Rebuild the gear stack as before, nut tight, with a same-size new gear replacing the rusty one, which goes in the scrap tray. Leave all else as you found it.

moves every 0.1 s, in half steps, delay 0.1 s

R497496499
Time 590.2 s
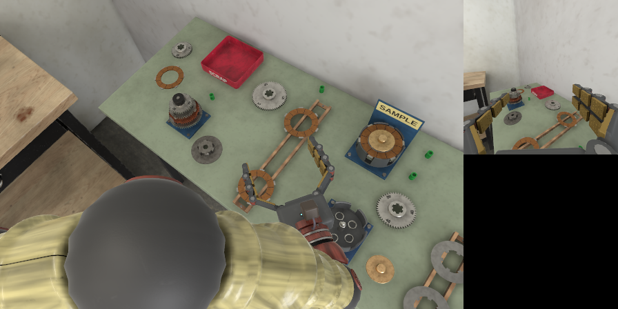C562 R502658330472507596596494529132e476560261

R492498505496502498500
R482500513489504498500
R469500529481506496500
R457502541471508492500
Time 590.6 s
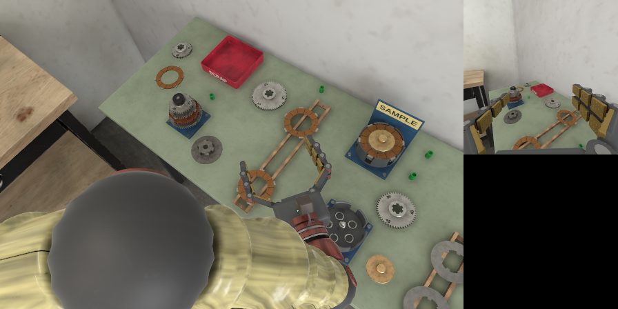C562 R499658333474514596596495527132e471555263

R450504548466510491500
R447506548461510491500
R449506546461512491500
R452506547463512490500
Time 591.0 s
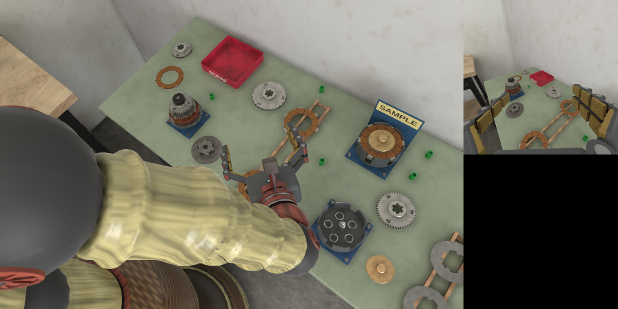C562 R491660342482536591598495521132e458545268

R449506546463510490500
R449506546463510490500
R449504546463510490500
R449504546463510490500
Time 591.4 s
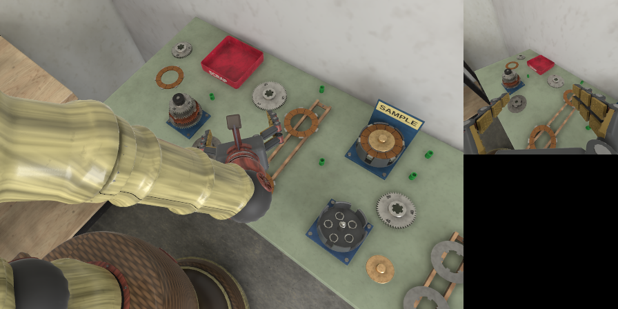C562 R481662352492560580599494514132e437534273

R451506545463510490500
R451506545463512490500
R456504542464510492500
R458502538467508493500
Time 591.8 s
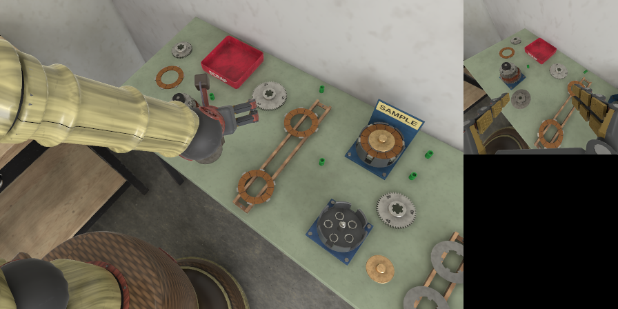C562 R469664364504581559599490507132e420526277

R465504534471508492500
R470502528477508493500
R475500520483506496500
R477500517485506498500
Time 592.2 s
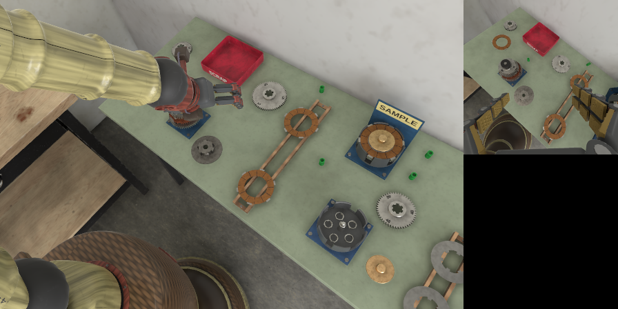C562 R462665371511589544599486504132e417523284

R480500517485506498500
R480500520483504496500
R481500519485504495500
R486500511489504498500
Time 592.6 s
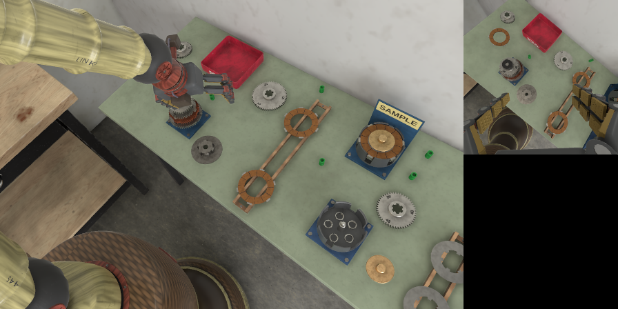C562 R458665375514593533599484502132e416524289

hold
hold
hold
hold
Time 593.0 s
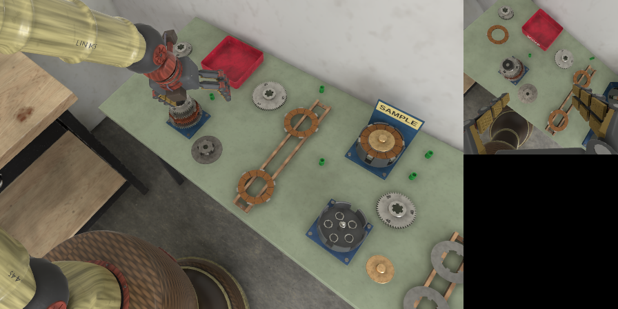C562 R457666376515594531599484502132e415524290

hold
hold
hold
R501496494
R500494493
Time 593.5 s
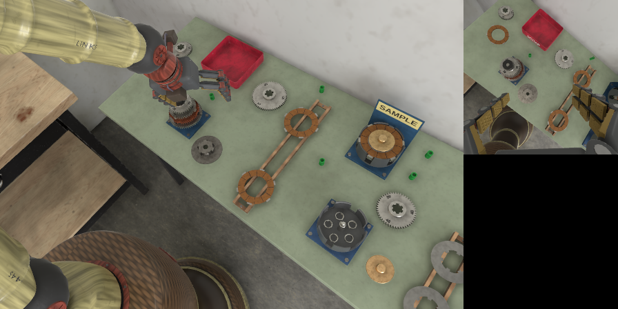C562 R457666376515594531599484502132e415524290

hold
R501494497
hold
hold
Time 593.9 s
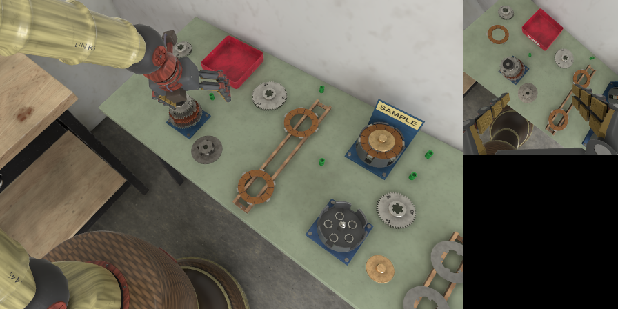C562 R457665375515594531599484502132e415524290

R492500503497502499460
R484504512494502502460
R467512530487504506460
R453518546483504511500
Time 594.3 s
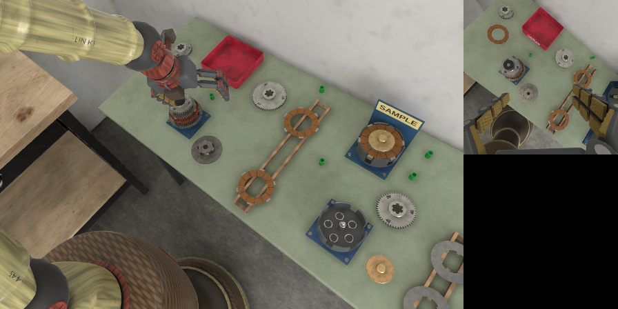C562 R455666377514595528599485501131e415526294

R439526560479506511460
R430528565475508513460
R428528567475508513460
R434526561478506514460
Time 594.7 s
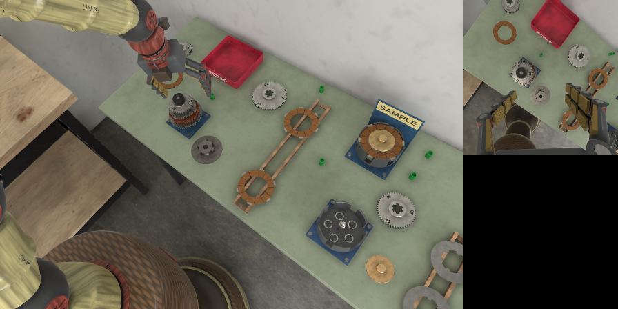C562 R442672391507599510600493497099e415534312

R451530543486504511461
R470530524491504508500
R488528507
R497520499
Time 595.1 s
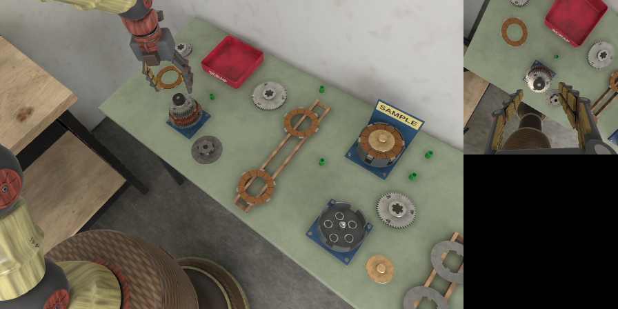C562 R432679400501600499600499494073e414541323

R501510497
hold
hold
hold
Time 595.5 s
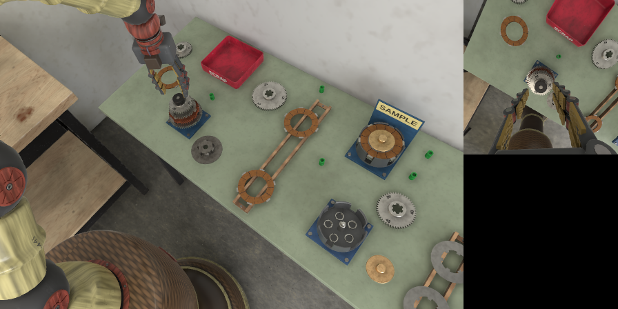C562 R432681400500600500600500494056e415542324

hold
R501510497
R500524496
R501536494
R502538496500500500464
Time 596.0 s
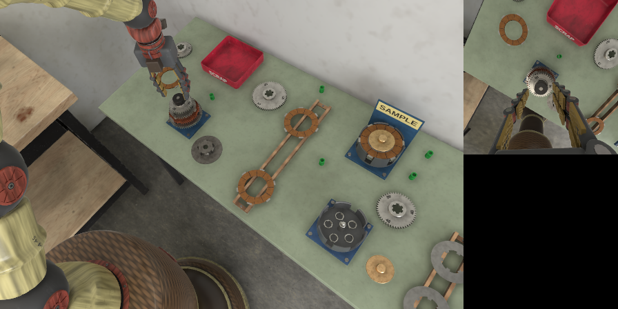C562 R432685400500600500600500494056e415543326

R501530494
R500516496
R501502497
hold
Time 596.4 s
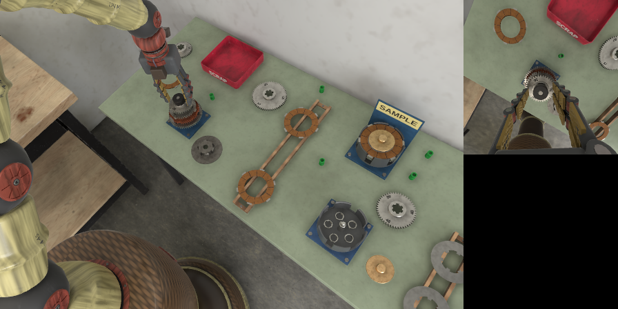C562 R432691400500600500600500494056e416546329

hold
hold
hold
R501498497
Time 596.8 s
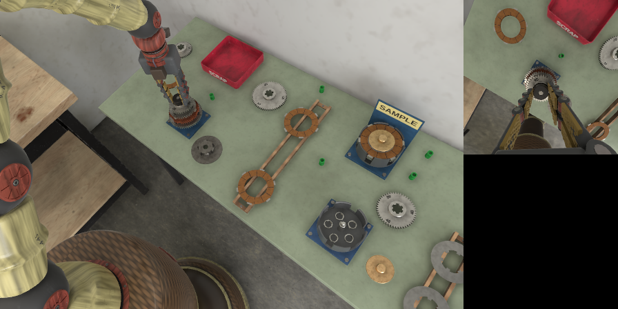C562 R432691399500600500600500494033e416546329

hold
hold
R501498497500472500500
R501498497501442502500
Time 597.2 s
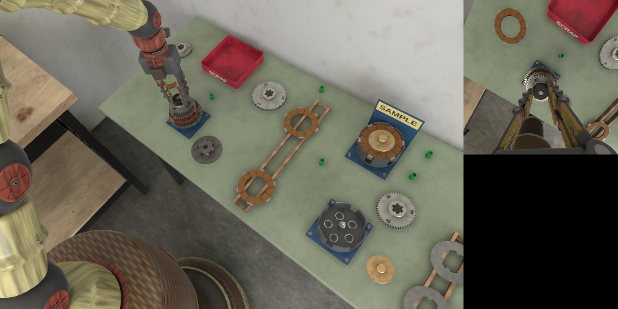C562 R432691399500600500600500501033e416546329

R501498497501412502500
R501496497501394502500
R501496497501386502500
R501496497499384503500
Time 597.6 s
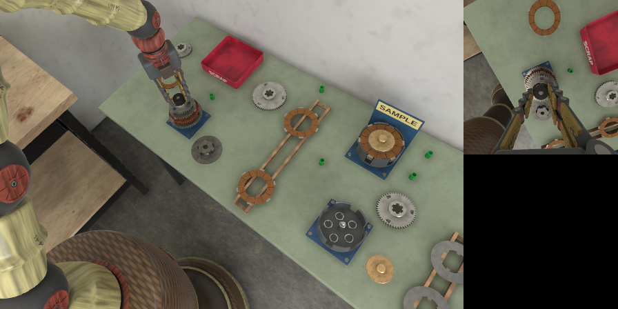C562 R432691399501600500575499566033e416546329

R501498497499384503500
R501498497499384503500
R501498497498384504500
R501498497498384504500
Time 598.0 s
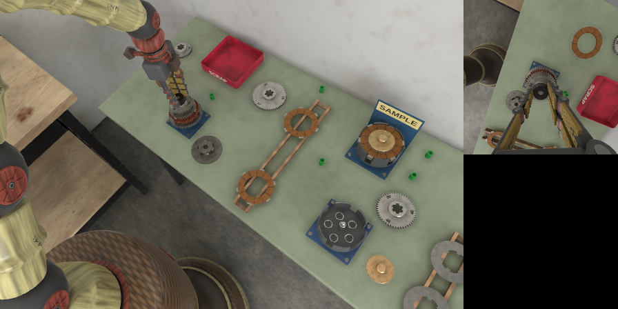C562 R433691400501600501512499599033e416546329

R499498498499384503500
R498496497498384501500
R498496497498384501500
R500496496498384501500
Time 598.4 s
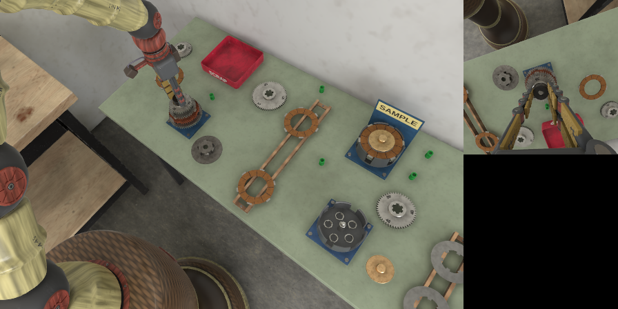C562 R433691400500600501427500569033e416546328

R500496496498384501500
R500496496498384501500
R500496496498382501500
R500496496498382501500
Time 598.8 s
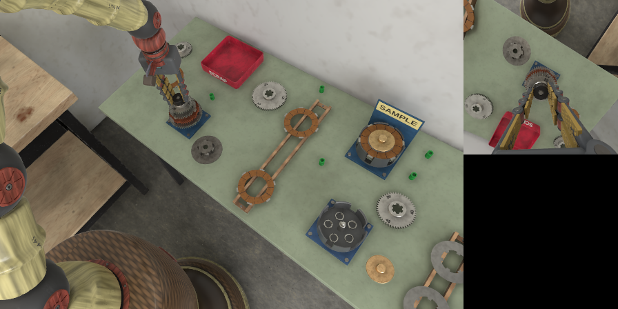C562 R432691400500600501400500492033e416546328

R500496496498384501500
R500496496498384501500
R501496494498384501500
R501496494498384501500
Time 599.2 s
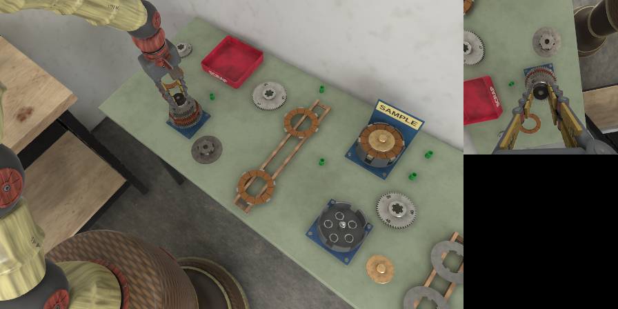C562 R432691400501600501439501421033e416546328

R501496494497384502500
R501496494497384502500
R501496494497384502500
R502496496498384501500
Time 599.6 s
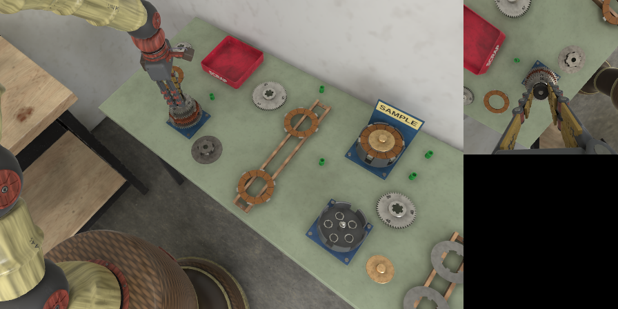C562 R432691400500600501518501402033e416546328

R502496496498384501500
R502498496498386501500
R502498496498402501500
R502498496500424500500
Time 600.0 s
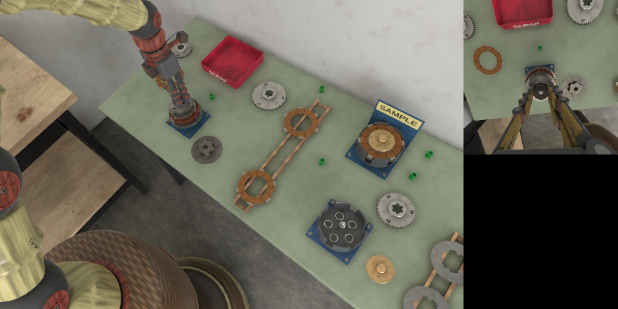C562 R432691400500600500582500443033e416546328

R502498496500456500500
hold
hold
hold
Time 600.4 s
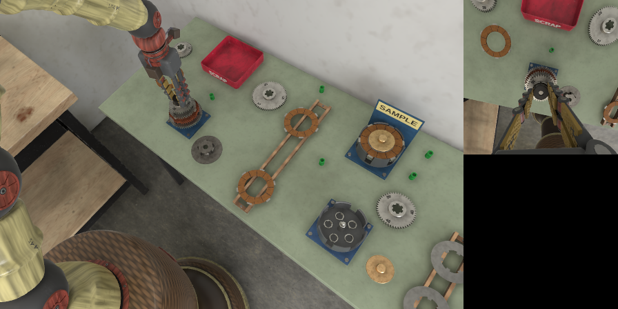C562 R432691400500600500592500461033e416546328

R501496497500500500500
hold
hold
hold
R501496497500500500510
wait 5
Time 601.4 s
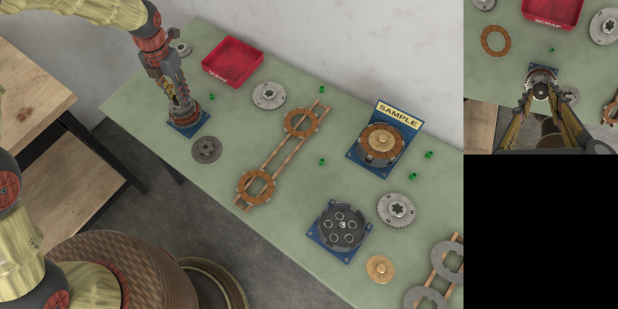C562 R432691399500600500592500461039e416546328

hold
hold
R501496497500512500500
R501498497500538500500
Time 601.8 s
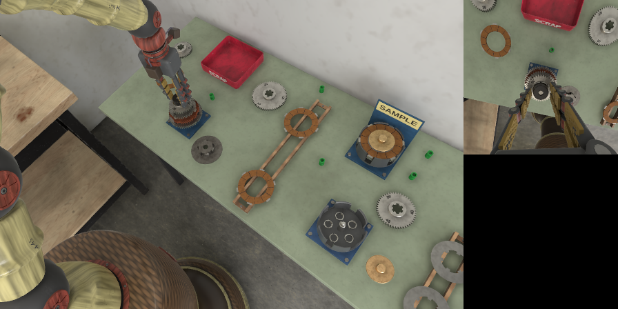C562 R432691400500600500592500460043e416546328

R501498497499566498500
R501498497501592497500
R501496497501608497500
R501496497500614500500
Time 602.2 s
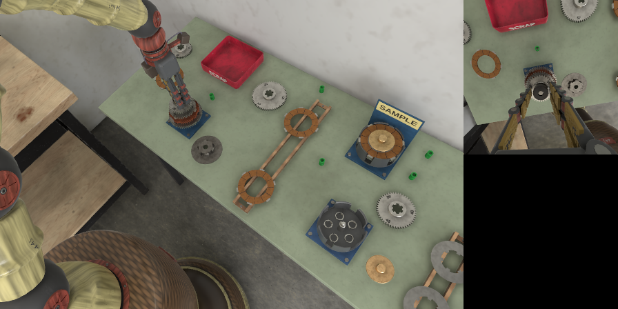C562 R432691400500600500551500414043e416546328

R501496497500616500500
R501496497500616500500
R501496497501616497500
R501496497501616497500
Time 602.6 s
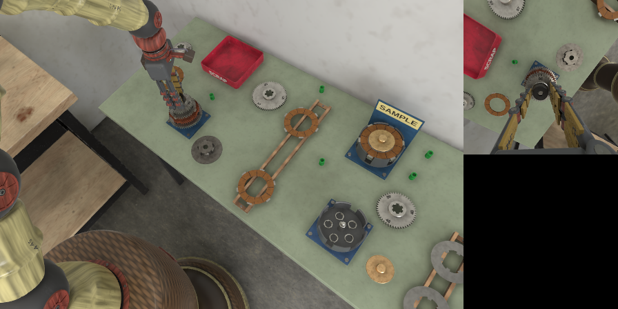C562 R432691400500600500470500404043e416547328

R500496496499616498500
R501496497500616500500
R501498497500616500500
R501498497500616500500
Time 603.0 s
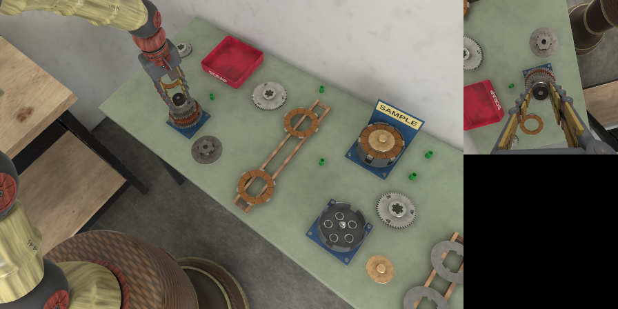C562 R432691400500600500414500449043e416547328

R500496496499616498500
R501496497499616498500
R499496498499616498500
R501496497502616499500
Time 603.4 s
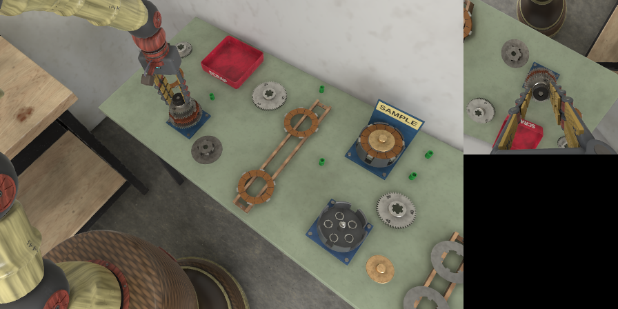C562 R432691399500600500404500529043e416547328

R501496497502616499500
R501496497500616500500
R501496497500616500500
R501496497499618498500
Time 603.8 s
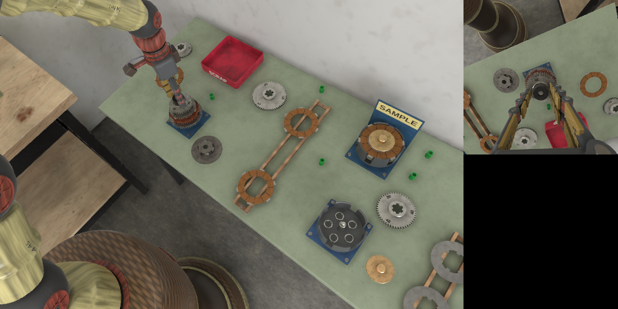C562 R432691400500600500457500590043e416547328

R500496496499616498500
R499496498499616498500
R501498497502616499500
R501496497502616499500
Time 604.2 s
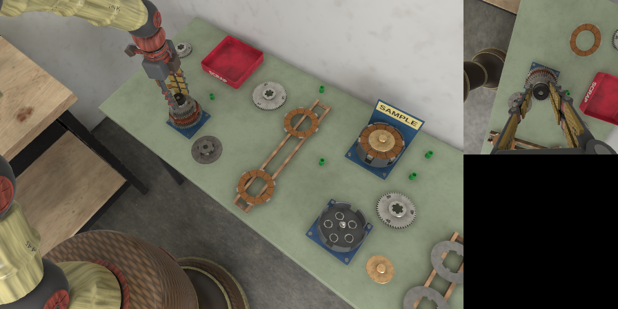C562 R432691400500600500539500592043e416547328

R500496496500616500500
R501496497499616498500
R501498497499610498477
R499498498501592497500
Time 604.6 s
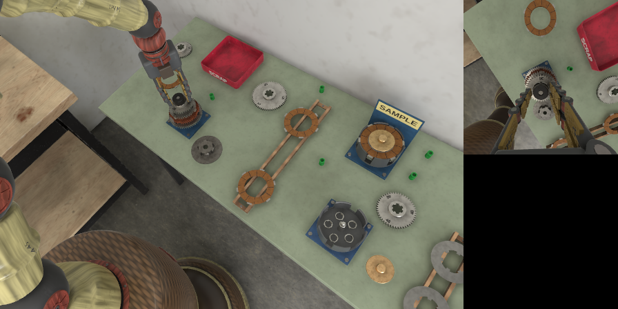C562 R432691400500600500597500524043e416547328

R499496498502566499500
R501496497500534500500
R501496497500500500500
R501496497500464500500
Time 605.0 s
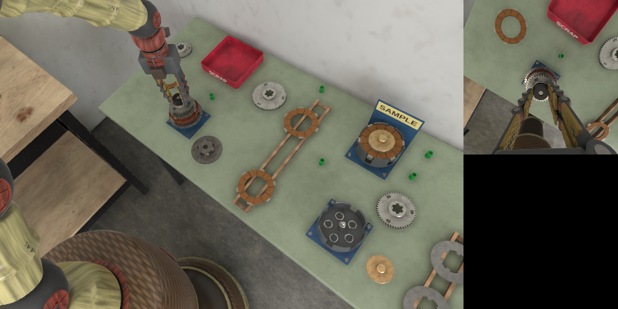C562 R432691400500600500600500496034e416547328

R501496497501434502500
R501496497501408502500
R501496497501392502500
R501496497501384502500
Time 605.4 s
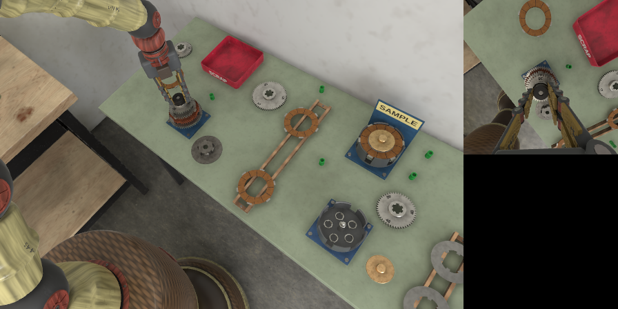C562 R432691399501600500589499545033e416547327

R499496498499384503500
R499496498499384503500
R499496498499384503500
R499496498499384503500
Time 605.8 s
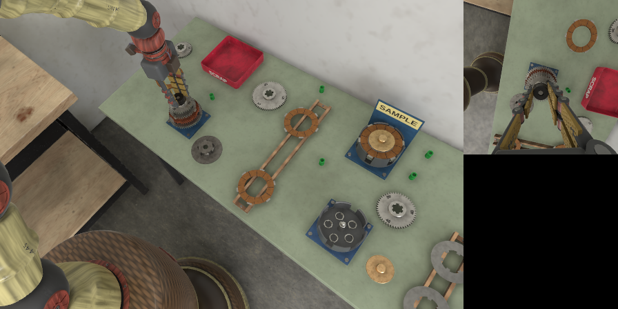C562 R432691400501600501517499599033e415547327

R499496498499384503500
R499496498499384503500
R498496497499384503500
R498496497499384503500
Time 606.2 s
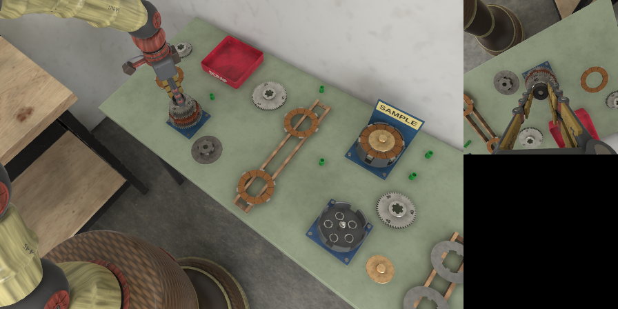C562 R433691400500600501447500585033e416547327

R498496497498384501500
R498496497498384501500
R498496497499384503500
R500496496499384503500
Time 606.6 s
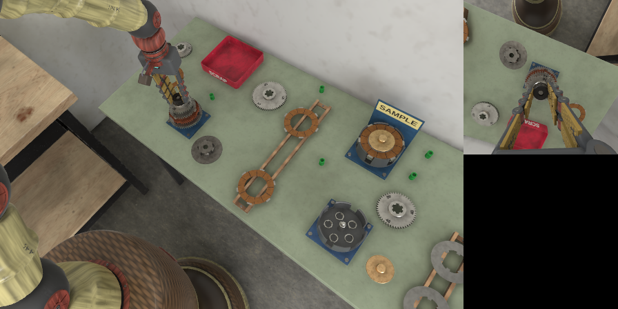C562 R432691400500600501400500507033e415547327

R500496496499384503500
R500496496499384503500
R500496496498382501500
R500496496498382501500
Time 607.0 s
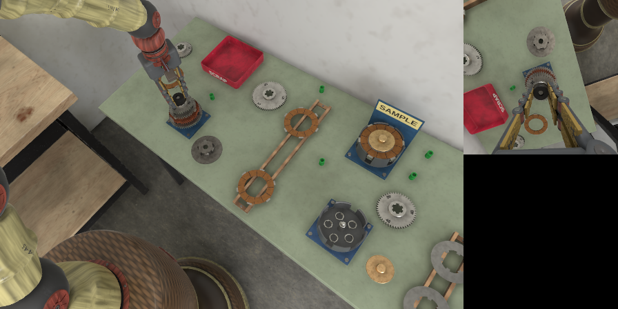C562 R432690400501600501428501430033e415547327

R500496496497384502500
R500496496497384502500
R500496496497384502500
R500496496497384502500
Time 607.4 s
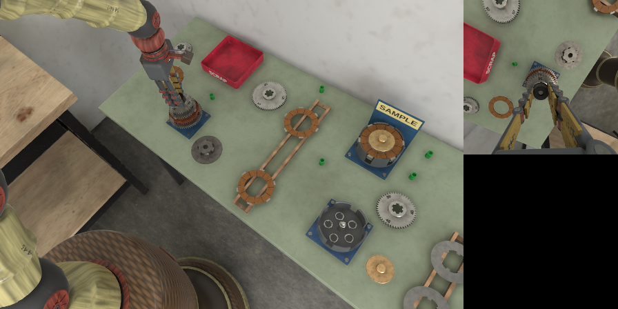C562 R432690400500600501493501400033e415547326

R500496496498384501500
R501496497498384501500
R501496497498390501500
R501496497500408500500
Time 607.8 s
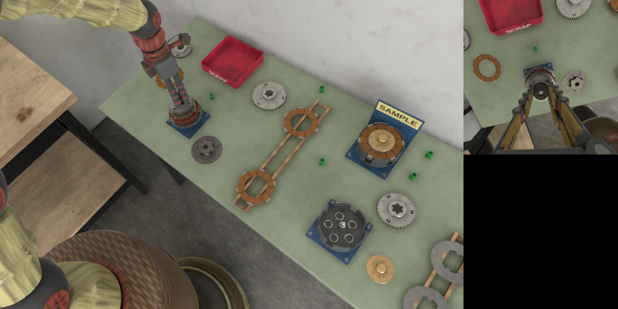C562 R432690400500600500575500434033e416548327

R501496497500434500500
R501496497500466500500
hold
hold
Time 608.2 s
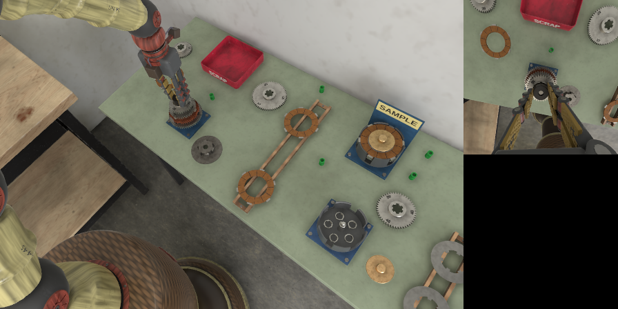C562 R432690400500600500592500460033e416548327

R501496497500500500510
hold
hold
hold
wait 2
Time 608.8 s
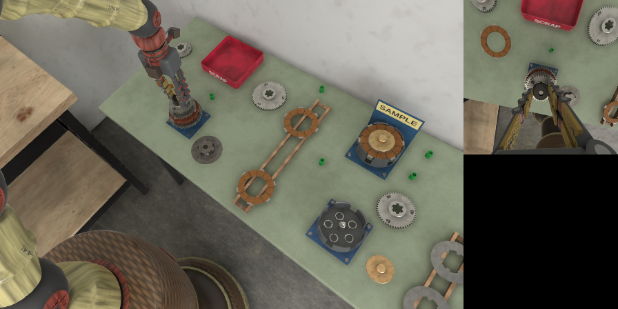C562 R432690400500600500592500460037e416548327

R501498497500502500500
R501498497500522500500
R501496497500550500500
R501496497501580497500
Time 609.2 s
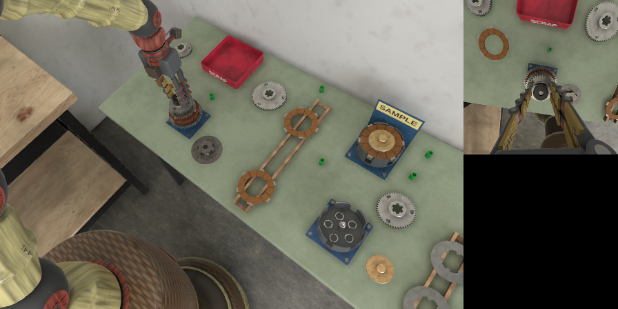C562 R432691400500600500587500451043e416548327

R501496497501602497500
R500496496500612500500
R501496497500616500500
R501496497499616498500
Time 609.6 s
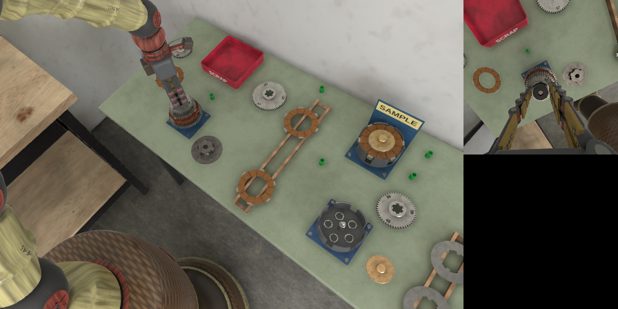C562 R432690399500600500522500402043e416548327

R499496498499616498500
R499496498501616497500
R501496497502616499500
R501496497500616500500
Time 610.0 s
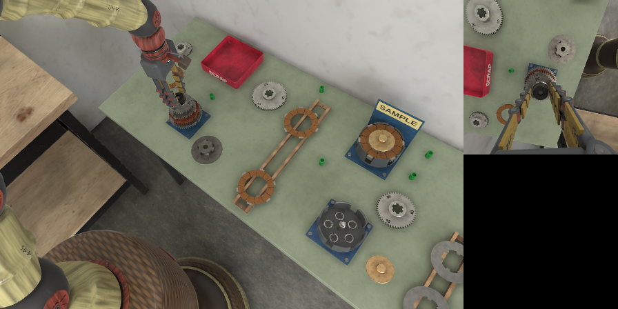C562 R432690400500600500451500413043e415548327

R502498496500616500500
R501498497499616498500
R500498496499616498500
R498496497499616498500
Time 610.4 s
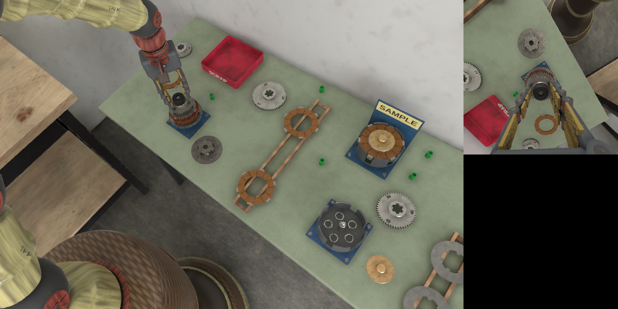C562 R432690400500600500403500478043e416548326

R500496496500616500500
R501496497502616499500
R502496496500616500500
R501496497499616498500
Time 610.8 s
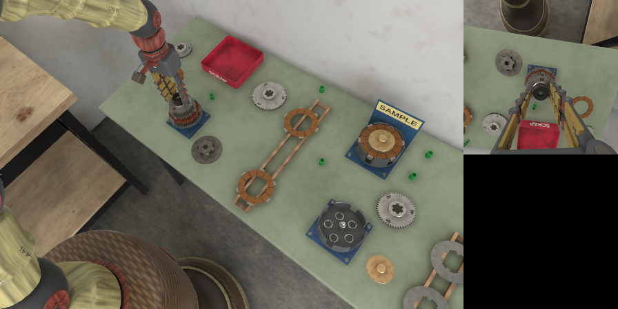C562 R432690400500600500418500557043e415548326

R501496497499616498500
R499496498501616497500
R501496497502618499500
R501496497500616500500
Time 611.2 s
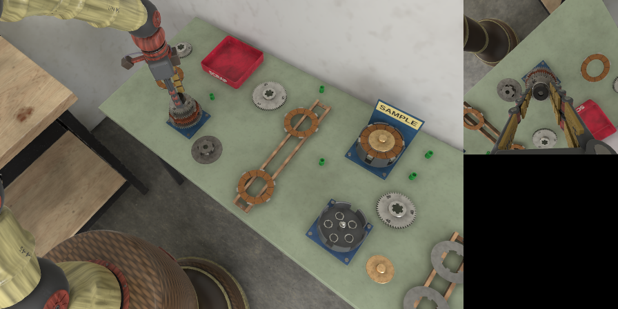C562 R432690400501600500487500599043e415548326

R500496496500616500500
R501496497499616498500
R501496497501616497500
R499496498502616499500
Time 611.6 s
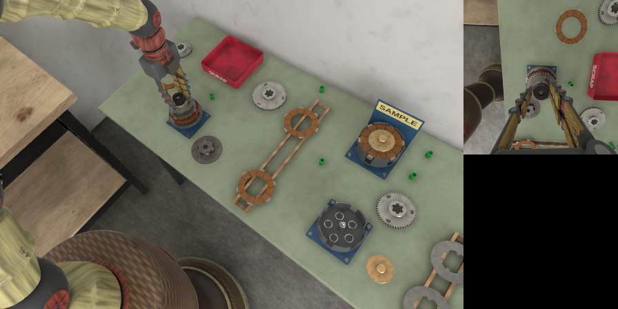C562 R432690399500600500573500568043e415548326

R499496498502616499477
R501496497500602500500
R501498497499580498500
R501498497500548500500
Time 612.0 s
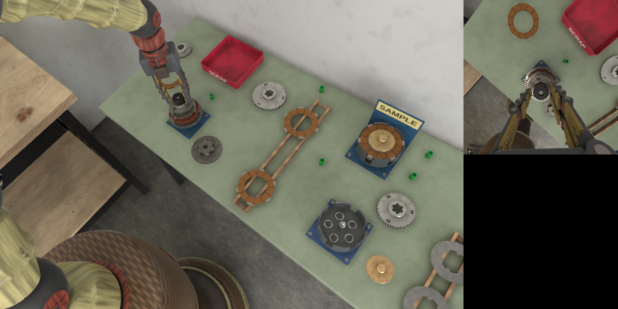C562 R432690400500600500600500503043e415548326

hold
R501494497500482500500
R501494497500450500500
R500494496500420500500
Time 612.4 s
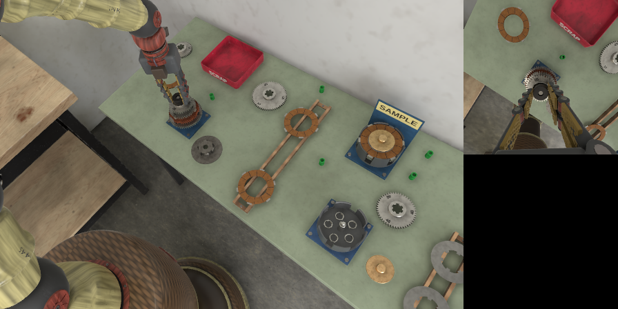C562 R432691400500600500599500511033e415548326

R500494496501398502500
R500494496501386502500
R500494496501384502500
R500494496499384503500
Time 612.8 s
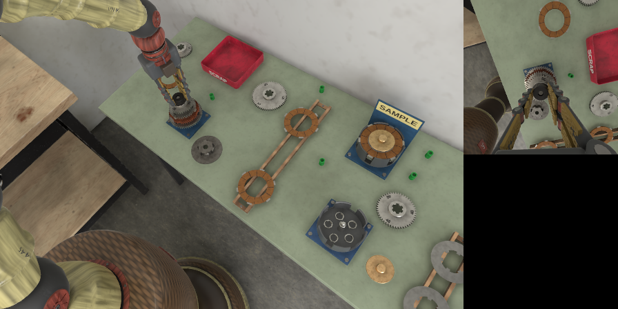C562 R432690400501600500564499577033e415548326

R500494496499384503500
R500494496499384503500
R500494496499384503500
R500494496499384503500
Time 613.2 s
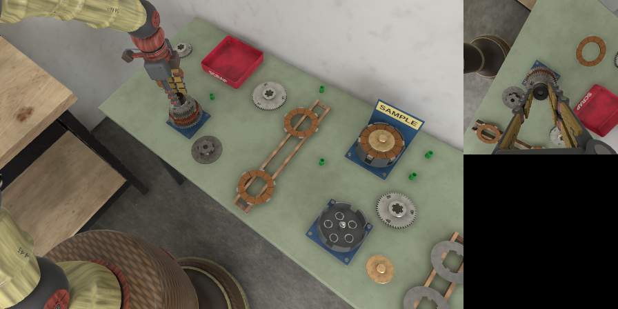C562 R432690400501600501486500599033e415548325

R500494496498384504500
R500494496498382504500
R500494496499382503500
R500494496499384503500
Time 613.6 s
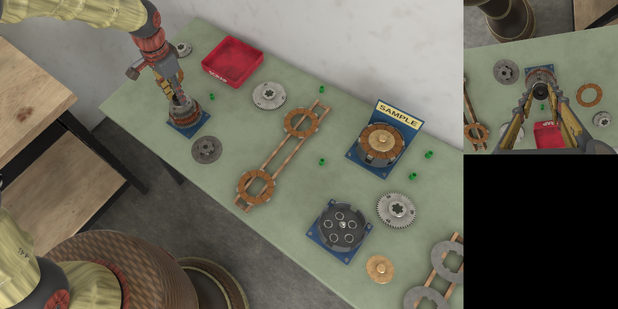C562 R432690400500600500417500555033e415548325

R500494496499384503500
R500494496499384503500
R500494496499384503500
R500494496499384503500
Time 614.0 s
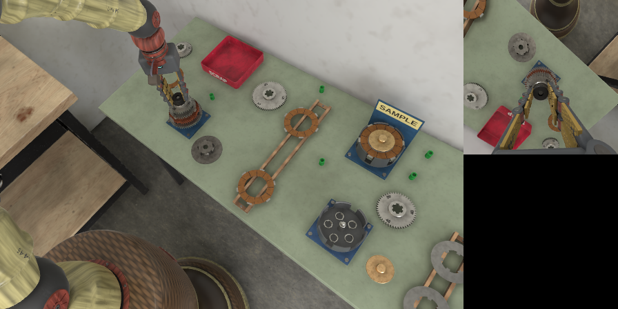C562 R432690400501600501401501486033e415548325

R500494496499384503500
R500494496498384504500
R500494496497384502500
R500494496497384502500
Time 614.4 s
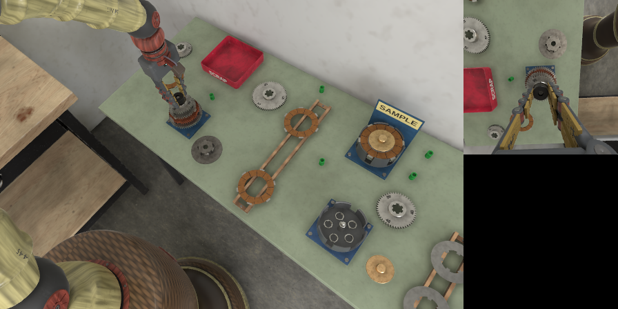C562 R432690400501600501444501417033e415548325

R500494496497384502500
R501492497497384502500
R501492497497384502500
R501490497498384501500
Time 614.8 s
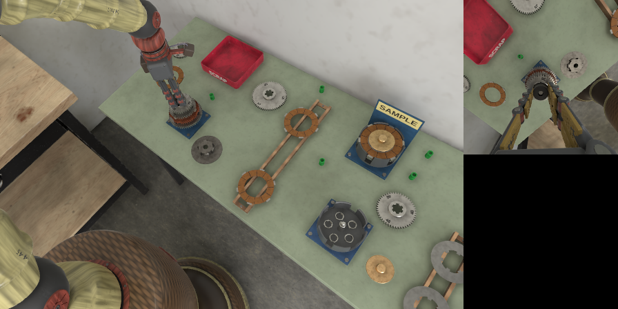C562 R432690400500600501534501406033e415548325

R501488497498384501500
R501488497500398500500
R500486496500418500500
R500486496500450500500
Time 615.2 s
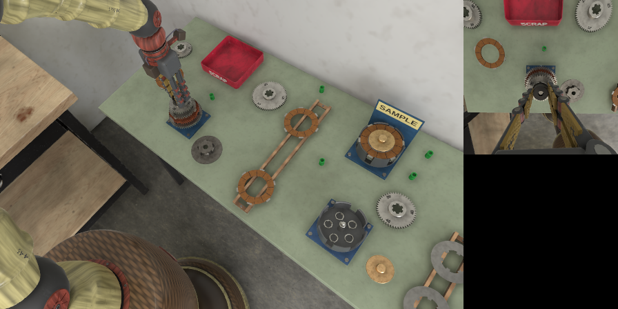C562 R432690400500600500588500452033e415548325

R500486496500480500500
hold
hold
R500496496500500500500
hold
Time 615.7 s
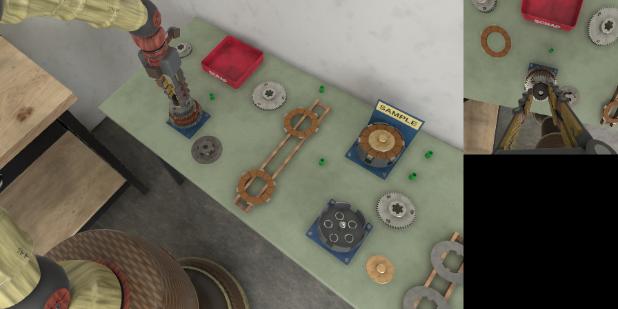C562 R432690400500600500592500460033e415548325

hold
hold
R501498497500500500500
hold
hold
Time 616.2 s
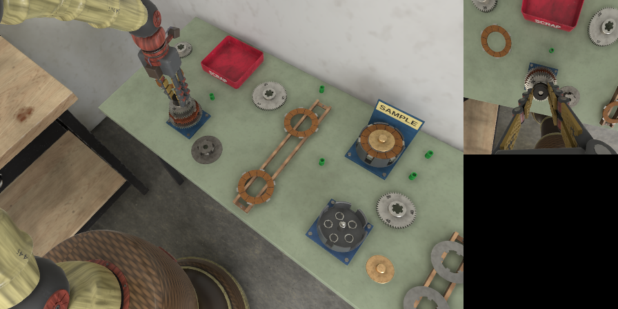C562 R432690400500600500592500461033e415549325

hold
R501498497500500500510
hold
hold
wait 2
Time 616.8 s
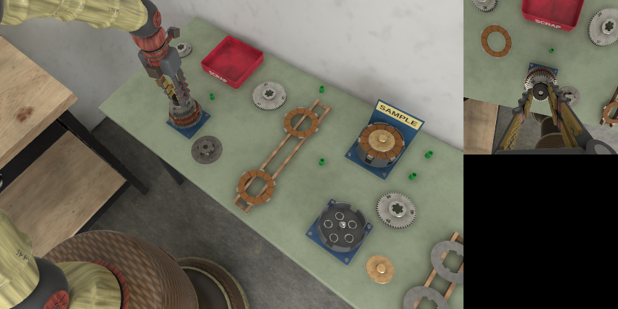C562 R432690400500600500592500461035e415549325

hold
R501494497500504500500
R501490497500528500500
R498488497500554500500
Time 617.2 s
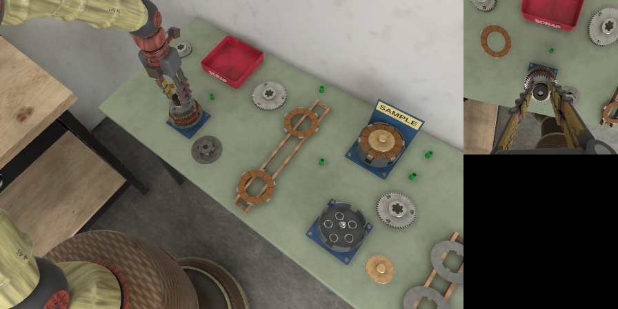C562 R432690400500600500591500458043e415549325

R498490497499582498500
R500494496499604498500
R501496497501614497500
R501498497501616497500
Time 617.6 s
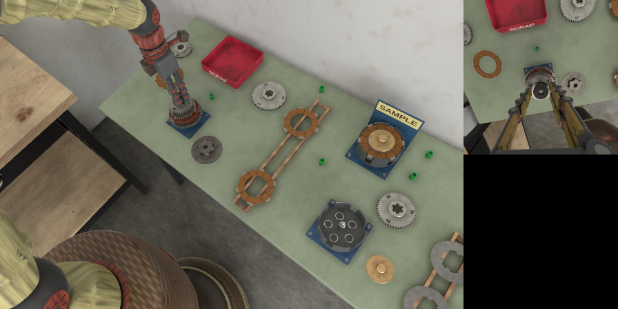C562 R432689400500600499558500418043e415548325

R501498497500616500500
R501498497500616500500
R501496497500616500500
R500496496499616498500
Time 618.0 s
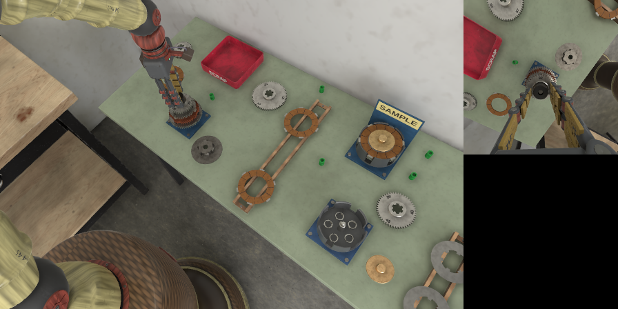C562 R432689400500600500478500402043e415549325

R500496496499616498500
R501498497499616498500
R501498497502616499500
R501498497502616499500
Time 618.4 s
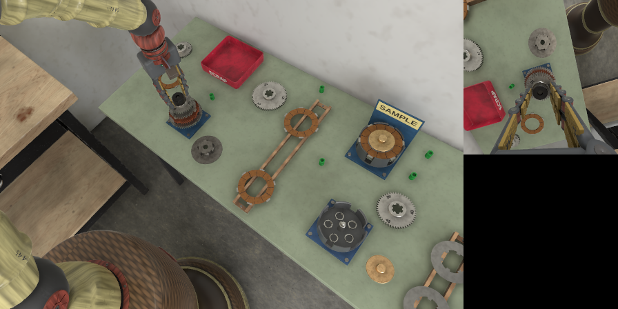C562 R432689400500600500413500450043e415549325

R501496497499616498500
R501496497499616498500
R501498497500616500500
R500498496500616500500
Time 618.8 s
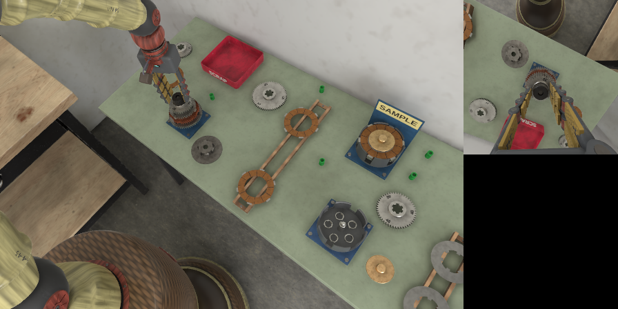C562 R432690400500600500409500541043e415549325

R501496497500616500500
R501496497499616498500
R501496497499616498500
R501498497501616497500
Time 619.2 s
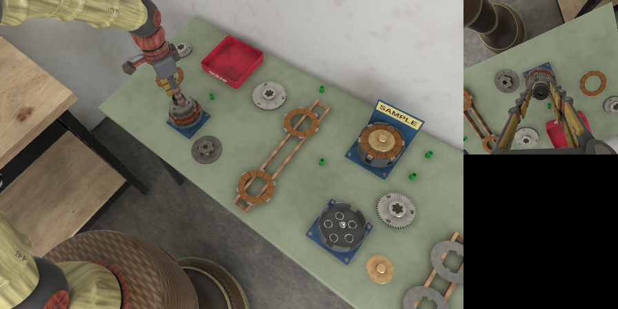C562 R432690399500600500469500595043e415549325

R501498497502616499500
R500498496502616499500
R500496496500618500500
R499496498499616498500
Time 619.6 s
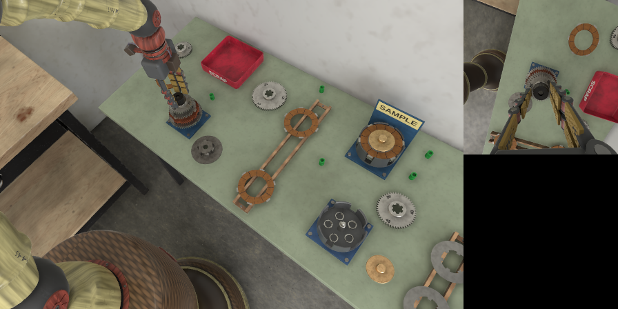C562 R432690399500600500550500587043e415549325

R499498498499616498500
R501498497499614498477
R501498497502600499500
R501496497502578499500
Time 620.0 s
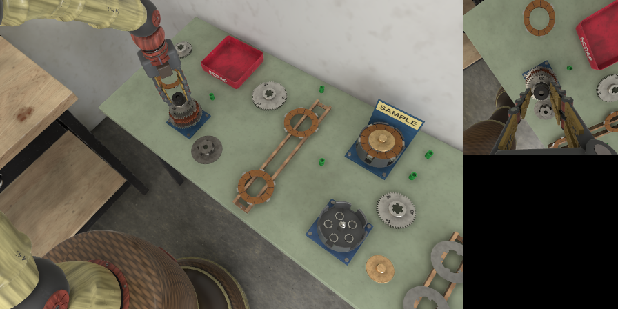C562 R432690400500600499597500522043e415549325

R500496496500546500500
R501496497500516500500
R501496497500478500500
R501496497500446500500
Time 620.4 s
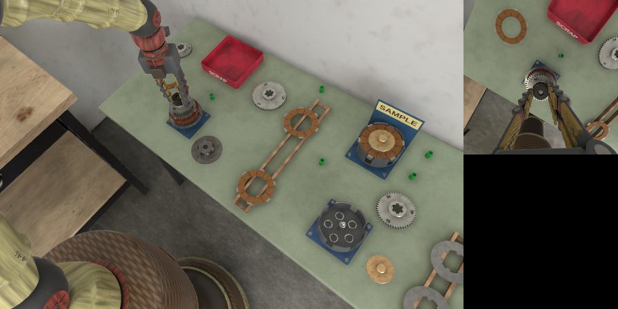C562 R432690399500600500600500494033e415549325

R501496497501416502500
R499496498501396502500
R499496498501386502500
R499496498501384502500
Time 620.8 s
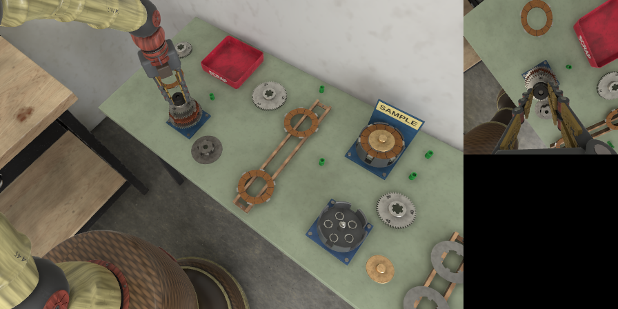C562 R432690399501600500583500556033e415549325

R499496498499384503500
R499496498499384503500
R498496497499384503500
R498496497499384503500
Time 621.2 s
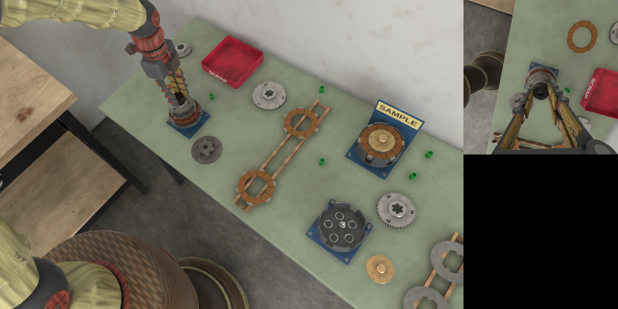C562 R433690400501600500514499599033e415549324

R498496497498384504500
R498496497498384504500
R497496495499384503500
R497496495499384503500
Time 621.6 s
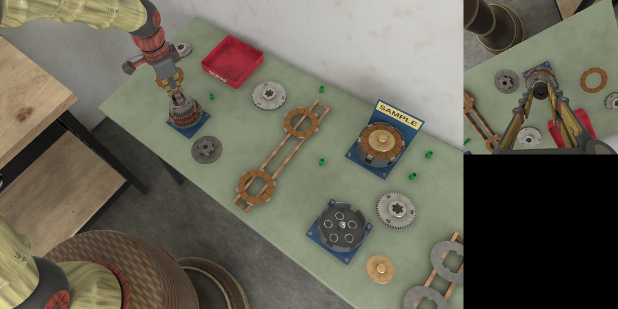C562 R433690400501600501436500577033e415549324

R497496495498384501500
R497496495499384503500
R498496494499384503500
R498496494498384501500
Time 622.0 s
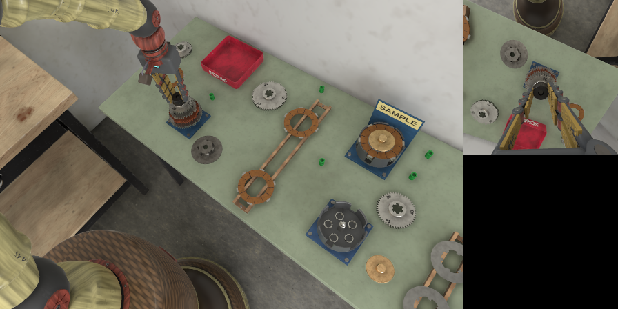C562 R433690400500600501401500515033e415549324

R498496494498384501500
R498496494497384502500
R498496494497384502500
R500496493497384502500
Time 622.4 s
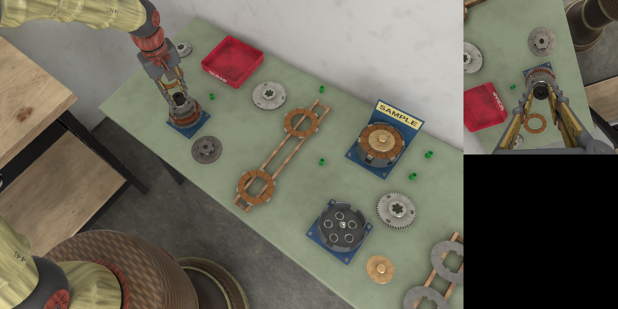C562 R432690400501600501430501429033e415549324

R500496493498384504500
R501494494497384502500
R501494494497384502500
R501492494498384501500
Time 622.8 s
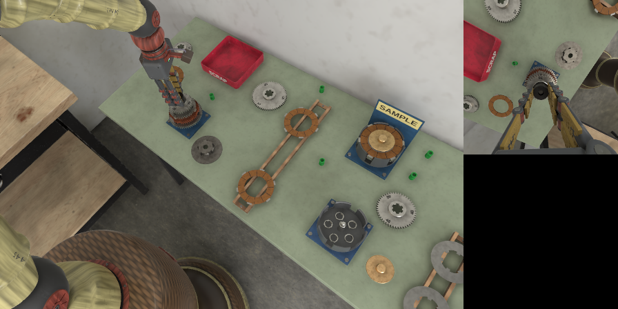C562 R432690400500600501495501400033e415549324

R501492494498382501500
R501492497500384500500
R501492497500402500500
R501492497500422500500
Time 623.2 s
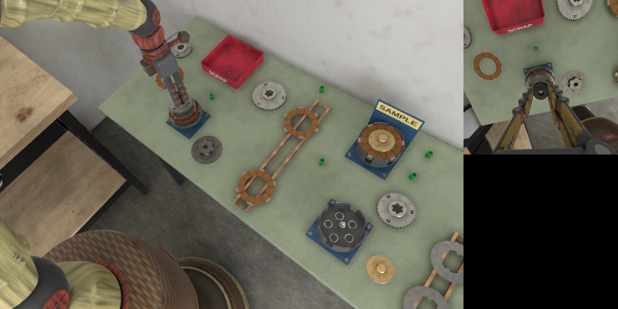C562 R432689399500600500571500429033e415549324

R501494497500454500500
R501496497500482500500
hold
hold
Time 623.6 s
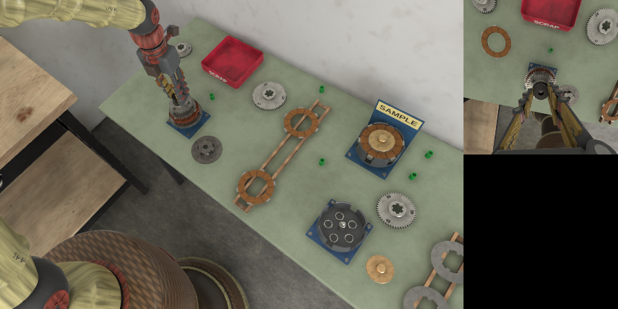C562 R432689399501600500592499460033e415549324

R501486497
R501474497
R511460498501502502500
R526456500501506502500
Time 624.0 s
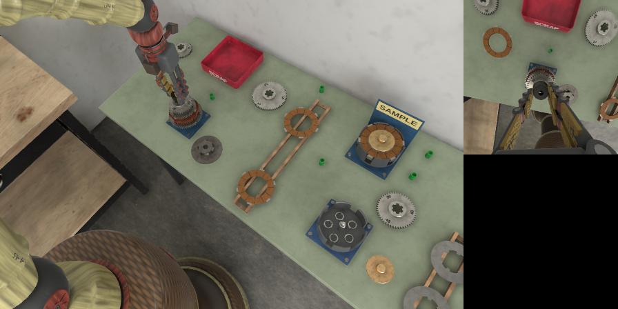C562 R433685399500600500592500460033e415547322

R560460502500512500500
R589474505500518500500
R606500506500524500500
R608522505500528500500
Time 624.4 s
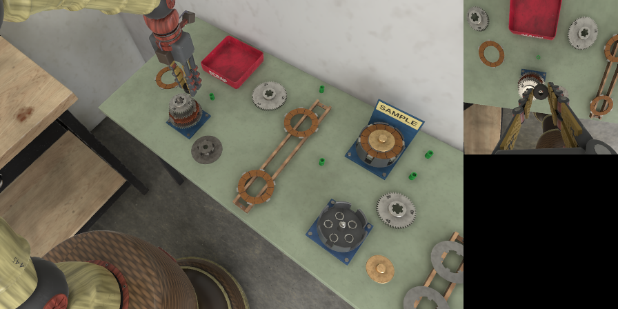C562 R449680401499600500586501449033e422548322

R594550502501530497500
R575572502501530497500
R548594498501528497500
R527602497501526497500
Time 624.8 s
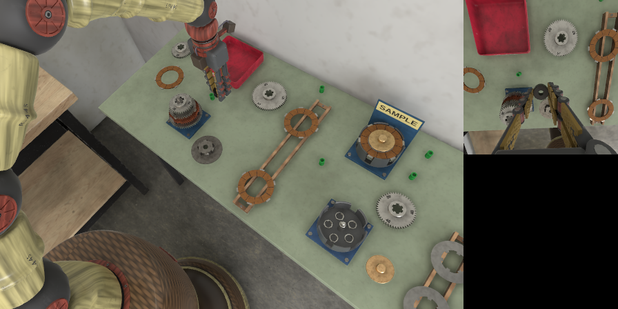C562 R465692402499600499575500434033e430555327

R510602496501522497500
R501594497502518499500
R498572497502510499500
R498548497502504499500
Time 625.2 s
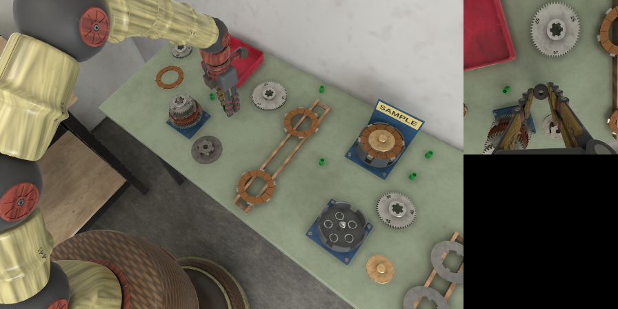C562 R467714402499600499564500423033e437570336

R498524497
R498512497
hold
hold
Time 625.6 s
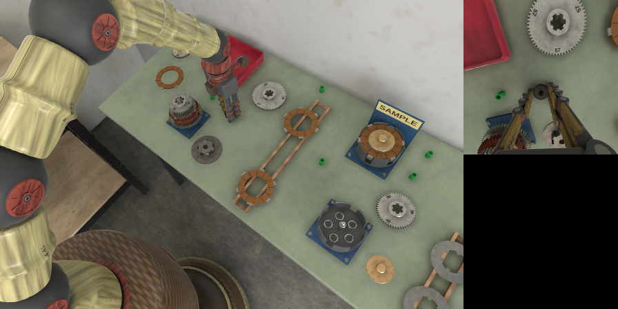C562 R467718402500600500564500423033e437572337

hold
hold
R499498498500500500524
R499496498
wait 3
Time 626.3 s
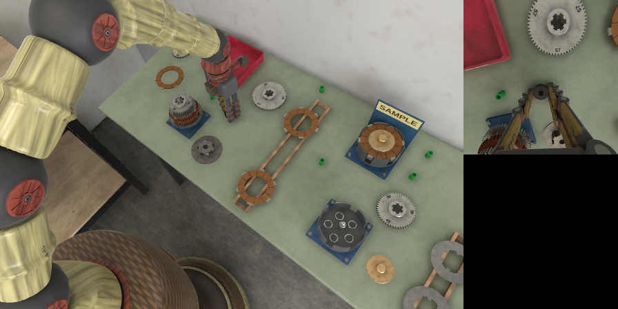C562 R467718402500600500564500423037e437572337

hold
hold
hold
hold
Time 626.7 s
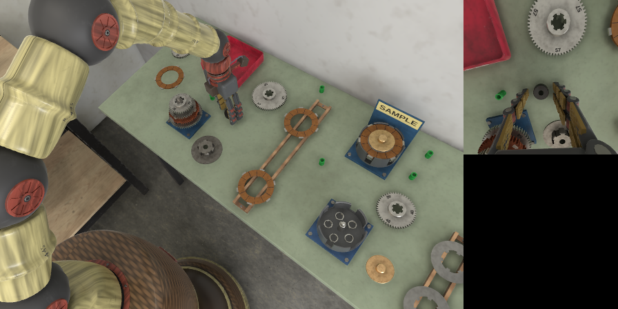C562 R467718402500600500564500423057e437572337

R501482497
R501462497
R502432499502502499500
R499408498
R494392499500504500500
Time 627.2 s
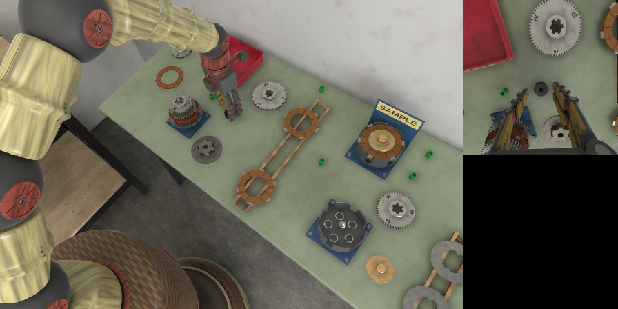C562 R467709402500600500563500422057e435564333

R486390497498504501500
R466396495498506501500
R444406493498506501500
R419430492498506501500
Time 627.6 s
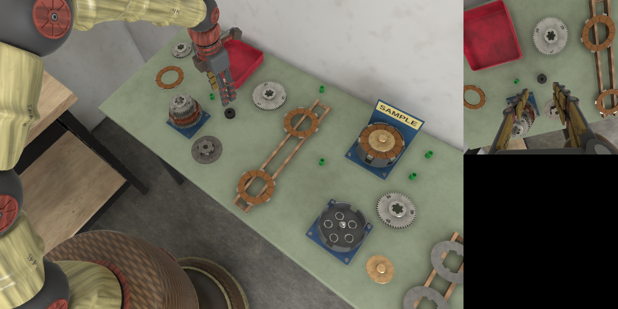C562 R464690402500600500561500421057e430555326

R402456491498506501500
R392486490
R396508490500504500500
R421532491
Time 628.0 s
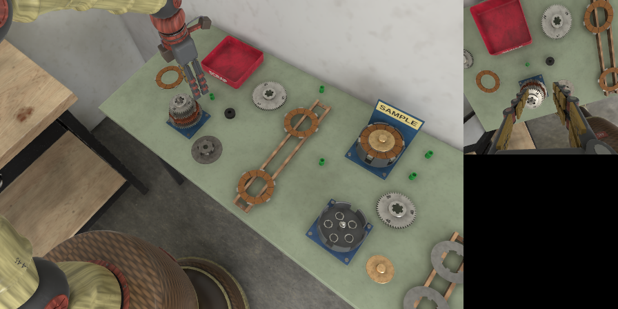C562 R442680400501600500558500418057e417547321

R451546493
R480550494499502503500
R494546494499502503470
R501532497
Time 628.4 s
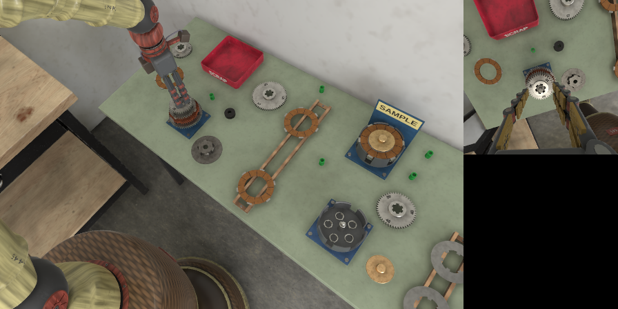C562 R432689399501600499556499417057e415549324

R501516497
R501504497
Re504498514
hold
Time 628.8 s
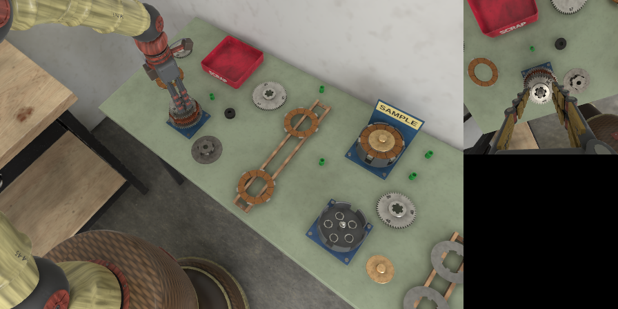C562 R432694399500600499556500417046e416552327

hold
hold
R501482497
R501466497
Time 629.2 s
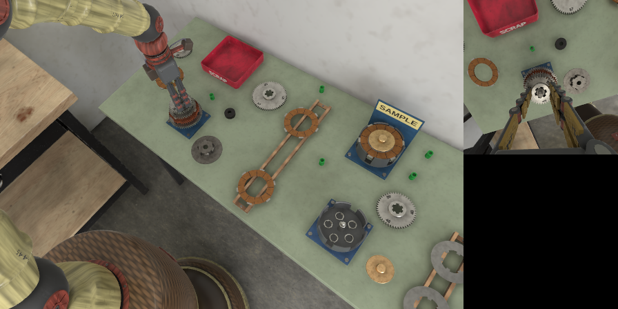C562 R432694399500600500556500417041e416551326

R501444497
R499434498
R491432501
R480444506
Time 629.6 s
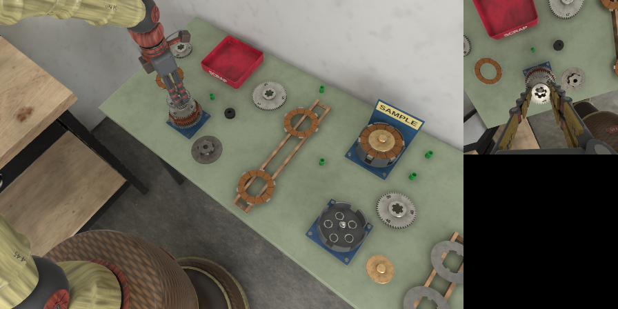C562 R432685399500600500556500417041e415547322

R453468520
R428492532
R411518535
R408536534
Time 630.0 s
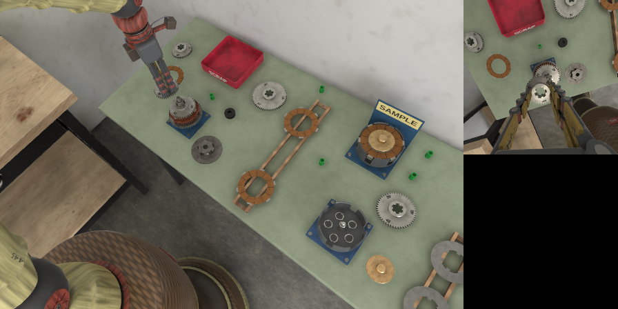C562 R423679403500600499556499417040e410545322

R416554532
R427566527
R445582521503500501500
R461592513
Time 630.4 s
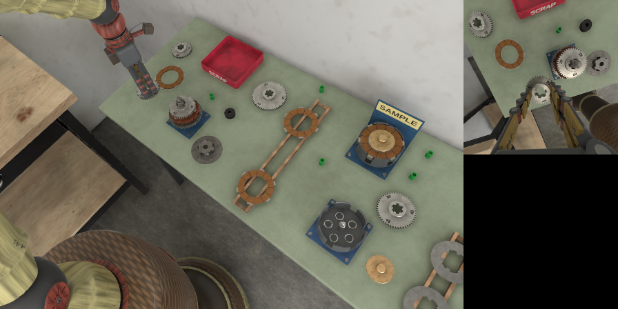C562 R405690411500600499556499417040e402553331

R479594504
R494586499
R502564496
R504542495
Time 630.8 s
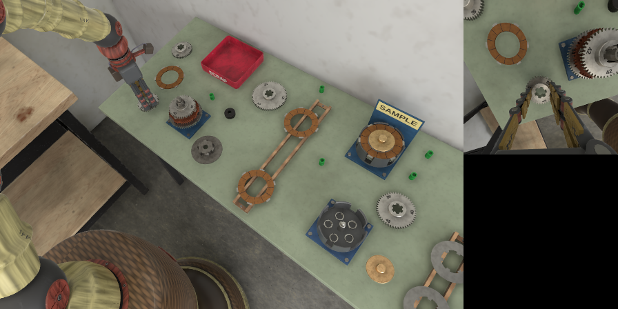C562 R400712413500600499556499417040e400567342

R502520496
R500508496
R499500498
hold
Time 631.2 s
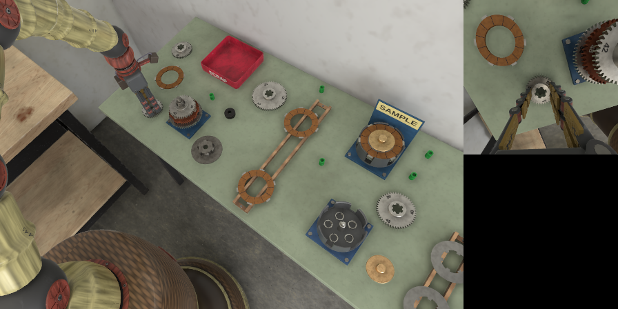C562 R400717413500600500556500417041e400569343

hold
R502498496500500500516
R502496496
hold
hold
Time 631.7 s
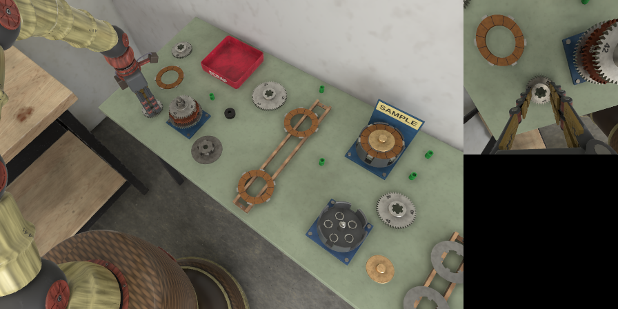C562 R400717413500600500556500417043e400569344

hold
hold
hold
hold
R499480498
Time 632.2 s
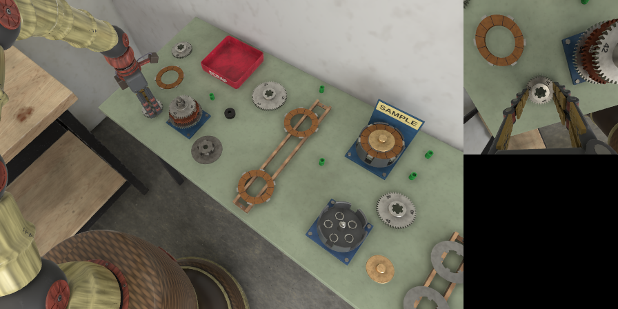C562 R400717413500600500556500417057e400569344

R499462498
R501430497
R504408495
R516394492
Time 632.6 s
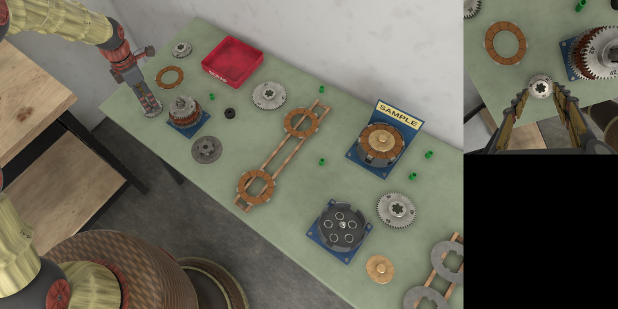C562 R400704413500600500556500417057e400561338

R533394484
R558406475
R576426466
R593450460
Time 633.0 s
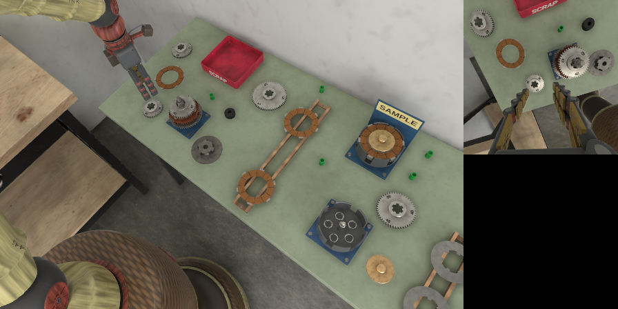C562 R411686408500600500556500417057e405550327

R598468457
R594494457
R578516463
R548542475
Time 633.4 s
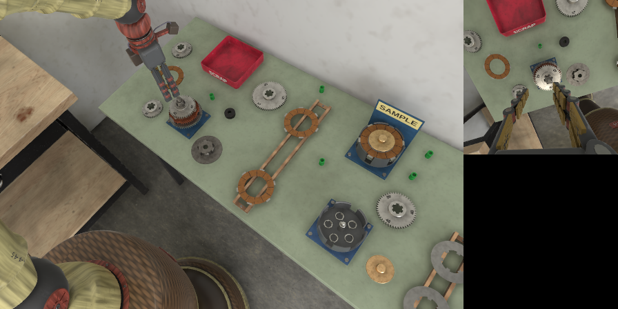C562 R430684401499600500556500417057e413547322

R519558488
R502560496
R501550497502500499470
R501532494
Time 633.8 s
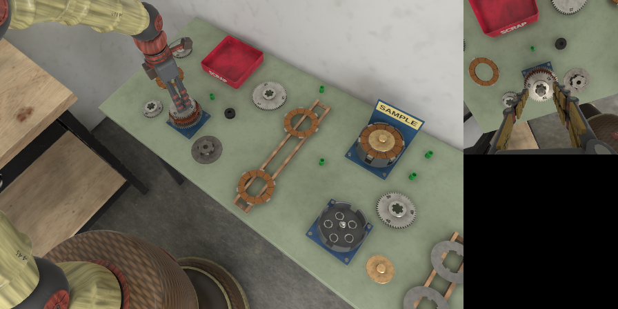C562 R432696400500600500556500417057e416553327

R501516494
R501504497500500500500
hold
hold
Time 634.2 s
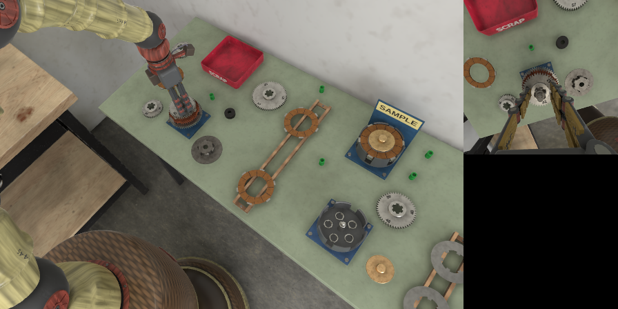C562 R432699399500600500556500417041e416554329

hold
R501482497
R501464497
R501440497
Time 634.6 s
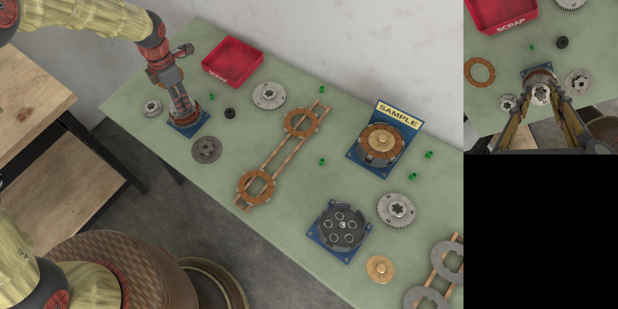C562 R432696399500600499556499417041e416553327

R501426497
R502418499
R505424497
R526444488502500499500
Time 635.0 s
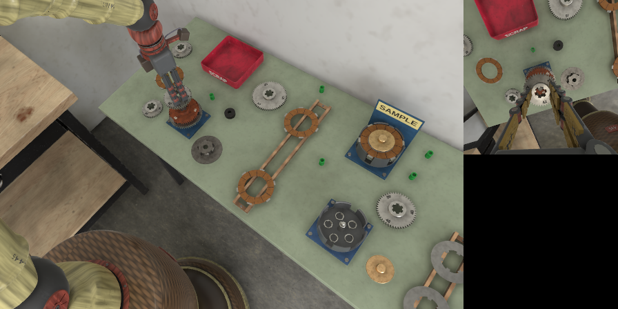C562 R432683399500600500556500417040e414547322

R553470476503502498500
R580498461506502498500
R596516454508504497500
R599534451508504497500
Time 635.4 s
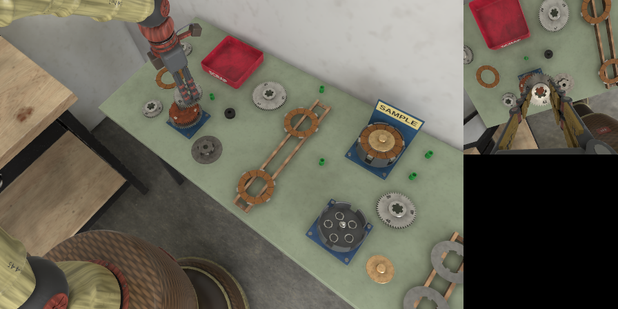C562 R447681393501600504555502416040e420543315

R599542454505504497500
R594550455501504497500
R591556457498504497500
R585564458494504499500
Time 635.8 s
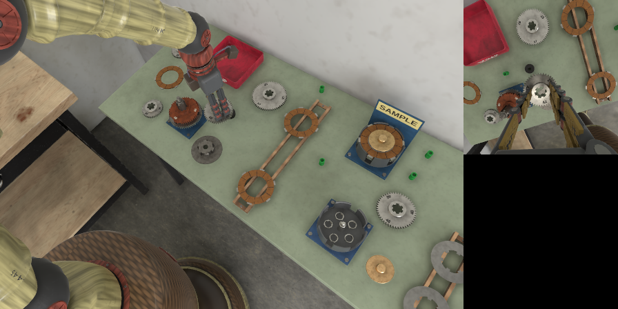C562 R467692384502600505552503415040e431548315

R578572458492504503500
R562580468493504504500
R544584477
R522570486497502499500
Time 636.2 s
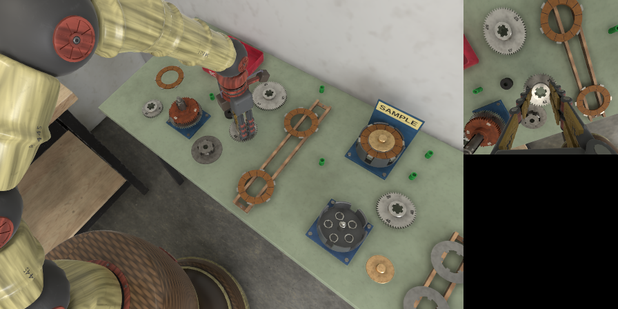C562 R480706378499600500550501413040e441556319

R506546494
R499524498
R497512499
R499502498
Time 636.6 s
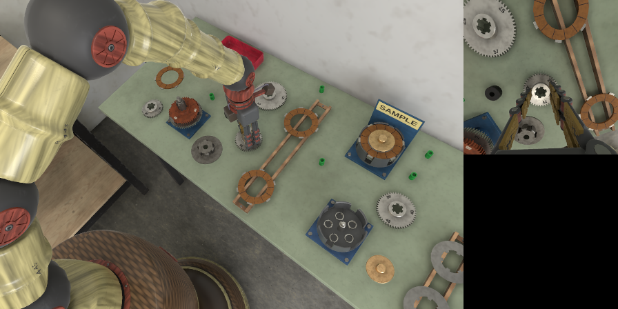C562 R482716377500600499550500413040e445564324

hold
hold
hold
R501498497500500500516
R501496497
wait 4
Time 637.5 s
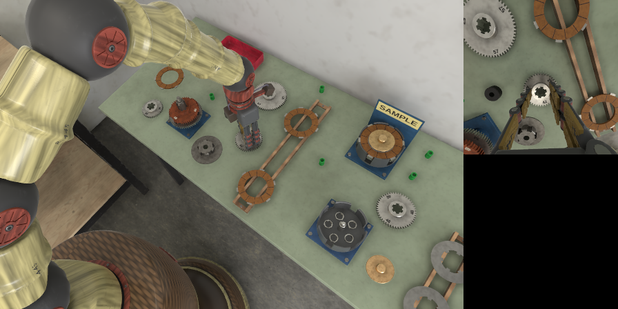C562 R482717377500600500550500413040e446565324

hold
hold
hold
hold
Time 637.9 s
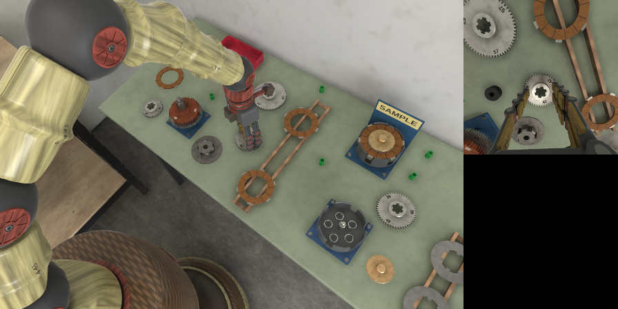C562 R482716377500600499550500413057e445564324

hold
R501482497
R499466498
R492442503502498499500
R478426507503498498500
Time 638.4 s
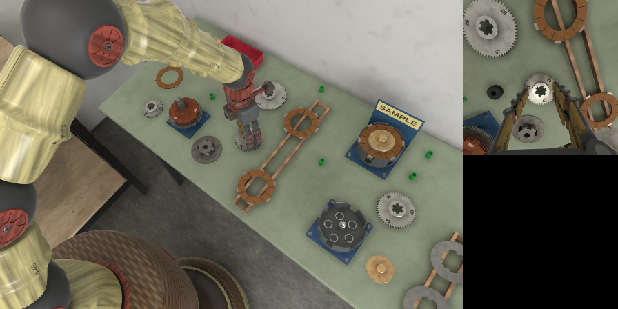C562 R481712377500600500550500413057e443561322

R457418518505498497500
R436420526505498497500
R424428534506496498500
R419436537506496498500
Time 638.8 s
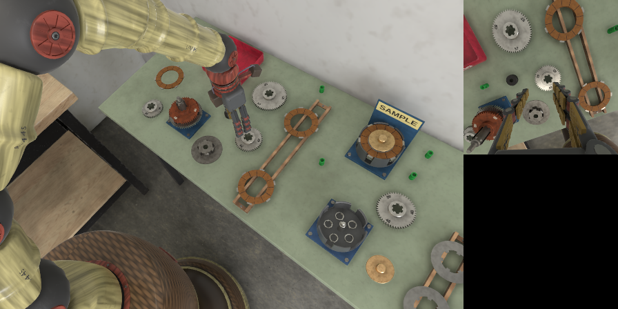C562 R471696382503600503551501414057e432550316

R416444539504496500500
R413448538501496502500
R410454538496496505500
R409462539493496504500
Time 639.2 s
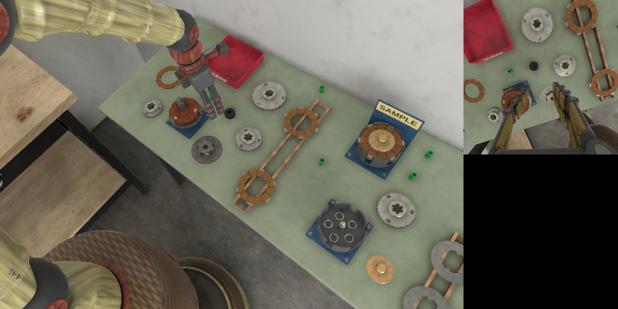C562 R455686389504600506553503415057e424545315

R410476541493496504500
R415492537493496504500
R439520524
R467544511498498504500
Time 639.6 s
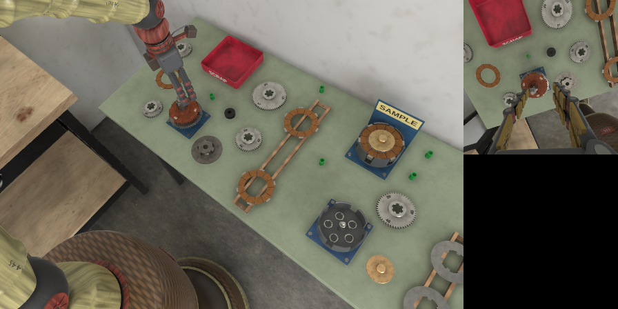C562 R437681398501600501556500417057e415545319

R488568500
R498580497501500502500
R501572494
R501550497502500499470
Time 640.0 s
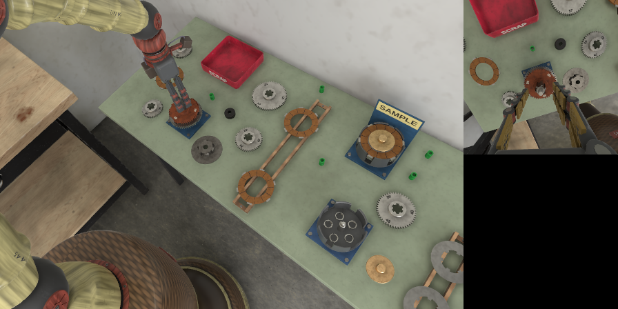C562 R432697400500600499556499417057e416554328

R501528497
R500516496
hold
hold
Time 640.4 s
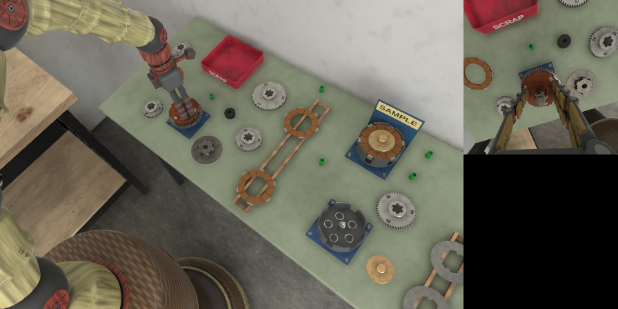C562 R432703399500600500556499417056e416557331

hold
hold
hold
hold
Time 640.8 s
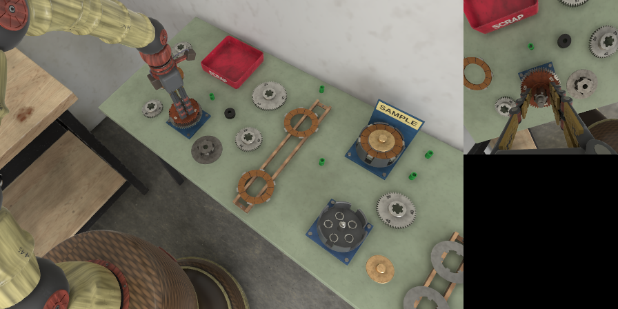C562 R432703400501600500556500417041e416557330

hold
R501482497
R501466497
R502440499
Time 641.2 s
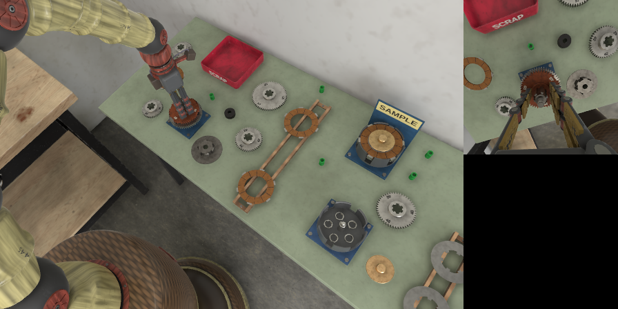C562 R432703399500600500556499417040e416556330

R502422499
R502414499
R502408499
R504414502500502500500
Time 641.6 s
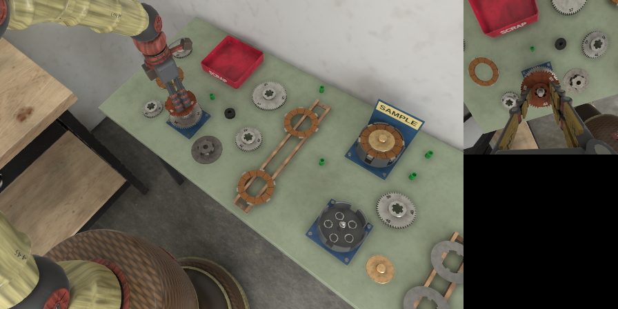C562 R432692399500600500556500417040e415550325

R508428509503504501500
R523466533504510500500
R541484561511518498500
R553500576517524497500
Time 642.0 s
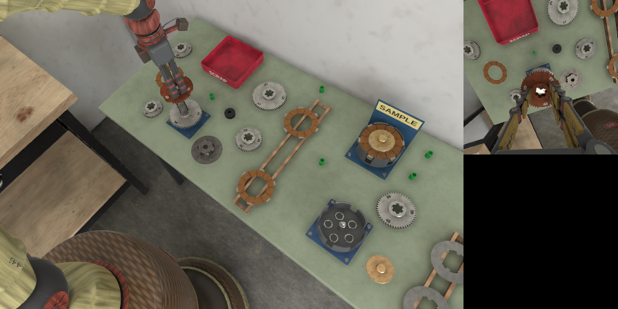C562 R434678402501600502553501415040e415545320

R556508578524528497500
R554512575526532496500
R552516571522534498500
R553522573514536500500
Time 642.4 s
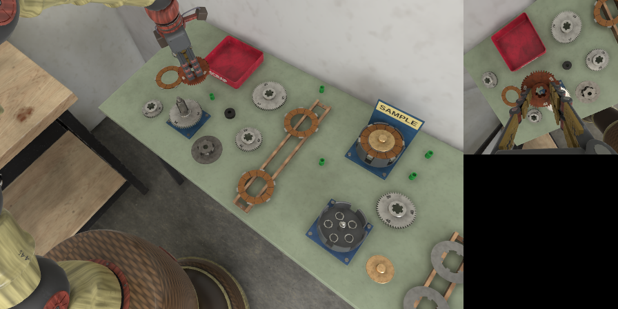C562 R447681421505599516533514407040e420553328

R554530575505536504500
R554534575495536508500
R549534571489534509500
R545534564485530507500
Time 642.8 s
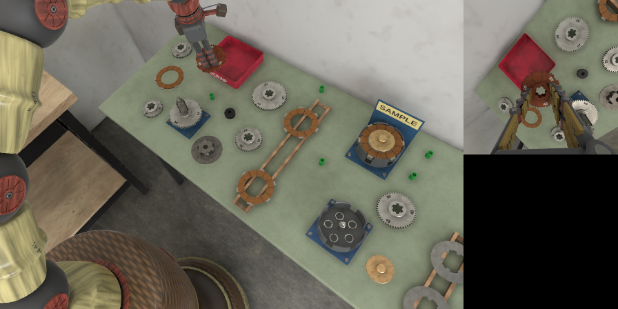C562 R458688437505599515507514401040e428569342

R544536558484528508500
R539542551485524507500
R536548546489520505500
R524544530496514500500
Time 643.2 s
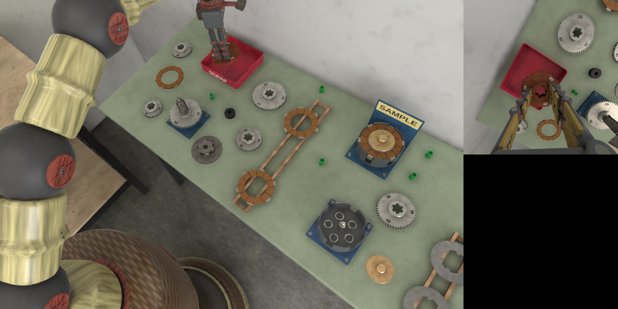C562 R467698449500600501488501401040e435595356

R510530512500508500500
R502510499
hold
hold
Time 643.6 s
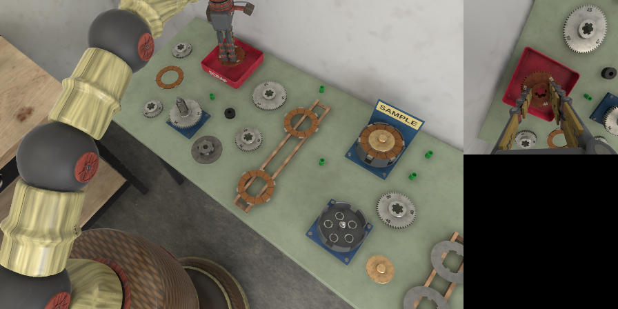C562 R469705453500600500483500401040e436601358

hold
hold
hold
hold
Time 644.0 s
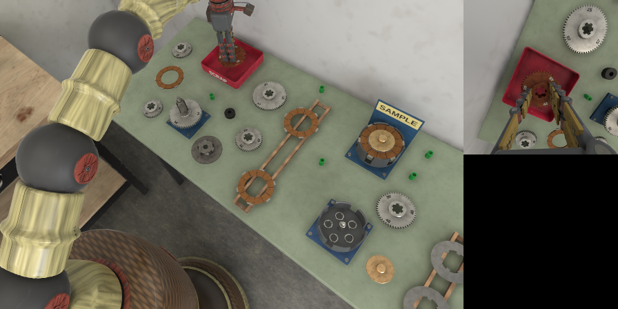C562 R469705453500600500483500401040e436602358

hold
hold
R498492497
hold
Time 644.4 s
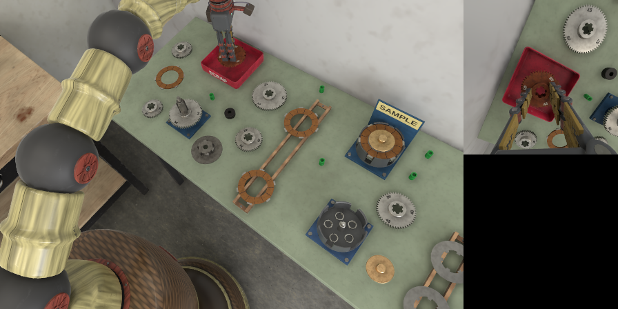C562 R469704453500600500483500401040e436601358

hold
R500510496
R501528494
R500544493
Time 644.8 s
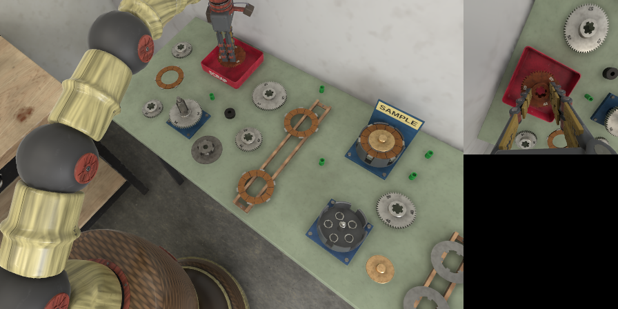C562 R469708453500600500483500401040e436604358

R500544496
R498532494
R500514496
R500502496
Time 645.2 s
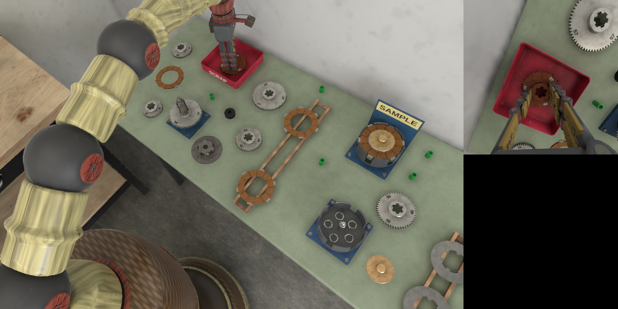C562 R469715453500600500483500401041e436608359

hold
hold
R500500496500500500516
R500494496
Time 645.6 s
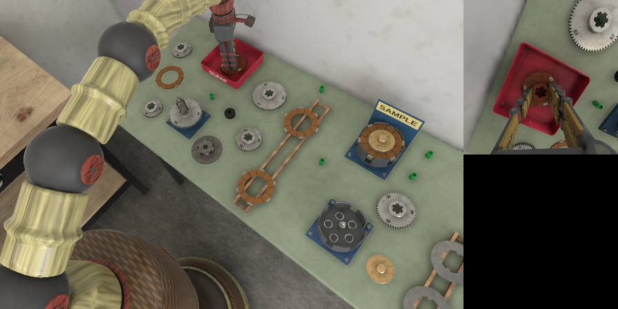C562 R469715453500600500483500401040e436609360

hold
hold
hold
hold
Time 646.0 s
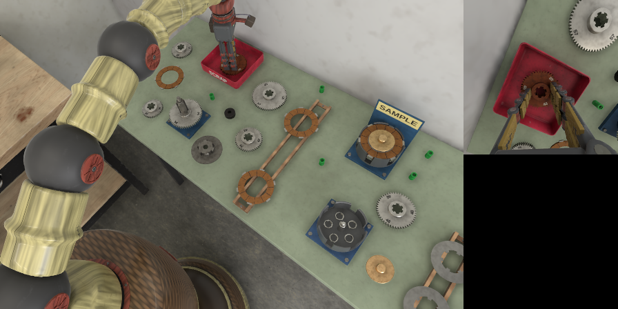C562 R469715453500600500483500401052e436608359

hold
hold
R500480496
R500462496
R501444494502500499500
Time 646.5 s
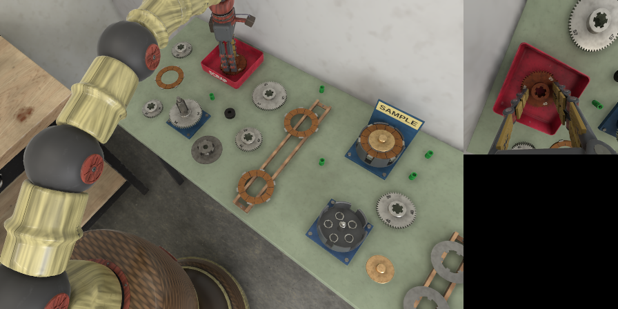C562 R469713453500600500483500401057e436606359

R506440487503500498500
R525444468510500496500
R542452447516500495500
R557460429522500491500
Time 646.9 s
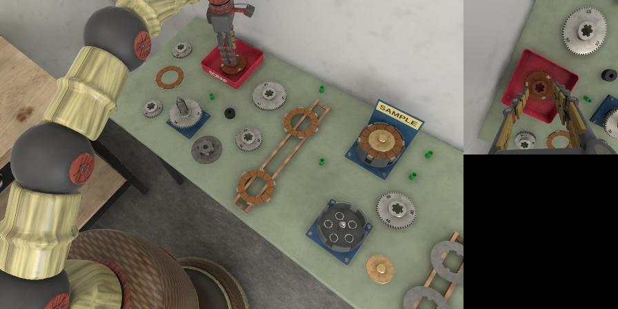C562 R471703450501600503483503402057e436596355

R562466423527500487500
R565470416528502485500
R569474411527502483500
R573476409518500484500
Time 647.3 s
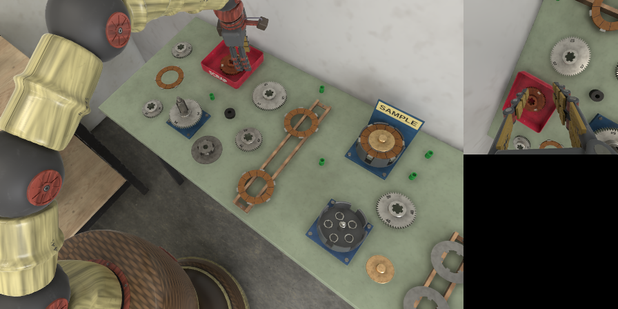C562 R486696433511596524484526405057e439569335

R573480406507500489500
R574480408500502493500
R573484406497502495500
R573484406495502496500
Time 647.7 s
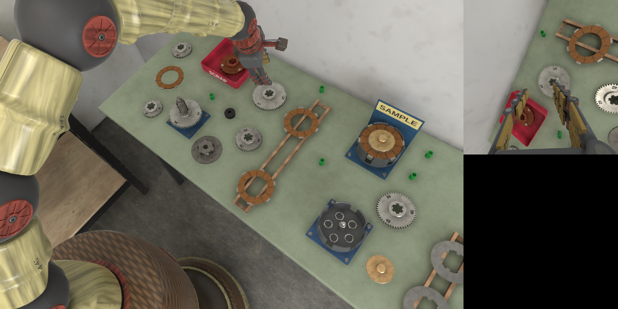C562 R499693416518594530486533407057e443563326

R573486406494500494500
R575486405494500494500
R575486405494502494500
R575488405494502494500
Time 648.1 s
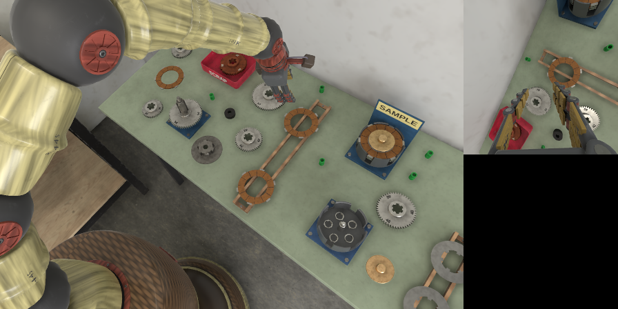C562 R516691395522594527487530406057e450557314

R573490406494502494500
R572492405495502496500
R572494405495502496500
R575494405494502494500
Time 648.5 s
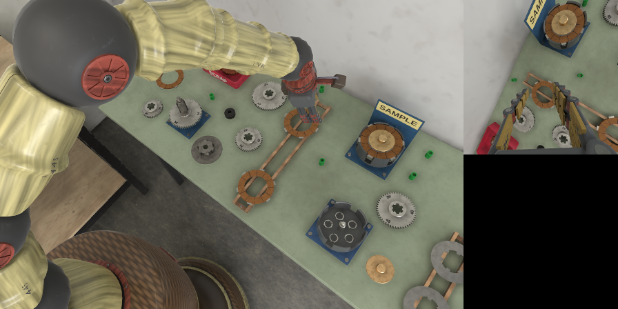C562 R532689375526594523486528405057e456556305

R573496406494502494500
R573496406492502495500
R573498406492502495500
R573500406493502497500
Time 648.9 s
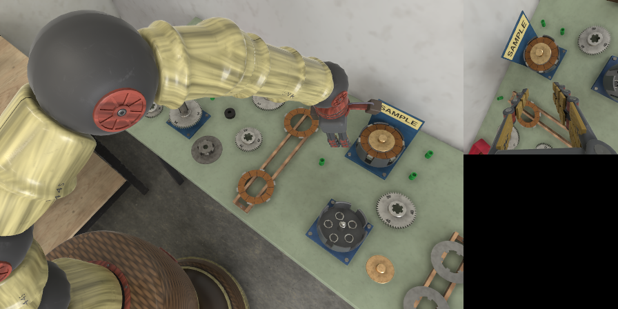C562 R548689356529594519486524404057e462556297

R572504407493502500500
R572506407490500506500
R570508408485500517500
R567516408481500526500
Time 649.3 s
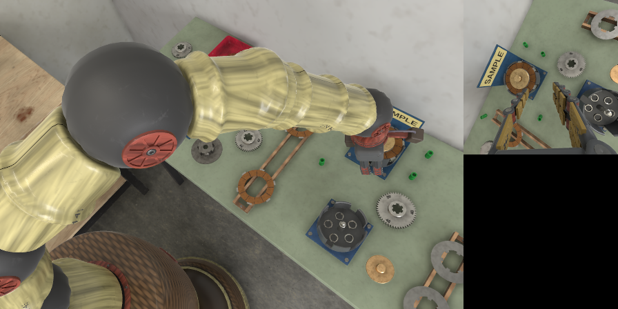C562 R563691336526596514485518403057e473561290

R565522412481502531500
R555532425485502528500
R539542445491500523500
R519550469494500513500
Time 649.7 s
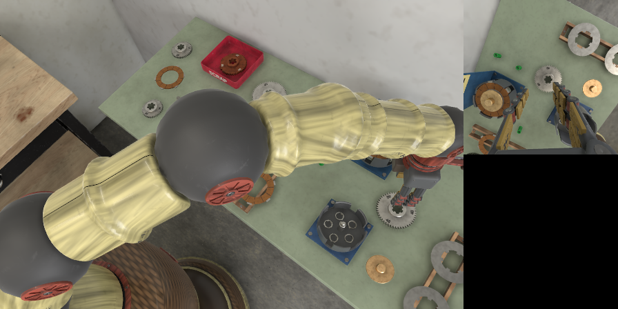C562 R576696320507600503482504402057e485573288

R503552486496500505500
R494542499498500501500
R494528502
R498514501
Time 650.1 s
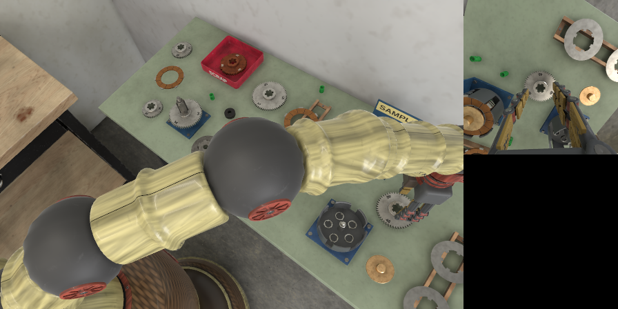C562 R578707316499600500483500402057e492584287

hold
hold
hold
hold
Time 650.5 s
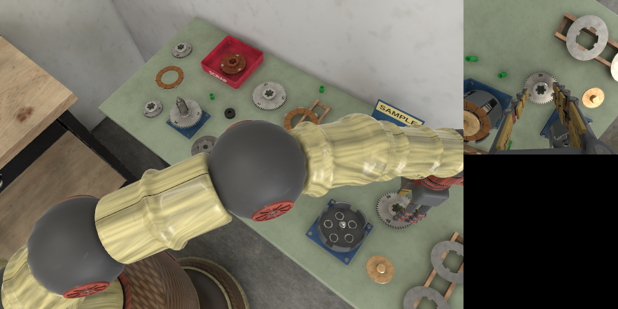C562 R578709316500600500482500402057e493585288

hold
R496496500
R495496503
hold
R496496500
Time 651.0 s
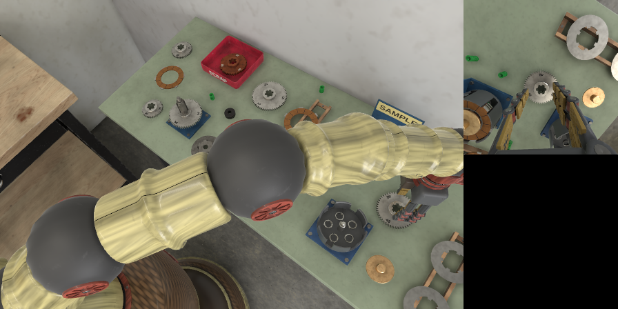C562 R578709317500600500482500402057e493585288

hold
hold
R494506499
R492518498
R490528499
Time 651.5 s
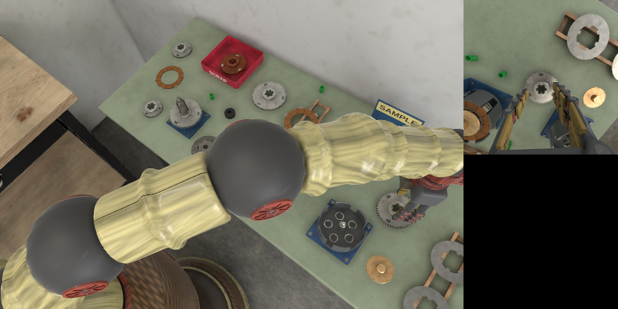C562 R578710317500600500482500402057e493585288

R493528500500500500470
R496520500
R497512499
hold
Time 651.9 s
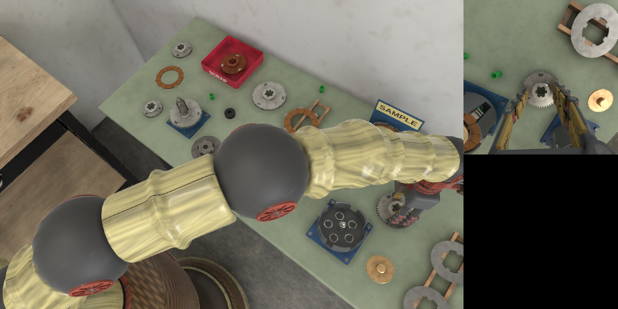C562 R577716317500600500482500402055e494589288

hold
hold
hold
R497482499
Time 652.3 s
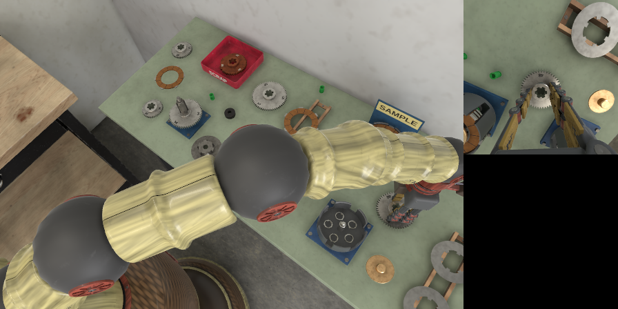C562 R577716317500600500482500402041e494589288

R497466499
R500438500501498497500
R497416499
R497398502502494492500
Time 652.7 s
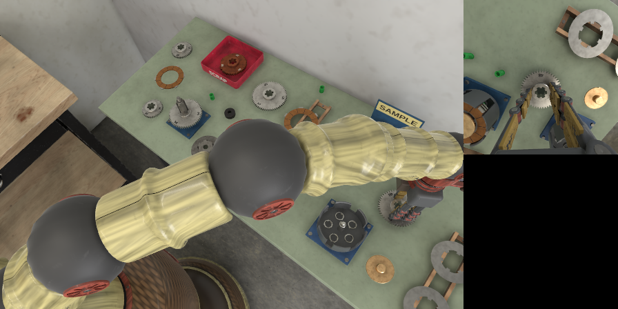C562 R577707317501600500483500401041e491582287

R490396506505490485500
R469406518507488477500
R442418532509488473500
R420434546511484472500
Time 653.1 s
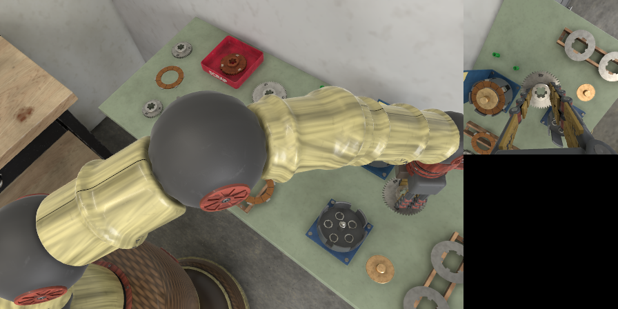C562 R573691319513599505490506401041e482569286

R412444551510482475500
R407458552506482484500
R406466553502482492500
R403472556499480498500
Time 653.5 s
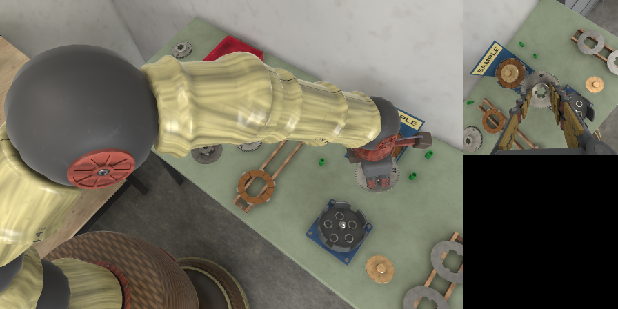C562 R555681330528595513504512401041e463552286

R402474558500478500500
R400474556500478500500
R399476554500478500500
R399480554498476501500
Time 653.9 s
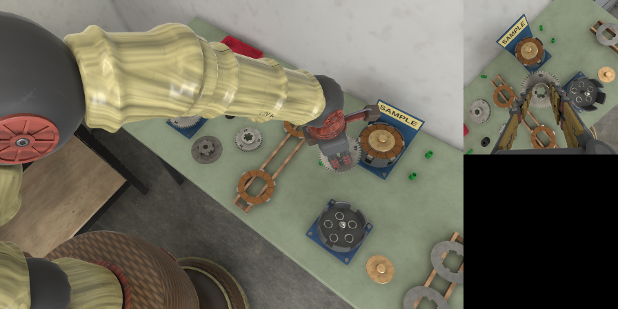C562 R532677343527595517521511403041e447543288

R399484554498476501500
R400484556498476501500
R400484556500476500500
R400486556500476500500
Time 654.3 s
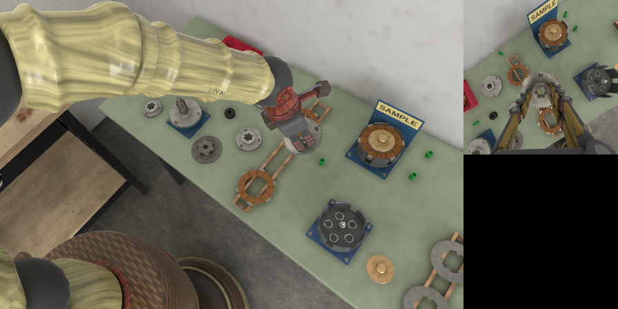C562 R511675355524595520538510408041e436539290

R400490556501476502500
R400490556501476502500
R400492556501476502500
R400492556501476502500
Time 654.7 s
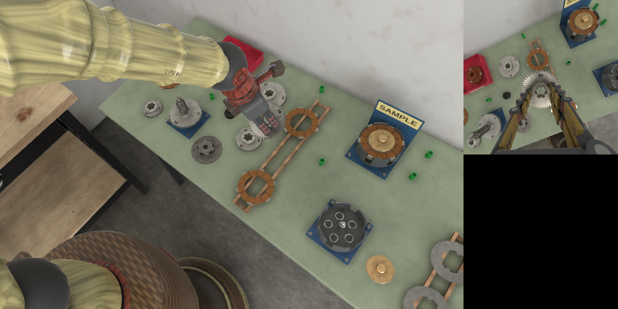C562 R493674365521595523551510414041e430537291

R402494555501476502500
R402496555501478502500
R402498555499478503500
R402498555494480506500
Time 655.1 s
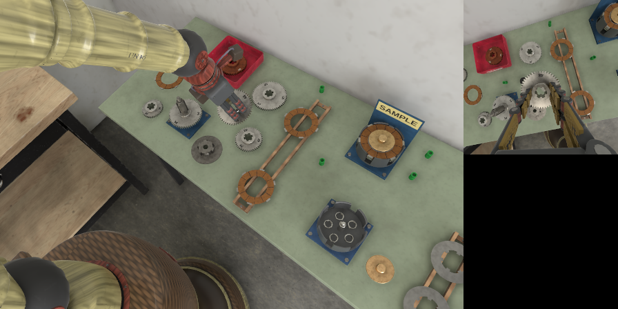C562 R473674377517595526564510424041e422536294

R402500555489480509500
R402504555481482512500
R404506554475482513500
R404508554471484514500
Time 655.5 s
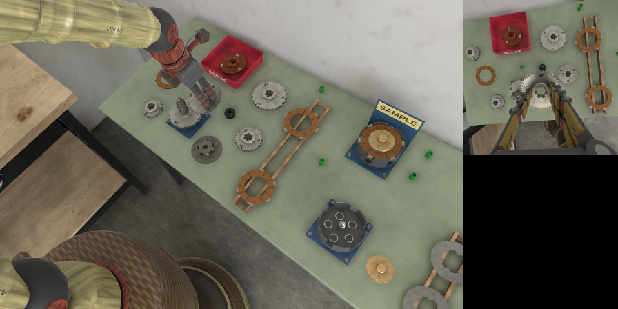C562 R452676389508598518573506432041e418538302

R406514550473486513500
R422520542481490507500
R444526528490492504500
R471532511
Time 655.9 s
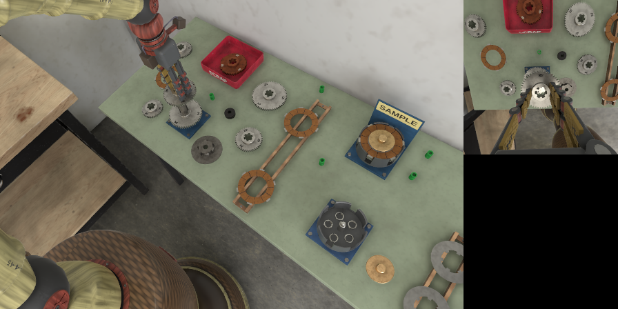C562 R433681400501600500579499439041e414546319

R491536501
R502532496
R503520498
hold
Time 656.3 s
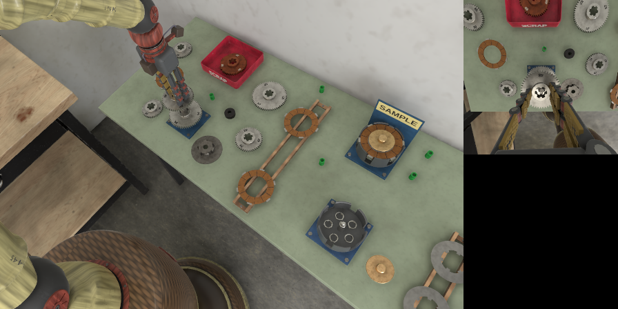C562 R432688400500600500580500440041e414549322

R499496498
Re505500518
hold
hold
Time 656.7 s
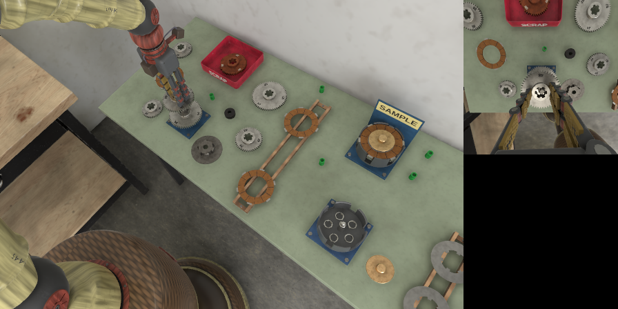C562 R432689400500600500580500440041e414550324

hold
R502494496
R501498494
R500500496
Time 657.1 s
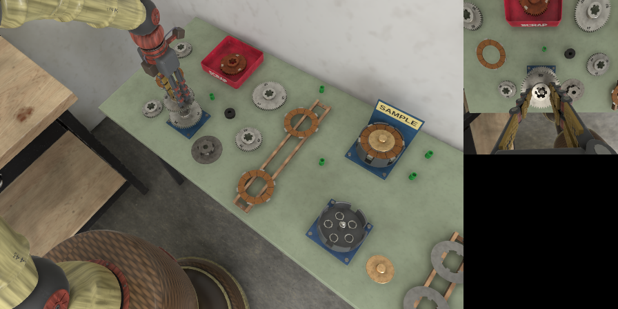C562 R432689400500600500580500440041e415550324

R501502497
R501504497
R501506497
R499506498
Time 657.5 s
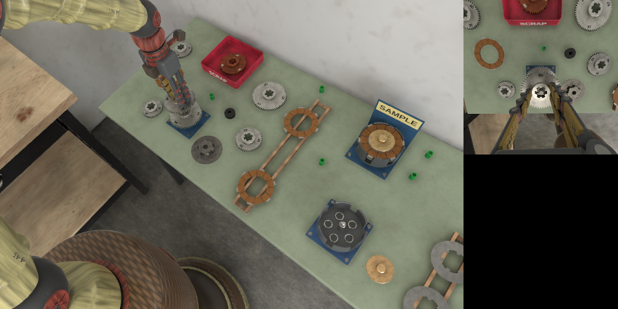C562 R432691400500600500580500440041e415551325

R500506500
R500504500
R500502500
R500502500
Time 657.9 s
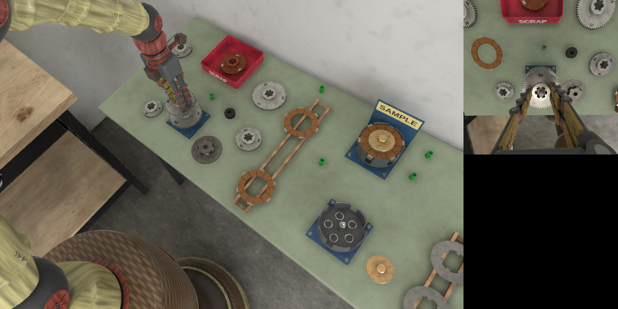C562 R432694400500600500580500440041e415552326

R500502500
R500504500
R500504500
R500504500
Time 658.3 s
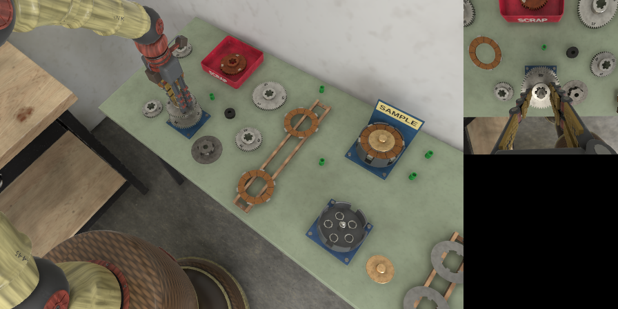C562 R432696400500600500580500440041e415553327

R500504500
R500504500
R500502500
R500502500
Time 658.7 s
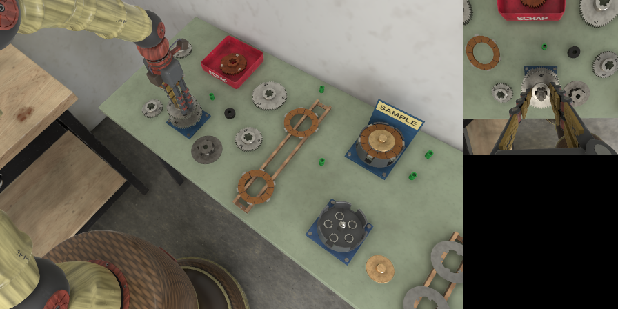C562 R432699400500600500580500440041e416554328

R500502500
R500504500
R500504500
R500504500
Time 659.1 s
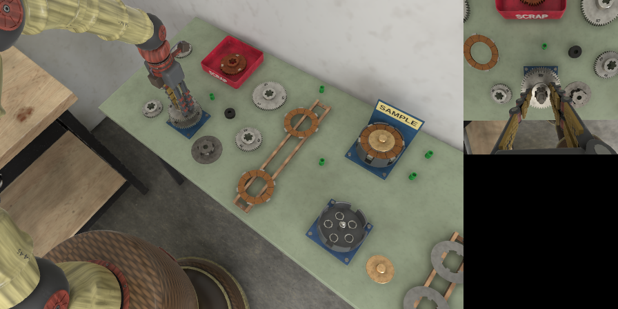C562 R432701400500600500580500440041e416555329

R500502500
R500502500
R500502500
R499500498
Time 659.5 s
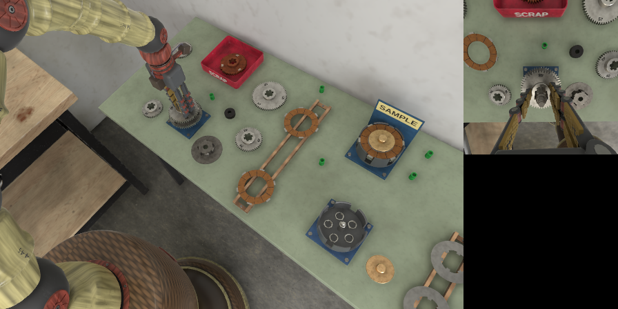C562 R432703400500600500580500440041e416557331

hold
hold
R499496498500500500516
hold
hold
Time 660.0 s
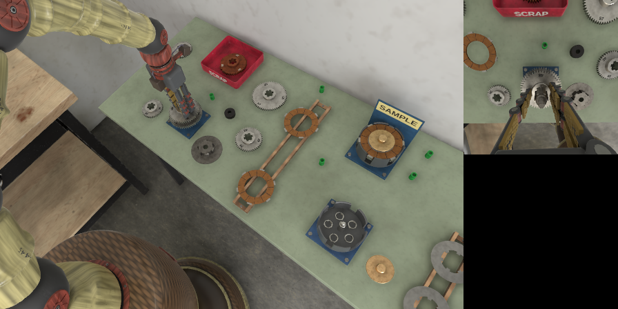C562 R432703400500600500580500440041e416557331

hold
R500496496
hold
R502496496
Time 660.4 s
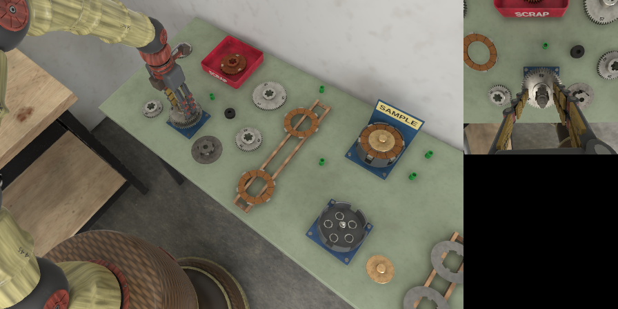C562 R432703400500600500580500440057e416557331

hold
hold
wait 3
R501496494
R503496493
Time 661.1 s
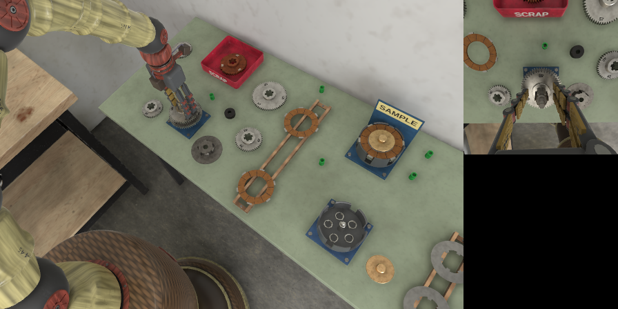C562 R432703400500600500580500440057e416557331

hold
hold
hold
R501482497
R501464497
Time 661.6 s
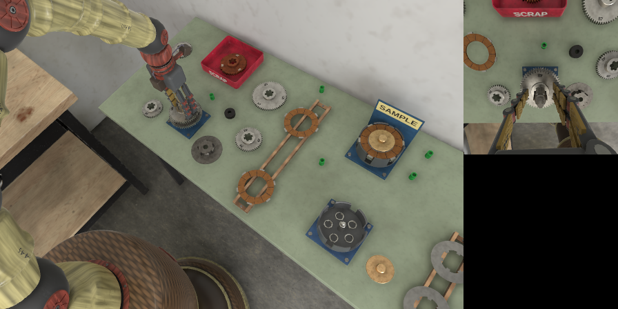C562 R432703399500600500580500440057e416556330

R501442497
R501430497
R502424499
R507430496500502500500
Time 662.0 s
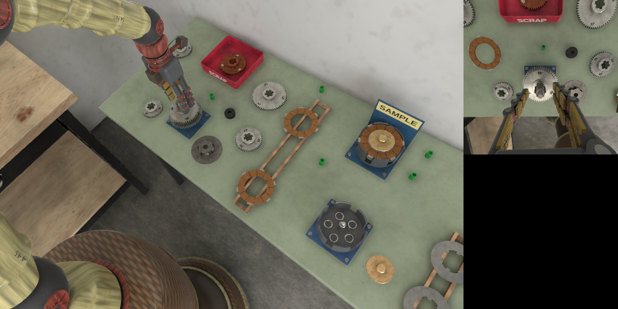C562 R432693399500600500580500440057e415551325

R531448485501506502500
R558466473504510500500
R585490458506516498500
R598508452508520497500
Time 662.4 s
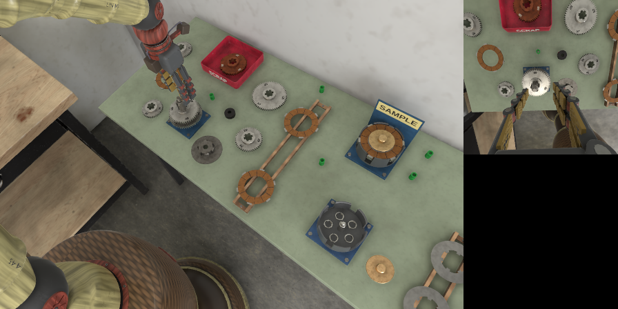C562 R441683396501600502576501436057e419545317

R601524450505522497500
R599532451503524498500
R597540455499524498500
R593546456496524500500
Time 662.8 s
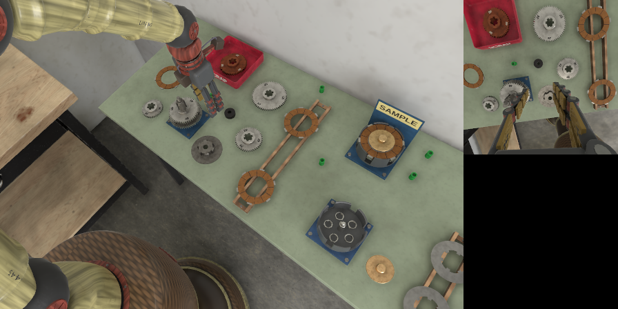C562 R459687387502600506566503425057e426546314

R586558457494522502500
R579564460494520502500
R555564470494514502500
R530556484496510500500
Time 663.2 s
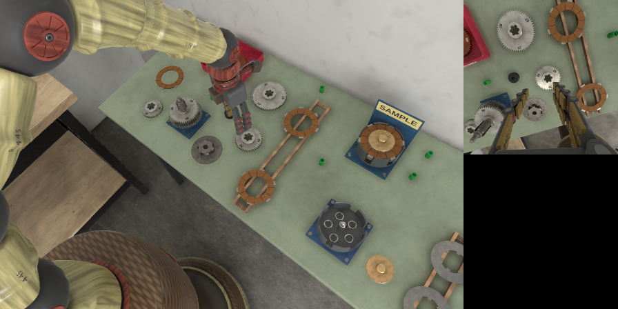C562 R477699379500600502554501416057e438554317

R509542492
R501524494
R501508497
hold
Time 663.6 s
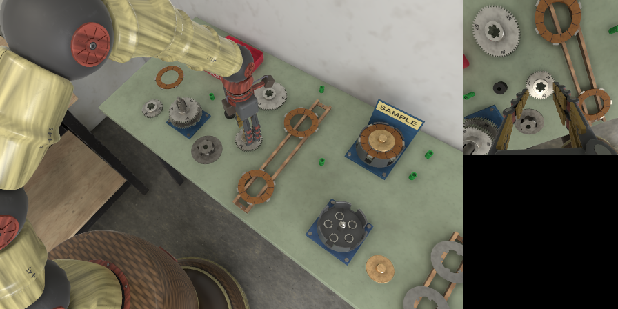C562 R481709377500600499550500413057e443560321

hold
hold
hold
R501506497
R501518497
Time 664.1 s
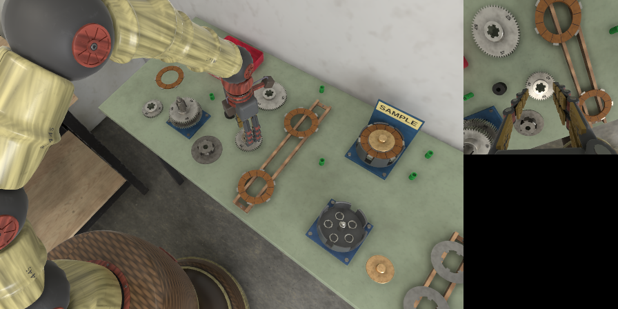C562 R482709377500600500550500413057e443560321

R501528497
R502528499502500499470
R501522497
R500514496
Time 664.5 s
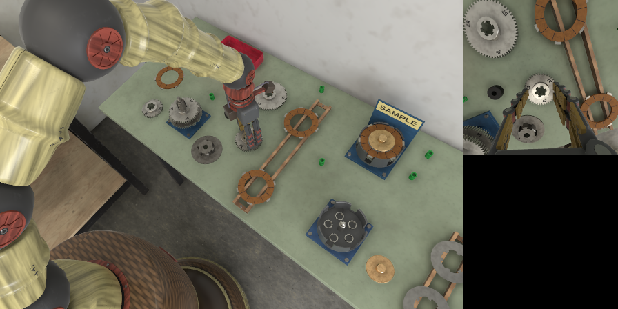C562 R482716377500600500550500413057e445564323

hold
hold
hold
hold
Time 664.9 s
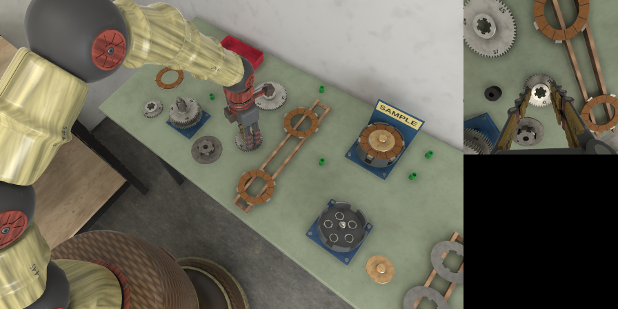C562 R482717377501600500550500413041e445565324

hold
hold
hold
R501484497
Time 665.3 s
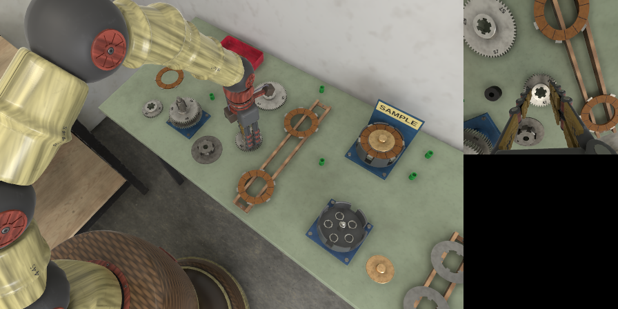C562 R482717377500600500550500413041e445565324

R499466498
R497438502
R486414504502498499500
R468404513505496497500
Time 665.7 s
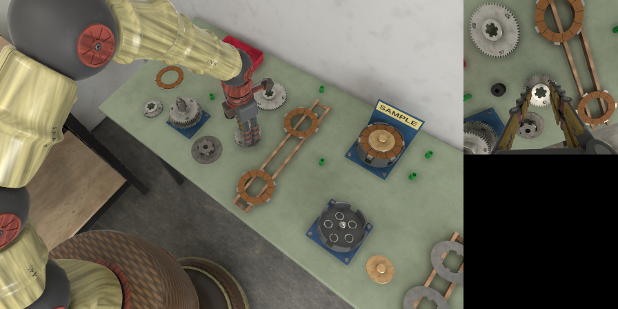C562 R481709377501600500550500413041e443561321

R447408521507496496500
R432422531508496497500
R424430536506496498500
R418440538503496501500
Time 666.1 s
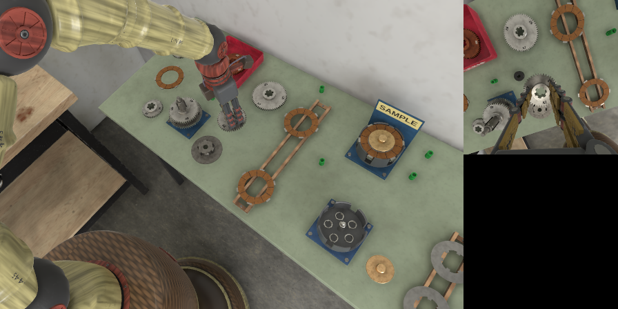C562 R467690384504600506553503415041e430548314

R416444539501494502500
R410452538498494504500
R409458539494496506500
R407468540493496504500
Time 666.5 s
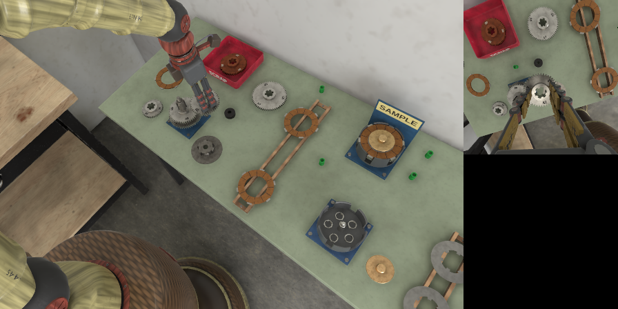C562 R451682391503600505555503417041e422544313

R411480539493496504500
R427500530495496503500
R450518522
R475536509
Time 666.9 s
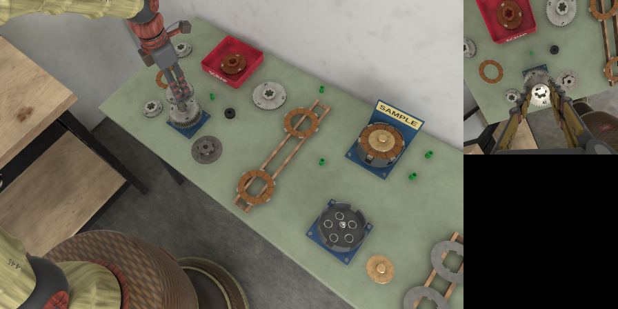C562 R433681399501600500558500418041e414546320

R493542500
R501532497
R502518496
hold
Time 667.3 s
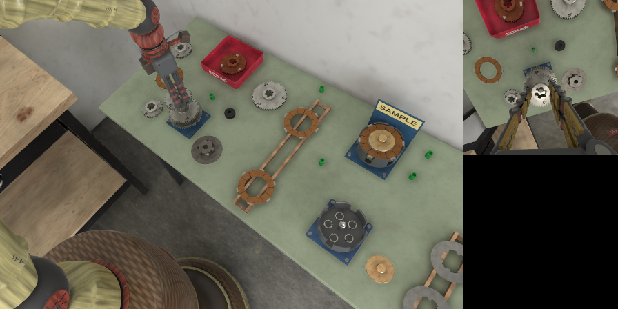C562 R432689400500600500558500418041e415549323

hold
hold
R501496497
R501498497
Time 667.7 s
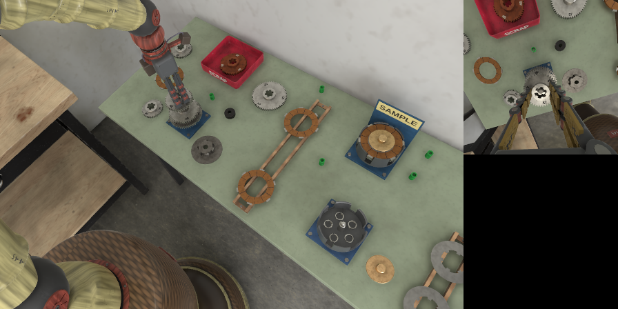C562 R432689400500600500558500418041e415549323

R501500497
R501502497
R500504496
R500506496
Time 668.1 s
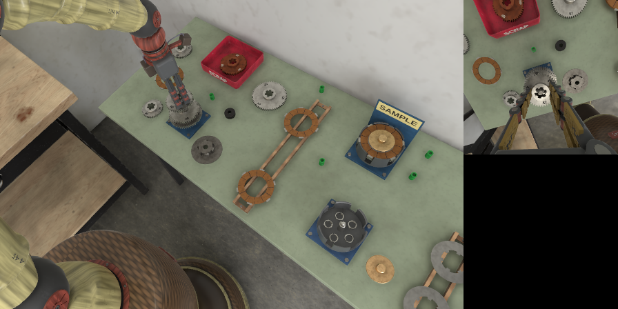C562 R432691400500600500558500418041e415550324

R501506497
R501504497
R501504497
R501504497
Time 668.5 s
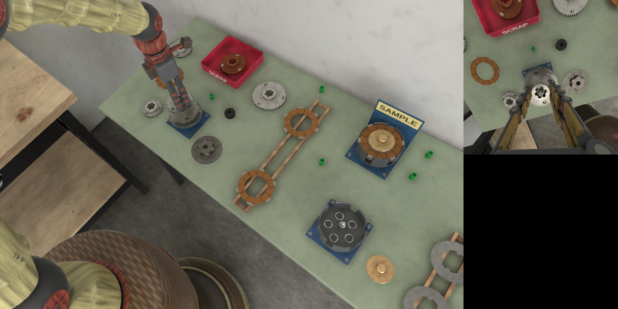C562 R432693400500600500558500418041e415551325

R501506497
R499504498
R500504496
R501504497
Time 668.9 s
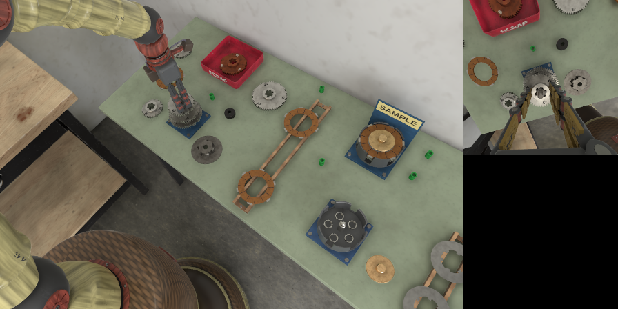C562 R432696400500600500558500418041e415553326

R501506497
R501506497
R500504496
R500504496
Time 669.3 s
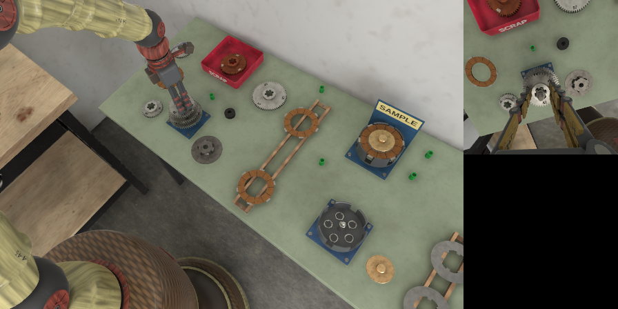C562 R432698400500600500558500418041e416554327

R501502497
R501500497
hold
hold
R501498497500500500516
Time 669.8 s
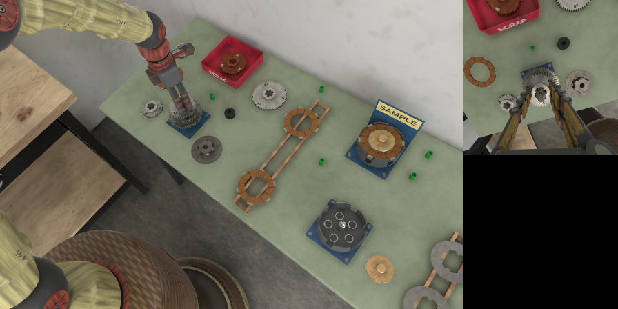C562 R432699400500600500558500418041e416554328

R501496497
hold
hold
R500494496
Re504502514
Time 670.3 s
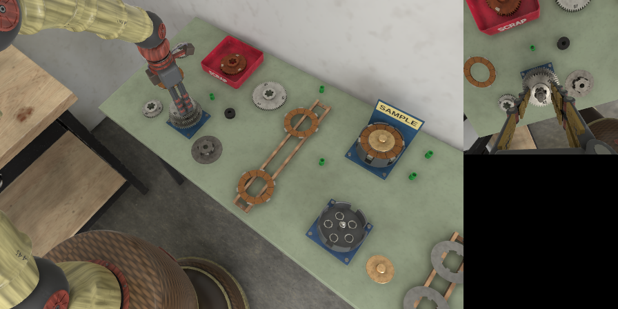C562 R432699400500600500558500418052e416554328

hold
hold
hold
hold
R501484497
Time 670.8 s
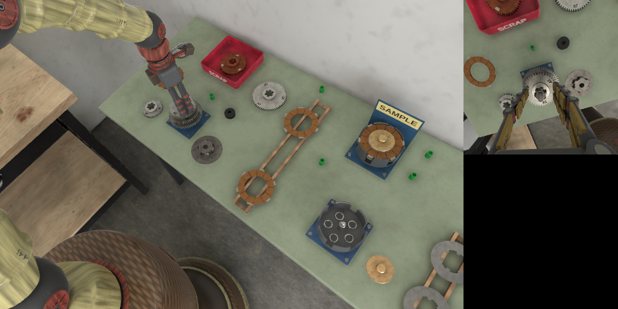C562 R432698400500600500558500418057e416554328

R501468497
R500448500
R499438498
R491438501
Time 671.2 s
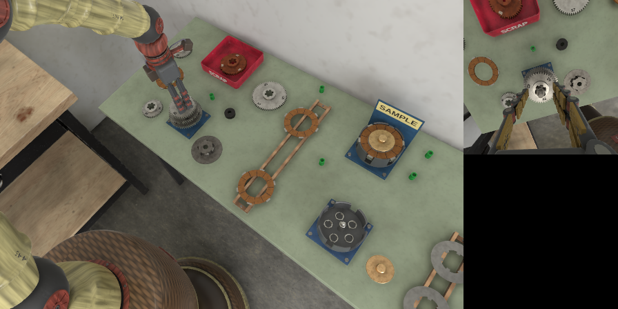C562 R432691400500600500558500418057e415549324

R480446506
R452466518
R427484530
R411506535500502500500
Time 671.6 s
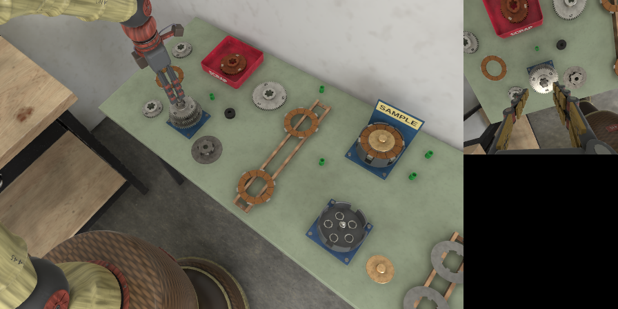C562 R425683402500600500558500418057e410547323

R408520537500502500500
R414540533
R424554529
R443574519501502502500
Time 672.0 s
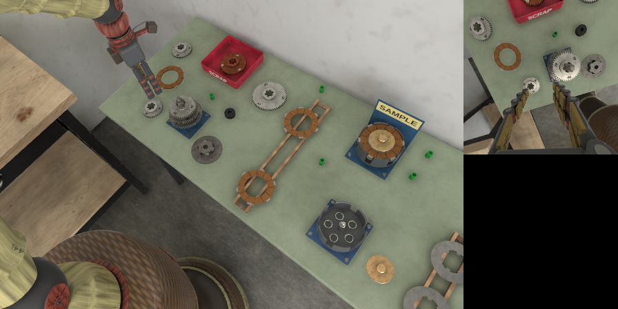C562 R407689410501600500557499418057e402554331

R464582511
R485574502
R496556498
R501534497
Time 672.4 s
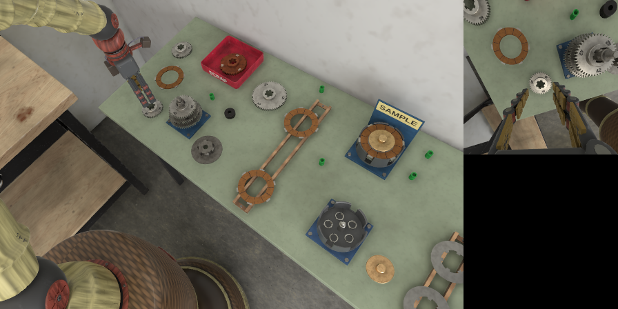C562 R400705413500600499556499417057e400563339

R502518496
R501506497
hold
hold
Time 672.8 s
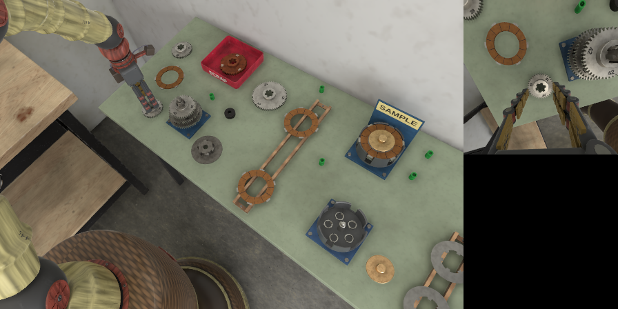C562 R400709413500600500556500417057e400564340

hold
R501508497
R501518497
R501528497
R499526498500500500470
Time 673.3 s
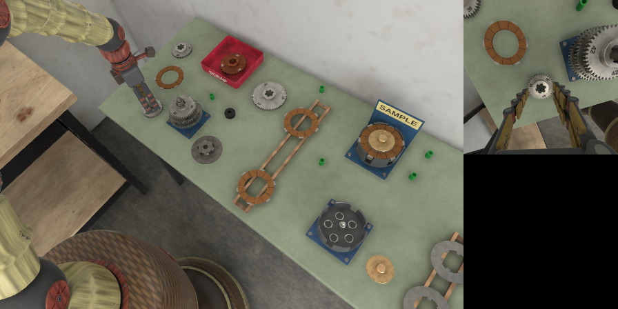C562 R400711413500600500556500417057e400566341

R500522496
R501512497
R501502497
hold
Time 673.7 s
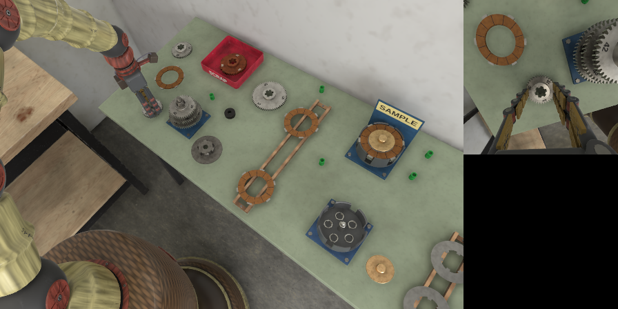C562 R400717413500600500556500417056e400569343

hold
hold
hold
R501484497
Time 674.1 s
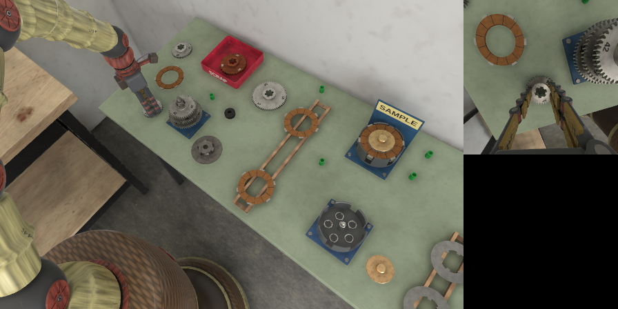C562 R400717413500600500556500417041e400569343

R501466497
R500436500
R501412497
R508396495
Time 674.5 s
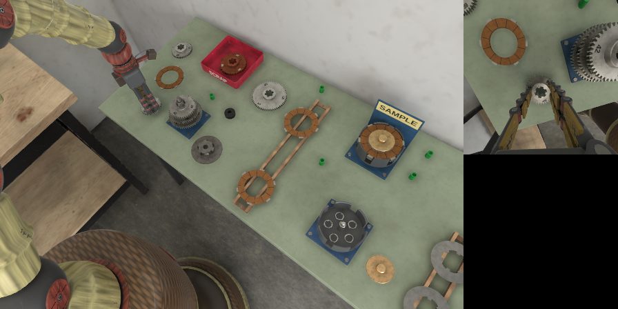C562 R400709413500600500556500417040e400563339

R520392490
R539398483
R556410476
R574428467
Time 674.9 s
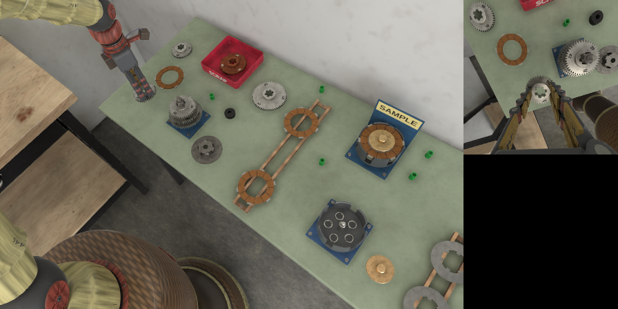C562 R405688411500600500556500417040e403551328

R586444464
R593462460
R590480459
R573504466499498498500
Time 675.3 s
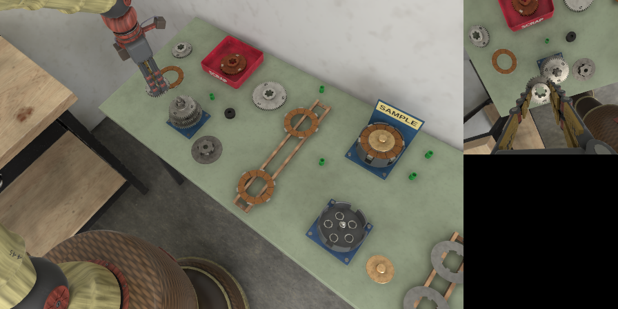C562 R421679405499600500556500417040e409546322

R551524475
R525536487
R507540493
R500532496
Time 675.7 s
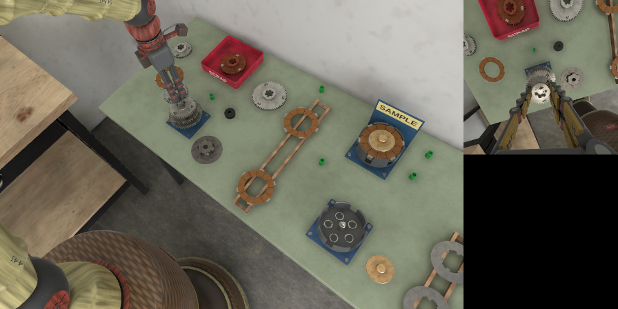C562 R432684400500600500557500418040e414547321

R501516497
R501502497
hold
hold
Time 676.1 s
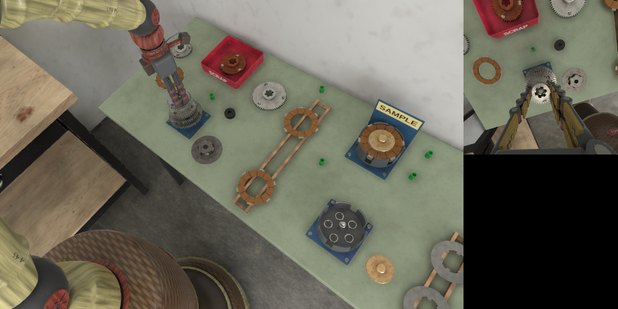C562 R432689400500600500557499418040e415549324

hold
R502496499
R502498499
R501500497
R500504496
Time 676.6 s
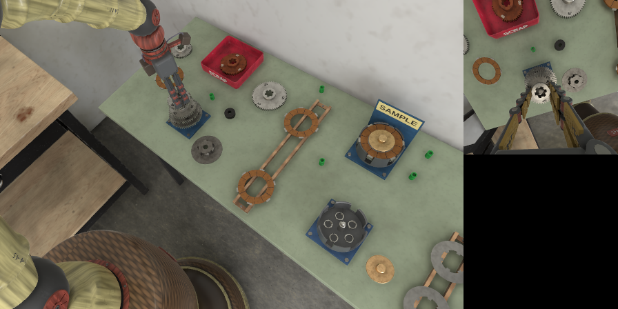C562 R432690400500600500557499418040e415550324

R500506496
R501506497
R501506497
R501506497
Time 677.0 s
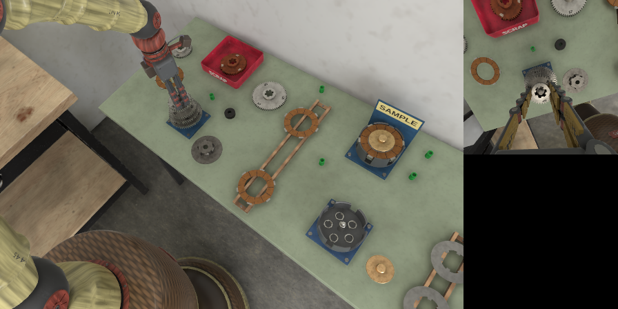C562 R432692400500600500557499418040e415551325

R501504497
R501504497
R501502497
hold
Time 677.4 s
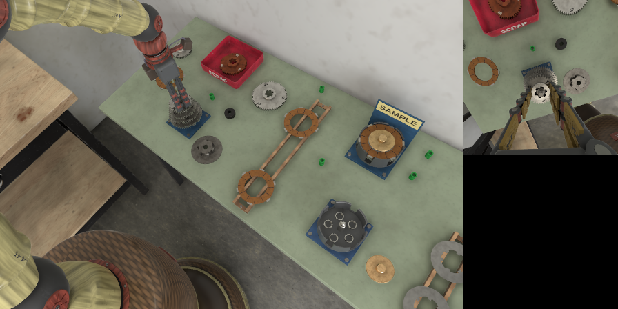C562 R432694400500600500557499418040e415552326

R501498497
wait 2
R501498497500502500516
R501496497
R501496497500500500500
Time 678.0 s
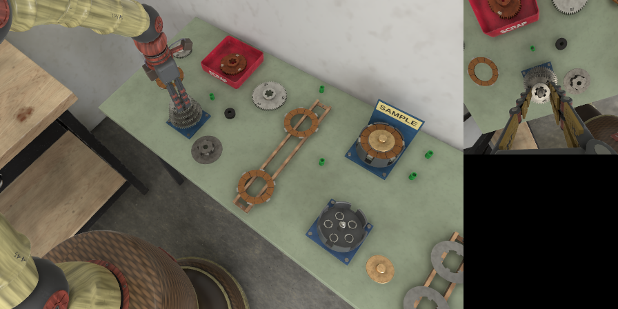C562 R432694400500600500556500417040e415552326

hold
hold
hold
hold
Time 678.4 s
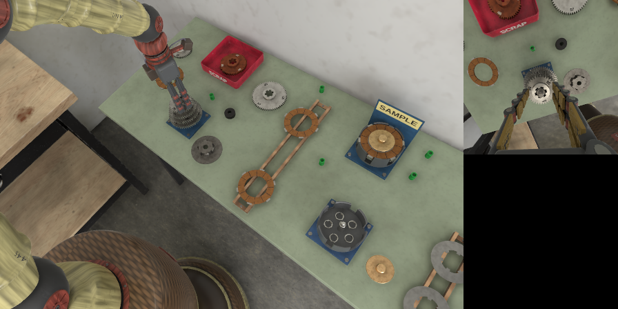C562 R432694400500600500556500417057e415552326

hold
R501480497
R501464497
R504446500
R515442498
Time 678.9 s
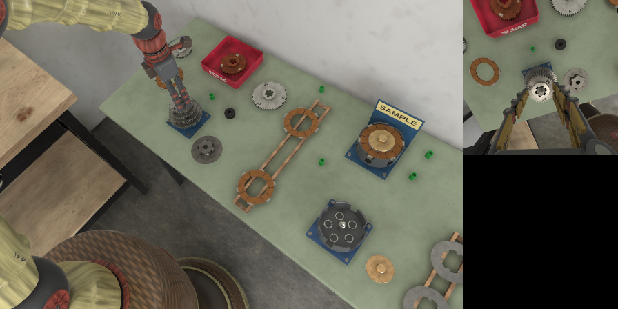C562 R432691400500600500556500417056e415550325

R546448502500498500500
R578464503500496500500
R600490505500494500500
R608512505500494500500
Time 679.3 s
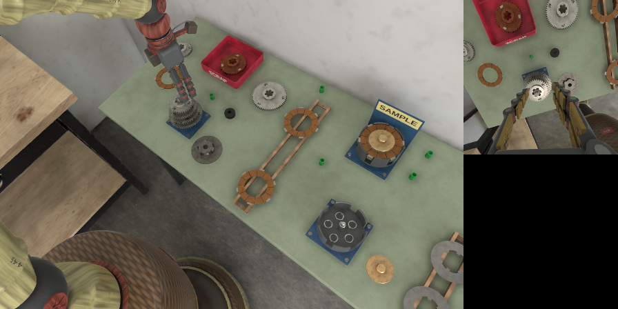C562 R443681400500600500558500419056e421548322

R602538504500494500500
R589558503500494500500
R561582499502494499500
R537594498502496499500
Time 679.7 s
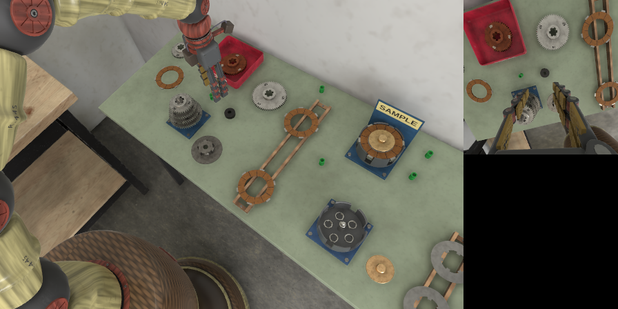C562 R464690402499600499562500421057e432557328

R514588496501496497500
R503568498
R497544495
R497524495
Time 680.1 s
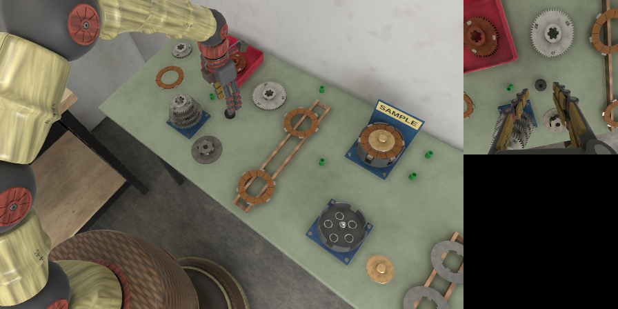C562 R467708402500600499563499423056e435566334

R499508498
hold
hold
hold
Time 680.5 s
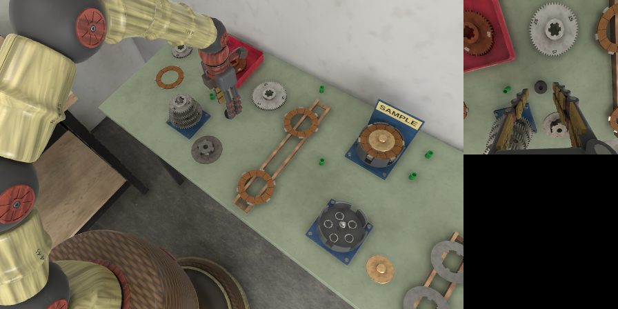C562 R467710402500600500563499423057e435567334

hold
R501508497
R501520497
R500530496
R501530497501500502464
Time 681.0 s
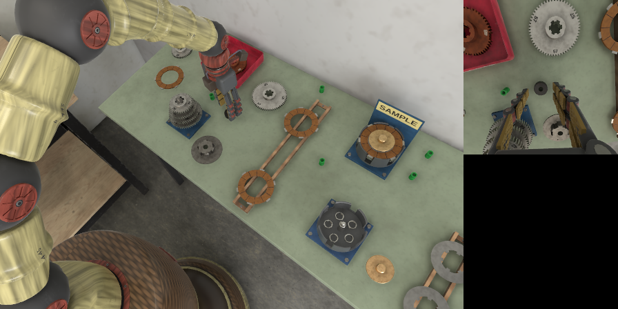C562 R467713402500600499563499423056e436569335

R501524497
R500514496
R501502497502500499500
R500498496
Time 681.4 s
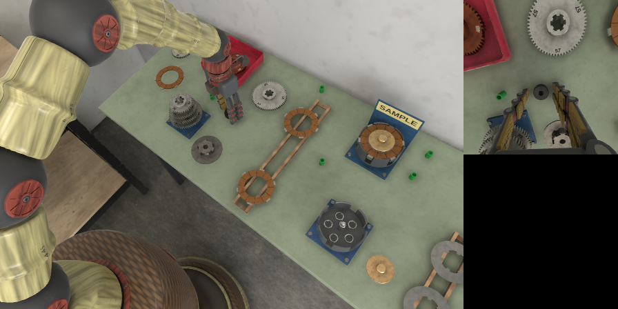C562 R467718402500600500563500423049e437572337

hold
hold
hold
R502482499
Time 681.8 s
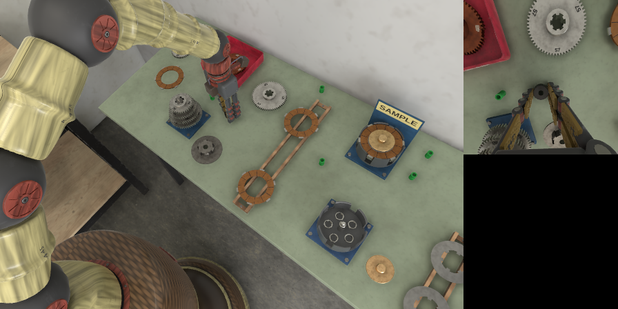C562 R467718402500600500563500423033e437572337

R502462499500498500500
R502430499500492500500
R498404497500486500500
R492386498500480500500
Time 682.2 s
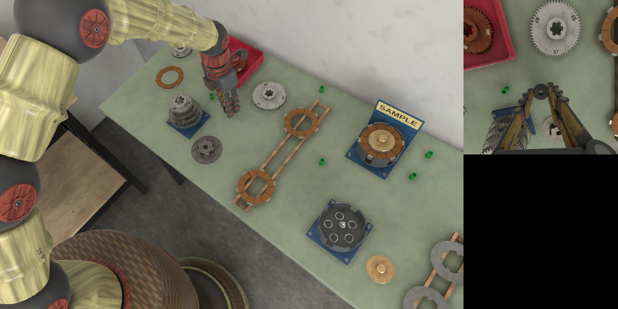C562 R467709402500600500566500425033e436568334

R482384497500476500500
R460394497498472501500
R437406495498470501500
R415428492498470501500
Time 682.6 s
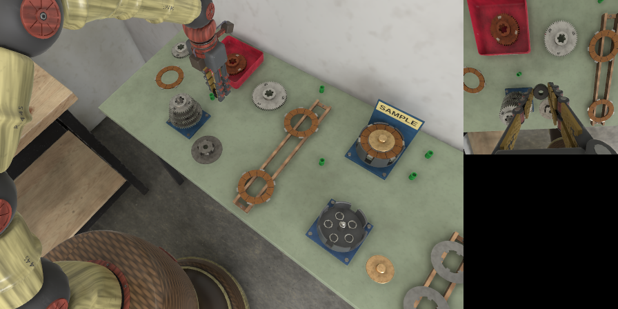C562 R459685401501600500580500440033e427552324

R400450492498470501500
R392482490499472503500
R398504491501478502500
R426524492501484502500
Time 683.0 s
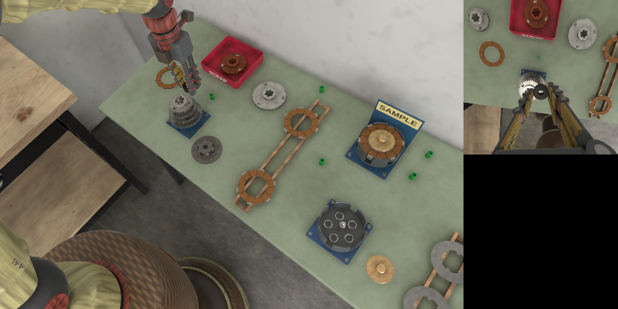C562 R438680400501600500590499457033e416546320

R459532495501490502500
R485528495499496503500
R498516497
R501504497
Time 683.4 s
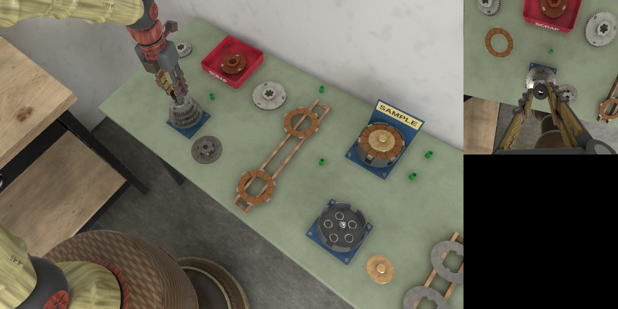C562 R432686400500600500592500461033e415548322

hold
hold
hold
hold
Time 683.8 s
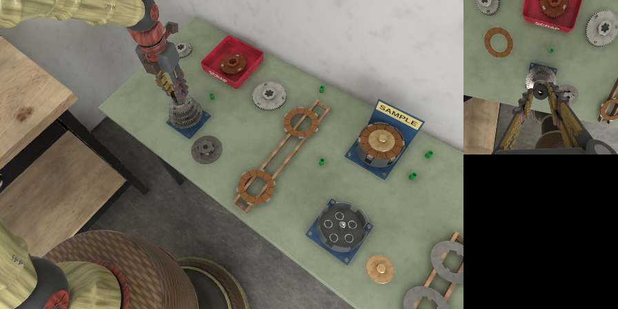C562 R432686400500600500592500461033e415548322

R501498497
R500500496
R500504496
R501506497
R501508497
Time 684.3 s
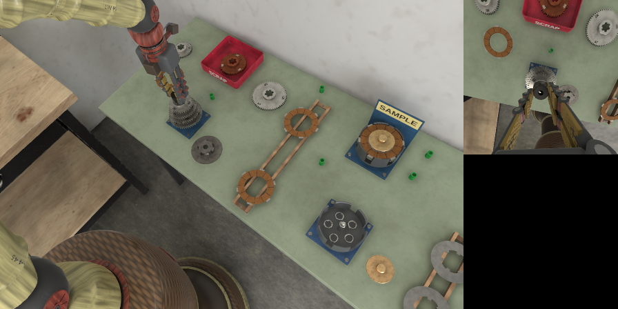C562 R432687399500600500592500460033e415549323

R501508497
R501506497
R501502497
hold
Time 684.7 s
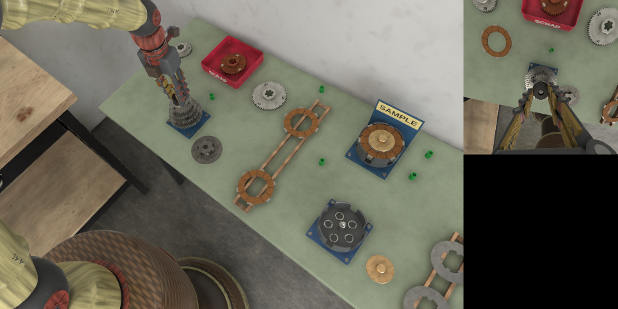C562 R432690399500600500592500460033e415550324

hold
R501498497500528500500
R501498497502558499500
R501498497502586499500
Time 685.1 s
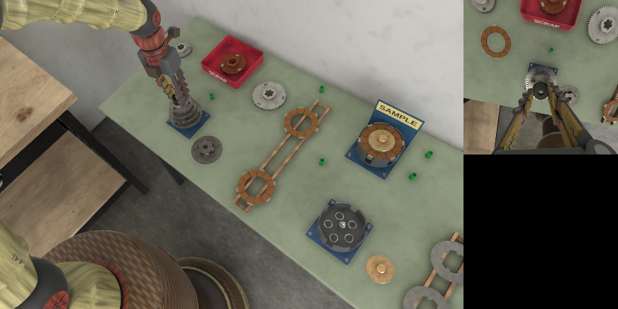C562 R432690399500600500589500454033e415550324

R501498497499604498500
R501498497499614498500
R502498496499616498500
R502498496499616498500
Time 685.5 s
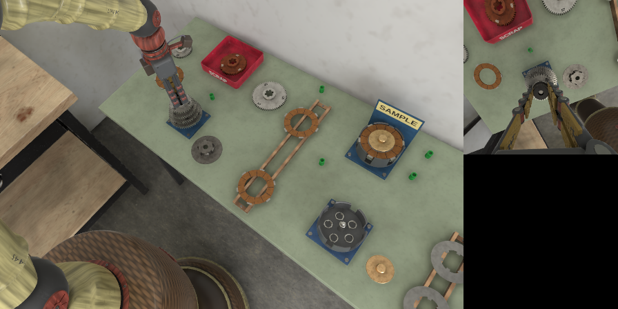C562 R432690400500600501538501408033e415550324

R502498496499616498500
R501498494499616498500
R501498494496616498500
R501498494497618499500
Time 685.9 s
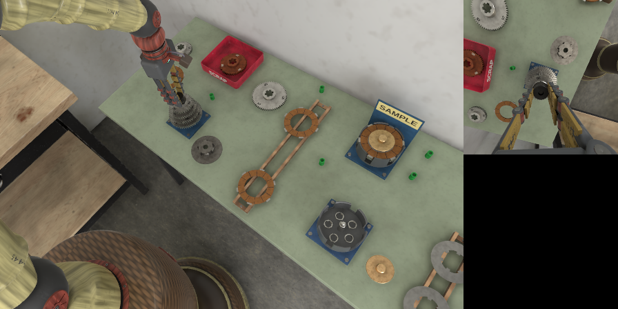C562 R432690400500600501457501410033e415550323

R501498494497618499500
R500498493497616499500
R500498493497616499500
R500498493497616499500
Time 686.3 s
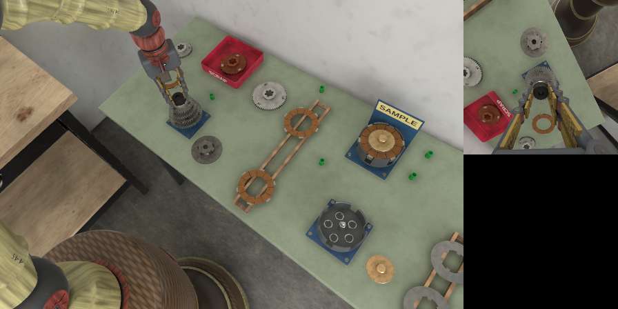C562 R432690400500600501404500471033e415550324

R498498494499616498500
R498498494499616498500
R498498494499616498500
R498498494499616498500
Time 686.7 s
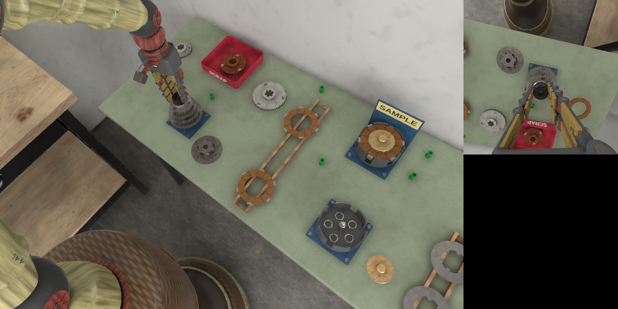C562 R433690400500600501420500560033e415550324

R497498495497616499500
R497498495497616499500
R497498495497616499500
R497498495497616499500
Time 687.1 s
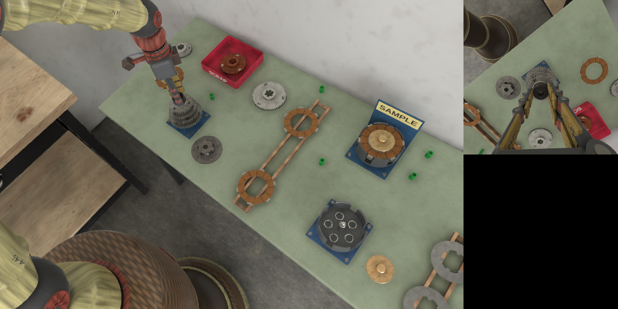C562 R433690400500600501491499600033e415550323

R496498498497616499500
R496498498497616499500
R496498498497618499500
R499498498498618501500
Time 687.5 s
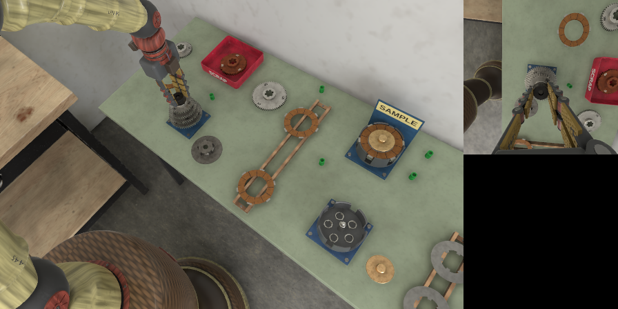C562 R433690399500600501568499573033e415550324

R499498498498614501500
R499498498500596500500
R499498498500576500500
R499498498500544500500
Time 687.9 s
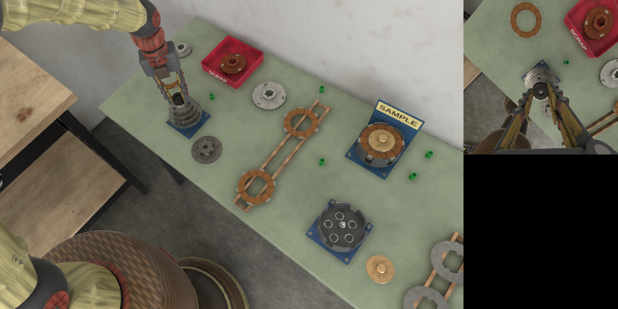C562 R432690399500600500599500514033e415550324

hold
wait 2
R501496497500500500500
hold
hold
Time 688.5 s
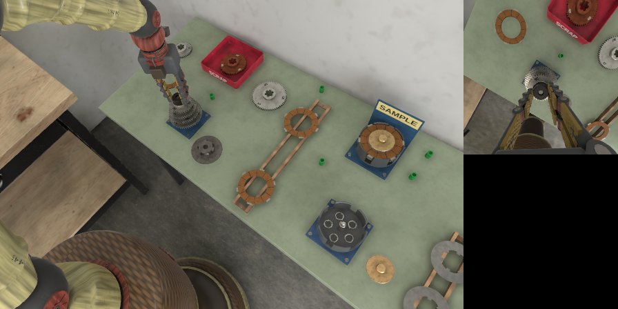C562 R432690399500600500600500494033e415550324

hold
R501496497500500500510
hold
hold
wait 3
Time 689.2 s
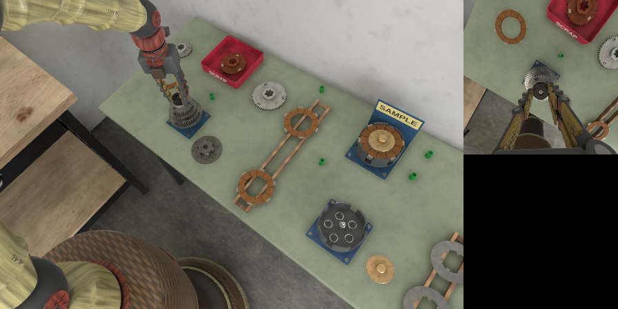C562 R432690399500600500600500494036e415550324

hold
hold
R501498497500488500500
R499498498501464502500
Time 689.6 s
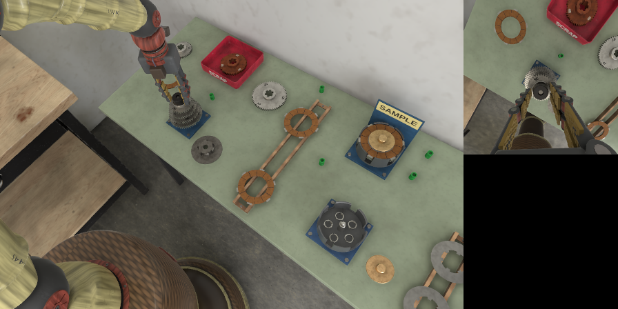C562 R432690399500600500600500497043e415550324

R499498498501434502500
R501496497501408502500
R501496497500392500500
R501496497500386500500
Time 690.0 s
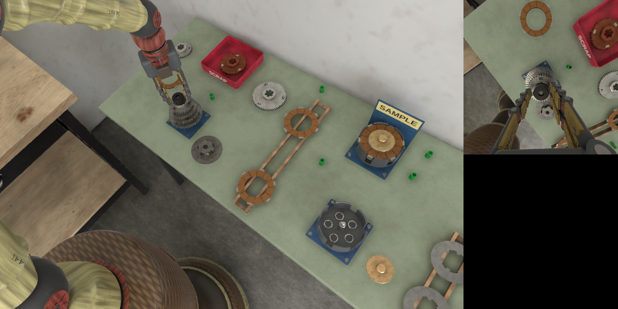C562 R432690400500600500584500554043e415550324

R501498497501384502500
R501496497501384502500
R501496497501384502500
R500496496500384500500
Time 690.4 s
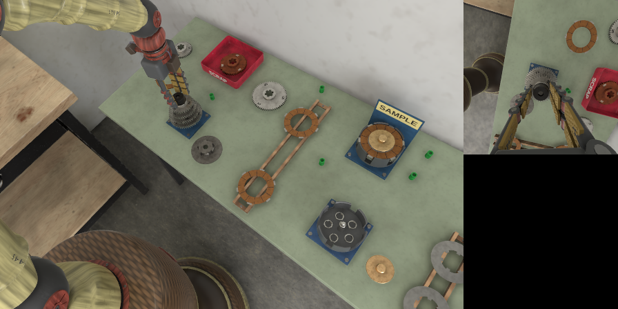C562 R432690400500600500527500596043e415550324

R500496496500384500500
R501496497501384502500
R501496497499384503500
R501498497500384500500
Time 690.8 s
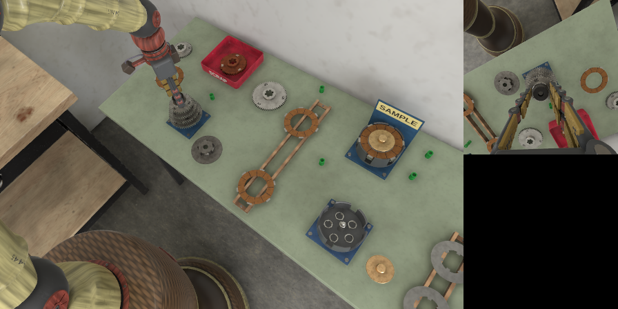C562 R432690399500600500438500579043e415550324

R501496497500382500500
R501496497501384502500
R501496497501384502500
R501496497501384502500
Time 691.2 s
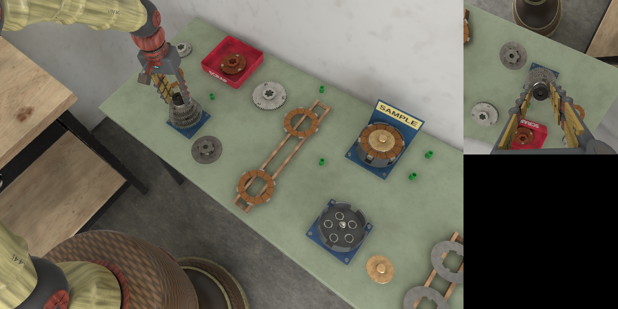C562 R432690399500600500400500506043e415550324

R501496497500384500500
R501496497500384500500
R501498497501384502500
R501496497501384502500
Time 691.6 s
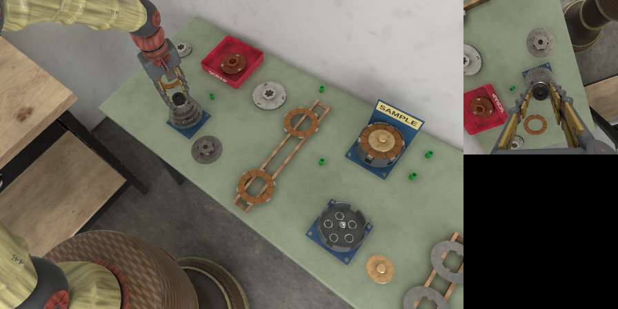C562 R432690400500600500428500430043e415550324

R501496497501384502500
R501496497500384500500
R501498497500384500500
R499496498501384502500
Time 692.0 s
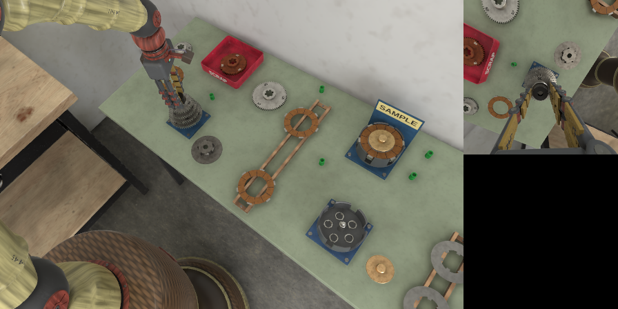C562 R432690400500600500504500400043e415551324

R499496498501384502500
R501496497501384502500
R500496496501390502477
R500496496501408502500
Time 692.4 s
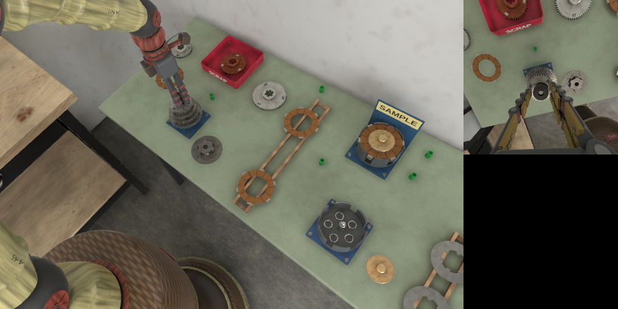C562 R432690400500600500569500428043e415551324

R501496497500434500500
R501496497500466500500
R501496497500500500500
R501496497500534500500
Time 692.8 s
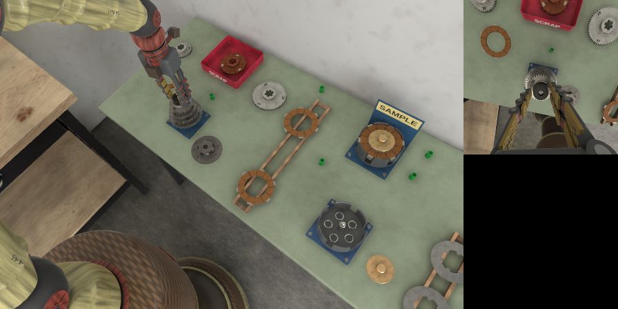C562 R432690400500600500591500458043e415550324

R501496497500566500500
R501498497502592499500
R501498497501608497500
R501498497499614498500
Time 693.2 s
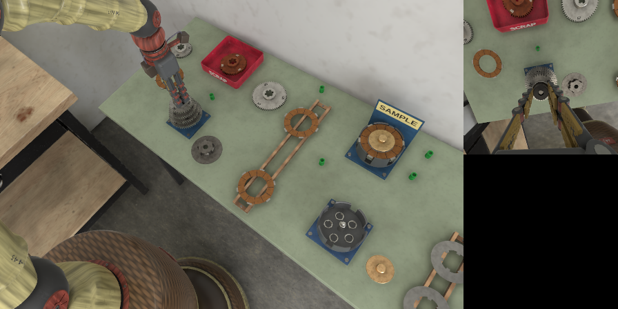C562 R432690400500600501560500420033e415550324

R502498496500616500500
R502498496499618498500
R501498494499618498500
R501498494499616498500
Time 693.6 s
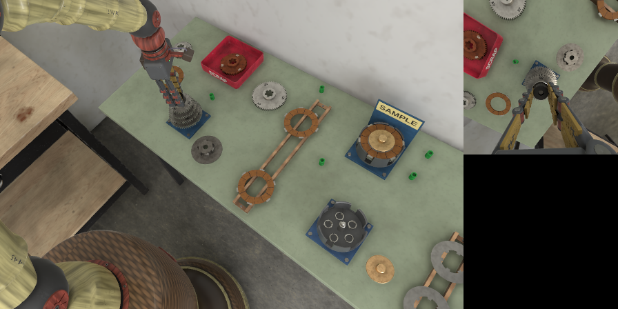C562 R432690400500600501470501405033e415550324

R501498494499616498500
R501498494499616498500
R501498494497616499500
R500498493497616499500
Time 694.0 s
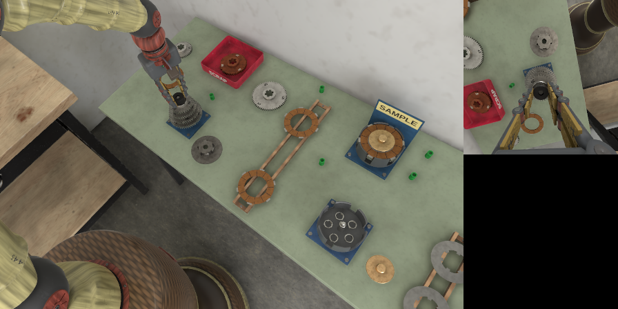C562 R432690400500600501409500458033e415551324

R498498494499616498500
R498498494499616498500
R498498494497616499500
R498498494497616499500
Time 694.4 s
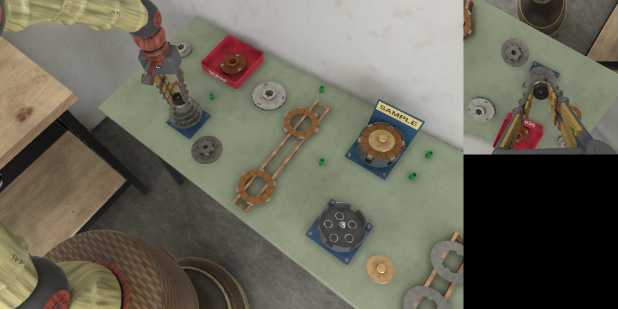C562 R433690400500600501408500539033e415551324

R498498494497616499500
R498496494499616498500
R497498495497616499500
R497498495497616499500
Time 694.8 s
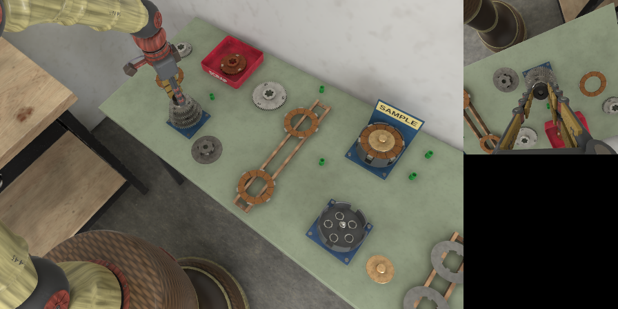C562 R433690400500600501467499594033e415550323

R498498497497616499500
R498498497497616499500
R498498497497616499500
R498498497497616499500
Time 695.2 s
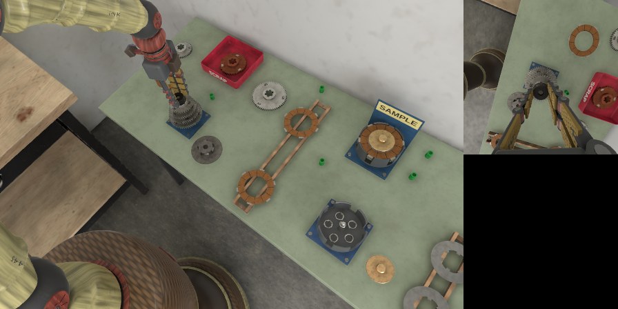C562 R433690399500600501538499592033e415550323

R499498498497618499500
R499498498498618501500
R499498498498610501500
R499498498498592501500
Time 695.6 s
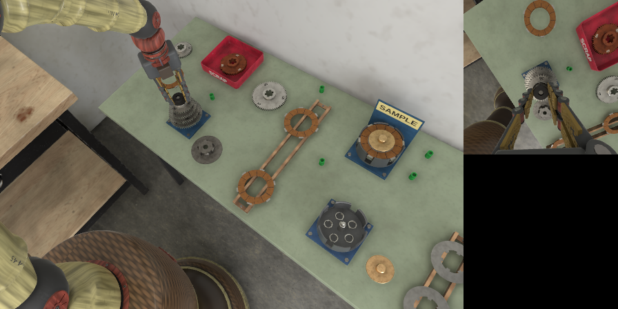C562 R432690399500600501597499524033e415551324

R499498498498566501500
R501498497498534501500
hold
hold
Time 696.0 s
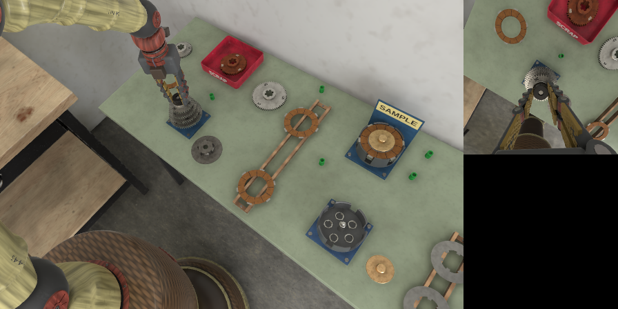C562 R432690399500600500600500494033e415551324

R501496497501498502510
hold
hold
hold
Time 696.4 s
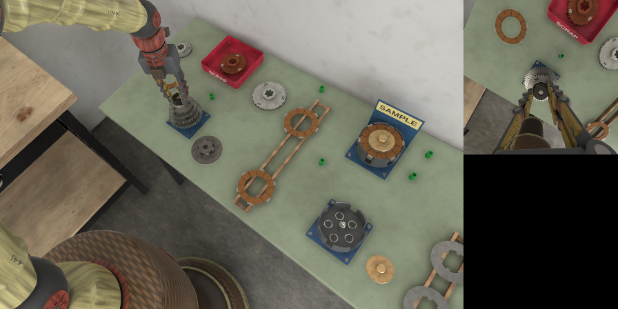C562 R432690399500600500600500495034e415551324

R501496497500500500500
hold
R499496498500498500500
R499498498500478500500
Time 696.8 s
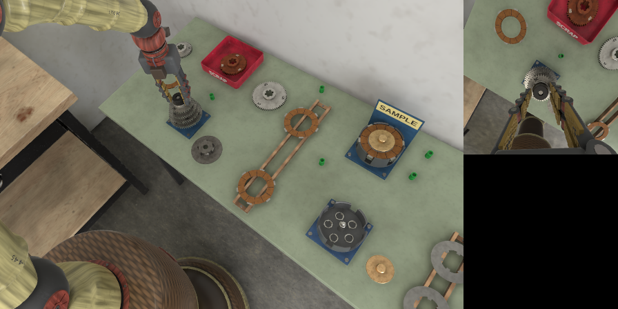C562 R432690400500600500600500495043e415551324

R501498497501450502500
R501496497501420502500
R501494497501398502500
R501496497500388500500
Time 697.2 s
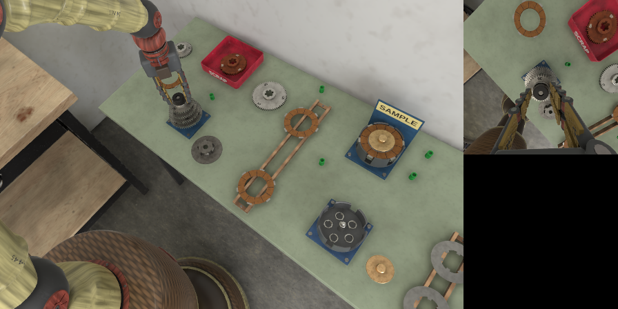C562 R432691400500600500593500536043e415551324

R501496497501384502500
R500498496501384502500
R501496497501384502500
R501496497500384500500
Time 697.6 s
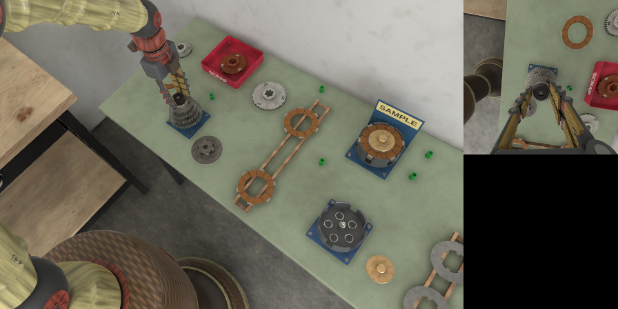C562 R432691399500600500537500593043e415551324

R501496497500384500500
R500498496501384502500
R501496497501384502500
R501496497501384502500
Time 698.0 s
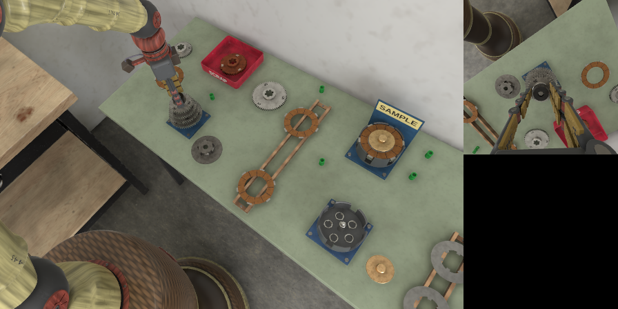C562 R432691399500600500446500584043e415551324

R501496497500384500500
R501496497500384500500
R501496497500384500500
R501496497501384502500
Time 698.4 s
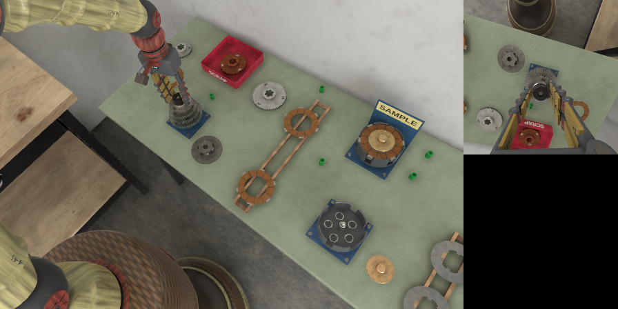C562 R432690400500600500401500517043e415551324

R501496497501384502500
R501496497500384500500
R501498497500384500500
R499498498501384502500
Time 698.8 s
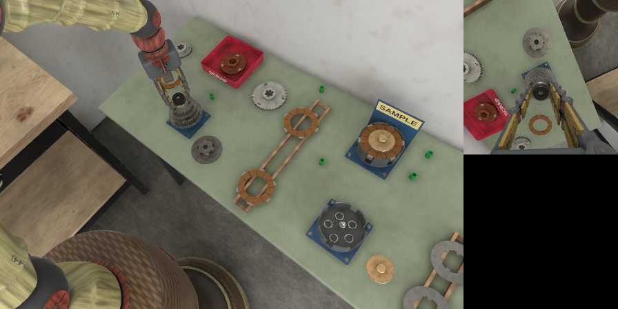C562 R432690399500600500421500438043e415551324

R501496497501384502500
R501496497500384500500
R500496496500384500500
R499496498501384502500
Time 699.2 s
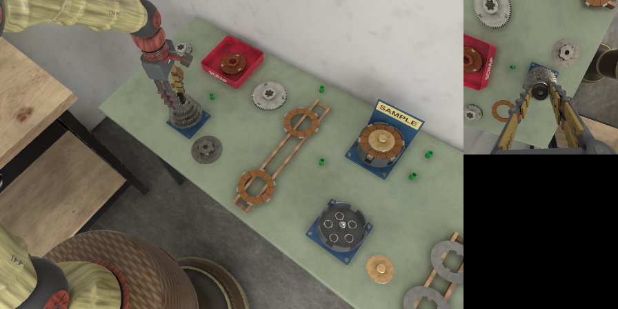C562 R432691399500600500493500400043e415551324

R501496497501384502500
R501496497501384502500
R501496497500384500477
R501496497500398500500
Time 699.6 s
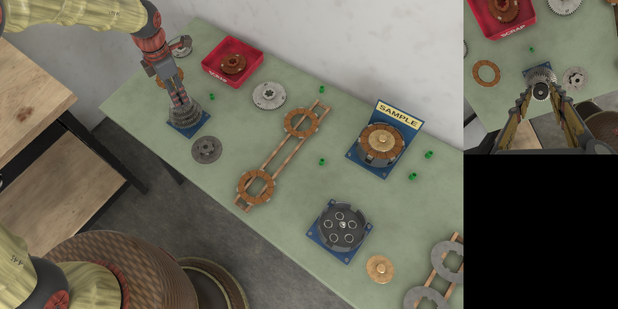C562 R432690400500600500569500428043e415551324

R501496497501418502500
R501496497501452502500
R501496497500480500500
hold
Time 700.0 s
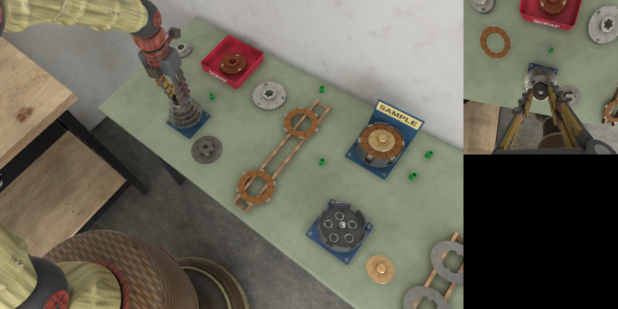C562 R432690400500600500592500460033e415551324

hold
R500498496500528500500
R500498496500560500500
R500498496499588498500
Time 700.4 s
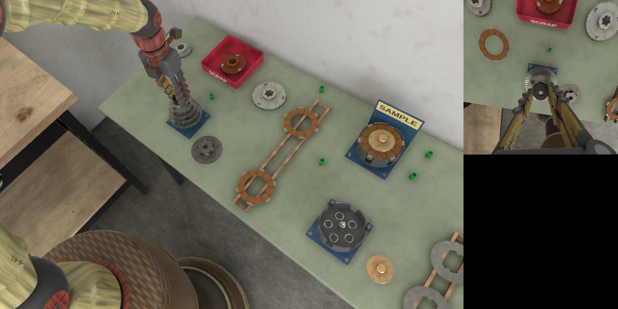C562 R432690400500600500586500449033e415551324

R500498496499604498500
R500498496499614498500
R500498496499616498500
R500498496499616498500
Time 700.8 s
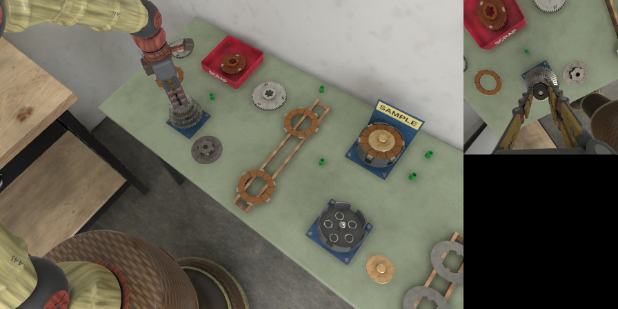C562 R432690400499600501518501402033e415551323

R500498496498616497500
R500498496496616498500
R500498496497616499500
R500498496498616501500
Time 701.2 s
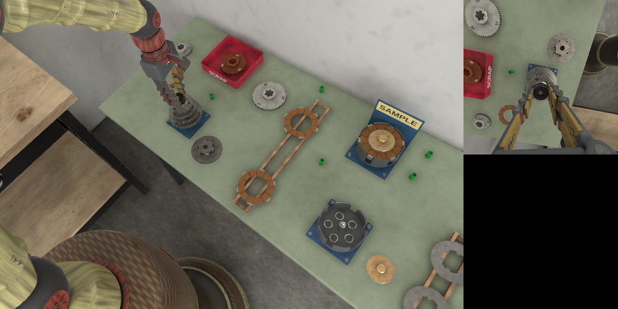C562 R432691400500600501448501415033e415551323

R500498496497616499500
R500498496497616499500
R500498496500618500500
R500498496500618500500
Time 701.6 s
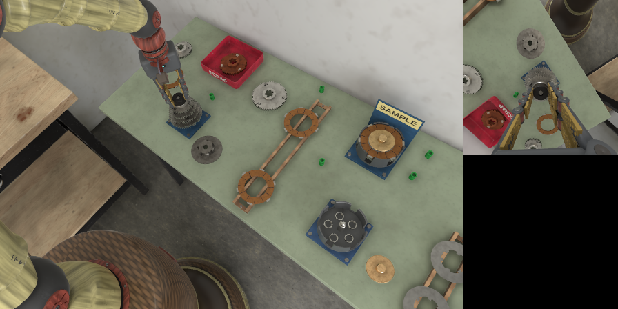C562 R432691400500600500402500481033e415551324

R500498496499616498500
R500498496499616498500
R500498496499616498500
R500498496499616498500
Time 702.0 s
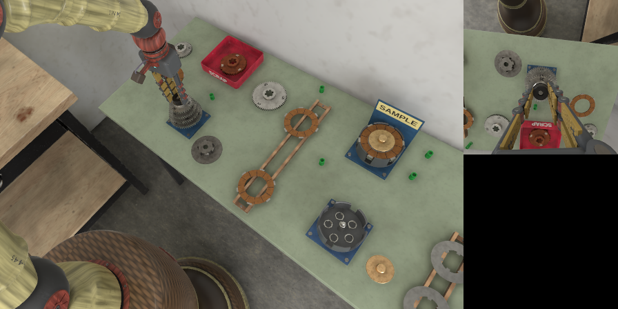C562 R432691400500600500420500561033e415551324

R500498496497616499500
R500498496497618499500
R500498496497616499500
R500498496497616499500
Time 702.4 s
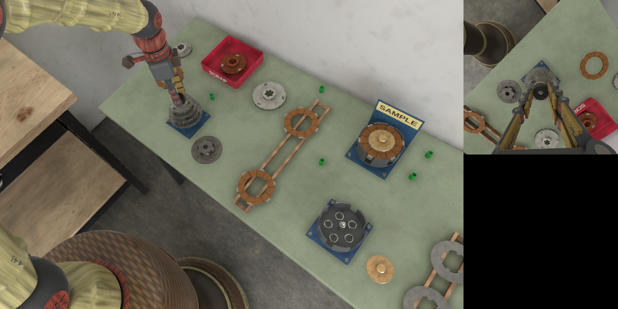C562 R433691400500600501502499600033e415551323

R498498497497616499500
R498498497497616499500
R498498497497616499500
R498498497497618499500
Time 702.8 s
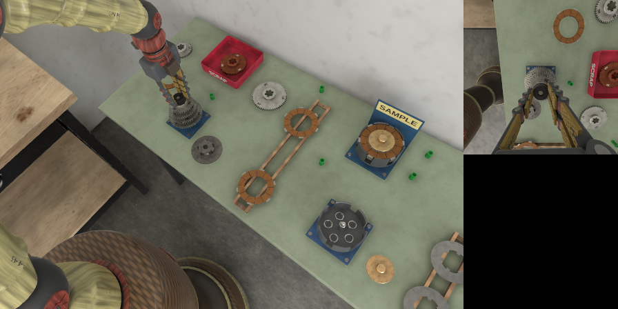C562 R432691400500600501575499566033e415551323

R498498497497614499500
R500498496498598501500
R500498496498576501500
R500498496498544501500
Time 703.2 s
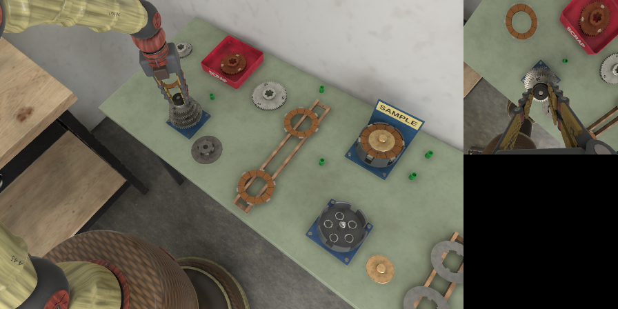C562 R432691400500600501600500507033e415551323

hold
hold
hold
R500498496498500501510
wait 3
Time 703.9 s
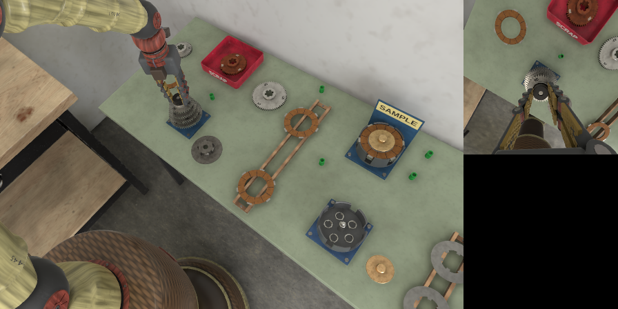C562 R432691400500600501600500494033e415551323

hold
R500494500
hold
hold
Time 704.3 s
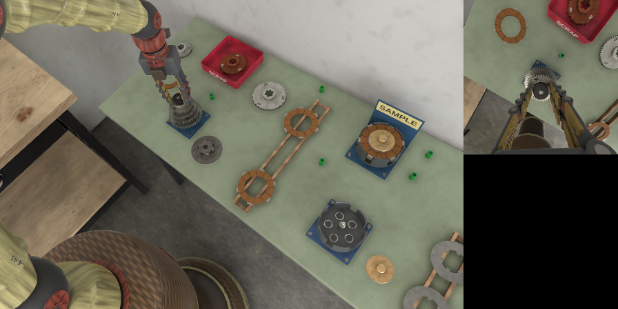C562 R432691399500600500600500494043e415551324

R501496497500484500500
R501496497500458500500
R501496497501430502500
R501496497501404502500
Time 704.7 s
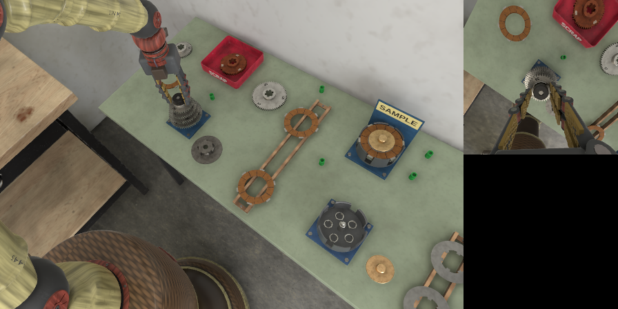C562 R432691399500600500599500514043e415551324

R501496497501390502500
R501496497501384502500
R501498497501384502500
R501498497501384502500
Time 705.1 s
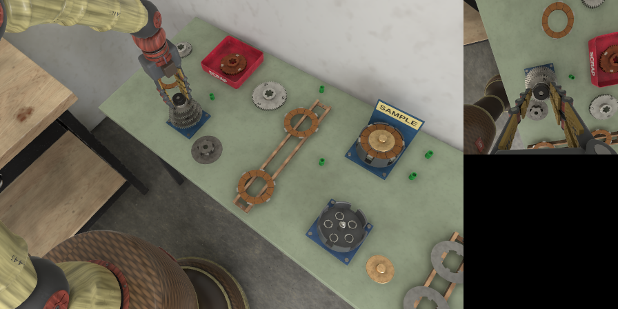C562 R432691399500600500560500580043e415551324

R501496497501384502500
R501496497501384502500
R501496497500384500500
R501496497500384500500
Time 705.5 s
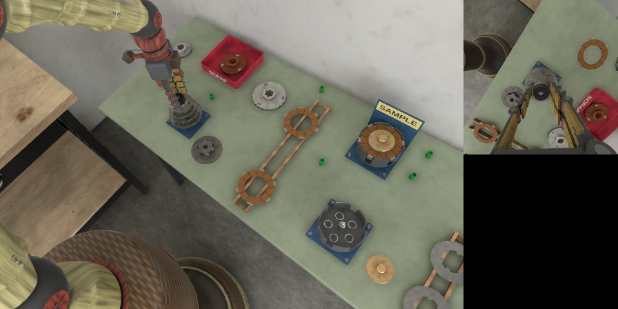C562 R432691400500600500492500600043e415551324

R501496497501384502500
R501496497501384502500
R501496497501384502500
R501496497501384502500
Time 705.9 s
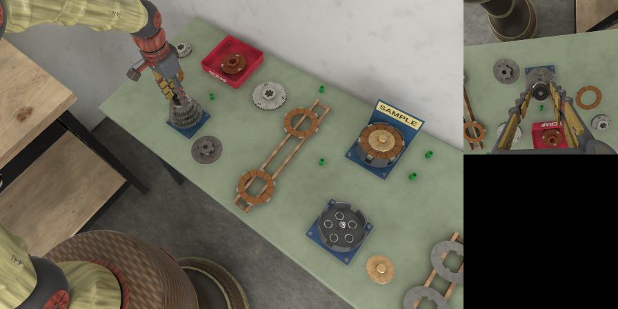C562 R432691400500600500415500552043e415551324

R501498497500384500500
R501498497500384500500
R498496497501384502500
R501496497501384502500
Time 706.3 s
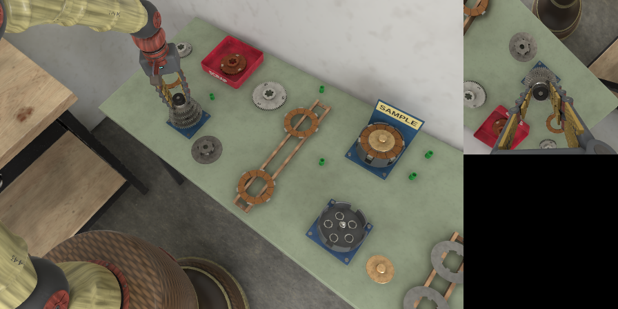C562 R432691400500600500402500482043e415551324

R501496497501384502500
R501498497500382500500
R501496497500384500500
R500496496501384502500
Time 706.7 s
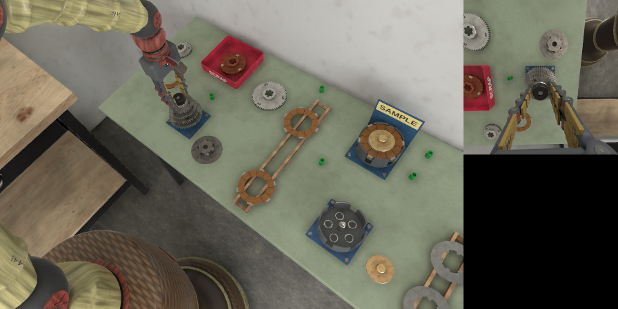C562 R432691400500600500457500410043e415551324

R501496497501384502500
R501496497501384502500
R501496497501384502500
R501496497501384502500
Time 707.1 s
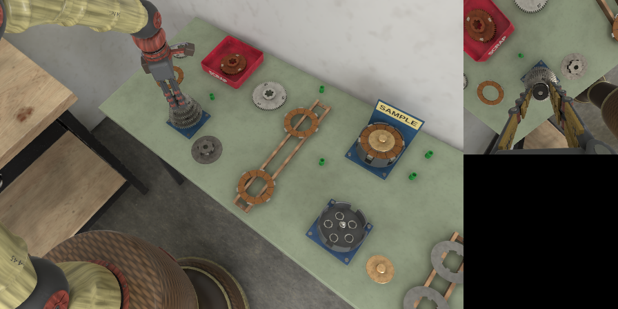C562 R432691400500600500538500408043e415551324

R501496497500394500477
R501496497500412500500
R498498497500440500500
R500498496501472502500
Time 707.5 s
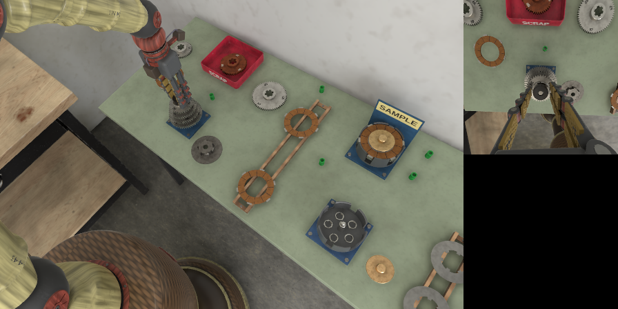C562 R432691400500600500589500454043e415551324

R501496497
hold
R501496497
hold
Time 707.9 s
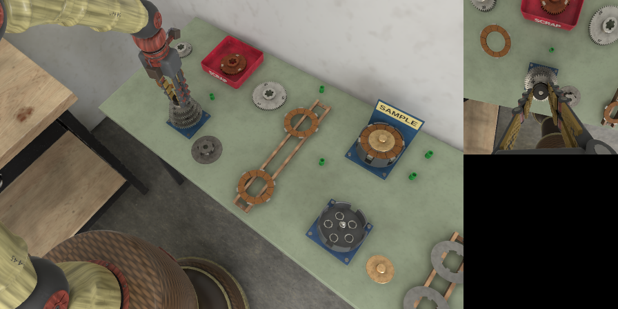C562 R432691399500600500592500460034e415551324

hold
hold
hold
R501496497500526500500
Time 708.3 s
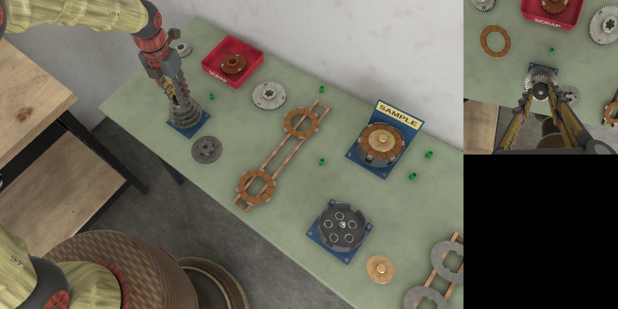C562 R432691399500600500592500460033e415551324

R501496497499558498500
R501496497499588498500
R501496497499604498500
R501496497499614498500
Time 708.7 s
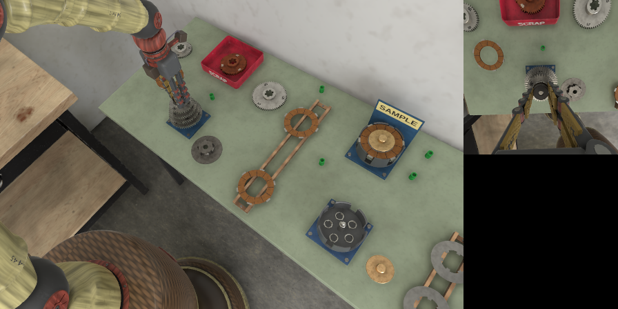C562 R432691400499600500564501423033e415551324

R501496497498616497500
R502496496498616497500
R502496496498616497500
R501496494497616499500
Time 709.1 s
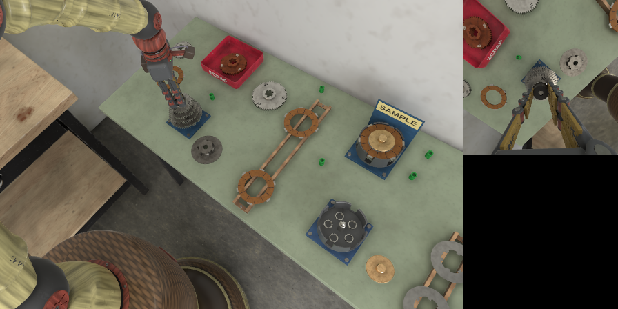C562 R432691400500600501487501401033e415551323

R501496494497616499500
R501496494497616499500
R501496494497616499500
R501496494497616499500
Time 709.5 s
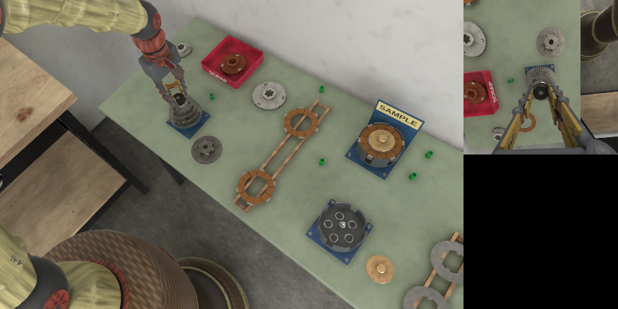C562 R432691400500600501418501443033e415551323

R500496493497616499500
R498496494497616499500
R498496494497616499500
R498496494498618501500
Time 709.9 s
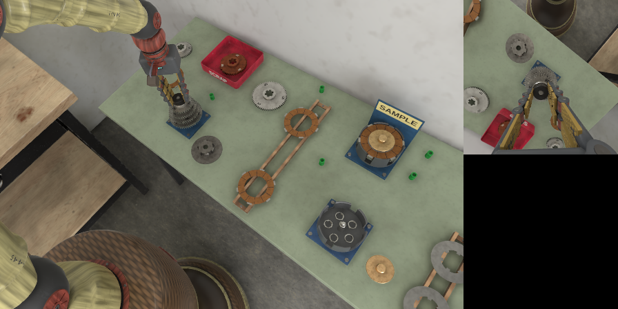C562 R432691400500600501401500513033e415551323

R498496494498618501500
R498496494497616499500
R498496494497616499500
R497496495497616499500
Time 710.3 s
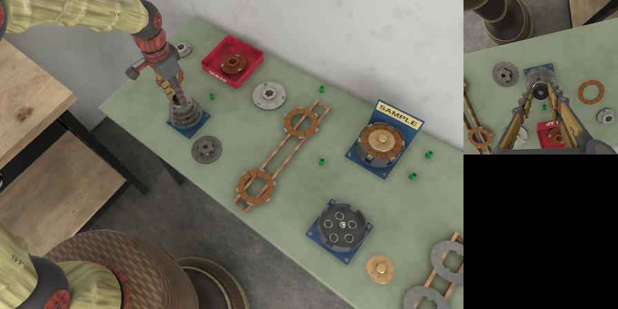C562 R433691400500600501452500588033e415551324

R497496495497616499500
R498496497497616499500
R498496497497616499500
R498496497497616499500
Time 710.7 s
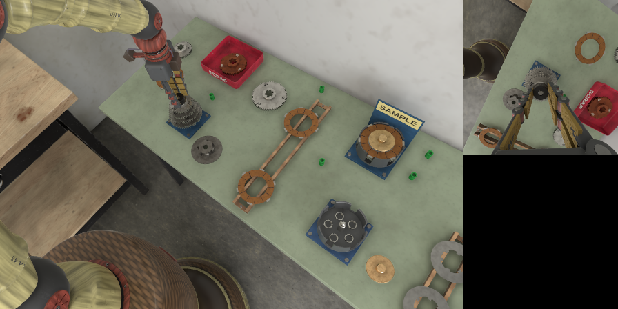C562 R433691399500600501533499595033e415551324

R498496497497616499500
R498496497497618499500
R499496498498612501500
R502496496500462500500
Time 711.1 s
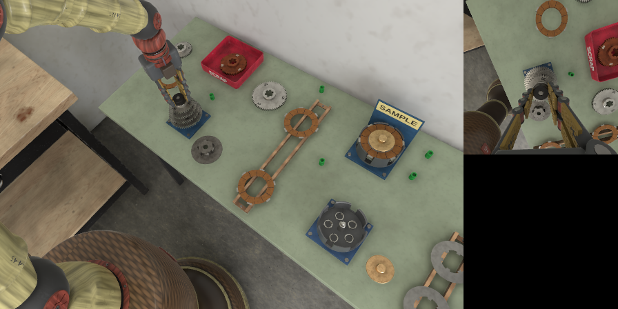C562 R432691400500600500587500550033e415551324

R502496492502420499500
hold
hold
hold
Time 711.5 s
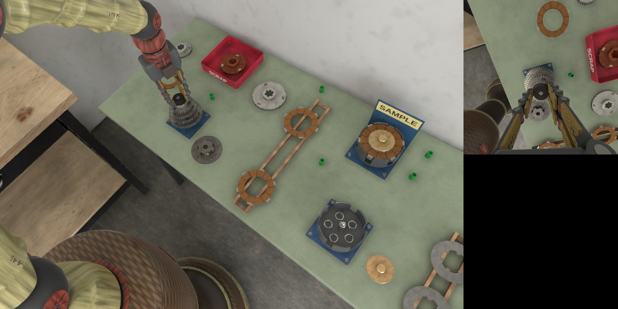C562 R432691399500600501579499561033e415551323

R501496497500508500500
R501496497500522500500
R501496497500532500500
R502496496500534500500
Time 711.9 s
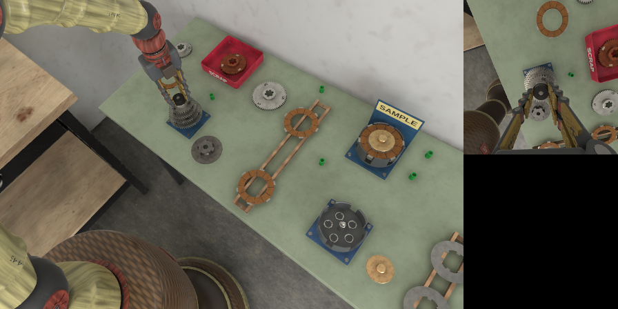C562 R432691399500600501583499555033e415551324

R502496496500532500500
R502496496500526500500
R502496496500518500500
hold
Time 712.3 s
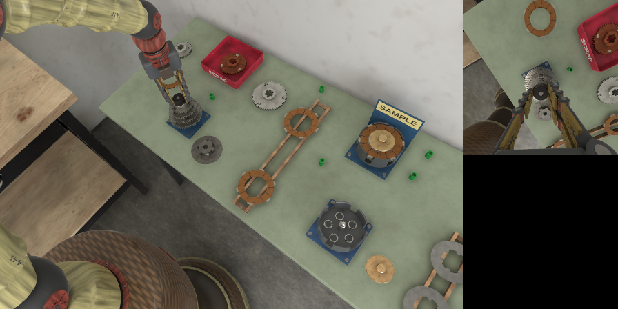C562 R432691400500600501592500540033e415551324

hold
R503496493499504498527
hold
hold
hold
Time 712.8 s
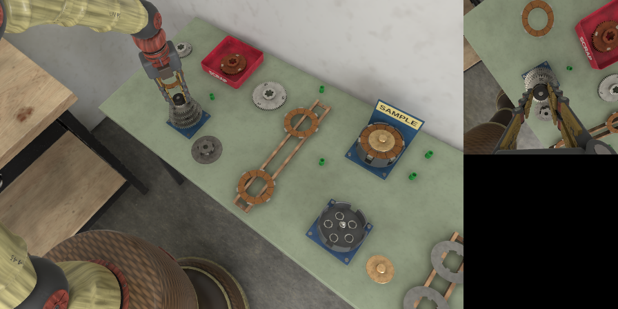C562 R432691400500600501592500539033e415551324

hold
hold
R499496498
hold
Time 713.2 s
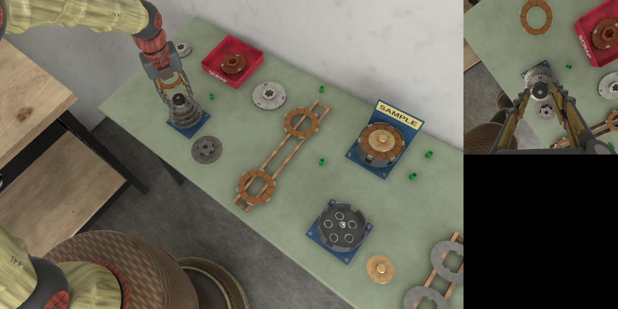C562 R433691399500600500593500538058e415551324

hold
hold
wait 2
R501484497
R501468497
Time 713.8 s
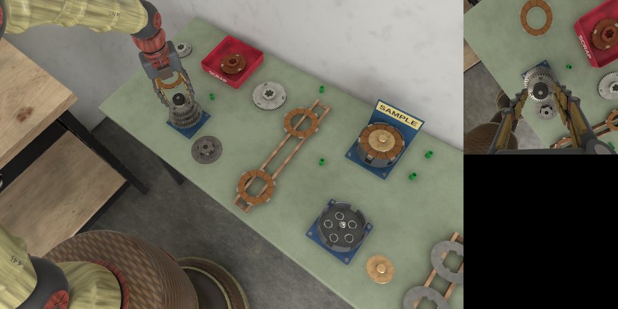C562 R433690399500600500593500538060e415551323

R497444492504500500500
R497428483511500498500
R492420465521500496500
R488422448529500493500
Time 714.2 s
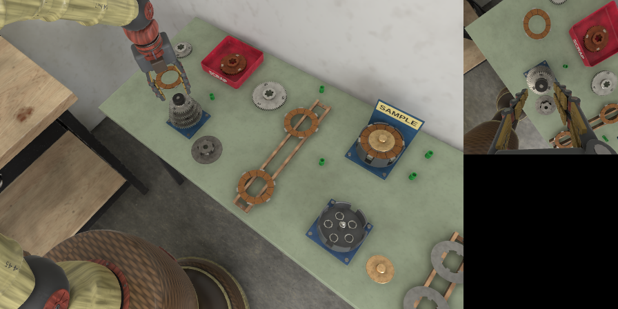C562 R432678396502600508593495537060e412542311

R487428438533500493500
R488436439533500493500
R490454454525500494500
R495470473514500496500
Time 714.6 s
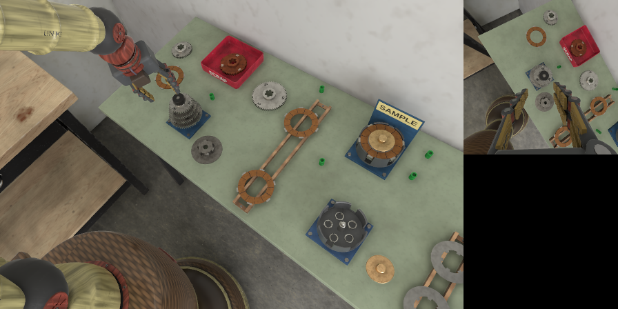C562 R429665384507595531592482535060e406532286

R498486489506500498500
hold
hold
hold
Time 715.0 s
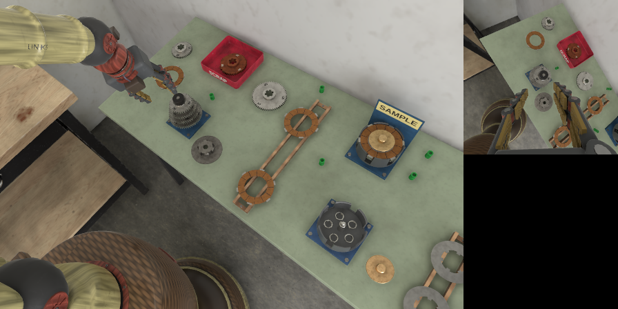C562 R429664383508594533592480534060e405531283

hold
R500494496
hold
R501494497
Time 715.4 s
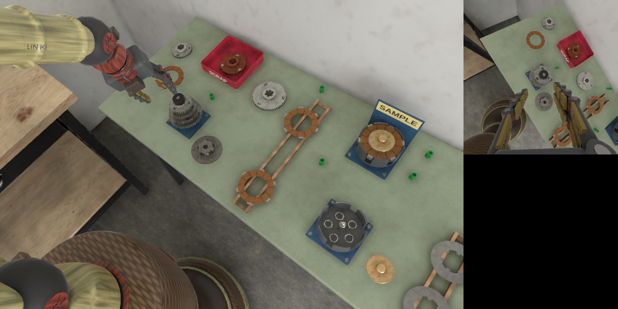C562 R429663383508594533592480534060e405531283

hold
hold
hold
hold
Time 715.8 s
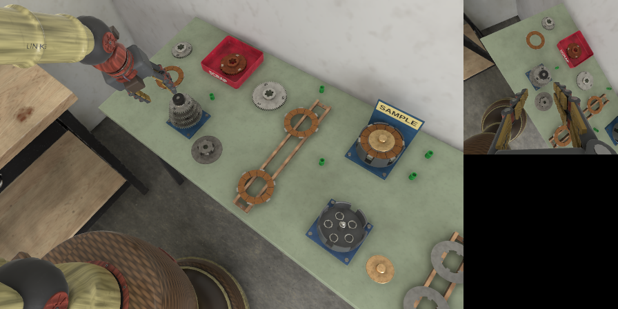C562 R429663383508594533592480534060e405531283

hold
hold
hold
hold
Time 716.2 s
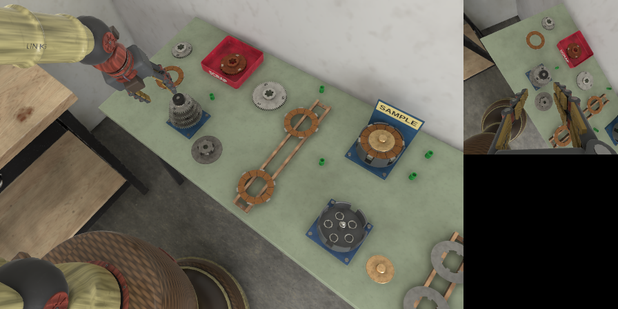C562 R429663383508594533592480534060e405531283

done
